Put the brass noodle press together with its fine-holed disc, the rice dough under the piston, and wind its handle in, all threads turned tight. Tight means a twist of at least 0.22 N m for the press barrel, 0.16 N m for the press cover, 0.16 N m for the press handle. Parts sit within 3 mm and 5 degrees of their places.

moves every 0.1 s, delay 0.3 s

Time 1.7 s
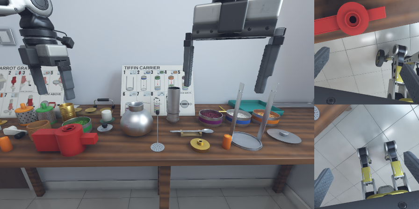C521 R528516311500600500591500459110e554479246 L429529341500600500591500459110e402488275 E524520

hold
R500498500 L500498500
R500493500e500493500 L500493500e500493500
R500487500e500486500 L500487500e500486500
R500481500e500481500 L500481500e500481500
R500476500e499480501 L500476500e501479500
R500475500e499479501 L500474500e502478500
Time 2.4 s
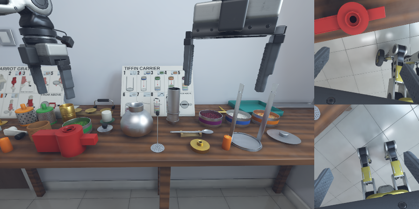C521 R528516311500600500591500459110e554480246 L429529341500600500591500459110e403489275 E524520

R500478500e500479500 L500477500e501478500
R500480500e500479500 L500480500e500479500
R500480500e500479500 L500480500e500480500
R500479500e500480500 L500480500e500480500
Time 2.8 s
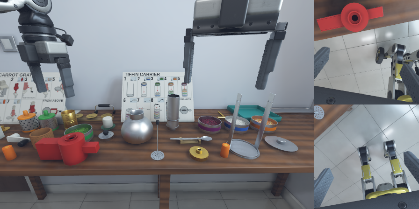C521 R529515311500600500591500459110e554480246 L429527341500600500591500459110e403489275 E524520

R500479500e500480500 L500480500e500480500
R500480500e500480500 L500480500e500480500
R500481500e500480500 L500480500e500480500
R500481500e500480500 L500480500e500480500
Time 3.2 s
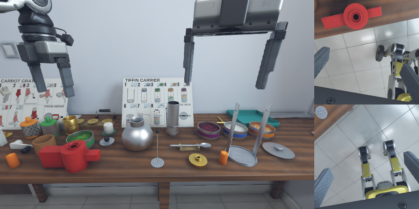C521 R528514311500600500591500459110e554480246 L429528341500600500591500459110e403489275 E524520

R500480500e500480500 L500480500e500480500
R500481500e500480500 L500481500e499480500
R500482500e501479500 L500482500e499481500
R500486500e502479499 L500486500e498481500
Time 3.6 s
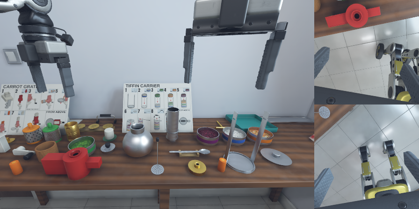C521 R528515311500600500591500459110e554480246 L429527341500600500591500459110e403489275 E524520

R500492500e502486499 L500492500e498488500
hold
hold
hold
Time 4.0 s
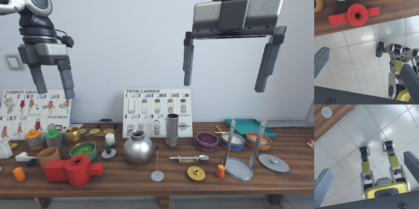C521 R528516311500600500591500459110e554480246 L429529341500600500591500459110e403489275 E524520

R500499500
hold
hold
L498500500
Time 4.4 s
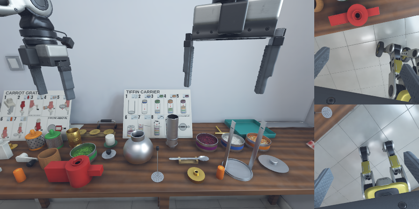C521 R528516311500600500591500459110e555479246 L429529341500600500591500459110e402488275 E524520

L496500499500500499500
L493501498501501497500
L491502497501501496500e491505492
L489504496502502495500e490506491
L487505496502502495500e487509490
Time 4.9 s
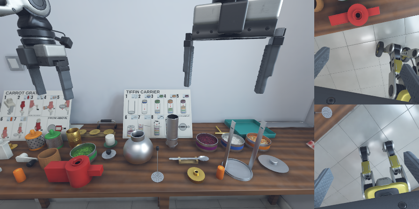C521 R528516311500600500591500459110e555479246 L428529341501600500591499459110e402489275 E524520

L486506495502503494500e485512490
L486508495502504492500e484514489
L487510495503505491500e482517489
L489513495503506491500e482520490
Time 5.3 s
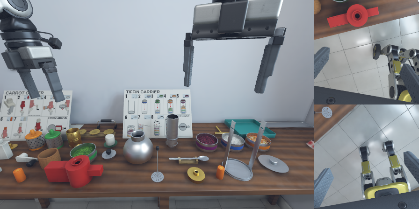C521 R528516311500600500591500459110e555479246 L423531339509600503590493456110e397492271 E524520

L491515495503507490500e482523491
L495517496504508490500e483525492
L499518497504510489500
L504519498505512489500
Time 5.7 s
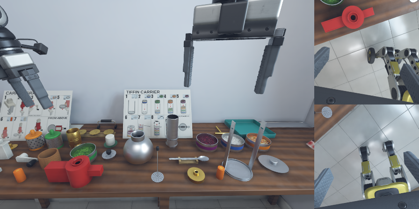C521 R528517311500600500591500459110e555479246 L418536337523597505584483448110e389500267 E524520

L509519500506513488500e487531500
L514518501506514489500e489532504
L520517502507516489500e491533508
L525516502506516490500e494532512
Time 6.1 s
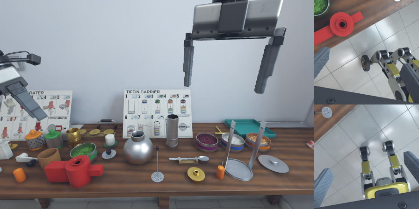C521 R528516311500600500591500459110e555479246 L418544336540591507571475434110e382511264 E524520

L528519501501514492500e498532520
L532522501497513496500e502532527
L536520501496513500500e507528534
L537515500496513503500e512522536
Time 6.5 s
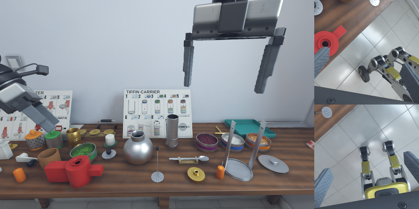C521 R528516311500600500591500459110e555479246 L429553336556583502547470417110e378529269 E524520

L538510499498513504500e516516537
Re501500500 L538506499500514506500e518510536
L536502499501514508500e522504535
Re501500500 L534498499503513511500e523496534
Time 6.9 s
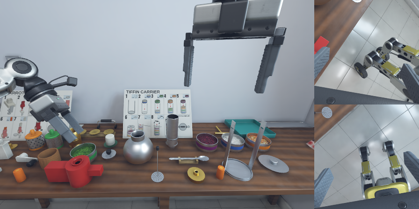C521 R529516311500600500591500459110e555479246 L443559336554583488533466412110e381537280 E524520

L531497499504511512500e525491531
L526493500505509513500e524488527
L522492499506507513500e523486523
L519491499507506513500e522483519
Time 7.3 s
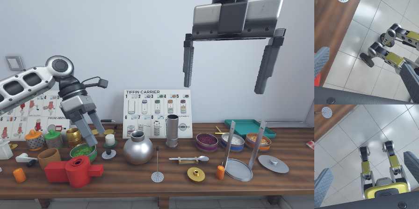C521 R529517311500600500591500459110e555479246 L458560336539590481519472406110e390539296 E524520

L516490500507505512500e520482515
L513490501507504511500e518483512
L510491500507503510500e516483509
L508491500506502508500e512486506
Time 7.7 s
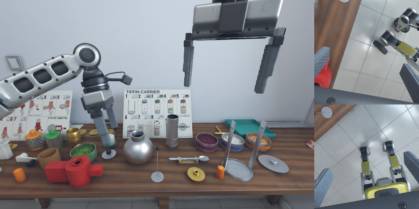C521 R529516311500600500591500459110e555479246 L467556336519597487513484402110e400533306 E524520

L505492501505501507500e511488505
L504494501504501506500e509492504
L503496500503501504500e505495502
Le503497501
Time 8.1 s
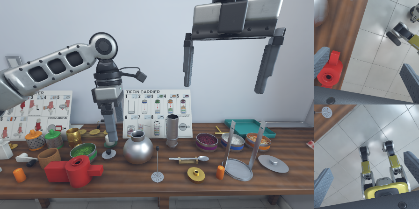C521 R528516311500600500591500459110e555479246 L471552336505600496510496401110e407526310 E524520

L500499500
hold
hold
hold
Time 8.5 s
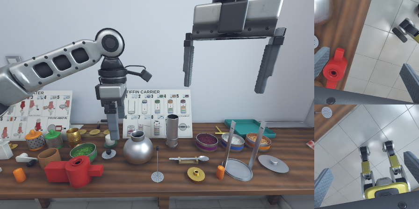C521 R528516311500600500591500459110e555479246 L472551336500600500509500400110e410523311 E524520

B496500501
B488500504
B478500508
L499499498501500500500 B468500512
B459499515
B451499517
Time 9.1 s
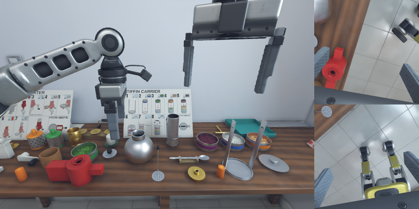C521 R528517311500600500591500459110e554479244 L472551336500600499509499400110e409523309 E524521

B444499519
B439499521
B435499523
B433498525
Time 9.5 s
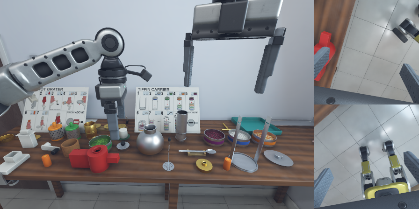C521 R528517311500600500591500459110e555479246 L472551336500600500509500400110e410523311 E524520

B431498525
R500500500 B432498524
B434499523
B437499523
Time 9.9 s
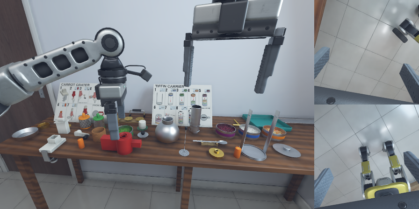C521 R528516311500600500591500459110e553479243 L472551336500600500509500400110e408523307 E524520

B442499521
B448499518
B456499516
B464500513
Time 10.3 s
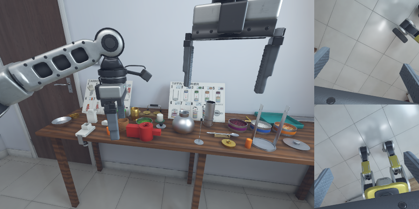C521 R528516311500600500591500459110e555479246 L472551336500600500509500400110e410523311 E524520

R501500501 B473500510
B483500506
B493500503
B499500506
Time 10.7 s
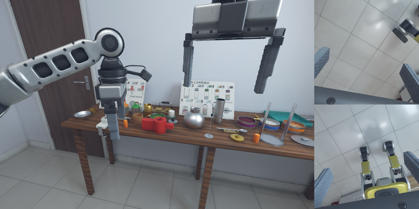C521 R528516311500600500591500459110e555479246 L472551336500600500509500400110e410523311 E524520

B500500516
B500500529
R498500499 L498500499 B500500540
B500500551
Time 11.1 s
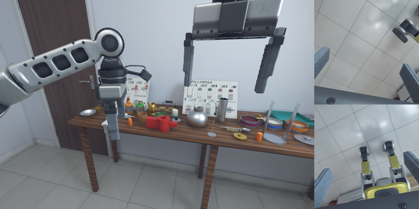C521 R529516311500600500591500459110e554479246 L472551336500600500509500400110e409523310 E524520

R499500501 B499500560
B499500567
B500500573
L499500500 B500500576
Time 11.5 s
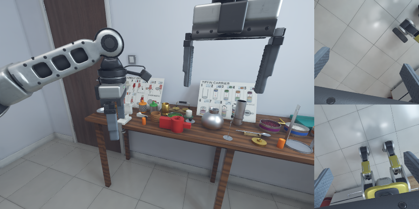C521 R528516311500600500591500459110e555479246 L472551336500600500509500400110e410523311 E524520

B500500577
B500500576
B500500573
B500500568
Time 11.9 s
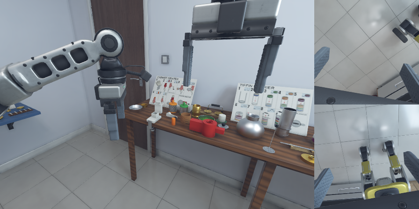C521 R528516311500600500591500459110e554479246 L472551336500600500509500400110e410523311 E524520

B500500561
B500500552
L501500500 B500500541
B500500530
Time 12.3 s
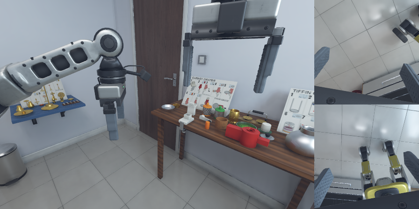C521 R528516311500600500591500459110e554479247 L471551336500600500509500400110e408523309 E524520

B500500518
R501500500 L501500500
L502500500
hold
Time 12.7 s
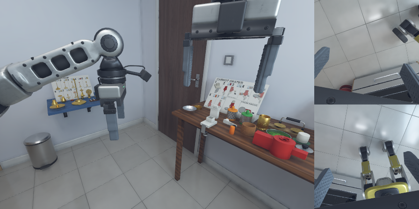C521 R528516311500600500591500459110e555479246 L472551336500600500509500400110e410523311 E524520

hold
R500500499
hold
hold
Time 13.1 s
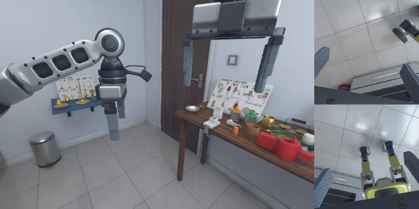C521 R528516311500600500591500459110e555479246 L472551336500600500509500400110e410523311 E524520

hold
hold
B504500498
B510500496
B516500494
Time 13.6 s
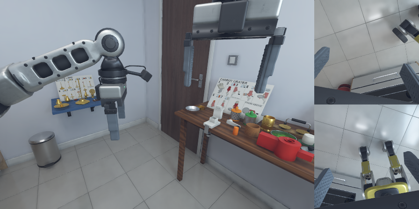C521 R528516311500600500591500459110e555479246 L472551336500600500509500400110e410523311 E524520

B522500492
B528500489
B534499487
B539499485
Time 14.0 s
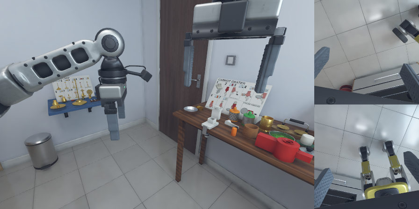C521 R528516311500600500591500459110e554479245 L472551336500600500509500400110e409523310 E524520

B544499483
B549499481
B553499479
B557499477
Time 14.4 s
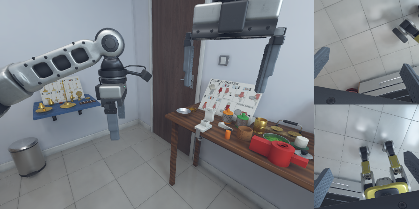C521 R529516311500600500591500459110e554479244 L472551336500600500509500400110e408523309 E524520

B561499476
B564499475
B567498474
L501500500 B569498473
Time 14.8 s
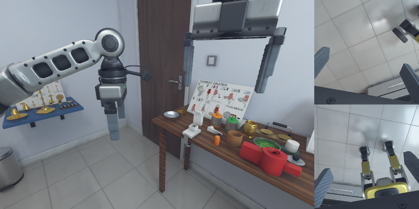C521 R529516311500600500591500459110e553479243 L472551336500600500509500400110e408523307 E524520

B571498472
B573498471
B574498471
B574498471
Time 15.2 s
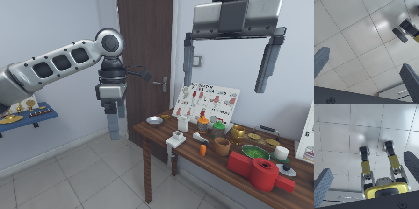C521 R529516311500600500591500459110e555479246 L472551336500600500509500400110e410523311 E524520

B573498471
L500500500 B573498471
B572498472
B570498473
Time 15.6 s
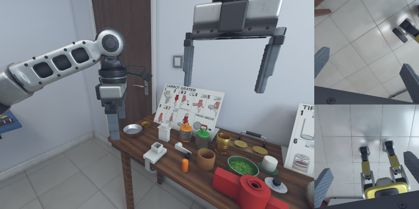C521 R529516311500600500591500459110e553479243 L472551336500600500509500400110e408523307 E524520

B568499473
B565499474
B562499475
B559498477
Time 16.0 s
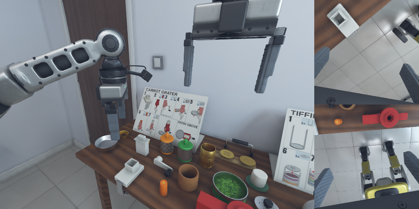C521 R529516311500600500591500459110e553479243 L472551336500600500509500400110e408523307 E524520

B555499479
B551499480
B546499482
L499500499 B541499484
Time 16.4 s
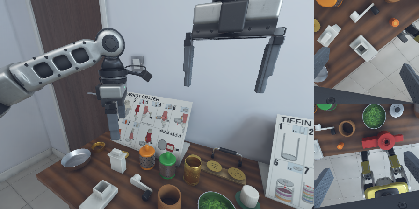C521 R528516311500600500591500459110e553479244 L472551336500600500509500400110e408523308 E524520

B535500486
B530500488
B524500491
B518500493
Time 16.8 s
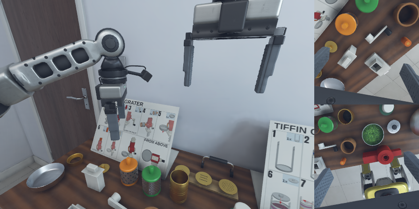C521 R528516311500600500591500459110e554479244 L472551336500600500509500400110e409523309 E524520

B512500495
B506500497
hold
hold
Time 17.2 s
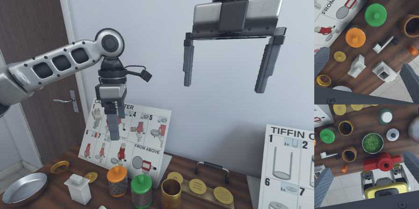C521 R528516311500600500591500459110e554479245 L472551336500600500509500400110e409523310 E524520

hold
hold
R502500500 L502501500500500500465
R510500496502502500500 L509504500500502500500e505496502
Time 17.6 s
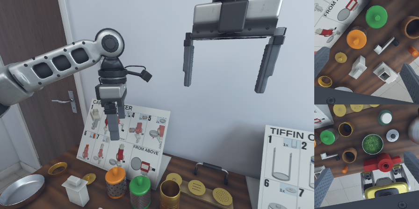C521 R528516311500600500591500459110e555479246 L472551336500600500509500400110e410523311 E524520

R520500492504504500500e526494485 L519509499500504500500e510493504
R534500487507505499500e542494478 L532515498500506500500e519494509
R544500483508507499500e550496471 L541520499500507500500
R549499480509508498500e550500466 L546522499500508500500
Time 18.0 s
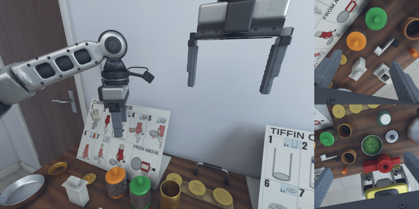C521 R531516310500600502590501457110e557478244 L475552336500600500507500400075e411523311 E524520

R550499480510508498500e549506466 L548523498500509500500
R550499480510508497500e547511466 L548523499500509500500
R551499480509509497500e544515467 L548523499500509499500
R552499480509509497500e541519469 L548524499500509499500
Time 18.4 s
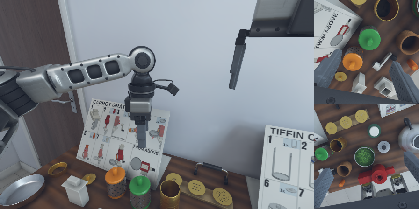C521 R553516301504599516585505447110e581478229 L495562335499600500494500400075e427521318 E524520

R551499480509508496500e537521468 L548524498501509499500
R550499480509508496500e533524471 L547524498501509500500
R546499481508508496500 L546525499500509500500
R537500485506506497500 L546527499500509499500
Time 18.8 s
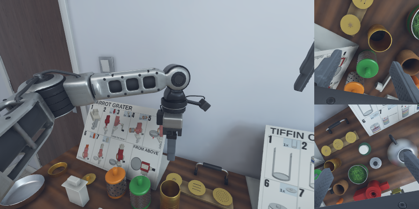C521 R575516292511595530578510438110e599486214 L516573334500600500481500402075e445524323 E524520

R525500490504504498500 L545528499500509499500
R512500495 L542529499501509499500
R504500499500501499500 L538529499501508500500
L529523500500506500500
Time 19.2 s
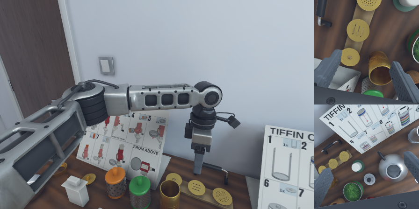C521 R590516286518591537573513433110e607493206 L533582333500600499469499405075e460528323 E524520

L520515500500504499500
L510507501
hold
hold
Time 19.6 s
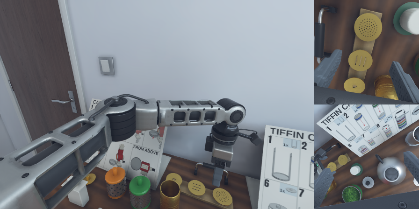C521 R592516285519591538572513432110e608494204 L548593333499600499459499409075e477535319 E524520

hold
L500500500
L501501500
L503508498
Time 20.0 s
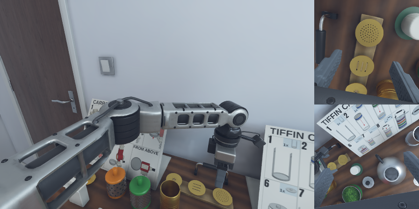C521 R592516285519591537572513432110e608494204 L550595333500600500459500409075e479537318 E524520

L506518497
R500500500 L510527495
L512532494500501500500
L509533496
L505530498
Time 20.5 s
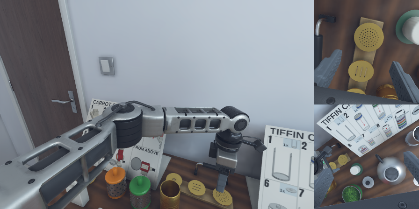C521 R592516285519591537572513432110e608494204 L551600332500600500459500409075e480539318 E524520

L502523499
L501515500
L500508500
hold
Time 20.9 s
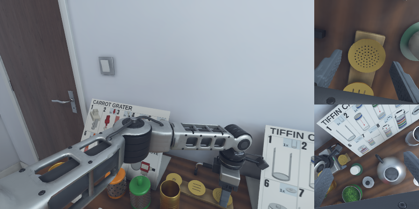C521 R592516285519591537572513432110e608494204 L555614330500600500458500409075e485548315 E524520

hold
hold
L500499500500500500482
hold
hold
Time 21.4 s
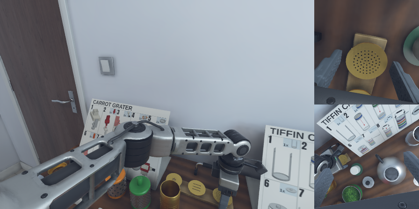C521 R592516285519591537572513432110e608494204 L555616330500600500458500409075e485549315 E524520

hold
L500495500
L500485500
L497476501500499500500e496484504
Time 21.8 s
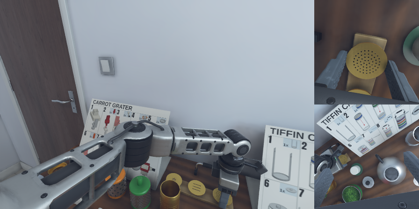C521 R592516285519591537572513432110e608494204 L555616330500600500458500409060e485549315 E524520

L492470502500497500500
L481467504500495500500
L470467506500492500500
L462467508500490500500
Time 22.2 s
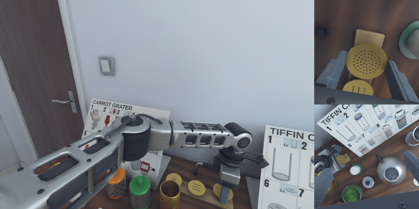C521 R592516285519591537572513432110e608494204 L554609331500600500459500409060e484546316 E524520

L459467508500490500500e458479511
L459467508499489500500
L459468508499489501500
L460468508499489501500
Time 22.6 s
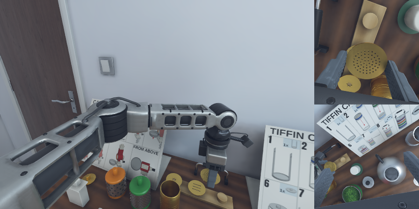C521 R592516285519591537572513432110e608494204 L541594333501600501471501404060e471538321 E524520

L460468508500489501500
L458468509500489500500
L456471509499489500500e463487496
L454477509499490501500e463490494
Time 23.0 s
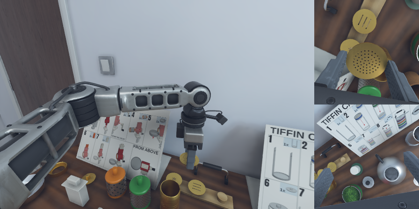C521 R592515285519591537572513432110e608494204 L521578337500600500489500401060e450528324 E524520

L453483510500490501500e462494492
L451489511500489500500e460499490
L448494511500489500500e459503488
L448498510500490500500e460505486
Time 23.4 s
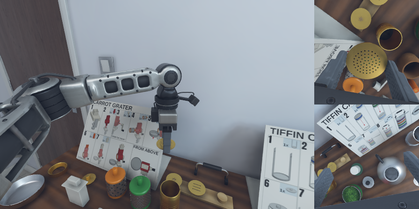C521 R592516285519591537572513432110e608494204 L504569341500600500502500400060e437525322 E524520

L449500510500490501500e462507484
L449500510500490501500e466507483
L449500511500490500500e468507482
L448500511500490500500e470507481
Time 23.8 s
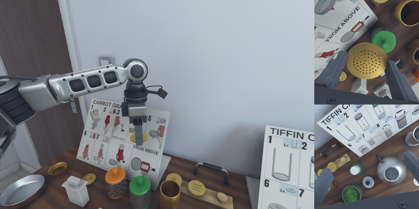C521 R592516285519591537572513432110e608494204 L479567346500600500520500402060e415527315 E524520

L448500511500490500500e473508481
L449503510500490501500e476508481
L450507510499489501500
L451513510500489500500
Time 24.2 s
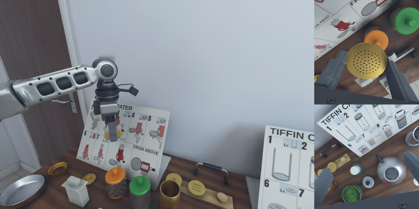C521 R592516285519591537572513432110e608494204 L459567350501600500533500406060e405529309 E524520

L453520510500490500500
L455525509500490501500
L457529509500490501500
L458531509500490500500
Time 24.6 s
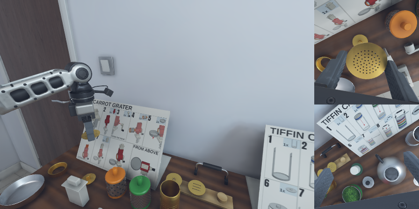C521 R592516285519591537572513432110e608494204 L438571355501600500548500412060e395533301 E524520

L459531509500489500500
L459531508501489500500
L459531508501490501500
L460531508500490501500
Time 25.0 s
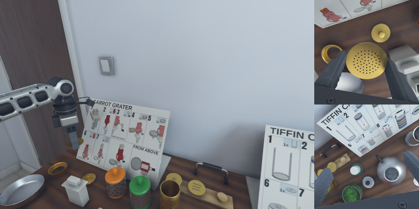C521 R592516285519591537572513432110e608494204 L419583359500600499560499420060e390538295 E524520

L462530508500491500500
L467525507501492500500
L475518505501494500500
L486510503500496500500
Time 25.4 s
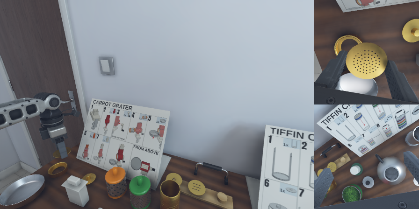C521 R592516285519591537572513432110e608494204 L402597363500600499572500431060e388540292 E524520

L495504501
hold
hold
hold
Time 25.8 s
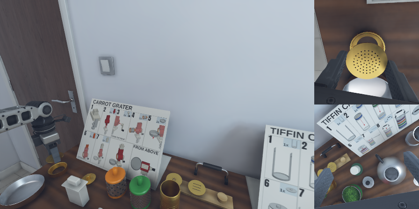C521 R592516285519591537572513432110e608494204 L393604365500600500577499436060e388541293 E524520

L500508500
L501518499
L501524499
L501524499
L501519500
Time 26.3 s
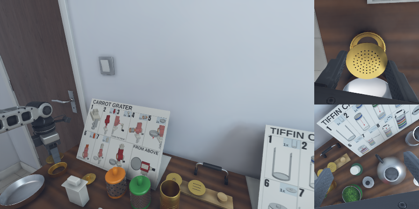C521 R592516285519591537572513432110e608494204 L393605364500600500577500436060e388541293 E524520

L500513500e501500503
L500506500e501498502
L500501500501500500509e499498500
hold
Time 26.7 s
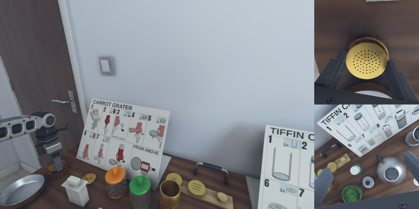C521 R592516285519591537572513432110e608494204 L393615364500600500577500436060e389543294 E524520

L500500500500500500500
hold
hold
hold
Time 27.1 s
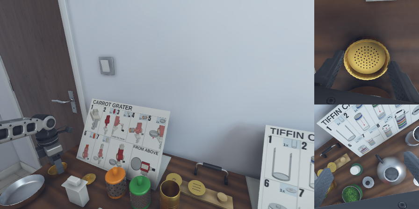C521 R592516285519591537572513432110e608494204 L393617364500600500577500436069e389543294 E524520

L500490500
L502480500
L509473499
L517471498
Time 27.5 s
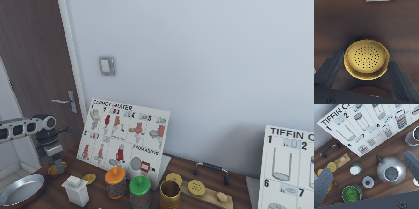C521 R592516285519591537572513432110e608494204 L393615364500600500577500436069e389542294 E524520

L531474498
L543478497
L549480497
L550480496
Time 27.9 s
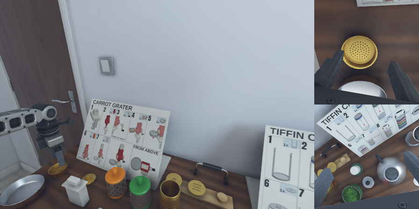C521 R592516285519591537572513432110e608494204 L398605364500600500577500436069e388541293 E524520

L549480496
L549480496
L549480496e515490516
L549481495
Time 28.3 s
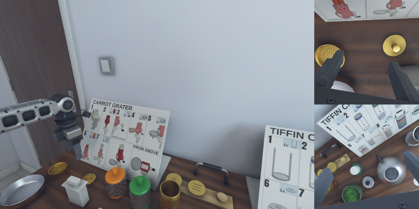C521 R592516285519591537572513432110e608494204 L419596362500600500577500436069e390540295 E524520

L550483493
L550486490
L550490486
L550492484
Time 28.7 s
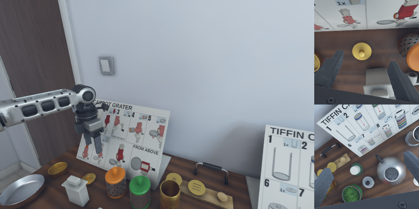C521 R592516285519591537572513432110e608494204 L440587360500600500577500436069e395536302 E524520

L550494482
L550495482e524491516
L549496481
L549495482
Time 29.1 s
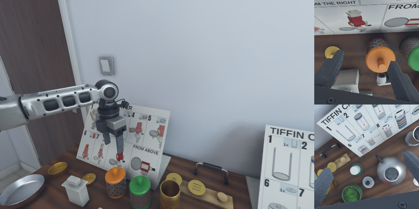C521 R592515285519591537572513432110e608494204 L465583352500600500577500436069e406533311 E524520

L549496481
L550496481
L549497481e539492513
L549498480e538491510
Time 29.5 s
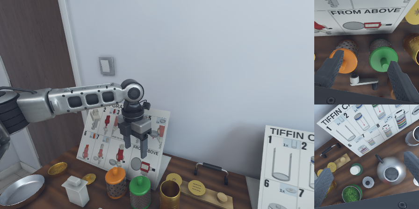C521 R592516285520591537572513432110e608494204 L483581345500600500577500436069e416531316 E524520

L548501478
L546505475
L544510473
L542513472
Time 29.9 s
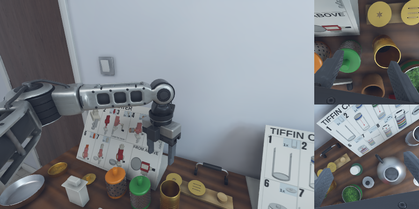C521 R592516285519591537572513432110e608494204 L505580336500600500577500436069e432528322 E524520

L541516470e540502500
L540517469
L540517470
L540517470
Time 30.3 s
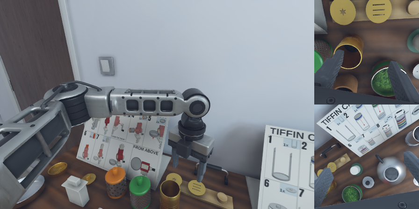C521 R592516285519591537572513432110e608494204 L524585324500600500577500436069e449529324 E524520

L539516471
L536515473
L528512479e530503489
L519508486e519501492
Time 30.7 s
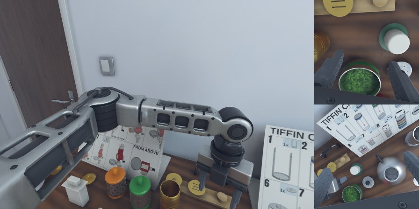C521 R592516285519591537572513432110e608494204 L541592311500600500577500436069e468531322 E524520

L509503493
hold
hold
L502507503
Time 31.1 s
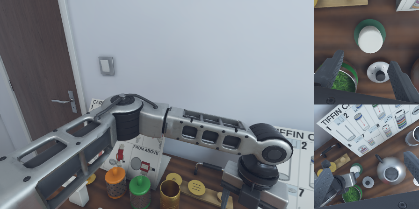C521 R592516285519591537572513432110e608494204 L551597303500600500577500436069e481534317 E524520

L505515506
L506524507
L506528507
L503528505
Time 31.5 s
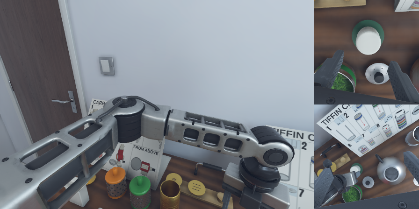C521 R592516285519591537572513432110e608494204 L553600304500600500577500436069e482536317 E524520

L501525502
L500519500
L500513499
L500507500
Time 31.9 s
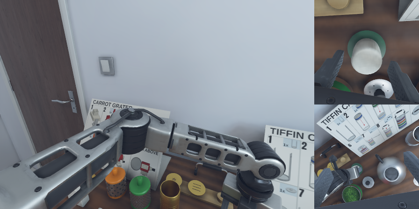C521 R592516285519591537572513432110e608494204 L554610306500600500577500436069e484541316 E524520

hold
hold
hold
L500499500500500500474
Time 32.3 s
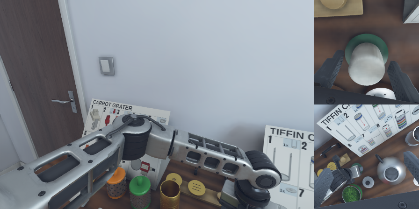C521 R592516285519591537572513432110e608494204 L554615306500600500577500436069e484545316 E524520

hold
hold
hold
L500495500
L500485500
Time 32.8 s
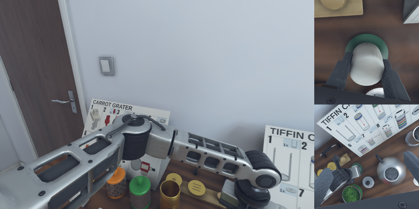C521 R592516285519591537572513432110e608494204 L554615306500600500577500436044e484545316 E524520

Re500500499 L496475501e495483503
L489469504
L478468508
L466470512
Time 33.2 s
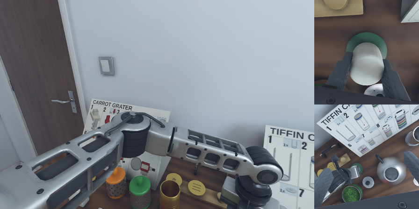C521 R592516285519591537572513432110e608494204 L554609306500600500577500436044e483541316 E524520

L458472515
L455472516e456483510
L455472516e453484507
L456472516e456484503
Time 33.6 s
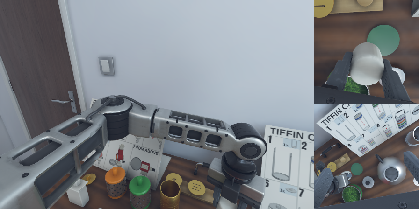C521 R592516285519591537572513432110e608494204 L543598310500600500577500436044e474535320 E524520

L456472515
L455473515
L454476516
L452480517
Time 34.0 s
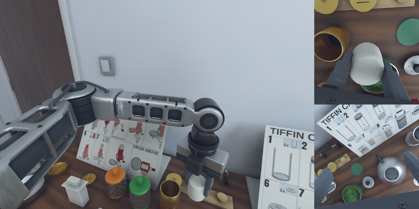C521 R592516285519591537572513432110e608494204 L524585317500600500577500436044e454528323 E524520

L451485518
L450491518e454500486
L449496518
L448499518
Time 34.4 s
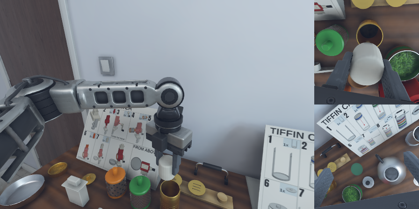C521 R592516285519591537572513432110e608494204 L504576324501600500577500436044e434526322 E524520

L448500518
L449500519
L449500519
L449500518
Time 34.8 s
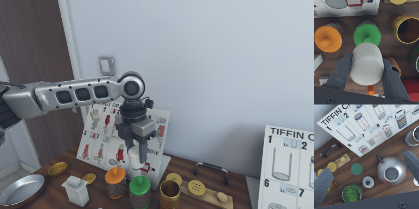C521 R592516285519591537572513432110e608494204 L479574333501600500577500436044e410529312 E524520

L449500518
L449501518
L449505518
L450510518
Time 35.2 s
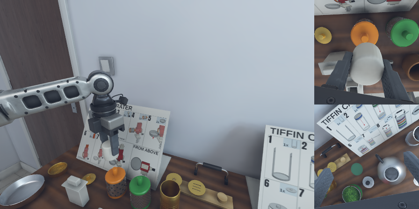C521 R592516285519591537572513432110e608494204 L459574340501600500577500436044e400532305 E524520

L451516517
L453520516
L454523516
L455524516
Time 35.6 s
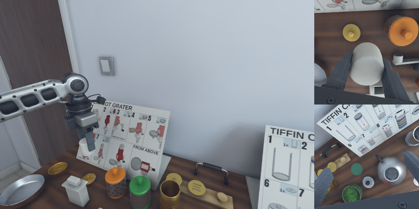C521 R592516285519591537572513432110e608494204 L438577348500600500577500436044e391536296 E524520

L455525516
L455525516
L455525516
L457524515
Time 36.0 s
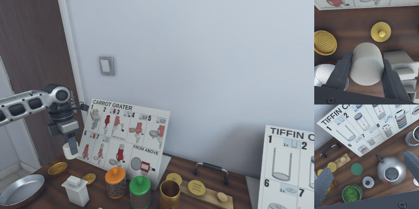C521 R592516285519591537572513432110e608494204 L418588355500600500577499436044e387539291 E524520

L464520513
L474515510
L485509507
L494503503
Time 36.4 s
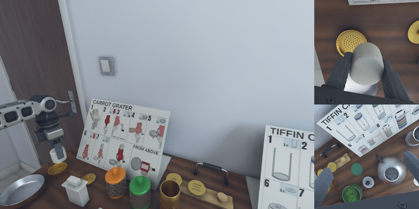C521 R592516285519591537572513432110e608494204 L399598362500600499577499436044e386541290 E524520

hold
hold
hold
hold
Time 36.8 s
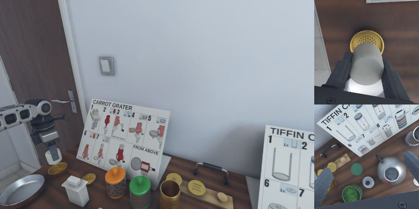C521 R592516285519591537572513432110e608494204 L393602364500600500577500436044e388541292 E524520

hold
hold
hold
hold
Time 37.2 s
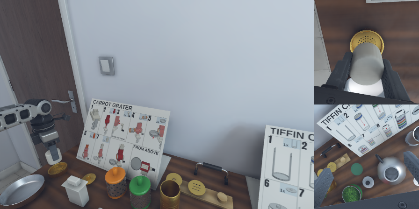C521 R592516285519591537572513432110e608494204 L393602364500600500577500436044e387541292 E524520

L500510500
L501520500
L501524500
L500522500
L500517500
L500512500
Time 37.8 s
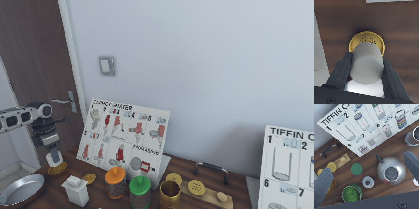C521 R592516285519591537572513432110e608494204 L393606364500600500577500436044e388542293 E524520

L500506500
hold
hold
L500500500
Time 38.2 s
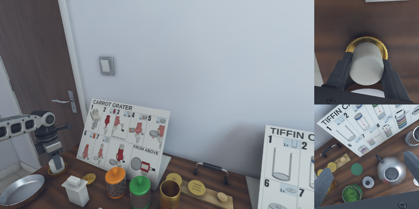C521 R592516285519591537572513432110e608494204 L393614364500600500577500436044e389543294 E524520

L500501500
hold
L500501500500500500519
hold
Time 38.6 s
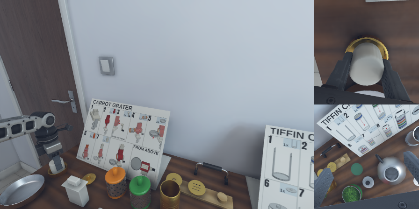C521 R592516285519591537572513432110e608494204 L393614364500600500577500436044e389543294 E524520

hold
hold
L500498500
L500490500
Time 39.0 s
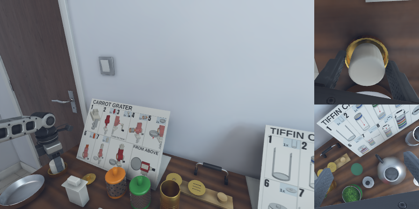C521 R592516285519591537572513432110e608494204 L393615364500600500577500436063e389543294 E524520

L500480500
L501472500
L504468499500499500500
L516471494500495500500
L529476490500489500517
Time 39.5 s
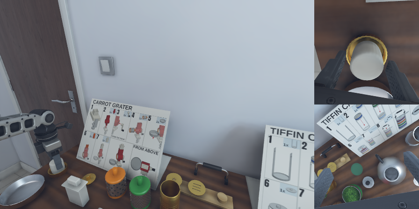C521 R592516285519591537572513432110e608494204 L393610364500600500577500436063e388543293 E524520

L539480487499485500500
L545482485499484500500
L548484484500483500500
L549485483500483500500
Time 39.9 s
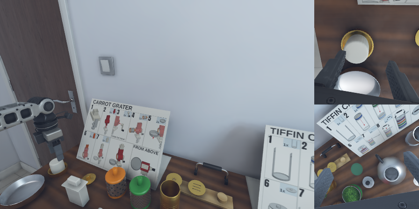C521 R592516285519591537572513432110e608494204 L400598362500600501582501443077e386541291 E524520

L549488483499483499500
L550491483499483499500
L550494483500483499500e509496513
Re500498499 L550497483500483499500e512495516
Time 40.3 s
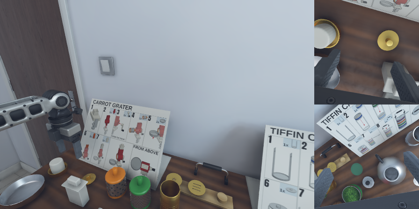C521 R592516285519591537572513432110e608494204 L420591355499600501594501465080e387540291 E524520

L551499483499483500500e516496519
L551500483499483500500e518497521
L550500483500483499500
L550500483500483499500
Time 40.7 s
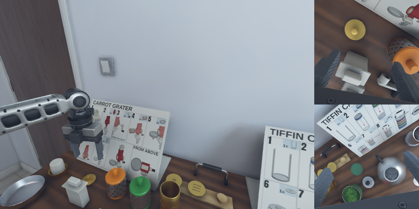C521 R592516285520591537572513432110e608494204 L441589347500600500599500489080e390540296 E524520

L550500483500483500500
L551500483500483500500
L550500482500484499500
L550500482500484499500
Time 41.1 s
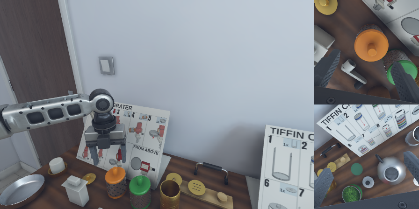C521 R592515285519591537572513432110e608494204 L463587340500600500599500514080e400538306 E524520

L550500483500483499500e542495521
L550500484500483499500e543492518
L549500484500484500500
L545500485500485500500
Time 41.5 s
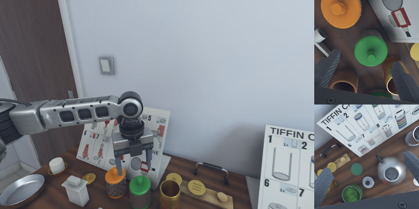C521 R592515285520591537572513432110e608494204 L485588332499600500593500538080e415537316 E524520

L535499488500488499500
L523500491500492499500
L512500496
L504500499
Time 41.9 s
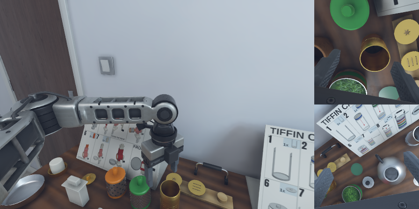C521 R592516285519591537572513432110e608494204 L505588325499600500581501559080e434535323 E524520

hold
hold
hold
L498507503
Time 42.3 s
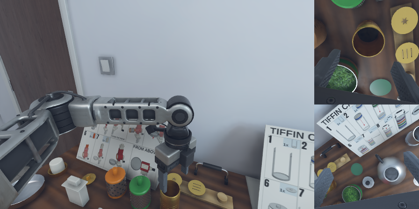C521 R592516285519591537572513432110e608494204 L512587322500600500576500565080e440535324 E524520

L495515505
L494522507
L494526507
L496527504
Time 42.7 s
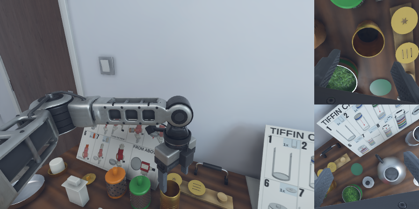C521 R592516285519591537572513432110e608494204 L512588323500600500577500564080e439535324 E524520

L499524501
L500518500
L500512500
L500506500
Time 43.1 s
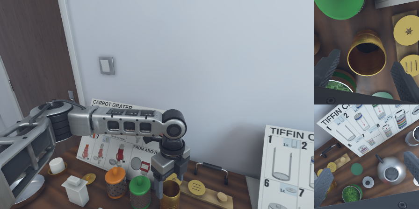C521 R592516285519591537572513432110e608494204 L509599325500600500576500564080e437541324 E524520

hold
hold
L500500500500500500460
L500500500500500500460
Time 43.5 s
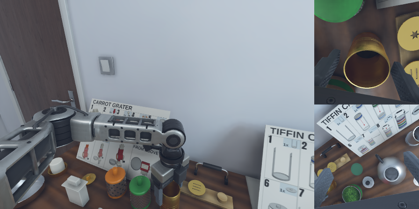C521 R592516285519591537572513432110e608494204 L509605325500600500576500564080e438543324 E524520

L500500500500500500460
L500500500500500500490
L500498500500500500490
L500490500500500500490e499491501
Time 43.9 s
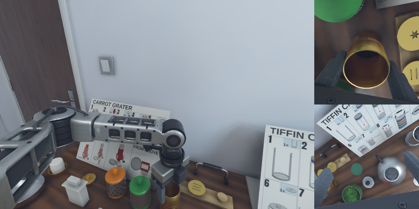C521 R592516285519591537572513432110e608494204 L509605325500600500576500564062e438543324 E524520

L500479500500499500500
L500469500500497500500
L500462500500495500500
L500455500500489500500
L499450501500482500500
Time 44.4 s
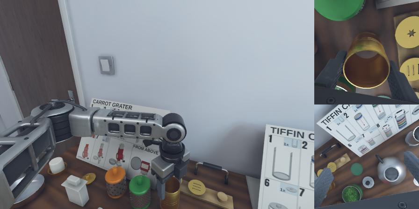C521 R592515285519591537572513432110e608493204 L509599325499600500576501565062e438540324 E524520

L494449502501478500500
L486452505501476500500e490477495
L472464510500477500500e476483492
L461477514500478499500e465491489
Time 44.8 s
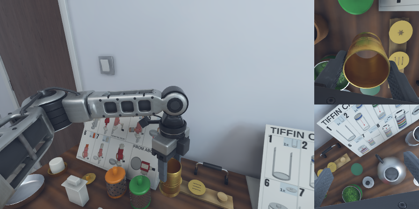C521 R592515285519591537572513432110e608493204 L509580325500600500561501579062e437533323 E524520

L453489516500480500500
L451495517500482500500
L451499517500483500500
L450499517500483500500
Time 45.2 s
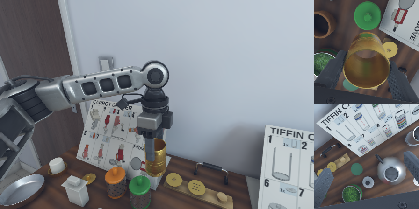C521 R592516285519591537572513432110e608494203 L493566331500600500527500596062e423526318 E524520

L450499517500483501500
L451499517500483501500
L451499517500483500500
L451499517500483500500
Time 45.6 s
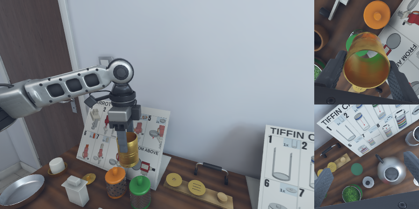C521 R592516285519591537572513432110e608494203 L471566339500600500502500600062e407530311 E524520

L450499517500482500500
L451500517500482500500
L451503517500483501500
L452508517500483501500
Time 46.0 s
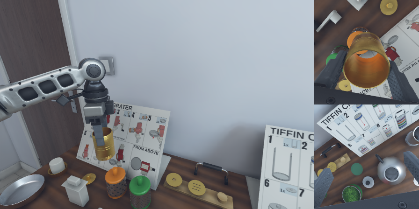C521 R592516285519591537572513432110e608494204 L453566346500600500479500598062e399533305 E524520

L453513516500482500500
L455517516501482500500
L456521515501483500500
L457524515500483500500
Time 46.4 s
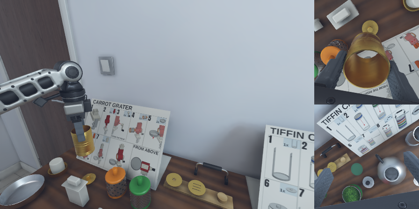C521 R592516285519591537572513432110e608494203 L431569353500600499454500589062e392536298 E524520

L459524514500483501500
L463522513500484501500
L471517510501488500500
L481511507501492500500e501499500
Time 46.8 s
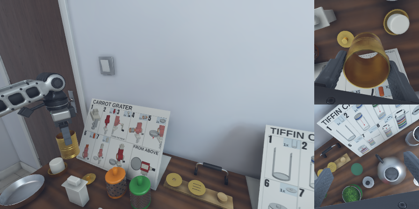C521 R592516285519591537572513432110e608494203 L412579360500600499432501574062e389538293 E524520

L491504504e502498501
L498499502500499500500e502498501
Le500500501
hold
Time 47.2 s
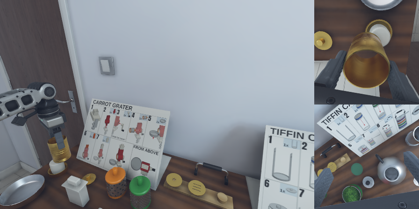C521 R592516285519591537572513432110e608494203 L401587364500600500421500562062e388540293 E524520

hold
hold
hold
L493500499
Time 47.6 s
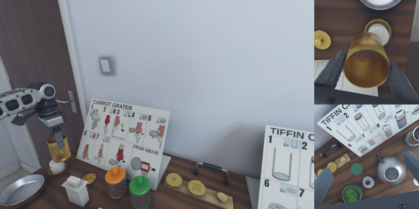C521 R592516285519591537572513432110e608494203 L401586364500600500421500562062e388539293 E524520

L484500499
L480500498
L483501499
L490504499
L497508500
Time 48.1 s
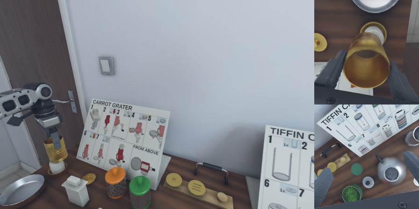C521 R592516285519591537572513432110e608494203 L395587364500600500421500562062e388539292 E524520

L500512500
L500516500
L500520499
L500521499
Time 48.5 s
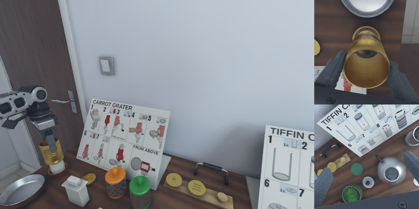C521 R592516285519591537572513432110e608494203 L393590364500600500421500562062e387540292 E524520

L501517500
L501511500500504500500
L500506500500524500500
L500502500500545500500
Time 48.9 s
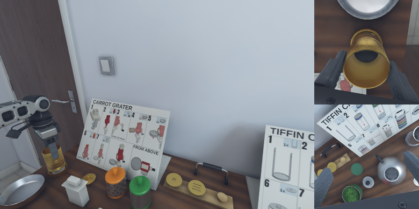C521 R592516285519591537572513432110e608494203 L393599363500600500421500562062e387541291 E524520

L500502500500555500500
L500503499500557500500
L500503499500557500500
L500503499500557500500
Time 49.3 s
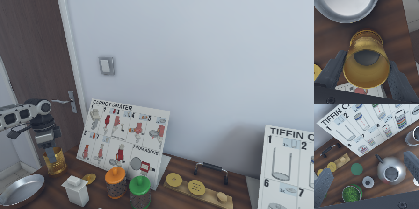C521 R592516285519591537572513432110e608494204 L393601364500600500465500594062e387541292 E524520

L499503499500557500500e499498499
L499503499500558500500
L499503499500558500500
L499503499500557500500
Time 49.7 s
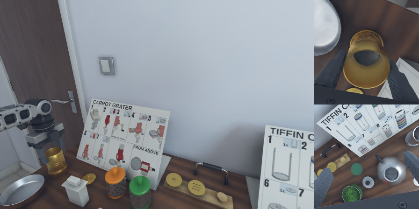C521 R592516285519591537572513432110e608494204 L393601364500600500538500592062e387542292 E524520

L499503499500557500500
L499503499500557500500
L499503499500557500500
L499503499500558500500
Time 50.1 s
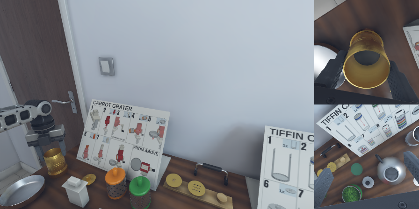C521 R592517285519591537572513432110e608494204 L393602364500600500595500532062e387542292 E524520

L499503499500558500500
L499503499500557500500
L499503499500557500500
Re499500500 L498503499500557500500e500497500
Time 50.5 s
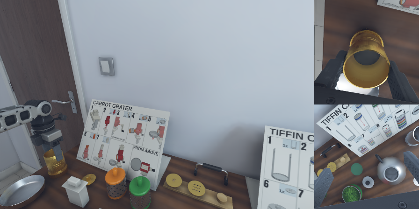C521 R592516285519591537572513432110e608494204 L393602364500600500586500449062e387542292 E524520

L498503499500557500500
L498503499500557500500
L498503499500557501500
L498503499500557500500
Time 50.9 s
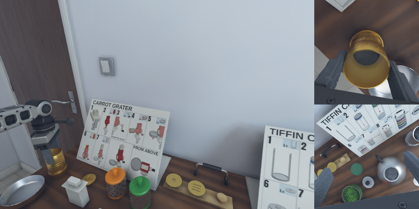C521 R592516285519591537572513432110e608494204 L393602364500600500518500402062e387542292 E524520

L498503500500557500500
L498503500500558500500
L498503500500558500500
L498503500500553500500
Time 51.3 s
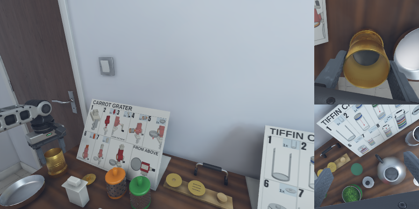C521 R592516285519591537572513432110e608494204 L393602364500600500438500422062e387542292 E524520

L498503500500533500500
L499503500500512500500
hold
hold
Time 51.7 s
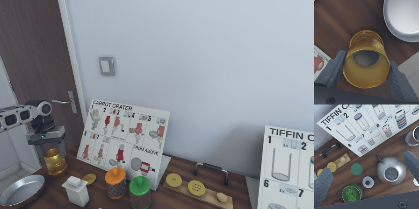C521 R592516285519591538572513432110e608494204 L393602364500600500401500489062e387542292 E524520

L499504500500500500511
hold
hold
hold
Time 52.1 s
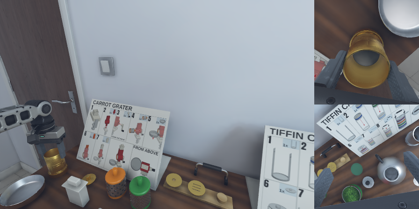C521 R592516285519591537572513432110e608494204 L393602364500600500400500494070e387542292 E524520

L500499500500487500500
L499498500500465500500
L499498500500450500500
L500499499500445500500
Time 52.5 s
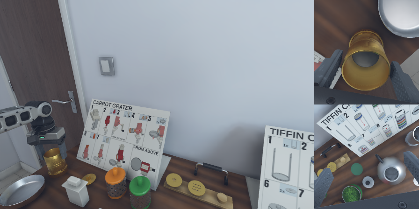C521 R592516285519591537572513432110e608494203 L393603364500600500401500487073e387542292 E524520

L500499500500444500500
L500500500500444500500
L500500500500444500500
L500500500500444500500
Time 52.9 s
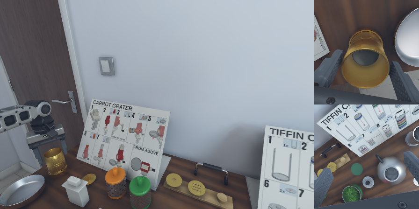C521 R592516285519591537572513432110e608494203 L393603363500600500431500428073e387542292 E524520

L500500500500444500500
L500500500500444500500
L500500500500444500500
L500500500499444500500
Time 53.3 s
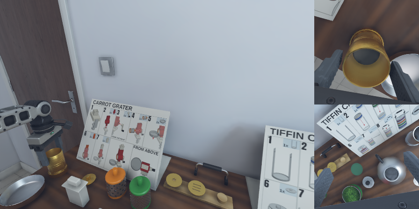C521 R592516285519591537572513432110e608494203 L393602364500600500507500400073e387542292 E524520

L501500500500444500500
L501500500500445500500
L500500500500445500500
L500500500500444500500e500497500
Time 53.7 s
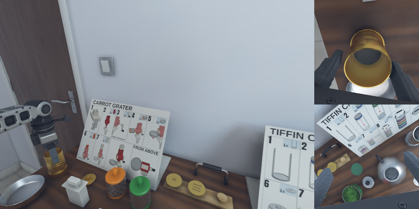C521 R592516285519591537572513432110e608494203 L393602364500600500579500438073e387543292 E524520

L500500500500444500500
L500500500501444500500
L500501500500444500500
L499500500500444499500
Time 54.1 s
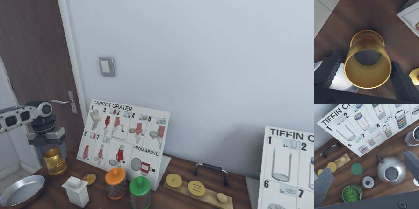C521 R592517285519591537572513432110e608494203 L393603364500600500596501527073e387543292 E524520

L500500500500444500500
L500500500500444500500
L501500500500457500460
L500500500500479500460
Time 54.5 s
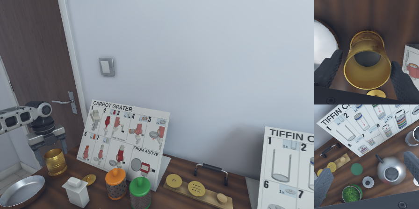C521 R592517285519591537572513432110e608494203 L393603364500600500545500589073e387543292 E524520

L500500500500495500460
L500500500501500500490
L500500500500513500490
L500501500500535500490
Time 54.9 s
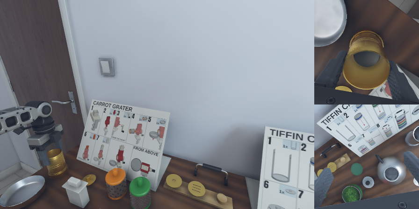C521 R592517285519591537572513432110e608494203 L393603363500600500507500600061e387543292 E524520

L500502500501550500500
L500503500500555500500
L500503500500556500500
L499503500500556500500
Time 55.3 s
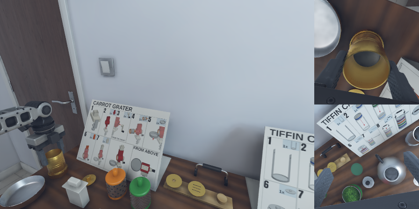C521 R592517285519591537572513432110e608494203 L393603364500600500540500592061e387543292 E524520

L499503500500555500500
Re499500500 L499503500500555500500e499497500
L499503500500556500500
L499503500500556500500
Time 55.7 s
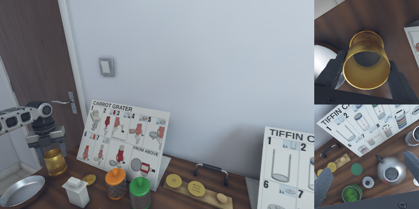C521 R592517285519591537572513432110e608494203 L393604364500600500594500533061e387544292 E524520

L499503500500556500500
L498503500500556500500
L498503500500556500500
L498503500500555500500
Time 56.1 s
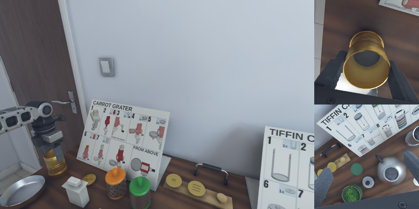C521 R592517285519591538572513432110e608494203 L393603364500600500588500452061e387543292 E524520

L498503500500555500500
L498503500500556500500
L498503500500556500500
L498503500500556500500
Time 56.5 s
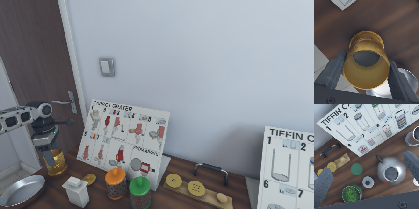C521 R592517285519591538572513432110e608494203 L393604364500600500524500403061e387543292 E524520

L498503501500556500500
L498503501500555501500
L499503501500555501500
L500503500500556500500
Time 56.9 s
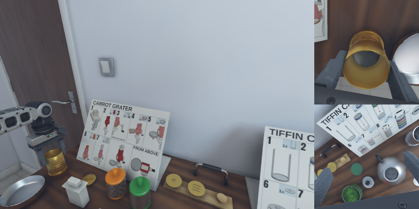C521 R592517285519591538572513432110e608494203 L393604364500600500444500417061e387543292 E524520

Re499500500 L500503500500544500500e500497500
L500503500500522500500
hold
hold
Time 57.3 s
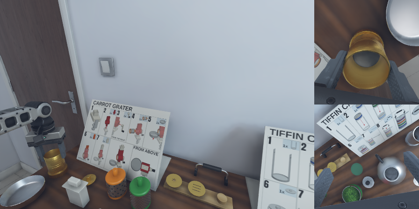C521 R592517285519591537572513432110e608494203 L393604364500600500401500483061e387544292 E524520

L500503500500500500512
hold
hold
hold
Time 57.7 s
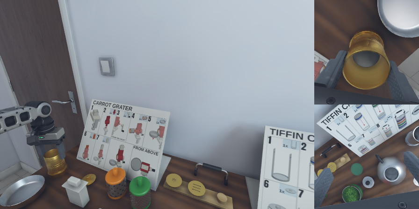C521 R592516285519591538572513432110e608494203 L393604364500600500400500495074e387542292 E524520

L500499500500495500500
L500498500500476500500
L500498500500456500500
L500498500500446500500
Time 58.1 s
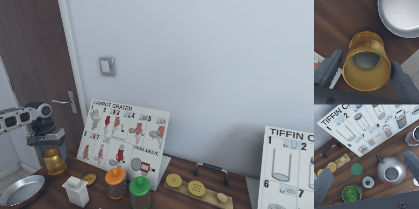C521 R592516285519591537572513432110e608494203 L393604364500600500400500494073e387543292 E524520

L500499500500444500500
L500500500500444500500
L500500500500445500500
L500500500499445500500
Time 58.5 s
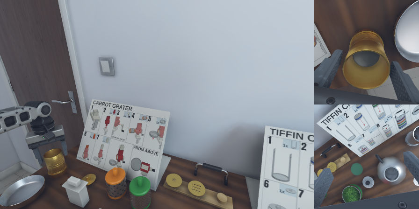C521 R592516285519591537572513432110e608493203 L393603364500600500431500427073e387543292 E524520

L500500500499444500500
L501501500500444500500
L500500500500444500500
L500500500500444500500
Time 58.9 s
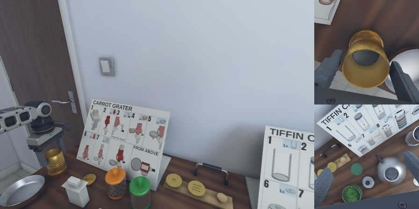C521 R592516285519591537572513432110e608494203 L393603364500600500496500400073e387543292 E524520

L500500500500444500500
L500500500500444500500
L500500500500444500500
Re499500500 L500500500500444500500e500496500
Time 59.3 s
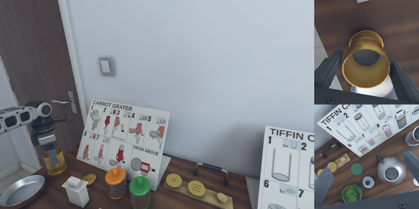C521 R592516285519591537572513432110e608494203 L393603364500600500579500438073e387543292 E524520

L500500500500444500500
L500499500500444500500
L500501499500444500500
L500500500500445500500
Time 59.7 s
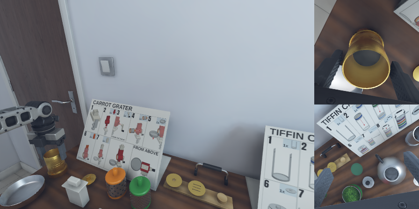C521 R592516285519591537572513432110e608493203 L393603364500600500599500517073e387542292 E524520

L499500500500445500500
L500500500500444500500
L500500500500448500460
L500500500500467500460
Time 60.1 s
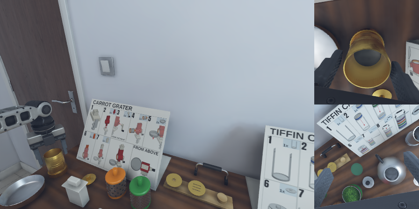C521 R592516285519591537572513432110e608493203 L393603364500600500563500578073e387542292 E524520

L500500500500488500460
L500500500501498500490
L500500500501504500490
L500501500500523500490
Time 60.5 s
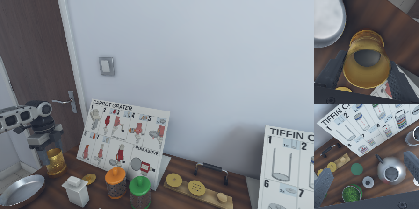C521 R592516285519591537572513432110e608493203 L393603364500600499507501600061e387542292 E524520

L500502500500544500500
L500503500500554500500
L500503500500556500500
L500503500500556500500
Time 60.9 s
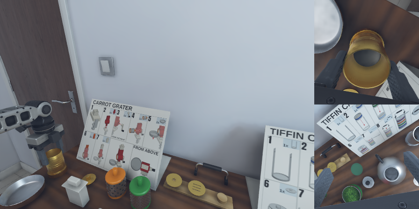C521 R592516285519591537572513432110e608493203 L393603364500600499529501596062e387542292 E524520

L501504500500556500500
L501504501500557499500
L501504501500557499500
L501503501500556500500
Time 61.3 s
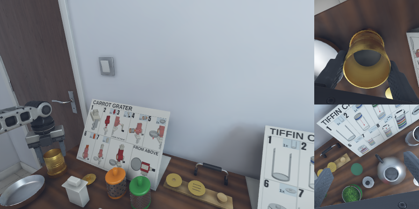C521 R592516285519591537572513432110e608493203 L392603364499600500590501543062e387543292 E524520

Re500500499 L501503501500556500500e500497500
L501503500500556500500
L501503500500556500500
L501503500500557500500
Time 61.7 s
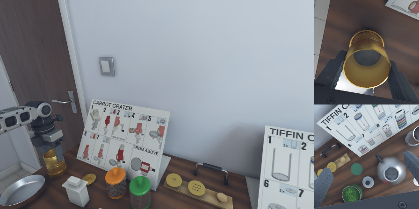C521 R592516285519591537572513432110e608493203 L392603364500600500593500462062e387543292 E524520

L501503500500557500500
L501504500500556500500
L501503500500556500500
L501503499500556500500
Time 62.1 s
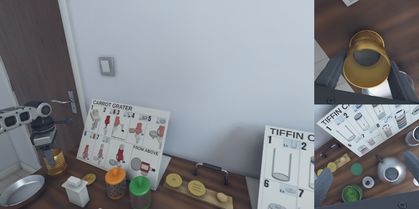C521 R592516285519591537572513432110e608493203 L393603364500600500534500406062e387542292 E524520

L501504499500556500500
L500504499500556500500
L500504499500557500500
L500504499500557500500
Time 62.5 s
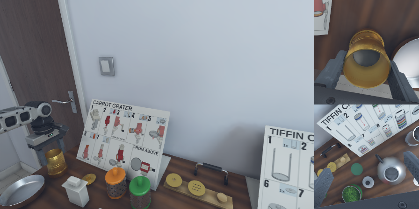C521 R592516285519591537572513432110e608493203 L393603364500600500454500411062e387543292 E524520

L499504499500552500500
L499503499500533500500
hold
hold
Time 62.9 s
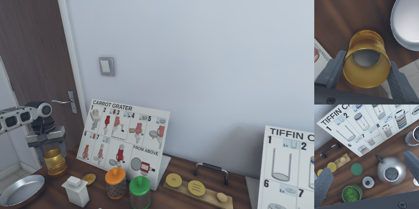C521 R592516285519591537572513432110e608493203 L393604364500600500403500475062e387543292 E524520

hold
L499503499500500500512
hold
hold
hold
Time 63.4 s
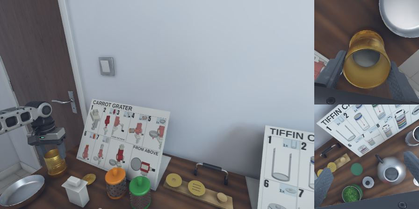C521 R592516285519591537572513432110e608493203 L393604364500600500400500494062e387543292 E524520

L500499500500488500500
L500498500500465500500
L500498500500450500500
L500499500500445500500
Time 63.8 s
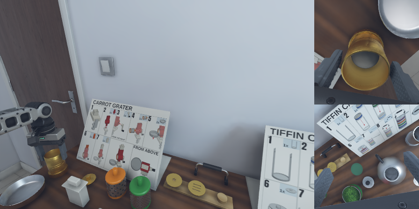C521 R592516285519591537572513432110e608493203 L393604364500600500400500494074e387543292 E524520

L500500500500444500500
L500500500500444500500
L500500500500444500500
L500500500499444500500
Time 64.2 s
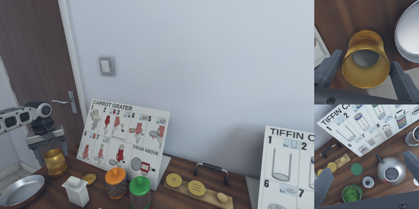C521 R592516285519591537572513432110e608493203 L393604364500600500424500435074e387543292 E524520

L500500500499444500500
L500500500500444500500
L500500500500444500500
L500500500500444500500
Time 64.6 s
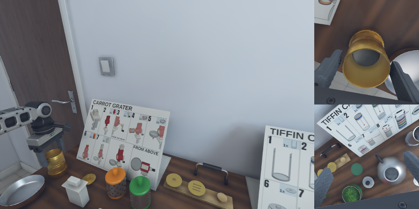C521 R592516285519591537572513432110e608493203 L393604364500600500507500400074e387544292 E524520

L500500500500445500500
L500500500500445500500
L500500500500444500500
L500500500500444500500
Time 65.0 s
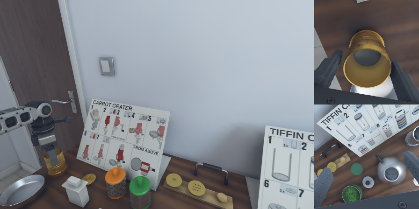C521 R592516285519591537572513432110e608493203 L393604364500600500572500431074e387544292 E524520

Re500500500 L500500500500444500500e500496500
L500500500500444500500
L500499500500444500500
L500501499500444500500
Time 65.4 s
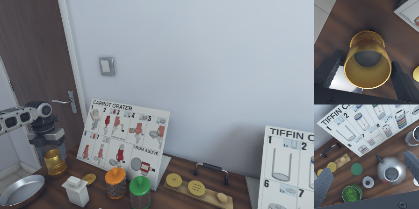C521 R592516285519591537572513432110e608493203 L393604364500600500600500506074e387544292 E524520

L500501500500444500500
L500500500500444500500
L500500500500457500460
L500500500500479500460
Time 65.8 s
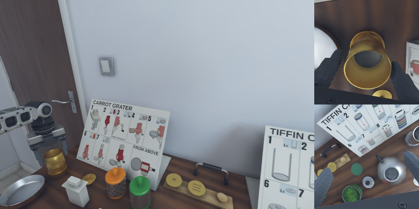C521 R592516285519591537572513432110e608493203 L393604363500600500554500584074e387543292 E524520

L500500500500494500460
L500500500500500500490
L500501500500513500490
L500502500500535500490
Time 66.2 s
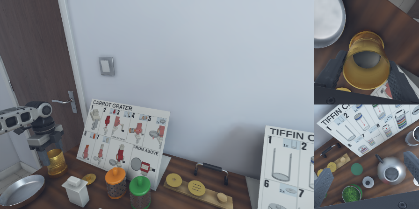C521 R592516285519591537572513432110e608493203 L393604364500600500507500600062e387543292 E524520

L500503500500550500500
L500504500500555500500
L500505500500556500500
L500505499500557500500
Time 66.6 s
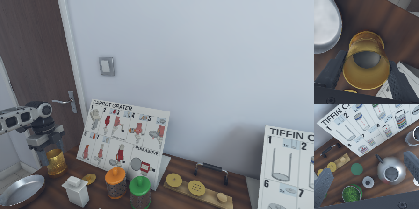C521 R592516285519591537572513432110e608493203 L393604364500600500530500595062e387543292 E524520

L500505499500557500500
L500505499500556500500
L499505499500556500500
L499505499500557500500
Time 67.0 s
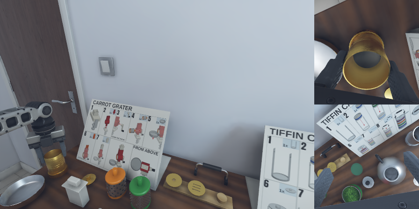C521 R592516285519591538572513432110e608493203 L393604364500600500590500543062e387544292 E524520

L499505499500556500500
L499505499499556500500
Re500500499 L499505499500556500500e500497500
L498505499500556500500
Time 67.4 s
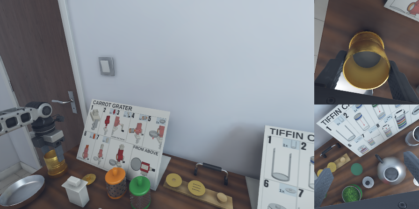C521 R592516285519591537572513432110e607493203 L393604364500600500592500462062e387544292 E524520

L498505499500556500500
L498505500500557500500
L498505500500557500500
L498505500500556500500
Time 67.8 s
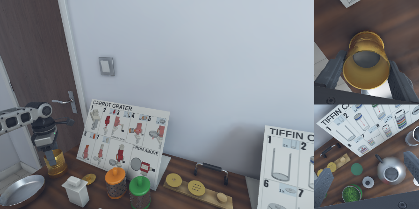C521 R592516285519591538572513432110e607493203 L393604364500600500534500406062e387543292 E524520

L498505500500556500500
L498505500500556500500
L498505500500556500500
L498505501500556500500
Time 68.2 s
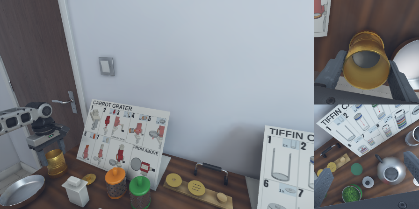C521 R592516285519591538572513432110e607493203 L393604364500600500453500412062e387544292 E524520

L499505501500544500500
L499505501500522500500
hold
hold
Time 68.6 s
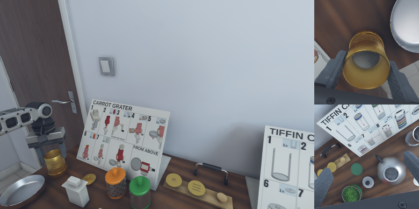C521 R592516285519591538572513432110e607493203 L393604364500600500403500475062e387544292 E524520

L499503501
L499501501500500500514
L499500501
hold
hold
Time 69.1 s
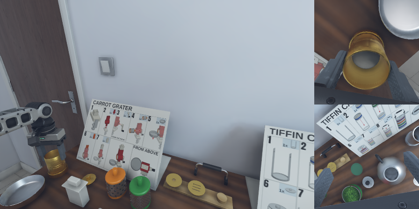C521 R592516285519591538572513432110e607493203 L393604364500600500400500494062e387544292 E524520

L500498500
L500492500
L500483500
L501475500
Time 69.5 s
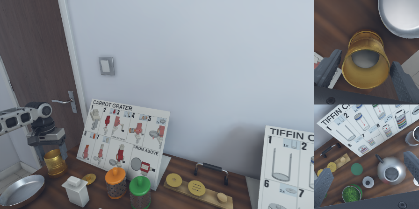C521 R592516285519591537572513432110e608493203 L393604364500600500400500494076e387544292 E524520

L505472499500499500500
L518476497500493500500
L531483494500487500484
L541490492500484500500
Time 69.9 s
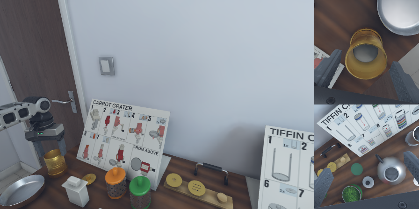C521 R592516285519591537572513432110e608493203 L393598364500600500400500494076e387543292 E524520

L544497491500483500500
L544509492500483500500e503499505
L540520492499482500500
L534527493499484499500
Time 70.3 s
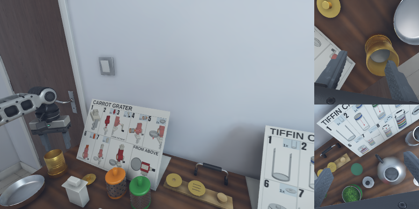C521 R592516285519591537572513432110e608493203 L405589361500600500403500478060e387542291 E524520

L527530495500487499500
L519525497500490500500
L512517498500493500500
L506509499
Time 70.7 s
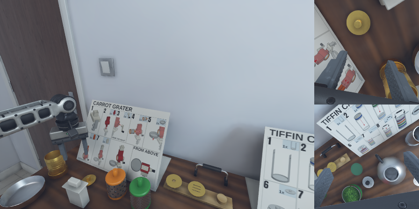C521 R592517285519591537572513432110e608493203 L422598358500600500411500454060e389544294 E524520

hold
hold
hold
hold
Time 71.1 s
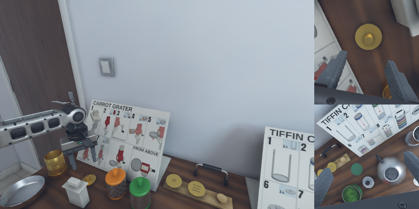C521 R592517285519591537572513432110e608493203 L428606357500600500417500445060e390546295 E524520

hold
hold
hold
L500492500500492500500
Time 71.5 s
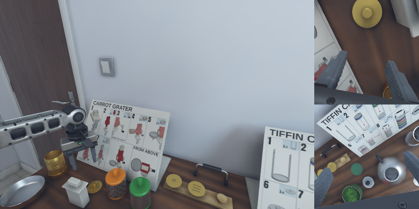C521 R592517285519591537572513432110e608493203 L428606357500600500417500445060e390546295 E524520

L500482500500484500500
L500470500500475500500
L501462499500468500500
L502456498500464500500
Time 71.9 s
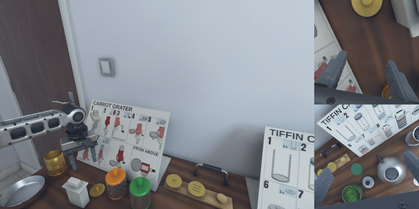C521 R592517285519591537572513432110e608493203 L428604357500600500419500441060e390545295 E524520

L503455497500463500500
L505465495500463500500
L508480492499462500500
L510498490499461500500
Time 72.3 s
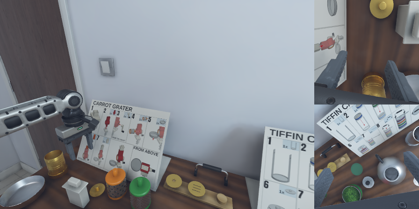C521 R592517285519591537572513432110e608493203 L428589356500600500452500412060e390543295 E524520

L510514490500461500500
L508532491500462500500
L506544492500463500500
L505546494500464500500
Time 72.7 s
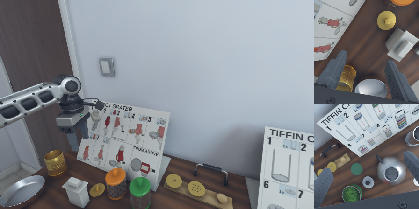C521 R592517285519591537572513432110e608493203 L431579353500600500507500400060e390542296 E524520

L504541496500466499500
L502530498500472499500
L501520498500481500500
L501510499500490500500
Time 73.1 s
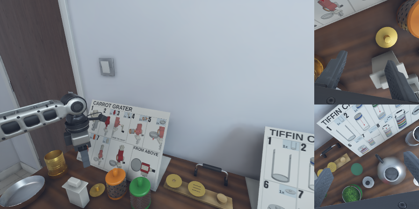C521 R592517285519591537572513432110e608493203 L434596350499600500559500419060e389544294 E524520

hold
L500500500
hold
L500499500
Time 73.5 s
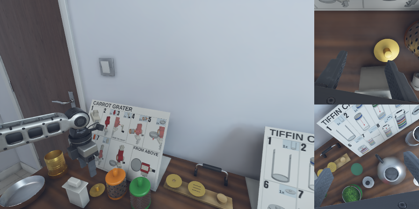C521 R592517285519591537572513432110e608493203 L435605349500600500581500441060e389546294 E524520

L500492500500501500500
L500482500500502500500
L500471499500503500500
L502464497500503500500
L508464489500505500500
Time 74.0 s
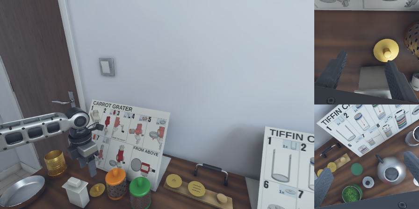C521 R592517285519591537572513432110e608493203 L435603349500600500580500440060e389545293 E524520

L513472481500506500500
L515497478500506500500
L516523478499506500500
L513537483499505500500
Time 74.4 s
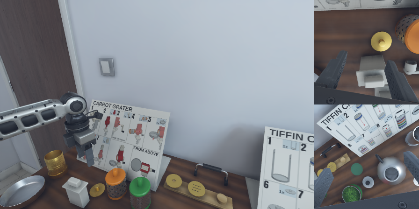C521 R592517285519591537572513432110e608493203 L436590347500600500577500436060e388544293 E524520

L508537489500504500500
L504529493
L503520495500502500500
L502511497
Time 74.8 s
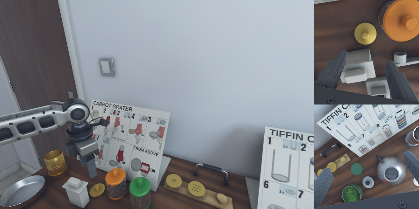C521 R592517285519591537572513432110e608493203 L442596338500600500571500430060e387544292 E524520

hold
hold
hold
L499506508500500500480
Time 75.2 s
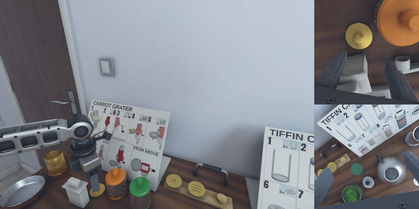C521 R592517285519591537572513432110e608493203 L444605335499600500569500427060e387545291 E524520

L498515515e505503508
L498524516e506503509
L498526513
L499523507
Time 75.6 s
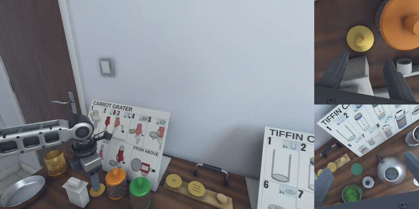C521 R592517285519591537572513432110e608493203 L444607338500600500569500427041e388546292 E524520

L500517502
L500508500
hold
L500500500
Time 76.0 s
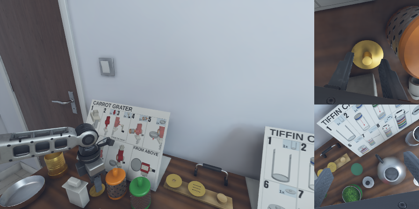C521 R592517285519591537572513432110e608493203 L443617342500600500569500427040e390547295 E524520

hold
L500500500500500500460
hold
hold
hold
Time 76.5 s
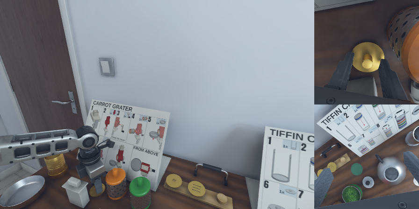C521 R592517285519591537572513432110e608493203 L443619342500600500569500427040e390548296 E524520

L500498500
L500490500
L500480500
L500471500
L500466500
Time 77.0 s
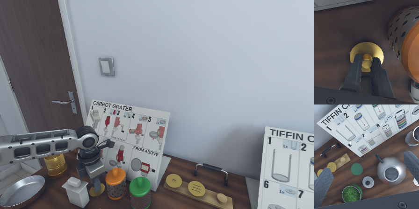C521 R592517285519591537572513432110e608493203 L443618342499600500569500427015e390548295 E524520

L499464501
L496464502
L486465506
L475465510
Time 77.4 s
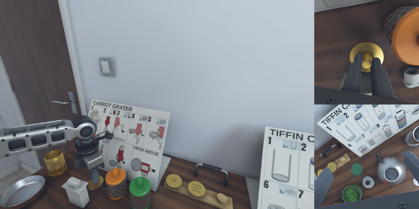C521 R592517285519591537572513432110e608493203 L443607342500600500569500427015e389546294 E524520

L466467514
L461471517
L456480519
L453489520
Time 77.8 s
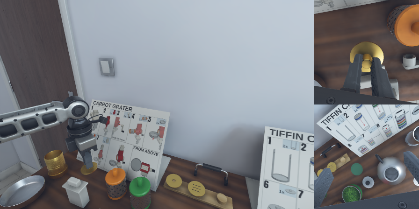C521 R592517285519591537572513432110e608493203 L437592344500600500569500427015e388543292 E524520

L452498520
L452505520
L453510519
L457512518
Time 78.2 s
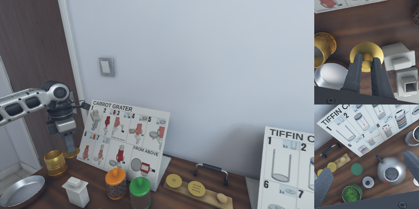C521 R592517285519591537572513432110e608493203 L419583353500600500569500427015e386541290 E524520

L467511514
L478509510
L489505505
hold
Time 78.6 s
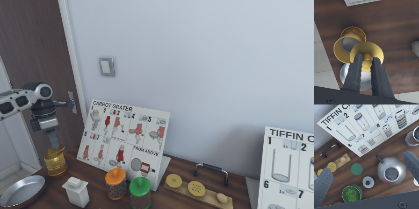C521 R592517285519591537572513432110e608493203 L399586361500600500569500427015e386542291 E524520

hold
hold
L500506501
L500511501
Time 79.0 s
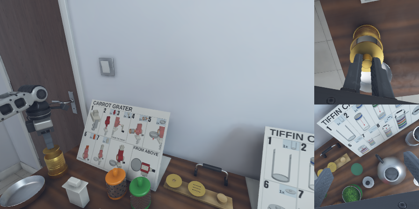C521 R592517285519591537572513432110e608493203 L393589363500600500569500427015e387542292 E524520

L500513501
L500511501
L500512500
L500515500
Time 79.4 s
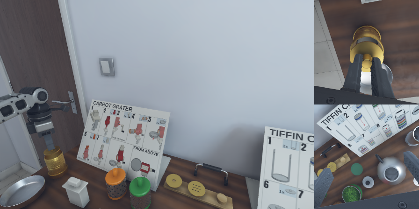C521 R592517285519591537572513432110e608493203 L393591364500600500569500427015e387543292 E524520

L500518500
L500520500
L500516500
L500511500
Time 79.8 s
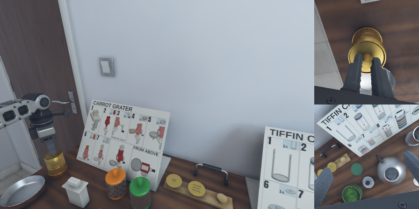C521 R592517285519591537572513432110e608493203 L393597364499600500569500427015e387544292 E524520

hold
L500502500500500500510
L500500500500500500506
hold
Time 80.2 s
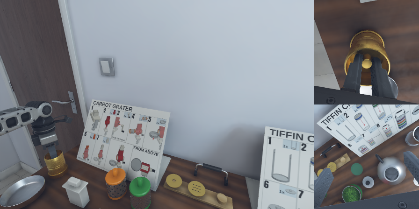C521 R592517285519591537572513432110e608493203 L393604364500600500569500427015e387545292 E524520

hold
hold
hold
hold
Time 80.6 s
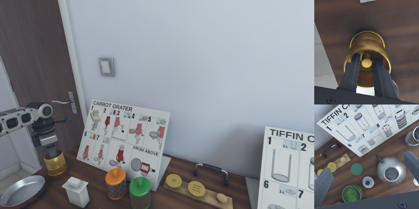C521 R592517285519591537572513432110e608493203 L393604364500600500569500427021e387545292 E524520

L500490500
L500480500
L500471500
L500467500
L500464500
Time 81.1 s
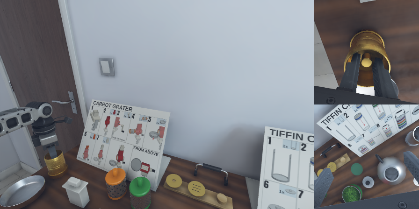C521 R592517285519591537572513432110e608493203 L393603364500600500569500427021e387544292 E524520

L500463500
L500469499
L500477500e501495504
L500488500e501496502
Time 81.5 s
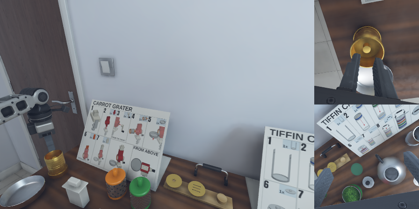C521 R592517285519591537572513432110e608493203 L393589364500600500569501427021e388543292 E524520

Le500498501
hold
hold
B499500500
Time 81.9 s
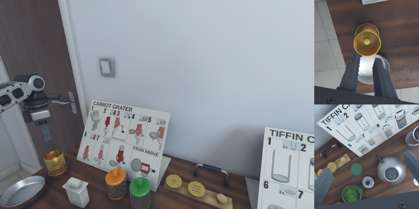C521 R592517285519591537572513432110e608494203 L393579364500600500569500427021e389541294 E524520

B493500500
B481500500
B468500500
B456500500
B447500501
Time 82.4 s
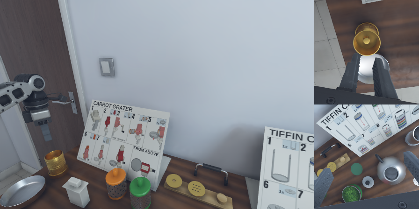C521 R592518285519591537572513432110e607494201 L393579363499600500569500427021e388541292 E524521

B440500501
B437500500
B438500500
B441500500
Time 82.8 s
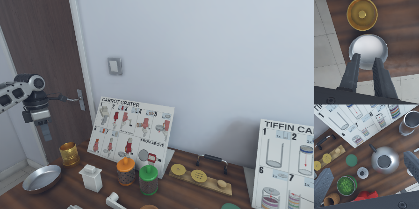C521 R592518285519591537572513432110e608494203 L393579364499600500569500427021e388541294 E524520

B447500500
B456500500
B467500501
B480500500
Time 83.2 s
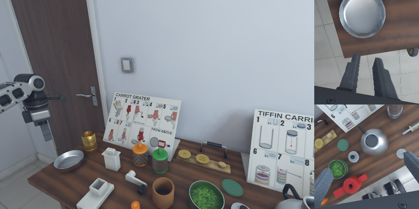C521 R592517285519591537572513432110e607494200 L393579364500600500569500427021e388541291 E524520

hold
hold
hold
hold
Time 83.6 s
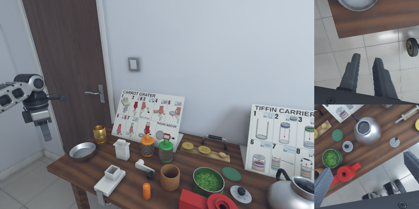C521 R592517285520591538572513432110e608494203 L393579364500600500569500427021e389542294 E524520

hold
hold
hold
R505508498499500500480e506508501
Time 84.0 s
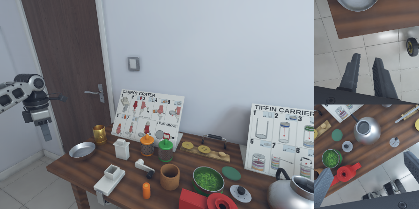C521 R592517285519591537572513432110e608494203 L393579364499600500569500427021e389541294 E524520

R511517496498501501500e512516500
R520527494496502502500
R525534492496502502500
R527539490495502503500
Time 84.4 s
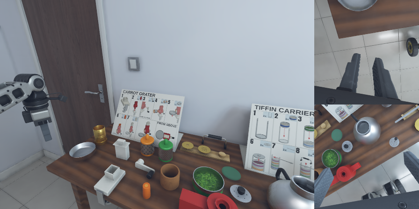C521 R593520285519591537572512431090e611497203 L393579364500600500569500427021e389541294 E524520

R528541490495502503500
R529541490494502503500
R529541490494502503500
R529541490495502503500e507520489
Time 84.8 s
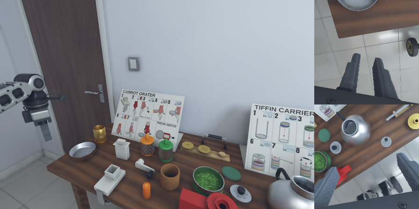C521 R604535281517594530569511428090e617508199 L393579364500600500569500427021e389541294 E524520

R529542490495502503500e507523490
R529540490495502502500e507525493
R529541490495502502500
R528541490495502503500
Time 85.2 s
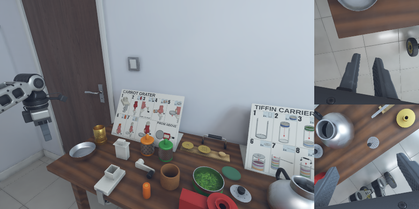C521 R615550277513596523567508426090e620515196 L393579364500600500569500427021e389541294 E524520

R528541490495502503500
R528541490495502503500
R527542490495502503500
R526542491495502503500e503514504
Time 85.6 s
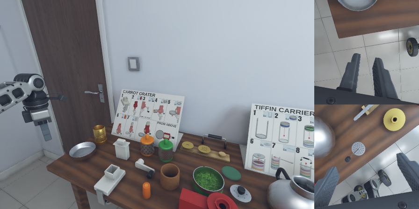C521 R627568273509598515564505424090e622525193 L393579364500600500569500427021e389541294 E524520

R526542491495502503500e503513507
R525541491495502503500
R522537493496502502500
R516529494497502502500
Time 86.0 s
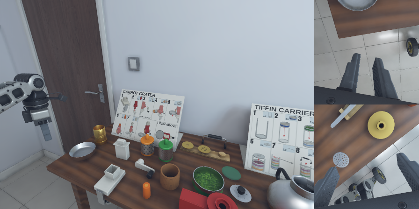C521 R639586268505600507562503422090e623531194 L393579364500600500569500427021e389541294 E524520

R511520496
R506509498e501506502
R502503499500500500500
hold
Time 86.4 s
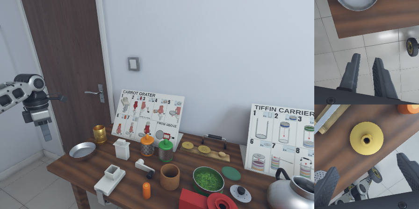C521 R648603265500600500560500420090e624534198 L393579364499600500569500427021e389541294 E524520

hold
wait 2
R503506503
R505513506
R507521507
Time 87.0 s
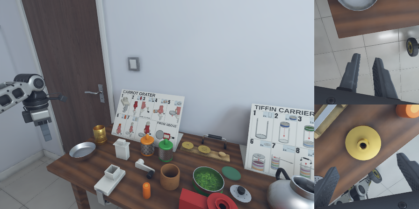C521 R650605264500600500559500420090e624535198 L393579364500600500569500427021e389541294 E524520

R507526507
R504527504
R501523502
R501517501
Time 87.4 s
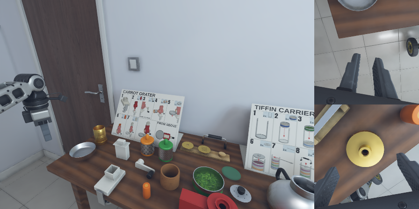C521 R652612267500600500559500420090e625537204 L393579364500600500569500427021e389541294 E524520

R501512500
R500506500
hold
R500500500
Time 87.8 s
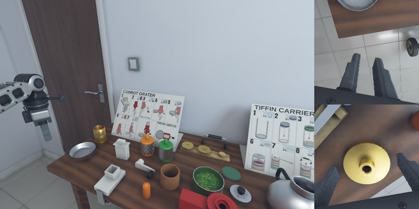C521 R653620268500600500559500420090e625539207 L393579364500600500569500427021e389541294 E524520

hold
R500500500500500500460
R500500500500500500460
R500500500500500500460
R500500500500500500490
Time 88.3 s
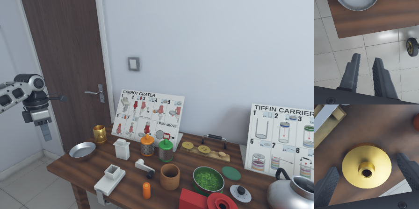C521 R653622268500600500559500420090e625539207 L393579364500600500569500427021e389541294 E524520

R500498500500500500490 L501500499
R500491500500500500490 L503497493501500501500
R500481500 L507492485503500501500
R500472500500501500500 L512487474504500502500
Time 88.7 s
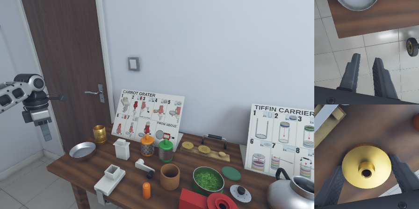C521 R653622267500600500559500420070e625540207 L393579364500600500569500427021e389541294 E524520

R500465500500503500500 L516485466505500503500
R500459500500508500500 L519483461506500503500
R499454500500513500500 L519482459506500502500
R500453500500514500500e499487496 L520481459506500502500
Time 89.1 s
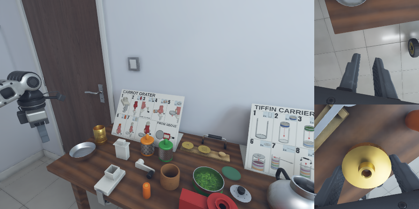C521 R653611268500600500558500418069e625537204 L398574353496600506568507427021e382539283 E524520

R500456500499513500500e498485498 L520481460506500503500
R500466500499510500500 L519482461506500503500
R499477501500507500500 L517483464506500502500
R500488501 L513487472504500502500e497495480
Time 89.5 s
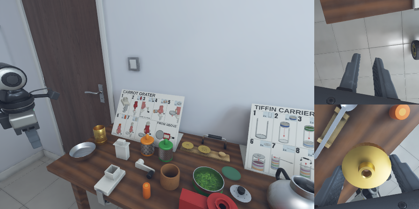C521 R653592267500600500541500409069e624532201 L406567336491598516568518429021e377536268 E524520

R500496500500501500500 L509491481502500501500e499493487
L505496491501500500500e500493492
L501498497e500498497
Le500501500
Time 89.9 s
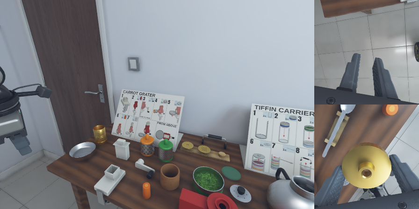C521 R653585267500600500535500406069e624530201 L411561324488597523567525430021e375534260 E524520

hold
hold
B496500496
B487500490
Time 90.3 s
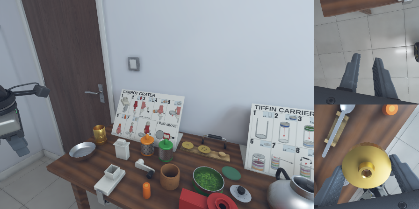C521 R653585267500600500535500406069e624530201 L412560323488596524567525431021e375533258 E524520

L500500499 B476500483
B466501476
L500500499 B458501469
L500500500 B451502463
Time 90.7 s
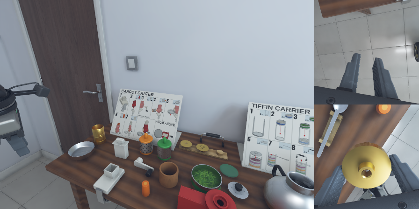C521 R653585267500600500535500406069e624530203 L412560323488597523567525430021e375533258 E524521

R500499499 B444502459
R500498498 B439503455
B435503452
B432503450
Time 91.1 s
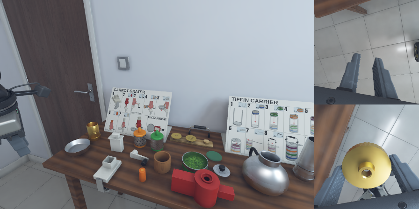C521 R653586267500600500535500406069e625530206 L412560323488596523567525430021e376533259 E524520

L500500500 B431503449
B432503449
B434503450
B437503453
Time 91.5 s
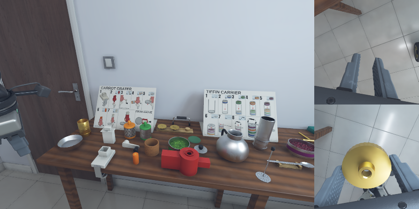C521 R653585267500600500535500406069e624530201 L412560323488596524567525430021e375533259 E524520

B441503456
B447502461
B454501466
B462501472
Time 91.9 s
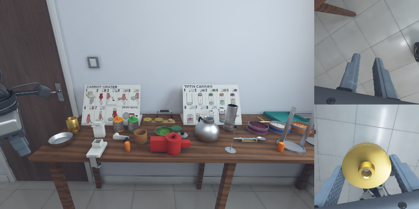C521 R653585267500600500535500406069e624530201 L413560323488596524567525430021e375533259 E524520

R500500502 B471501478
L499501501 B480500485
L499501501 B490500492
R500500501 L500500500
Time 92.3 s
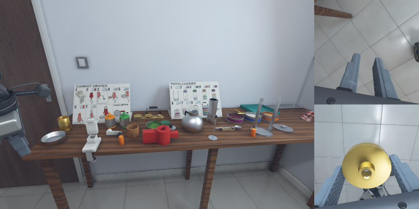C521 R653585267500600500535500406069e625530204 L413560323488596524567525430021e376533259 E524520

hold
hold
hold
hold
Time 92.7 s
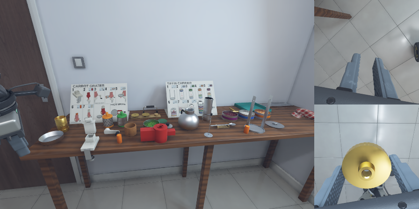C521 R653585267500600500535500406069e624530201 L412560323488596524567525430021e375533258 E524520

hold
hold
B502500499
B506500497
B511500493
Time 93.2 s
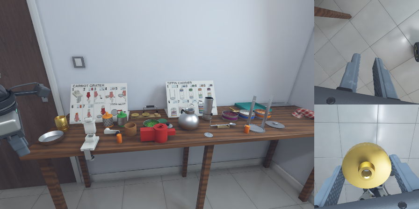C521 R653585267500600500535500406069e624530201 L412560323488596524567525430021e375533258 E524520

B517500489
B524500486
B530499483
B534499479
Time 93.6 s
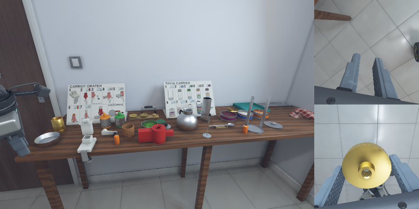C521 R653585267500600500535500406069e624530201 L412560323488596524567525430021e375533257 E524520

B539499476
R500499499 B544499473
B549499470
L501500501 B553499468
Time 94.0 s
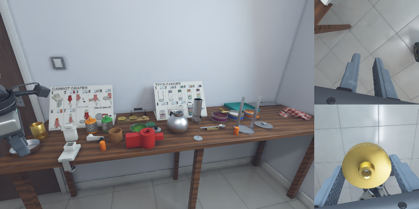C521 R653585267500600500535500406069e623530201 L412560323488596524567525430021e374533255 E524520

B557498466
B561498463
B564498461
B566497460
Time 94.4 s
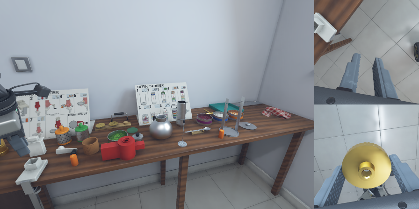C521 R653585267500600500535500406069e623530200 L412560323488596524567525430021e374533254 E524520

R500500500 B569497458
L501500500 B571497457
B573497456
B573497455
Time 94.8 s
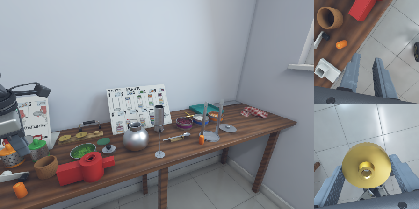C521 R653585267500600500535500406069e623530199 L413560323488596524567525430021e373533253 E524520

B574497455
B574497455
B574497455
B573497455
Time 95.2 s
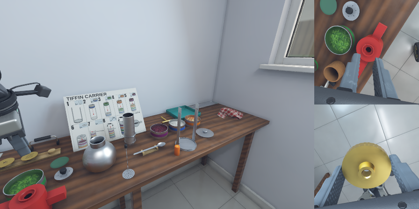C521 R653585267500600500535500406069e623530199 L413560323488596524567525430021e373533253 E524520

B572497456
B570497458
B568498459
B565498460
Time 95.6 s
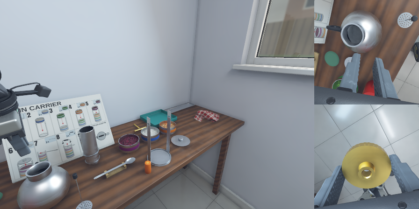C521 R653585267500600500535500406069e623530199 L413560323488596523567525430021e373533253 E524520

B562498462
B559498465
B555498467
B551498469
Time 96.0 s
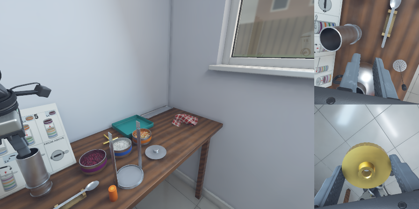C521 R653585267500600500535500406069e624530201 L413560323488597523567525430021e375533258 E524520

B546499471
B542499474
L499500499 B537499478
B531500481
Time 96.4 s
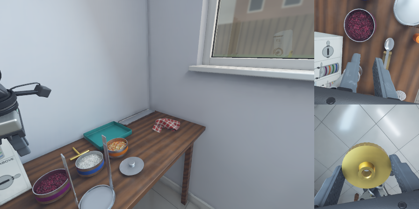C521 R653585267500600500535500406069e623530200 L413560323488596523567525430021e374533255 E524520

R500499500 B526500484
R499498500 L498500499 B520500488
B515500491
B509500494
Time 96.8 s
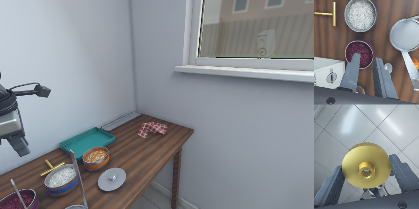C521 R653585267500600500535500406069e623530200 L412560323488596523567525430021e374533256 E524520

hold
hold
L499501500500499500534
L495506504499494500500
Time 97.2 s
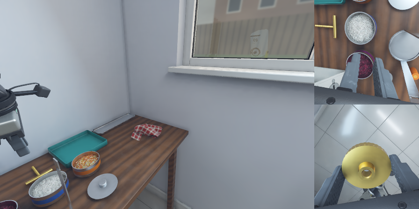C521 R653585267500600500535500406069e624530201 L412560323488596523567525430021e375533258 E524520

L491513508498487499500
L485521513497478497500
L480527517497471497500
L477531519497467497500
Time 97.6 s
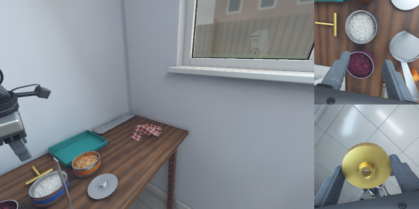C521 R653585267500600500535500406069e624530201 L411562324487597522572524435055e375533259 E524520

L476533520497465496500
L477533521498465495500
L477533521499465495500
L477533521499465495500
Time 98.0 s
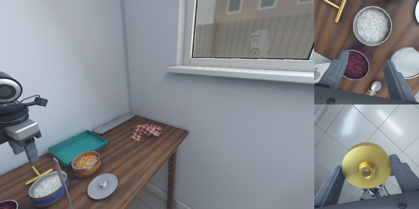C521 R653585267500600500535500406069e624530201 L402574331485598511594518471055e376532263 E524520

L477533522500465495500
L478533523501465495500
L479533522501465495500
L479531522502467495500
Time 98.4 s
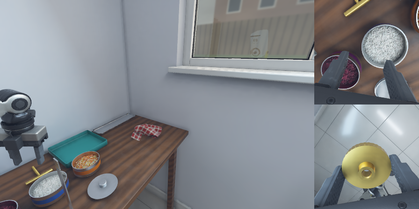C521 R653585267500600500535500406069e624530201 L391590342490600500595509528055e378534272 E524520

L480528521503469496500
L485521516503476497500
L491515511502484498500
L496507506501492499500
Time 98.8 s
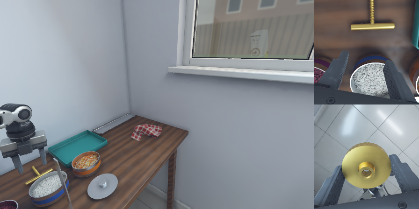C521 R653585267500600500535500406069e624530201 L383602350497600498574503567055e380538279 E524520

L498502502
hold
hold
hold
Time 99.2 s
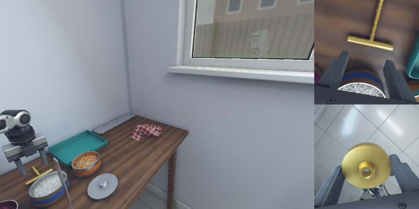C521 R653585267500600500535500406069e624530201 L379608354500600500559500581055e382540283 E524520

hold
L500500501
hold
L501500501
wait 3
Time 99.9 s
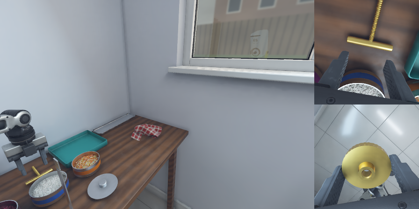C521 R653585267500600500535500406069e624530201 L379608354500600500559500581055e382541283 E524520

L495504504500499500480
L489509509
L484516513
L482520514
L486522511500499500500
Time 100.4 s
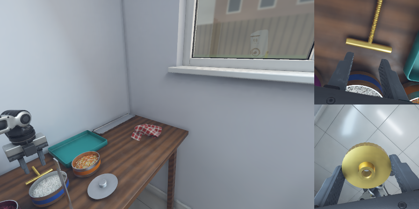C521 R653585267500600500535500406069e624530201 L378609356500600500558500581035e383541284 E524520

L493522506
L498518502
L499513500
L499507500
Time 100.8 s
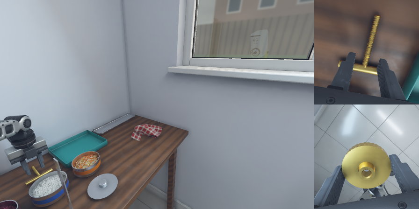C521 R653585267500600500535500406069e624530201 L372618361500600499558500582035e387547292 E524520

hold
hold
hold
L500500500500500500465
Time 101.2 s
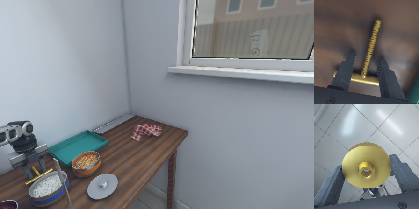C521 R653585267500600500535500406069e624530201 L372622361500600500558500582035e389549294 E524520

hold
hold
hold
R496498498 L500494500
R488497493 L500485500
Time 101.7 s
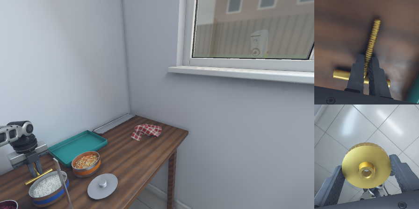C521 R653585267500600500535500406069e624530201 L372622361500600500558500582009e389549294 E524520

R478495486 L500475499501500500500
R468494480 L503468497
R461492477 L507463493502500501500
R458491475 L515462486504500502500
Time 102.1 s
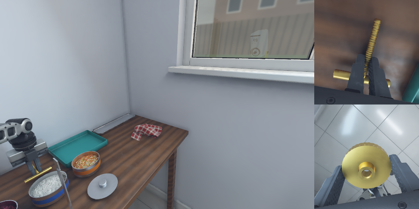C521 R648584264501600500535500406069e624531196 L372617361500600500558500582009e388547292 E524520

R458492474 L521461480506500503500
R459492475 L524461478507500503500e484482463
R465493479 L526461477507500502500e488488466
R474495485 L526461477506500502500
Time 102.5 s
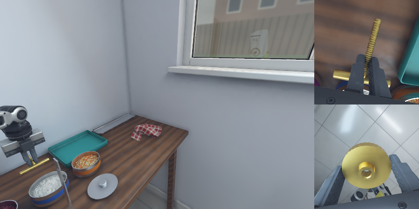C521 R630581254501600500535500406069e622537183 L378601355496600506558497582009e381538280 E524520

R485497491 L525460477506500503500
R494499496 L525460477507500504500
L526460477507500503500
L526460477506500503500
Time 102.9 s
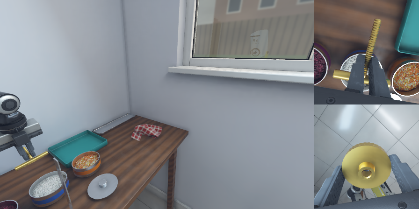C521 R619579248501600500535500406069e620540178 L387586347492599515558492581009e377534269 E524520

L526460477506500503500
L526460477507500503500
L525461477507500503500
R500499500 L524462479506500503500
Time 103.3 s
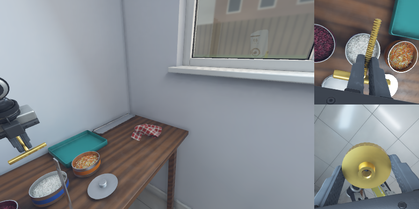C521 R618579247500600500535500406069e620540177 L399566335486595527559486580009e376531258 E524520

L521468482505500502500e502491502
L516476487504500501500e502487498
L510485492502500501500e501490498
hold
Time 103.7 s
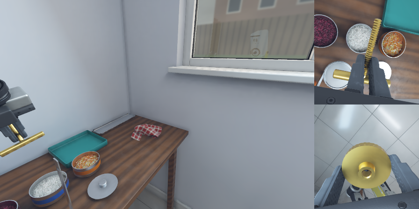C521 R618579247500600500535500406069e620540177 L408552327482592535559482578009e375531257 E524520

hold
hold
L500499500
B499500500
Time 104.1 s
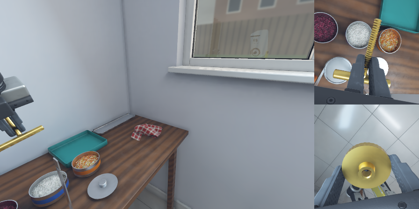C521 R618579247500600500535500406069e620540177 L412547324480591538559480578009e376527256 E524520

B495500501
B489500502
B483500504
B477500505
B472500506
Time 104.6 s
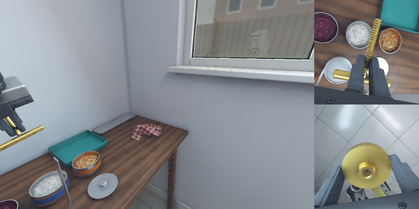C521 R618579247500600500535500406069e620540177 L412547324481591537559481578009e376527256 E524520

B466500507
B461499509
B456499510
B452500511
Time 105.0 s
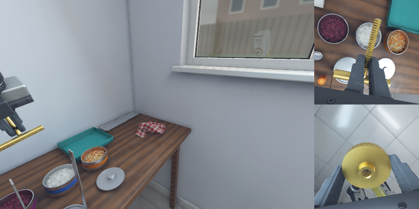C521 R618579247500600500535500406069e620540177 L412547324481591537559480578009e376527256 E524520

B447500512
B443499513
B440499513
B437499514
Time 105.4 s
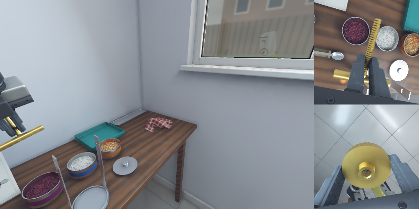C521 R618579247500600500535500406069e619540177 L412547324481591538559480578009e376527256 E524520

B433499515
B431499515
B429499516
B428499516
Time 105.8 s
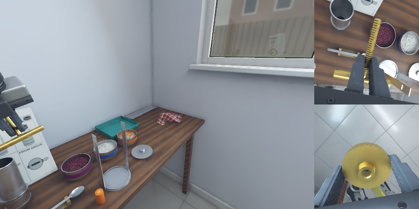C521 R618579247500600500535500406069e620540177 L412547324481591538559480578009e376527256 E524520

B426499516
B426499516
B426499517
B426499517
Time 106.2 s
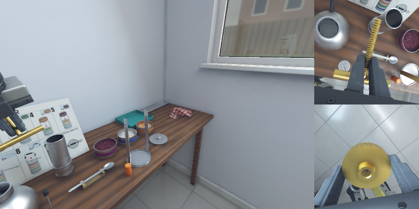C521 R618579247500600500535500406069e620540177 L412547324481591538559480578009e376527256 E524520

B427499516
B428499516
B430499516
B432499515
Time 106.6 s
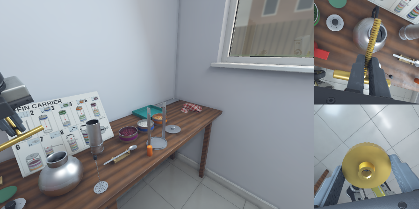C521 R618579247500600500535500406069e620540177 L412547324481591538559480578009e376527256 E524520

B434499514
B437499514
B441499513
B445499512
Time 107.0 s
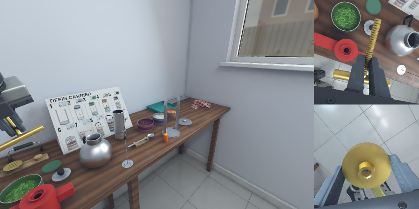C521 R618579247500600500535500406069e619540174 L412547324481591538559480578009e375527252 E524520

B449500511
B454500511
B458500510
B463500508
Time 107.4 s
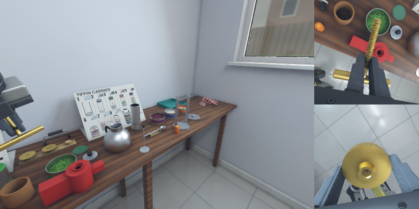C521 R618579247500600500535500406069e620540177 L412547324481591538559480578009e376527256 E524520

B468500507
B474499506
B480499505
B486500503
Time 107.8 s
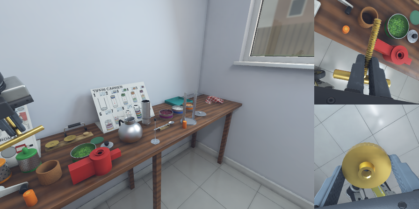C521 R618579247500600500535500406069e620540177 L412547324481591538559480578009e376527256 E524520

B491501502
hold
B499500504
B500499511
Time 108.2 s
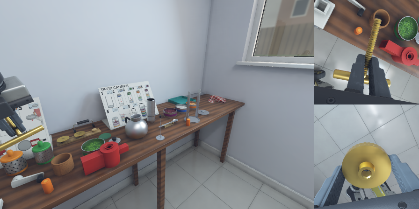C521 R618579247500600500535500406069e619540177 L412547324481591538559480578009e376527256 E524520

B500500519
B500500526
R499499501 B500500532
L500500499 B500500539
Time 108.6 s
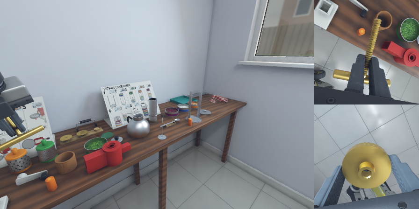C521 R618579247500600500535500406069e620540177 L412547324481591537559480578009e376527256 E524520

B500500546
L499499499 B500500552
R500499501 B500500557
B500500562
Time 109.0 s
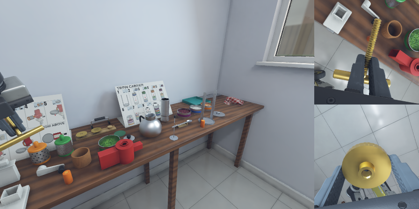C521 R618579247500600500535500406069e620540180 L412547324481591538559480578009e375527254 E524520

L499500500 B500500568
B500500572
B500500575
B500500578
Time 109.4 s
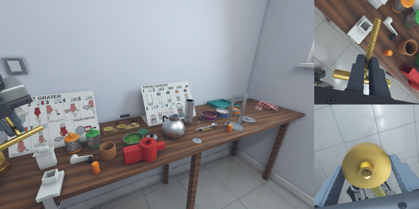C521 R618579248500600500535500406069e620540177 L411547324481591538559480578009e376527256 E524520

B500500581
B500500583
B500500584
B500500584
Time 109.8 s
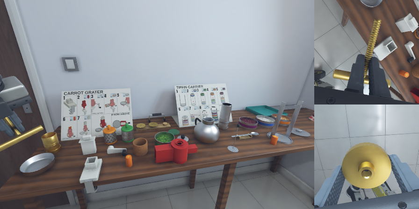C521 R618579248500600500535500406069e621540181 L411547324481591538559480578009e375527252 E524520

B500500584
B500500583
B500500582
B500500580
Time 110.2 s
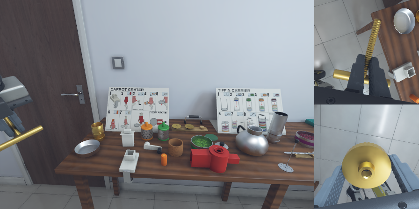C521 R618579248500600500535500406069e620540177 L411547324481591538559480578009e376527255 E524520

B500500577
B500500574
B500500570
B500500566
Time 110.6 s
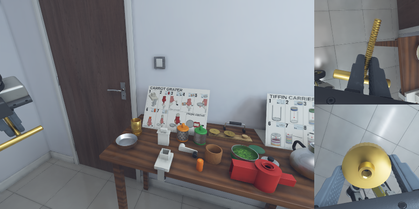C521 R618579248500600500535500406069e620540177 L411547324481591538559480578009e376527255 E524520

B500500561
B500500555
B500500549
B500500543
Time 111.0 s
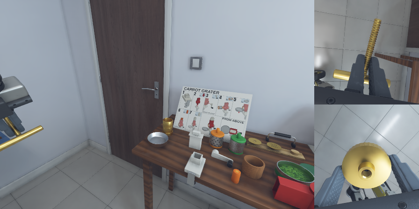C521 R618579248500600500535500406069e620540177 L411547324481591538559480578009e376527256 E524520

R500500499 B500500537
L501500500 B500500530
B500500523
B500500516
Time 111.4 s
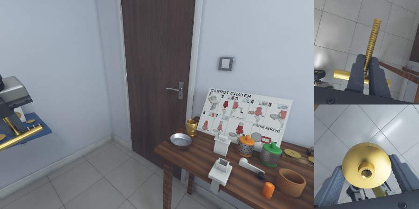C521 R618579248500600500535500406069e620540177 L411547324481591538559480578009e376527256 E524520

R501499499 L501499501 B500500508
hold
hold
hold
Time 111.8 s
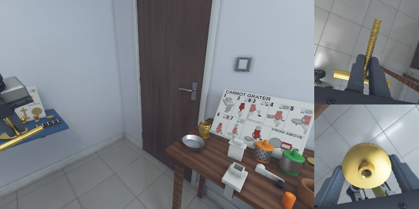C521 R618579247500600500535500406069e620540177 L412547324481591538559480578009e376527256 E524520

hold
hold
B505500502
B514500504
B524500508
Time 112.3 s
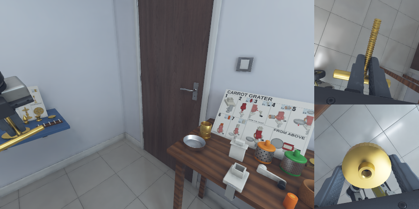C521 R619579247500600500535500406069e620540177 L412547324481591538559480578009e376527256 E524520

B534500511
B542501514
B550501516
B556501518
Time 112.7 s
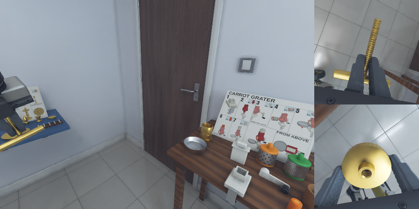C521 R619579247500600500535500406069e620540177 L412547324481591538559480578009e376527257 E524520

B562501519
B565501521
L499500500 B568501522
B568501522
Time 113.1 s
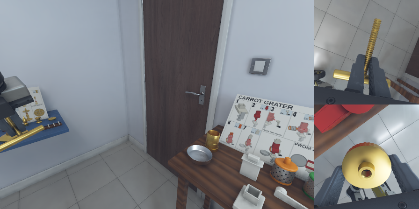C521 R619579247500600500535500406069e620540177 L412547324481591538559480578009e376527257 E524520

B568502522
B566502521
B562501520
B557501518
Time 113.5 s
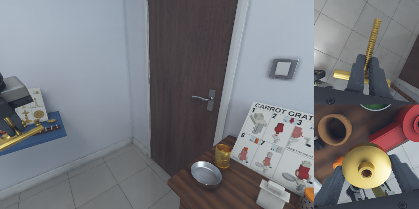C521 R619579247500600500535500406069e621540181 L412547324481591538559480578009e377527258 E524520

L501499499 B551501517
B544500514
B536500512
B527500509
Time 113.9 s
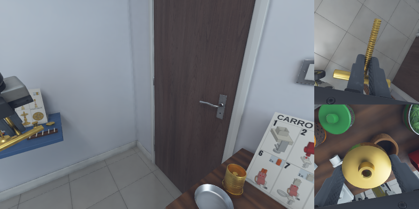C521 R619579247500600500535500406069e620540177 L412547324481591538559480578009e376527256 E524520

B517500506
B507500502
hold
hold
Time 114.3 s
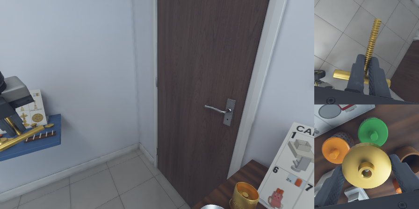C521 R618579247500600500535500406069e619540177 L412547324481591537559481578009e376527256 E524520

hold
hold
E499501
E484510
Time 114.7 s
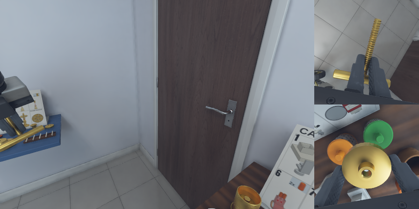C521 R619579247500600500535500406069e620540177 L412547324481591538559480578009e376527257 E524520

E455527
E422547
E396562
E388568
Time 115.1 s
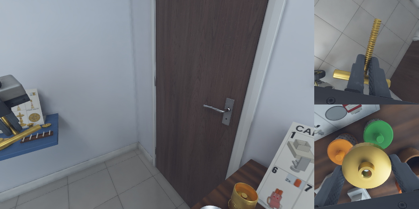C523 R617578255500600500541500409069e622539185 L406546318478591536554480582009e374526249 E520523

E399561
E429543
hold
hold
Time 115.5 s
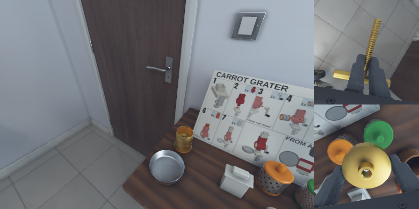C536 R597572299500600500573500431069e628534237 L377540277466591525519480596009e375520201 E498536

hold
hold
hold
hold
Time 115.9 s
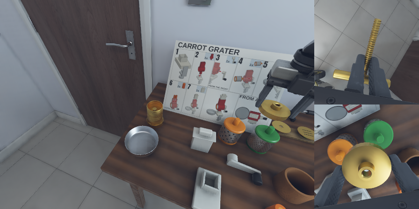C543 R581569317500600500584500446069e624531261 L370538255462591519501480598009e382517179 E487543

R498500500500499500500
R490501503500495500500
R479502507500490500500
R466504511500483500500
R456506514500478500500
R450506516500475500500
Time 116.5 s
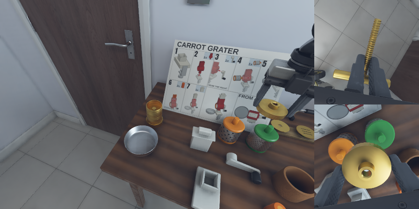C543 R578570318500600500587500451069e623529265 L370537254462591518501480598009e382517179 E487543

R448506517500474501500
R448506517500474501500e468480541
R448507517500474501500e464481539
R448506517501474501500
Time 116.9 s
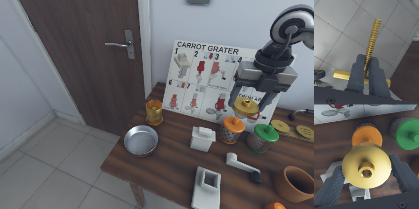C543 R562572324501600500597499477070e617522278 L370537254462591518501480598009e382517179 E487543

R448507517501474500500
R448506517501474500500
R447506517500474501500
R448506517500474501500
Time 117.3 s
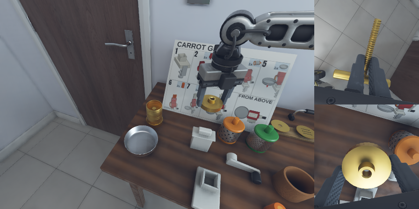C543 R540575331500600500599500516070e602515295 L370538254462591518501480598009e382517179 E487543

R448506517500475501500
R450506517501475500500e451503517
R453506516501476500500e452504513
R463504513501482501500e463504508
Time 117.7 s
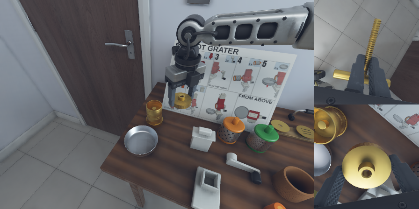C543 R517579338500600499585500552070e582515308 L370537254462591518501480598009e382517179 E487543

R475502509500488501500e474506505
R488500505501493500500e487503502
Re497500500
hold
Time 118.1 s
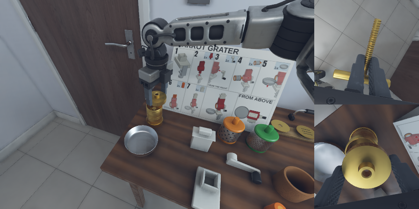C543 R498582344500600499564500577070e562517314 L370538254462591518501480598009e382517179 E487543

hold
hold
hold
R502502499
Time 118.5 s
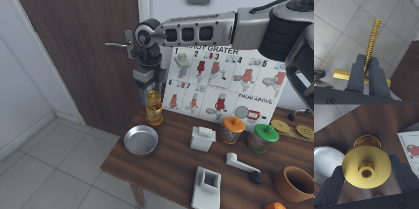C543 R494582346500600500559500581069e559517315 L370537254462591518501480598009e382517179 E487543

R505504497
R506505496
R505505496
R503508498
R501510499
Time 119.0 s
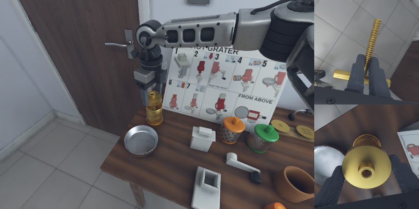C543 R495583345500600500559500581069e560518315 L370537254462591518501480598009e382517179 E487543

R500510500
R500509500500504500500
R500506500500525500500
R500503500500547500500
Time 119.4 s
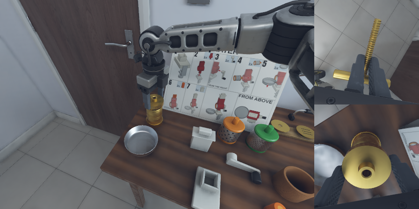C543 R497586344500600500559500581069e562519315 L370537254462591518501480598009e382517179 E487543

R500503500500558500500e499495499
R500503500500559500500
R500503500500559500500
R500503500500560500500
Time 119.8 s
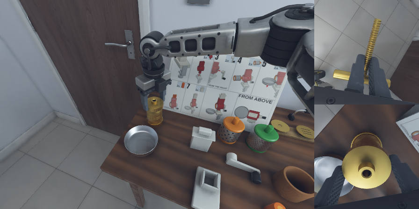C543 R497589344500600500584500555069e561520315 L370537254462591518501480598009e382517179 E487543

R500503500500560500500e498494499
R500503500500560500500
R500503500500560500500
R500503500500560500500e497494499
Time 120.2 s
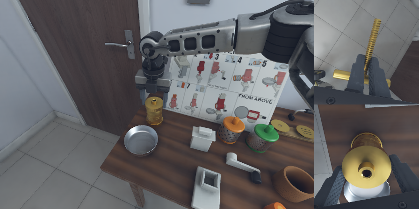C543 R497589344500600500595500470069e560518315 L370537254462591518501480598009e382517179 E487543

R500503500500560500500
R500503500500560500500
R500503500500560500500e497492498
R500503500500559500500
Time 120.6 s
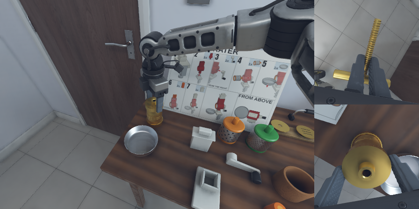C543 R497589344500600500536500407069e559515314 L370538254462591518501480598009e382517179 E487543

R500503500500559500500
R500503500500560500500
R500503500500560500500e494491498
R500503500500560500500
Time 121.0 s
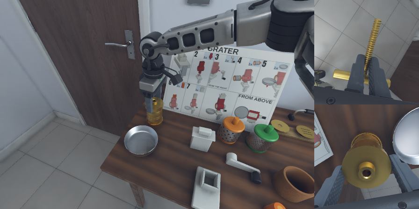C543 R497589344500600500451500413069e558512314 L370538254462591518501480598009e382517179 E487543

R500503500500560500500
R500503500500560500500e497498499
R500503500500560500500
R500503500500560500500e500502501
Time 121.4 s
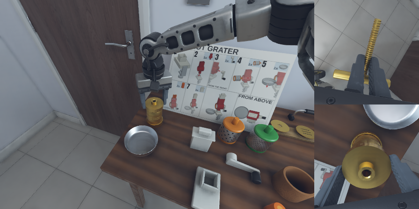C543 R497590344500600500401500484069e556508313 L370538254462591518501480598009e382517179 E487543

R500503500500559500500
R500503500500559500500
R500503500500560500500
R500503500500556500500
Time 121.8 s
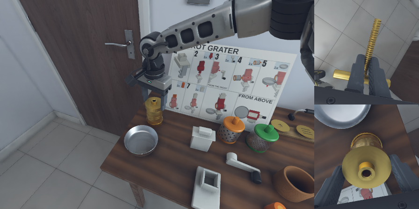C543 R497590344500600500426500567069e555507312 L370537254462591518501480598009e382517179 E487543

R500503500500535500500
R500503500500513500500
hold
hold
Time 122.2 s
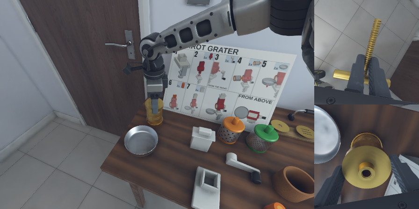C543 R497590344500600500503500600069e553504311 L370538254462591518501480598009e382517179 E487543

R500504500500500500512
hold
hold
hold
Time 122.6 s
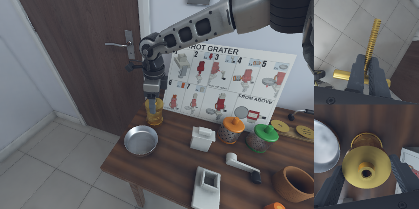C543 R497590344500600500514500599072e552504311 L370538254462591518501480598009e382517179 E487543

R500499500500495500500
R500498500500475500500
R500497500500453500500
R500498500500442500500
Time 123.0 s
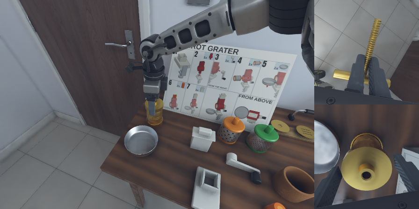C543 R497591344500600500515500599081e552504311 L370538254462591518501480598009e382517179 E487543

R500500500500440500500
R500500500500440500500
R501500500500441500500
R500500500500441500500
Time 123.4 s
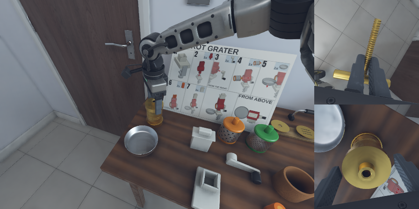C543 R497590344500600500458500591081e555507312 L370538254462591518501480598009e382517179 E487543

R500501500500440500500
R500501500500440500500
R500500500500440500500e502505501
R500500500500440500500
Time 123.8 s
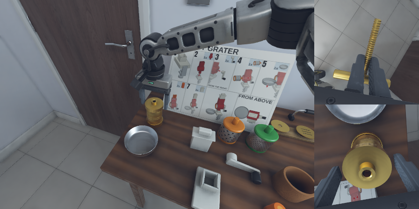C543 R497590344500600500403500524081e558511313 L370538254462591518501480598009e382517179 E487543

R500500500500440500500
R501500500500441500500
R501500500500441500500
R500500500500440500500
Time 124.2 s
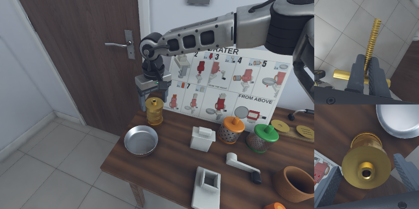C543 R497590344500600500428500431081e559515314 L370538254462591518501480598009e382517179 E487543

R499500500500440500500e500504501
R500500500500440500500
R500500500500440500500
R500500500500440500500
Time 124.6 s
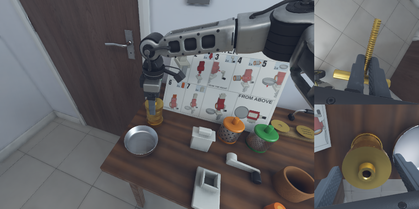C543 R497590344500600500497500400081e560518315 L370537254462591518501480598009e382517179 E487543

R500500500500445500460
R501500500500465500460
R500500500500487500460
R500500500500498500490
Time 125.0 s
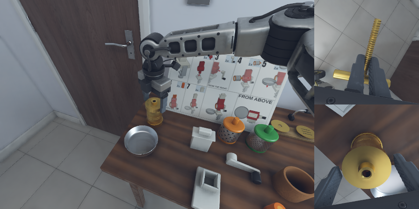C543 R496590344500600500576500435081e561520315 L370538254462591518501480598009e382517179 E487543

R500501500500504500490
R500501500500525500490e499495499
R500502500500548500500
R500503500500558500500
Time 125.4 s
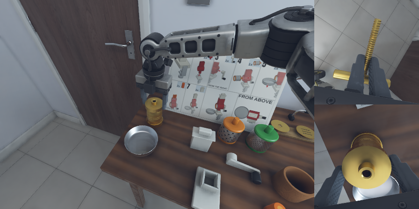C543 R497590344500600500592500462070e561521315 L370538254462591518501480598009e382517179 E487543

R500503500500559500500
R500504500500560500500e498494499
R500504500500560500500e497493499
R500504500500560500500e498495499
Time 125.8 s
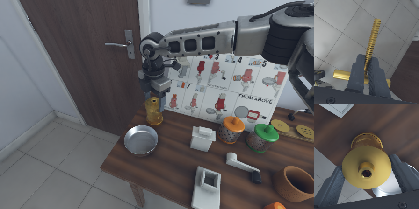C543 R497590344500600500556500417070e561519315 L370537254462591518501480598009e382517179 E487543

R500504500500560500500e498496499
R500504500500560500500e498495499
R500504500500560500500e498495499
R500504500500560500500e496494499
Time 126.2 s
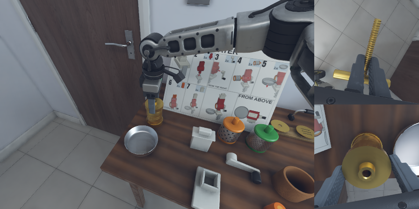C543 R497590344500600500471500404070e560516315 L370538254462591518501480598009e382517179 E487543

R500504500500560500500e497493498
R500504500500560500500
R500504500500560500500
R500504500500560500500
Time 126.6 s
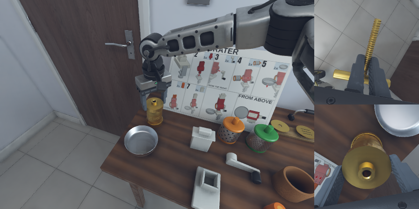C543 R497590344500600500407500462070e558514314 L370538254462591519501480598009e382517179 E487543

R500504500500560500500
R500504500500560500500
R500504500500560500500e493489497
R500504500500560500500
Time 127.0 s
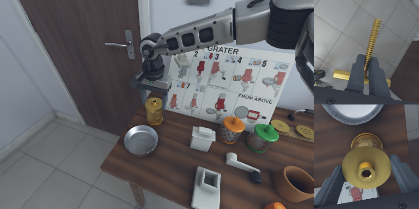C543 R497590344500600500413500548070e557511313 L370537254462591518501480598009e382517179 E487543

R500504500500556500500
R500503500500535500500
hold
R500503500500502500500
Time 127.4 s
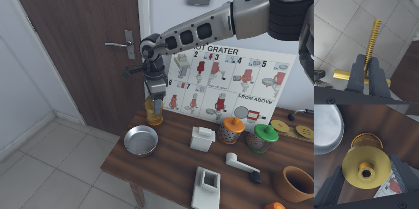C543 R497591344500600500483500599070e554507312 L370538254462591519501480598009e382517179 E487543

hold
hold
R500503500500500500512
hold
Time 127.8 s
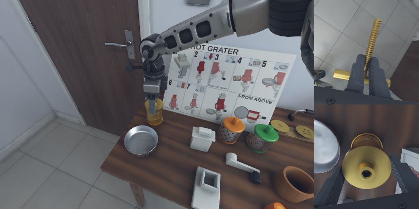C543 R497591344500600500514500599070e553505312 L370538254462591518501480598009e382517179 E487543

R500501500500495500500
R500499500500475500500
R500498500500453500500
R500498500501442500500
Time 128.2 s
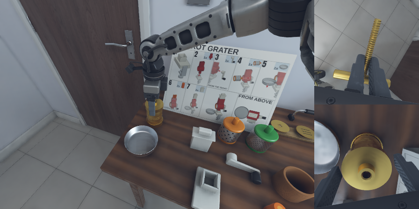C543 R497591344500600500514500599082e553505312 L370538254462591518501480598009e382517179 E487543

R500499500500440500500
R501500500500440500500
R501500500500441500500
R500500500500441500500
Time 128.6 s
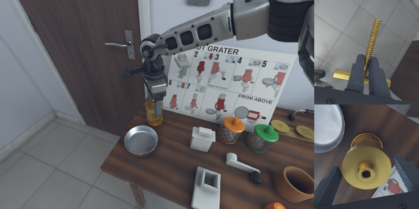C543 R497591344500600500458500591082e555508313 L370538254462591518501480598009e382517179 E487543

R499500500500440500500e503506501
R500500500500440500500
R500500500500440500500
R500501500500440500500
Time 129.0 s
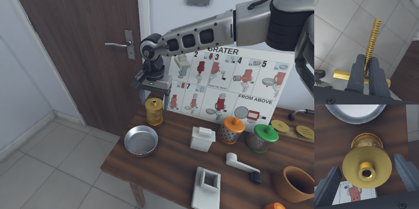C543 R497591344500600500401500513082e558513314 L370538254462591518501480598009e382517179 E487543

R501501500500440500500
R500500500500441500500e502505501
R500500500500441500500
R500500500500440500500
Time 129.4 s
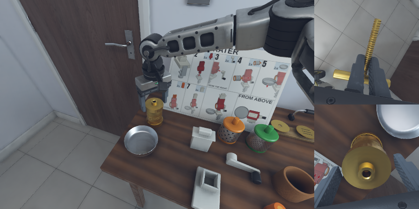C543 R497590344500600500428500431082e560516315 L370538254462591518501480598009e382517179 E487543

R500500500499440500500
R500500500500440500500
R500500500500440500500e502503500
R500500500500440500500
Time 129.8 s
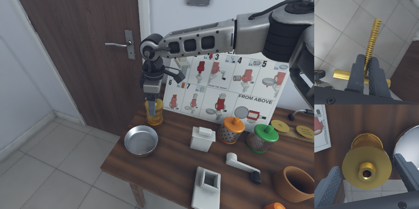C543 R497591344500600500508500400082e560519315 L370538254462591518501480598009e382517179 E487543

R500500500500445500460
R500500500500465500460
R500500500500487500460
R500500500500498500490
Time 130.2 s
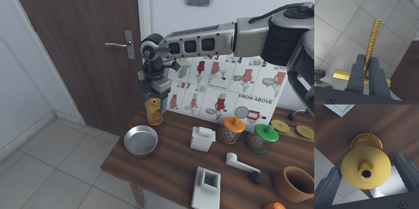C543 R497590344500600500576500435082e561520315 L370538254462591518501480598009e382517179 E487543

R500500500500504500490
R500501500500525500490
R500502500500548500500e499495499
R500503500500558500500
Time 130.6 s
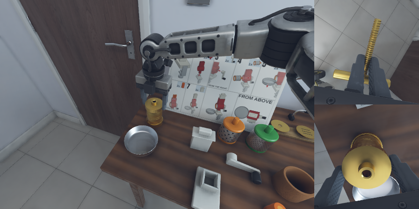C543 R497590344500600500592500461070e561521315 L370538254462591518501480598009e382517179 E487543

R500503500500559500500
R500504500500560500500
R500504500500560500500e498494499
R500504500500560500500e497493499
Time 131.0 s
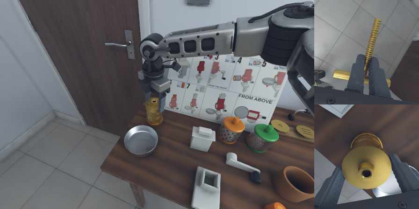C543 R497590344500600500556500417070e561520315 L370537254462591518501480598009e382517179 E487543

R500504500500560500500e498495499
R500504500500560500500e498495499
R500504500500560500500e498495499
R500504500500560500500e497494499
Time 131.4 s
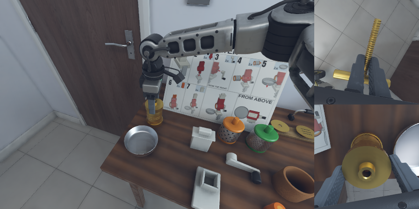C543 R497591344500600500461500408070e559517315 L370538254462591518501480598009e382517179 E487543

R500504500500560500500e498493498
R500504500500560500500e497493498
R500504500500560500500e496493498
R500504500500560500500
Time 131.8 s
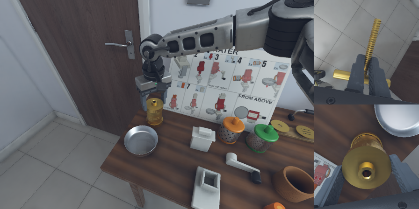C543 R497591344500600500407500462070e559515314 L370538254462591519501480598009e382517179 E487543

R500504500500560500500
R500504500500560500500
R500503500500560500500
R500503500500560500500
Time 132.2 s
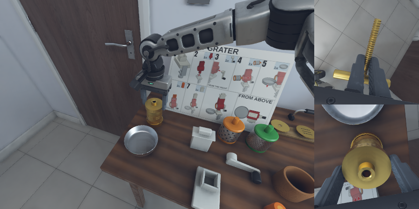C543 R497591344500600500412500548070e557511314 L370537254462591518501480598009e382517179 E487543

R500503500500556500500
R500503500500535500500
R500503500500513500500
hold
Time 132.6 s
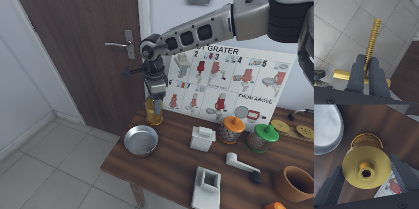C543 R497591344500600500483500598070e555508313 L370537254462591518501480598009e382517179 E487543

hold
R500503500500500500512
hold
hold
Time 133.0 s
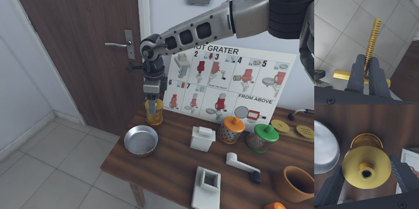C543 R497591344500600500514500599070e554506312 L370537254462591518501480598009e382517179 E487543

R500500500
R500500500500495500500
R500499500500475500500
R500497500500453500500e505503501
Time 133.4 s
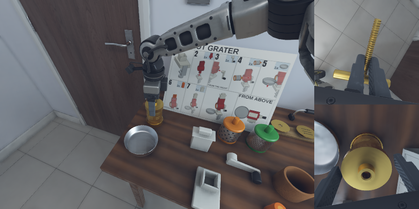C543 R497592344500600500515500599082e554506312 L370537254462591518501480598009e382517179 E487543

R501498500500442500500
R500499500500441500500
R500500500500441500500
R500500500500440500500
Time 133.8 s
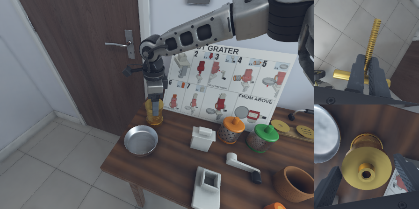C543 R497591344500600500478500598082e555508312 L370538254462591518501480598009e382517179 E487543

R501500500500440500500
R500501500500440500500
R500501500500440500500e503506501
R500500500500440500500
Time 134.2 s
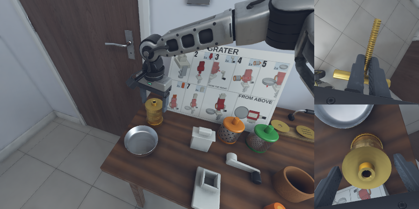C543 R497591344500600500411500545082e557512314 L370538254462591518501480598009e382517179 E487543

R500499500500440500500
R500500500500441500500
R500501500500441500500
R500500500500440500500e501504501
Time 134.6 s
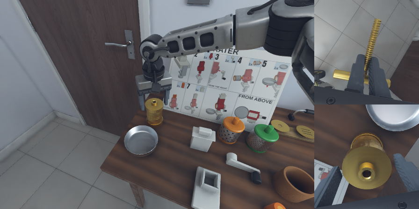C543 R497591344500600500409500458082e559515314 L370538254462591518501480598009e382517179 E487543

R500500500500440500500
R500500500500440500500
R500501500499440500500
R500500500499440500500
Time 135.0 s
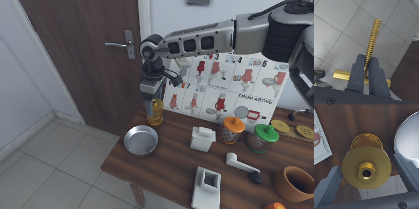C543 R497591344500600500475500403082e560518315 L370538254462591518501480598009e382517179 E487543

R500500500500441500500
R501500500500445500460e501501500
R500500500500465500460
R500500500500487500460
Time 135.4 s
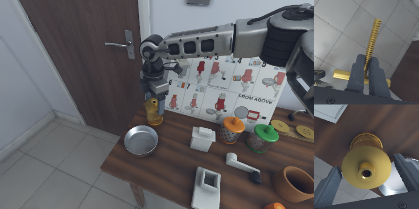C543 R497591344500600500568500427082e561521315 L370538254462591518501480598009e382517179 E487543

R500500500500498500490
R500500500500504500490
R500501500500525500490
R500503500500547500500
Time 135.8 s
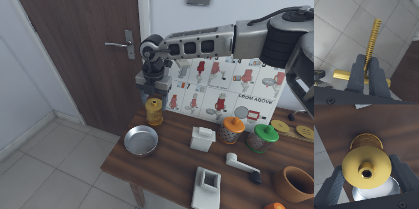C543 R497591344500600500592500462070e561521315 L370538254462591518501480598009e382517179 E487543

R500504500500558500500
R500505500500560500500
R500505500500560500500e499495499
R500505500500560500500e498494499
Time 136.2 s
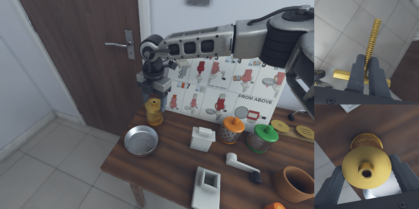C543 R497591344500600500573500432070e561521315 L370538254462591518501480598009e382517179 E487543

R500505500500560500500e498495499
R500505500500560500500e498495499
R500505500500560500500
R500505500500560500500
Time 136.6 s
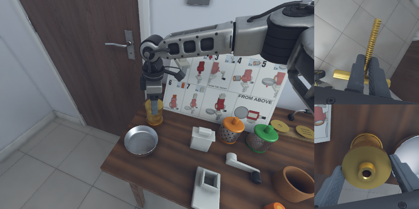C543 R497591344500600500493500400070e560519315 L370538254462591519501480598009e382517179 E487543

R500505500500560500500
R500505500500559500500
R500505500500559500500
R500505500500560500500e495491498
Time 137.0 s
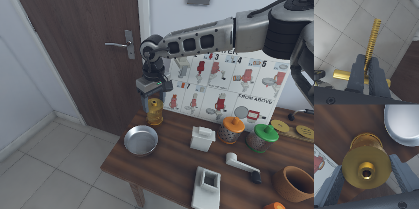C543 R497591344500600500418500443070e559516315 L370538254462591519501480598009e382517179 E487543

R500505500500560500500
R500505500500560500500
R500505500500560500500
R500505500500560500500
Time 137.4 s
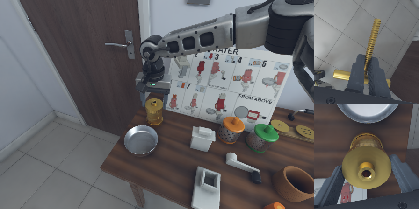C543 R497591344500600500404500528070e558513314 L370538254462591518501480598009e382517179 E487543

R500505500500560500500
R500505500500556500500
R500505500500535500500
R500505500500513500500
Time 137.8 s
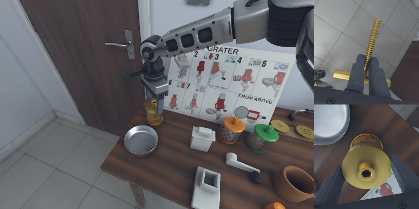C543 R497591344500600500461500592070e556509313 L370538254462591519501480598009e382517179 E487543

hold
hold
R500503500
R500501500500501500515
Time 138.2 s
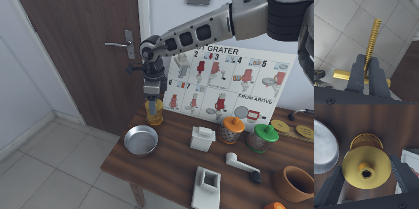C543 R497591344500600500513500599070e554507313 L370538254462591519501480598009e382517179 E487543

R500500500
hold
hold
R500498500 L502500501500500499500
R500490500 L510503505500499496500e498496505
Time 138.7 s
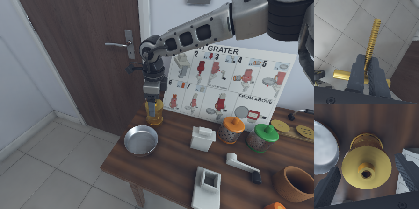C543 R497591344500600500514500599085e554507312 L370537254462591518501480598009e382517179 E487543

R501480500500499500500 L520506511500499492500e496492511
R506474499500496500500 L533509519499498486500e490492521
R513473496500491501500 L542512525499497481500e482504533
R528481491499480500500 L548514528500497478500e477521544
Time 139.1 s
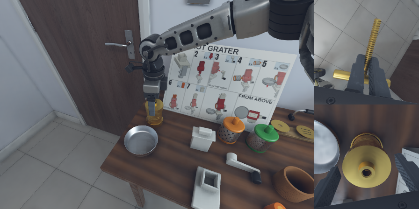C543 R497590344500600500514500599085e555506312 L372538255464592518500480598009e382517180 E487543

R543491487499470500500 L550513529501497478500e477538554
R550497485500465500500e550497486 L550513529501497478500e481550562
R552498484500463500500e554506484 L550513529501497478500e489544555
R551498483500463500500e555514482 L550512530501497478500e497526540
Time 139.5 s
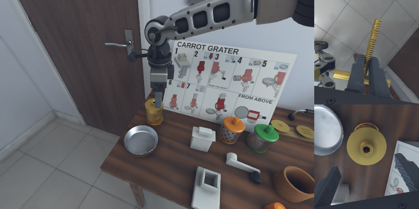C543 R506579341500600500492500600085e568501308 L391544266492598517490483598009e372524200 E487543

R552498484500463499500e553516478 L551510530502497478500e500515528
R552498484500463499500 L551510530503497478500e501516522
R552498484499463499500e548523470 L549511530503496478500
R552499484499463499500 L549511531504496478500
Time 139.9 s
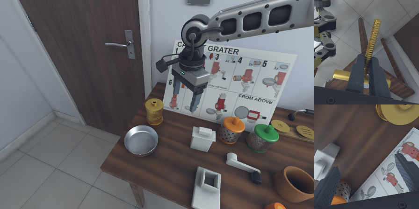C543 R525578335499600500447499585085e586503302 L410549277519597518481486597009e370536216 E487543

R553499484500463500500 L549510531505497478500
R552498483500463500500 L548509530505497478500
R552498484500463499500 L548509531505496478500
R550498485500464499500 L548509532506496478500
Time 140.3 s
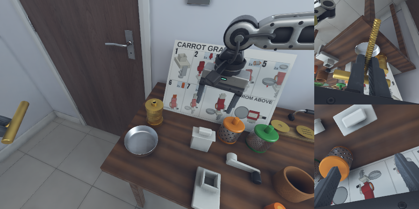C543 R547577328500600500410500544085e607512289 L432553290548585523472490596009e371544227 E487543

R547498486499467499500 L547509531506496478500
R537498489499474499500 L546508531507496479500
R526499492500482499500 L546508531508496479500
R513500496500491499500 L545508531508496479500
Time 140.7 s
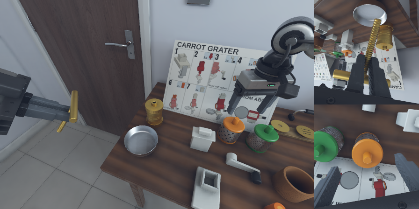C543 R572576320499600500401499485085e623528266 L456558305573560531464495593009e378560238 E487543

R504500499 L544508531508496479500
L543508530508496480500
L540508528508496482500
L531506522507497486500
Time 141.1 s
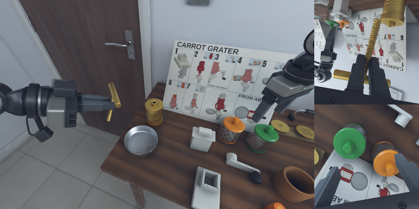C543 R581576317500600500407500463085e624532261 L476561318586532540459498591009e391577245 E487543

L521505515505498490500
L509503508503498495500
hold
hold
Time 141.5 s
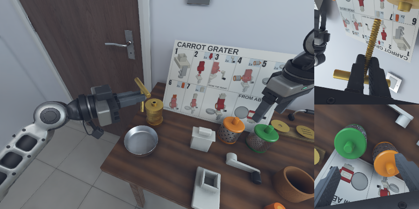C543 R581576317500600500407500463085e624532261 L492564328589506545455500589009e406588248 E487543

L500500500
L501500502
L502501508
L504502516
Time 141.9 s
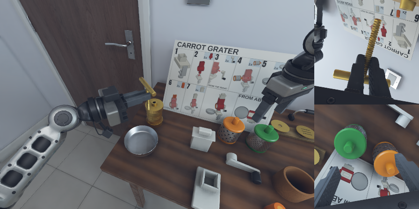C543 R581576317500600500407500463085e624532261 L493564330589503546454500589009e407589248 E487543

L507504524
L508505529
L507504526
L505503519
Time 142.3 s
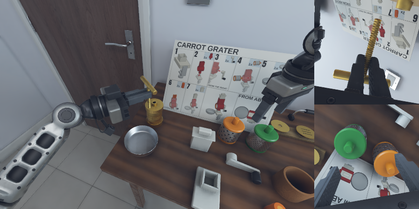C543 R581576317500600500407500463085e624532261 L494565333589503546454500589009e409589251 E487543

L502505509
L500506503
L500507500
L500506500
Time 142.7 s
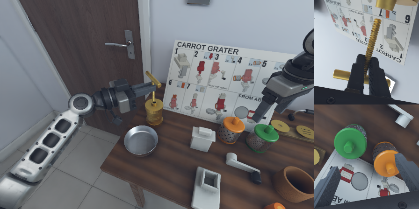C543 R581576317500600500407500463085e624532261 L497567344589503546454500589009e416588258 E487543

L500504500
L499501500500501500500
L499501500500507500500
L499501500500514500500
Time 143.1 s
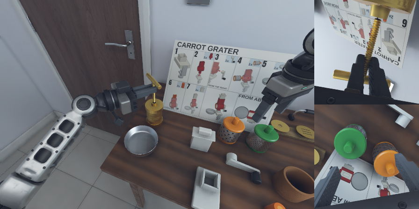C543 R581576317500600500407500463085e624532261 L497570345589503546454500589009e417589257 E487543

L500501500500517500500
L500501499500517500500
L499501499500517499500
L499501499500517500500
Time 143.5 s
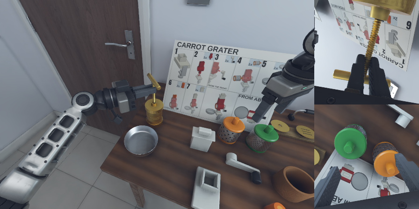C543 R581576317500600500407500463085e624532261 L497570345593503536464500593009e419587261 E487543

L500501499500517500500
L500501499500516500500
L499501499500510500500
L499501500500504500540
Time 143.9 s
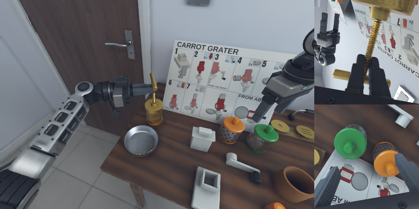C543 R581576317500600500407500463085e624532261 L497570344599502511489500599009e423581270 E487543

L499501500500501500540
L500501500500499500540
L500499500500499500540
L500500500500500500536
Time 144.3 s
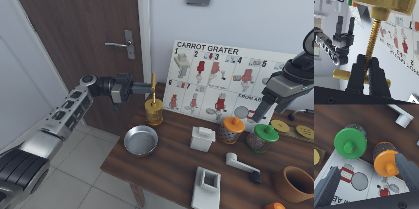C543 R581576317500600500407500463085e624532261 L497570344600502495505500600017e428575276 E487543

hold
hold
hold
hold
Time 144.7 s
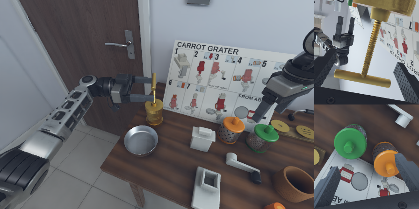C543 R581576317500600500407500463085e624532261 L497570344600502495505500600090e428575276 E487543

hold
L500500499
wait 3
R494492502500497500460 L501510500500500504500
R486483505500495500460 L502522500500500508500
R476473508500493500460 L502532501500500510500
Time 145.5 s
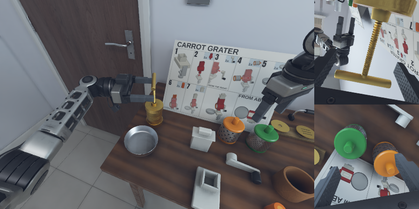C543 R581576317500600500407500463085e624532261 L497570344600502495505500600090e427575276 E487543

R469466510500491500460 L502537500501500512500
R465463511500489500460e484467529 L502539500501500514500
R463464511500489501487e480463527 L501539500500500514500
R459469513500488501500 L501532500501500511500
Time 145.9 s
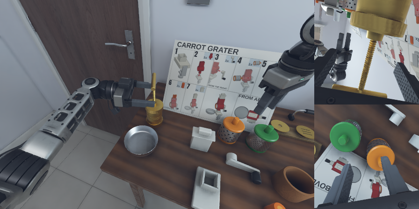C543 R575569319500600500410500457043e623527267 L498579344599512495505500600090e428575276 E487543

R455476514500488500500 L501524501501500508500
R451485515500488500500 L501514501500500505500
R449493516500489500500
R449499516500489500500
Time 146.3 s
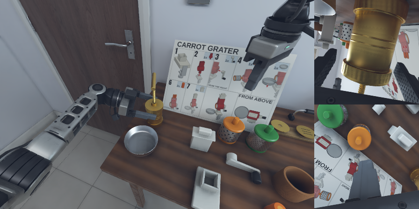C543 R559554324500600500418500443000e614512279 L499594344595530496505500600090e428575276 E487543

R449502516500489501500
R449505517500489501500e458489525
R449508516501489501500
R451511516501489500500
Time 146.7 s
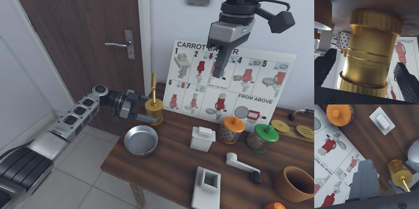C543 R538550331501600500429500430000e598502293 L499598344594534496505500600090e429575277 E487543

R455511515501490500500
R465510512500492501500
R476507508500494501500
R489503504
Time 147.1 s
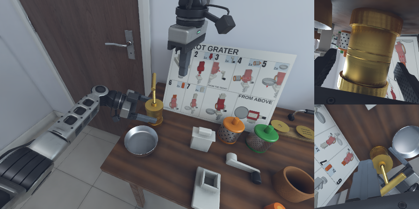C543 R516553338501600500442500419000e579499304 L499598344594534496505500600090e429575277 E487543

R497501502
hold
hold
hold
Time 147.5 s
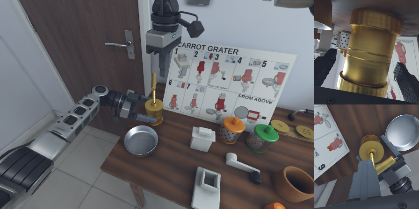C543 R504556342500600499449499414000e568501308 L499598344594534496505500600090e429575277 E487543

hold
hold
R501500499
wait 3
L500500500500500500460
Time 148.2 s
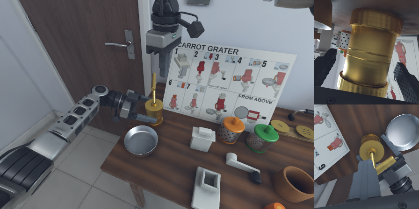C543 R505556342500600500449500414000e568501308 L499598344594534496505500600090e429575277 E487543

L500500500500500500460
L500500500500500500460
L500500499500500500490
R500505500 L500500499500500500490
R500513500 L500500499500500500490
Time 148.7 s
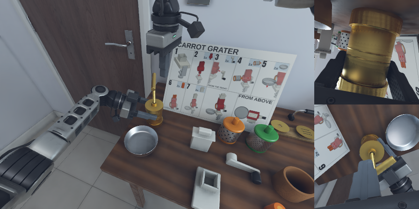C543 R505556342500600500449500414000e568501308 L499598344594534496505500600061e429575277 E487543

R500519500
R500521500
R499516497
R497507493
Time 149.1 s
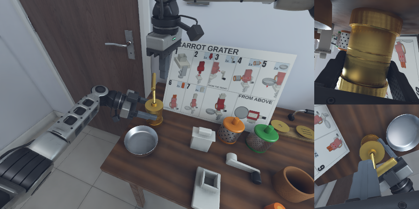C543 R505559342500600500449500414000e568502308 L499598344594534496504500600062e429575276 E487543

R493501489
R488499487e494493498
R482500489
R475500493
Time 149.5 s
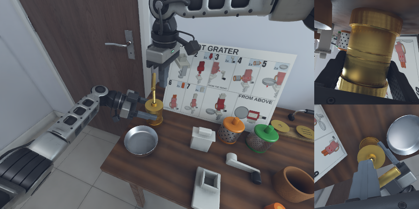C543 R504565340500600499449500414000e569504309 L499598344594534496504500600062e429575276 E487543

R472501501
R473501511
R479501519
R488500526
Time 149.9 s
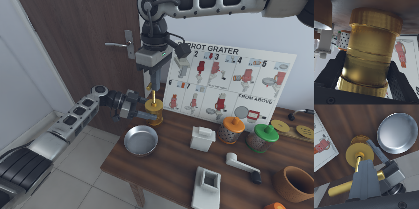C543 R497565336500600500449500414000e563502310 L499598344594534496504500600062e429575276 E487543

R500501528
R511501527
R520501521
R527501513
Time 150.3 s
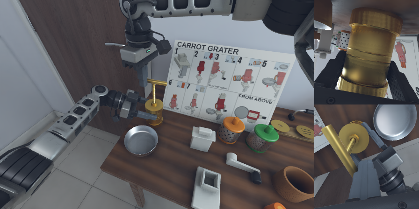C543 R488565343500600499449499414000e552505312 L499598344594534496505500600062e429575276 E487543

R529501501
R527500490
R521500481
R513500474
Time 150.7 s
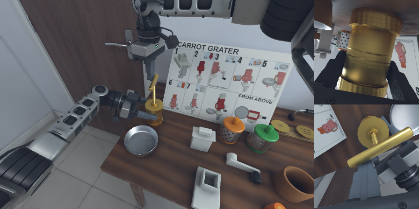C543 R495566352500600499449499414000e555507312 L499598344594534496504500600062e429575276 E487543

R502501471e513491494
R491501472
R481501477
R474500486
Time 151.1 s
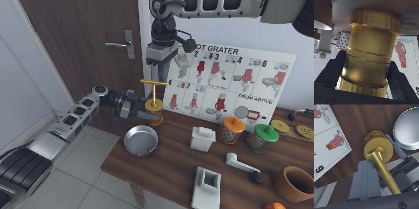C543 R504566345500600500449500414000e567506310 L499598344594534496505500600062e429575276 E487543

R471501497 L500500500
R472501508
R477501518
R486501525
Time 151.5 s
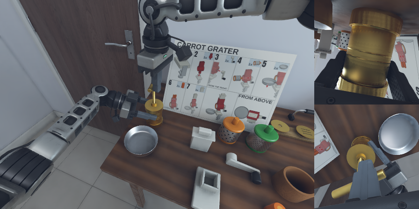C543 R497567336500600500449500414000e564503310 L499598344594534496505500600062e429575276 E487543

R497501528
R508501528
R518500524
R525501515
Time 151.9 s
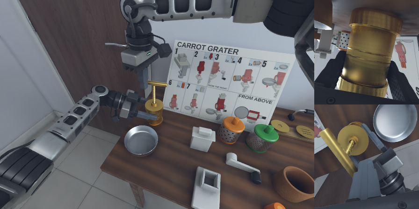C543 R488567343500600499449499414000e553506312 L499598344594534496505500600062e429575277 E487543

R528501504
R528501493
R523501483
R516500475
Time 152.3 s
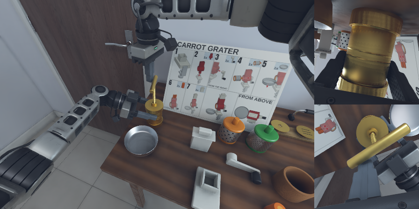C543 R496567352500600499449499414000e558508312 L499598344594534496505500600062e429575276 E487543

R505500472e515490493
R494501472e504490495
R483501476e493495499
R475501483
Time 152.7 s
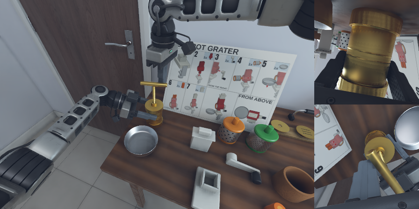C543 R504568346500600500449500414000e567507311 L499598344594534496505500600062e429575276 E487543

R471501494
R471500505
R476500516
R483501524
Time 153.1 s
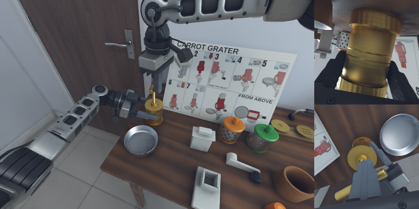C543 R497568336500600500449500414000e562504310 L499597344594534496505500600062e429575276 E487543

R494501528
R505501528
R516501525
R524501518
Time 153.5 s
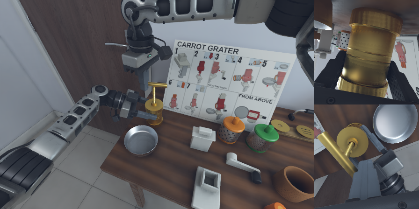C543 R488568342500600499449500414000e553506312 L499597344594534496505500600062e429575277 E487543

R528501507
R529501495
R525501485
R518501477
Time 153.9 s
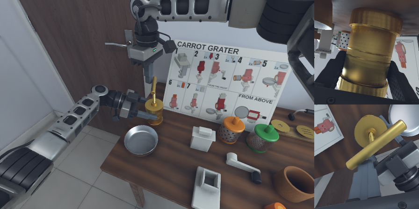C543 R494568352500600499449499414000e554509313 L499597344594534496505500600062e429575276 E487543

R507500473e517491494
R496500471
R485500475
R477501481
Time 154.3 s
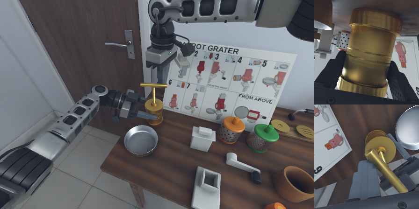C543 R504569347500600500449500414000e566507311 L499597344594534496505500600062e429575276 E487543

R479501489
R489500495
R497500499
hold
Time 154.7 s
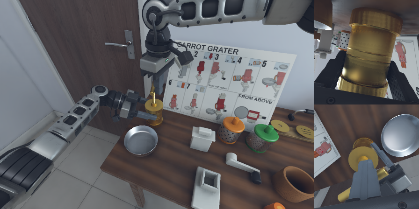C543 R499569337500600500449500414000e565505310 L499598344594534496505500600062e429575276 E487543

hold
hold
hold
R499500501
hold
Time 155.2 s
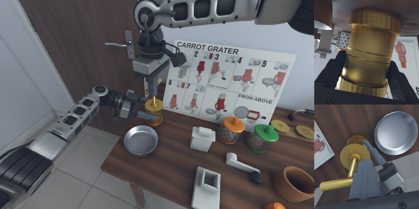C543 R496570335500600500449500414000e563505311 L499598344594534496505500600062e429575277 E487543

hold
hold
R488500505
R477501511
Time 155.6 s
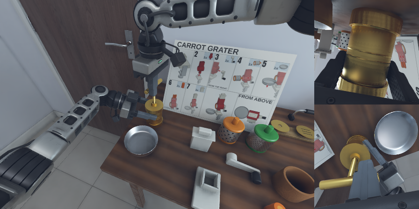C543 R496570335500600499449500414000e563505311 L499598344594534496505500600062e429575277 E487543

R477501519
R486501525
R497501528
R507501527
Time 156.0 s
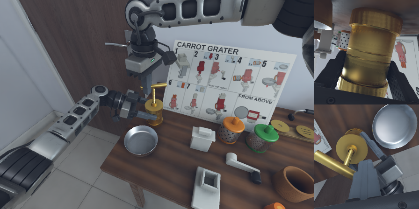C543 R490570339500600499449500414000e558506312 L499598344594534496505500600062e429575276 E487543

R518501523
R526501515
R529501504
R528500493
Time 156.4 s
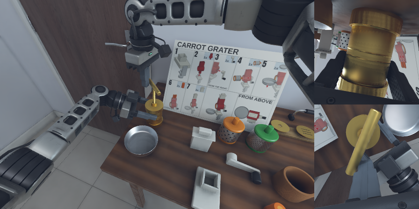C543 R490570350500600499449499414000e551509313 L499598344594534496505500600062e429575276 E487543

R523500483e527491494
R515500476
R504501471
R494501471
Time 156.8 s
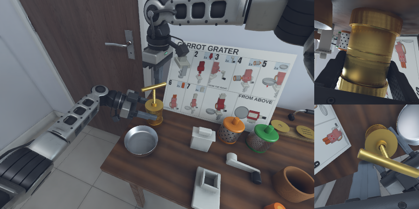C543 R502571350500600500449500414000e561509312 L499598344594534496505500600062e429575276 E487543

R483501476
R475501484
R471501494
R471500505
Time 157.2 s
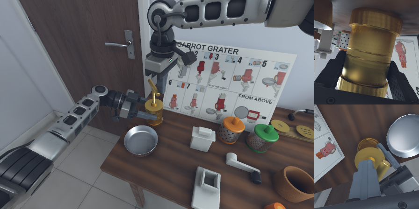C543 R502571339500600500449500414000e568506310 L499598344594534496505500600062e429575276 E487543

R476500516
R484501524
R495501528
R505501528
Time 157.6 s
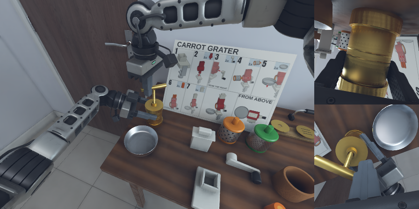C543 R490571339500600499449500414000e556507312 L499598344594534496505500600062e429575277 E487543

R516501524
R523501518
R528501507
R528501497
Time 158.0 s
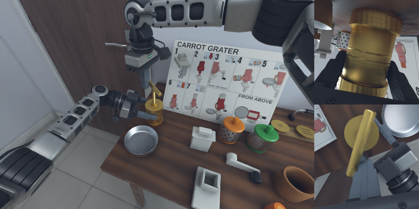C543 R491572350500600499449499414000e552510313 L499598344594534496505500600062e429575276 E487543

R523501490
R516500486e519492495
R510500485
R505500487
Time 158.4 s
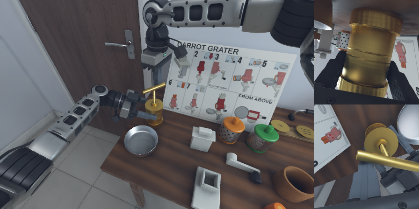C543 R502572350500600500449500414000e563510312 L499598344594534496505500600062e429575276 E487543

R503501490
R501500493
hold
hold
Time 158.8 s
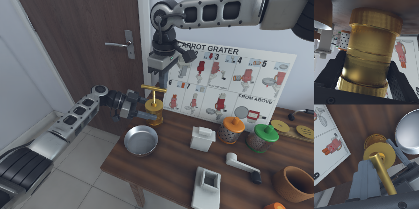C543 R505572345500600500449500414000e567507311 L499598344594534496505500600062e429575277 E487543

hold
R500492501
R498485502
R489482502
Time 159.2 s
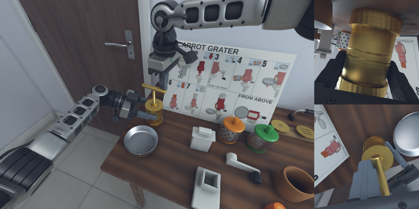C543 R505572344500600500449500414000e568507311 L499598344594534496505500600062e429575276 E487543

R480485500500500500540
R479493498
R484502498
R491510499
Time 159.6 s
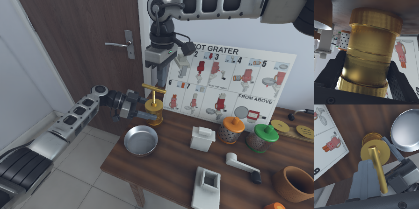C543 R502566345500600500449500414000e566505310 L499598344594534496505500600062e429575277 E487543

R497515500
R500516500
R501514500
R500509500
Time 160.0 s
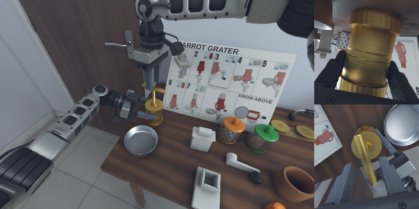C543 R496568344500600500449500414040e560506311 L499598344594534496505500600062e429575276 E487543

hold
hold
R500499499500500500460
hold
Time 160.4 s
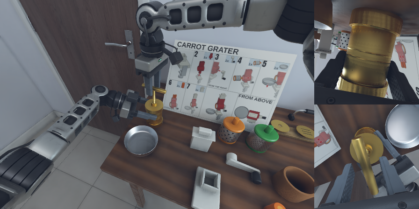C543 R496573344500600500449500414040e560508312 L499598344594534496505500600062e429575276 E487543

hold
hold
hold
hold
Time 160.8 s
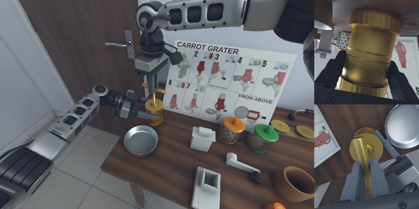C543 R496573344500600500449500414014e560508312 L499598344594534496505500600062e429575276 E487543

L500500500500500500525
hold
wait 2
R500495500
R500487500
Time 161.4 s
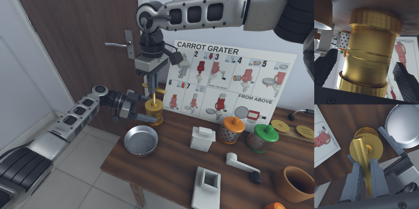C543 R496573344500600500449500414013e560508312 L499598344594534496505500600087e429575276 E487543

R500477500
R499469500
R499467500
R499471500
R500479500
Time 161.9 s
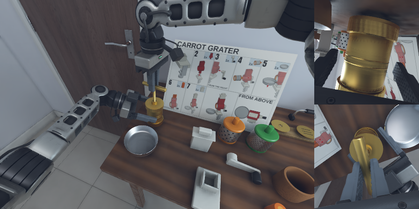C543 R496569344500600499449499414013e560507311 L499598344594534496505500600087e429575276 E487543

hold
L500500499500500500460
R500496499 L500500499500500500460
L500500500500500500460
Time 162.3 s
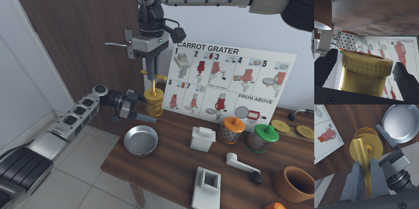C543 R496559344500600499449500414013e560503310 L499598344594534496505500600087e429575276 E487543

L500500500500500500490
L500500499500500500490
L500500499500500500490
hold
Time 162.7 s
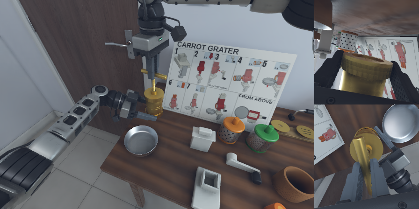C543 R496559344500600500449500414013e560503310 L499598344594534496505500600069e429575276 E487543

hold
hold
hold
hold
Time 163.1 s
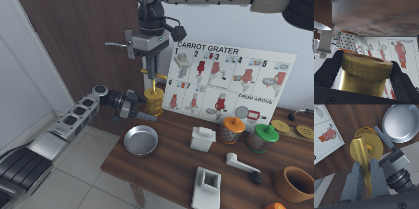C543 R496559344500600500449500414013e560503310 L499598344594534496505500600069e429575276 E487543

hold
R500495499
R500495498
hold
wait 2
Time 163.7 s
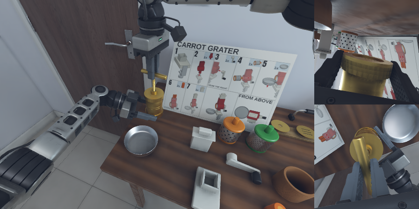C543 R496559344500600500449500414013e560503310 L499598344594534496505500600069e429575276 E487543

R500495499500512500500
R500495499500525500500e498493497
R500495499500530500500e498492497
R500495499500531500500e498493497
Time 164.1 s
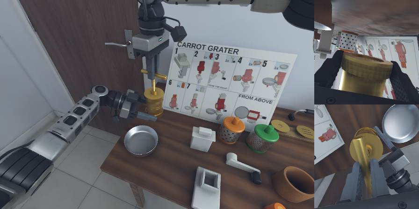C543 R496559344500600500449500414013e560502310 L499598344594534496505500600069e429575276 E487543

R500495499500531500500e498493497
R500495499500531500500e497493497
R500495499500531500500e497493497
R500495499500529500500e497494498
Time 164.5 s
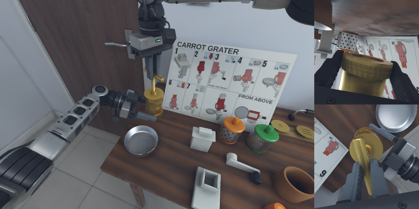C543 R496559344500600500419500441013e559500309 L499598343594534495506499600069e429575276 E487543

R500495499500519500500e498495498
Re499497499
hold
hold
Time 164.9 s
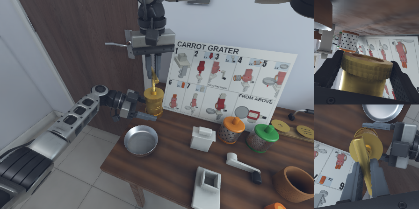C543 R496559344500600500402500480013e559498308 L499598343594534495506499600069e429574276 E487543

R500495499500513500500
R500495499500522500500
R499495499500517500500
R500495500
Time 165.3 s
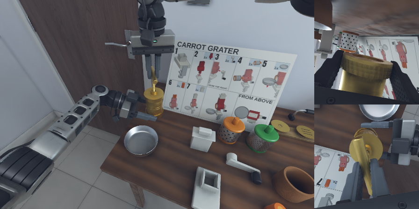C543 R496559344500600500401500486013e559498308 L499598343594534495506500600069e429574276 E487543

hold
hold
R500496500500505500500
R500496500500504500500
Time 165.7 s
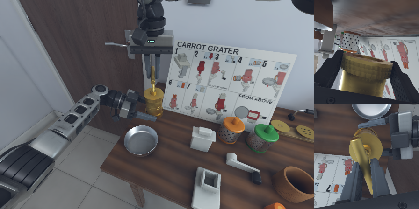C543 R496559344500600500400500505015e558497308 L499598343594534493508500600069e430574277 E487543

R500496499500498500500
R500496499500491500500 L500500501500497500521
R500496499500493500500
hold
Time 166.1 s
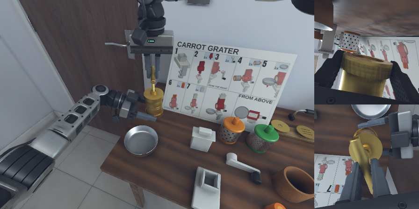C543 R496559344500600500400500506015e558497308 L499598343594534493507500600069e430574277 E487543

R500495499500499500500
R500496499500498500500 L499499500
R500502499500495500500 L492496500
R500510499500492500500 L484493500
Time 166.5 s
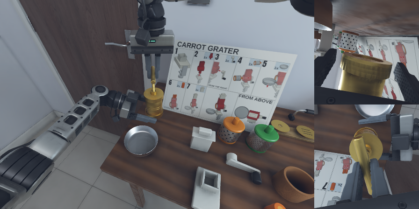C543 R496559344500600500400500497013e558498308 L499598344594534495505500600090e429575276 E487543

R500517499500490500500 L476490501
R500520499500488500500 L473488501
R500517499500489500500 L474484501
R500512499500492500500 L477480500e482491498
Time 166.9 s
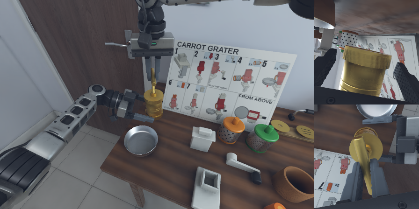C543 R496562344500600500400500490013e559499309 L496597344594534495505500600090e427574276 E487543

R500507499500496500500e498502501 L480476500
R500505499e497501501 L483475500
Re499500500 L487478500500500500500
R500501500500500500537 L490483500
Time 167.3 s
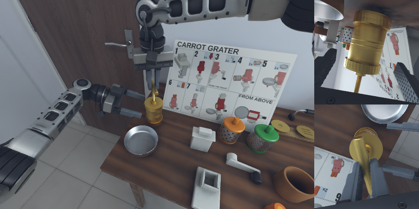C543 R496570344500600500403500475013e559503310 L485590344594534496505500600090e420572276 E487543

L494491499
hold
hold
R501501499
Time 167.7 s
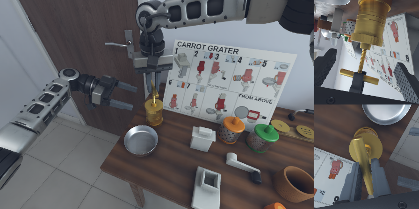C543 R496572344500600500403500474031e559504311 L478581345594534496505500600090e416568276 E487543

L500499500
hold
hold
hold
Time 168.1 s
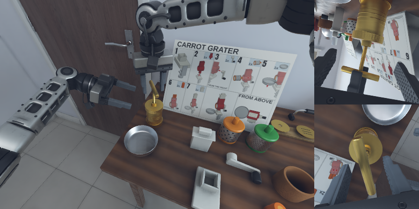C543 R496573344500600500403500474050e559504311 L478580345594534496505500600090e415568276 E487543

hold
hold
R500500501
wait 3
R500491500
R500480499
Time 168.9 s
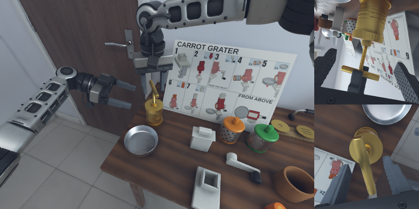C543 R496573344500600500403500474050e559504311 L478580345594534496505500600090e415568276 E487543

R503472498
R508470494
R518471486
R528475478e532482485
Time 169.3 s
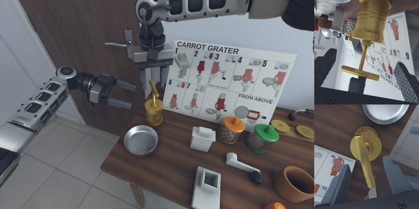C543 R496567344500600500403500474050e559503310 L478580345594534496505500600090e415568276 E487543

R534480473
R533483473
R527487479
R519491486
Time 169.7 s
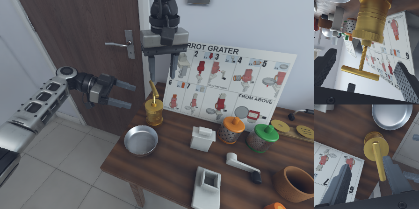C543 R505556337500600500403500474050e568496306 L478580345594534496505500600090e415568276 E487543

R509495492
hold
hold
hold
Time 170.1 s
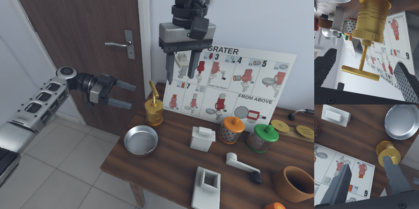C543 R515551329500600500403500474050e581493299 L478580345594534496505500600090e415568276 E487543

hold
hold
hold
hold
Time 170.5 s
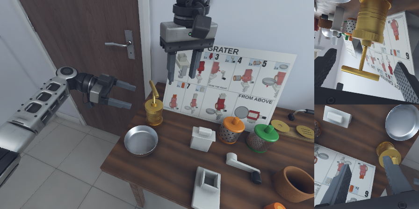C543 R516550328500600500403500474050e581493299 L478580345594534496505500600090e415568276 E487543

hold
hold
hold
hold
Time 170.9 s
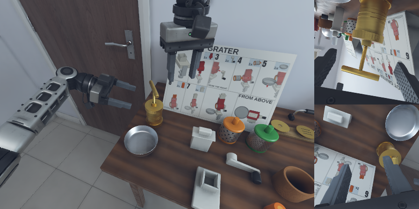C543 R516550328500600500403500474050e581493299 L478580345594534496505500600090e415568276 E487543

hold
hold
hold
hold
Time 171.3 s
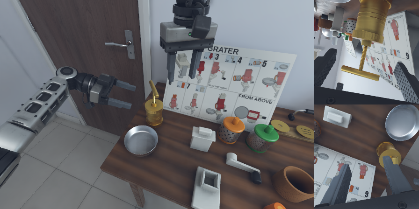C543 R516550328500600500403500474050e581493299 L478580345594534496505500600090e415568276 E487543

done
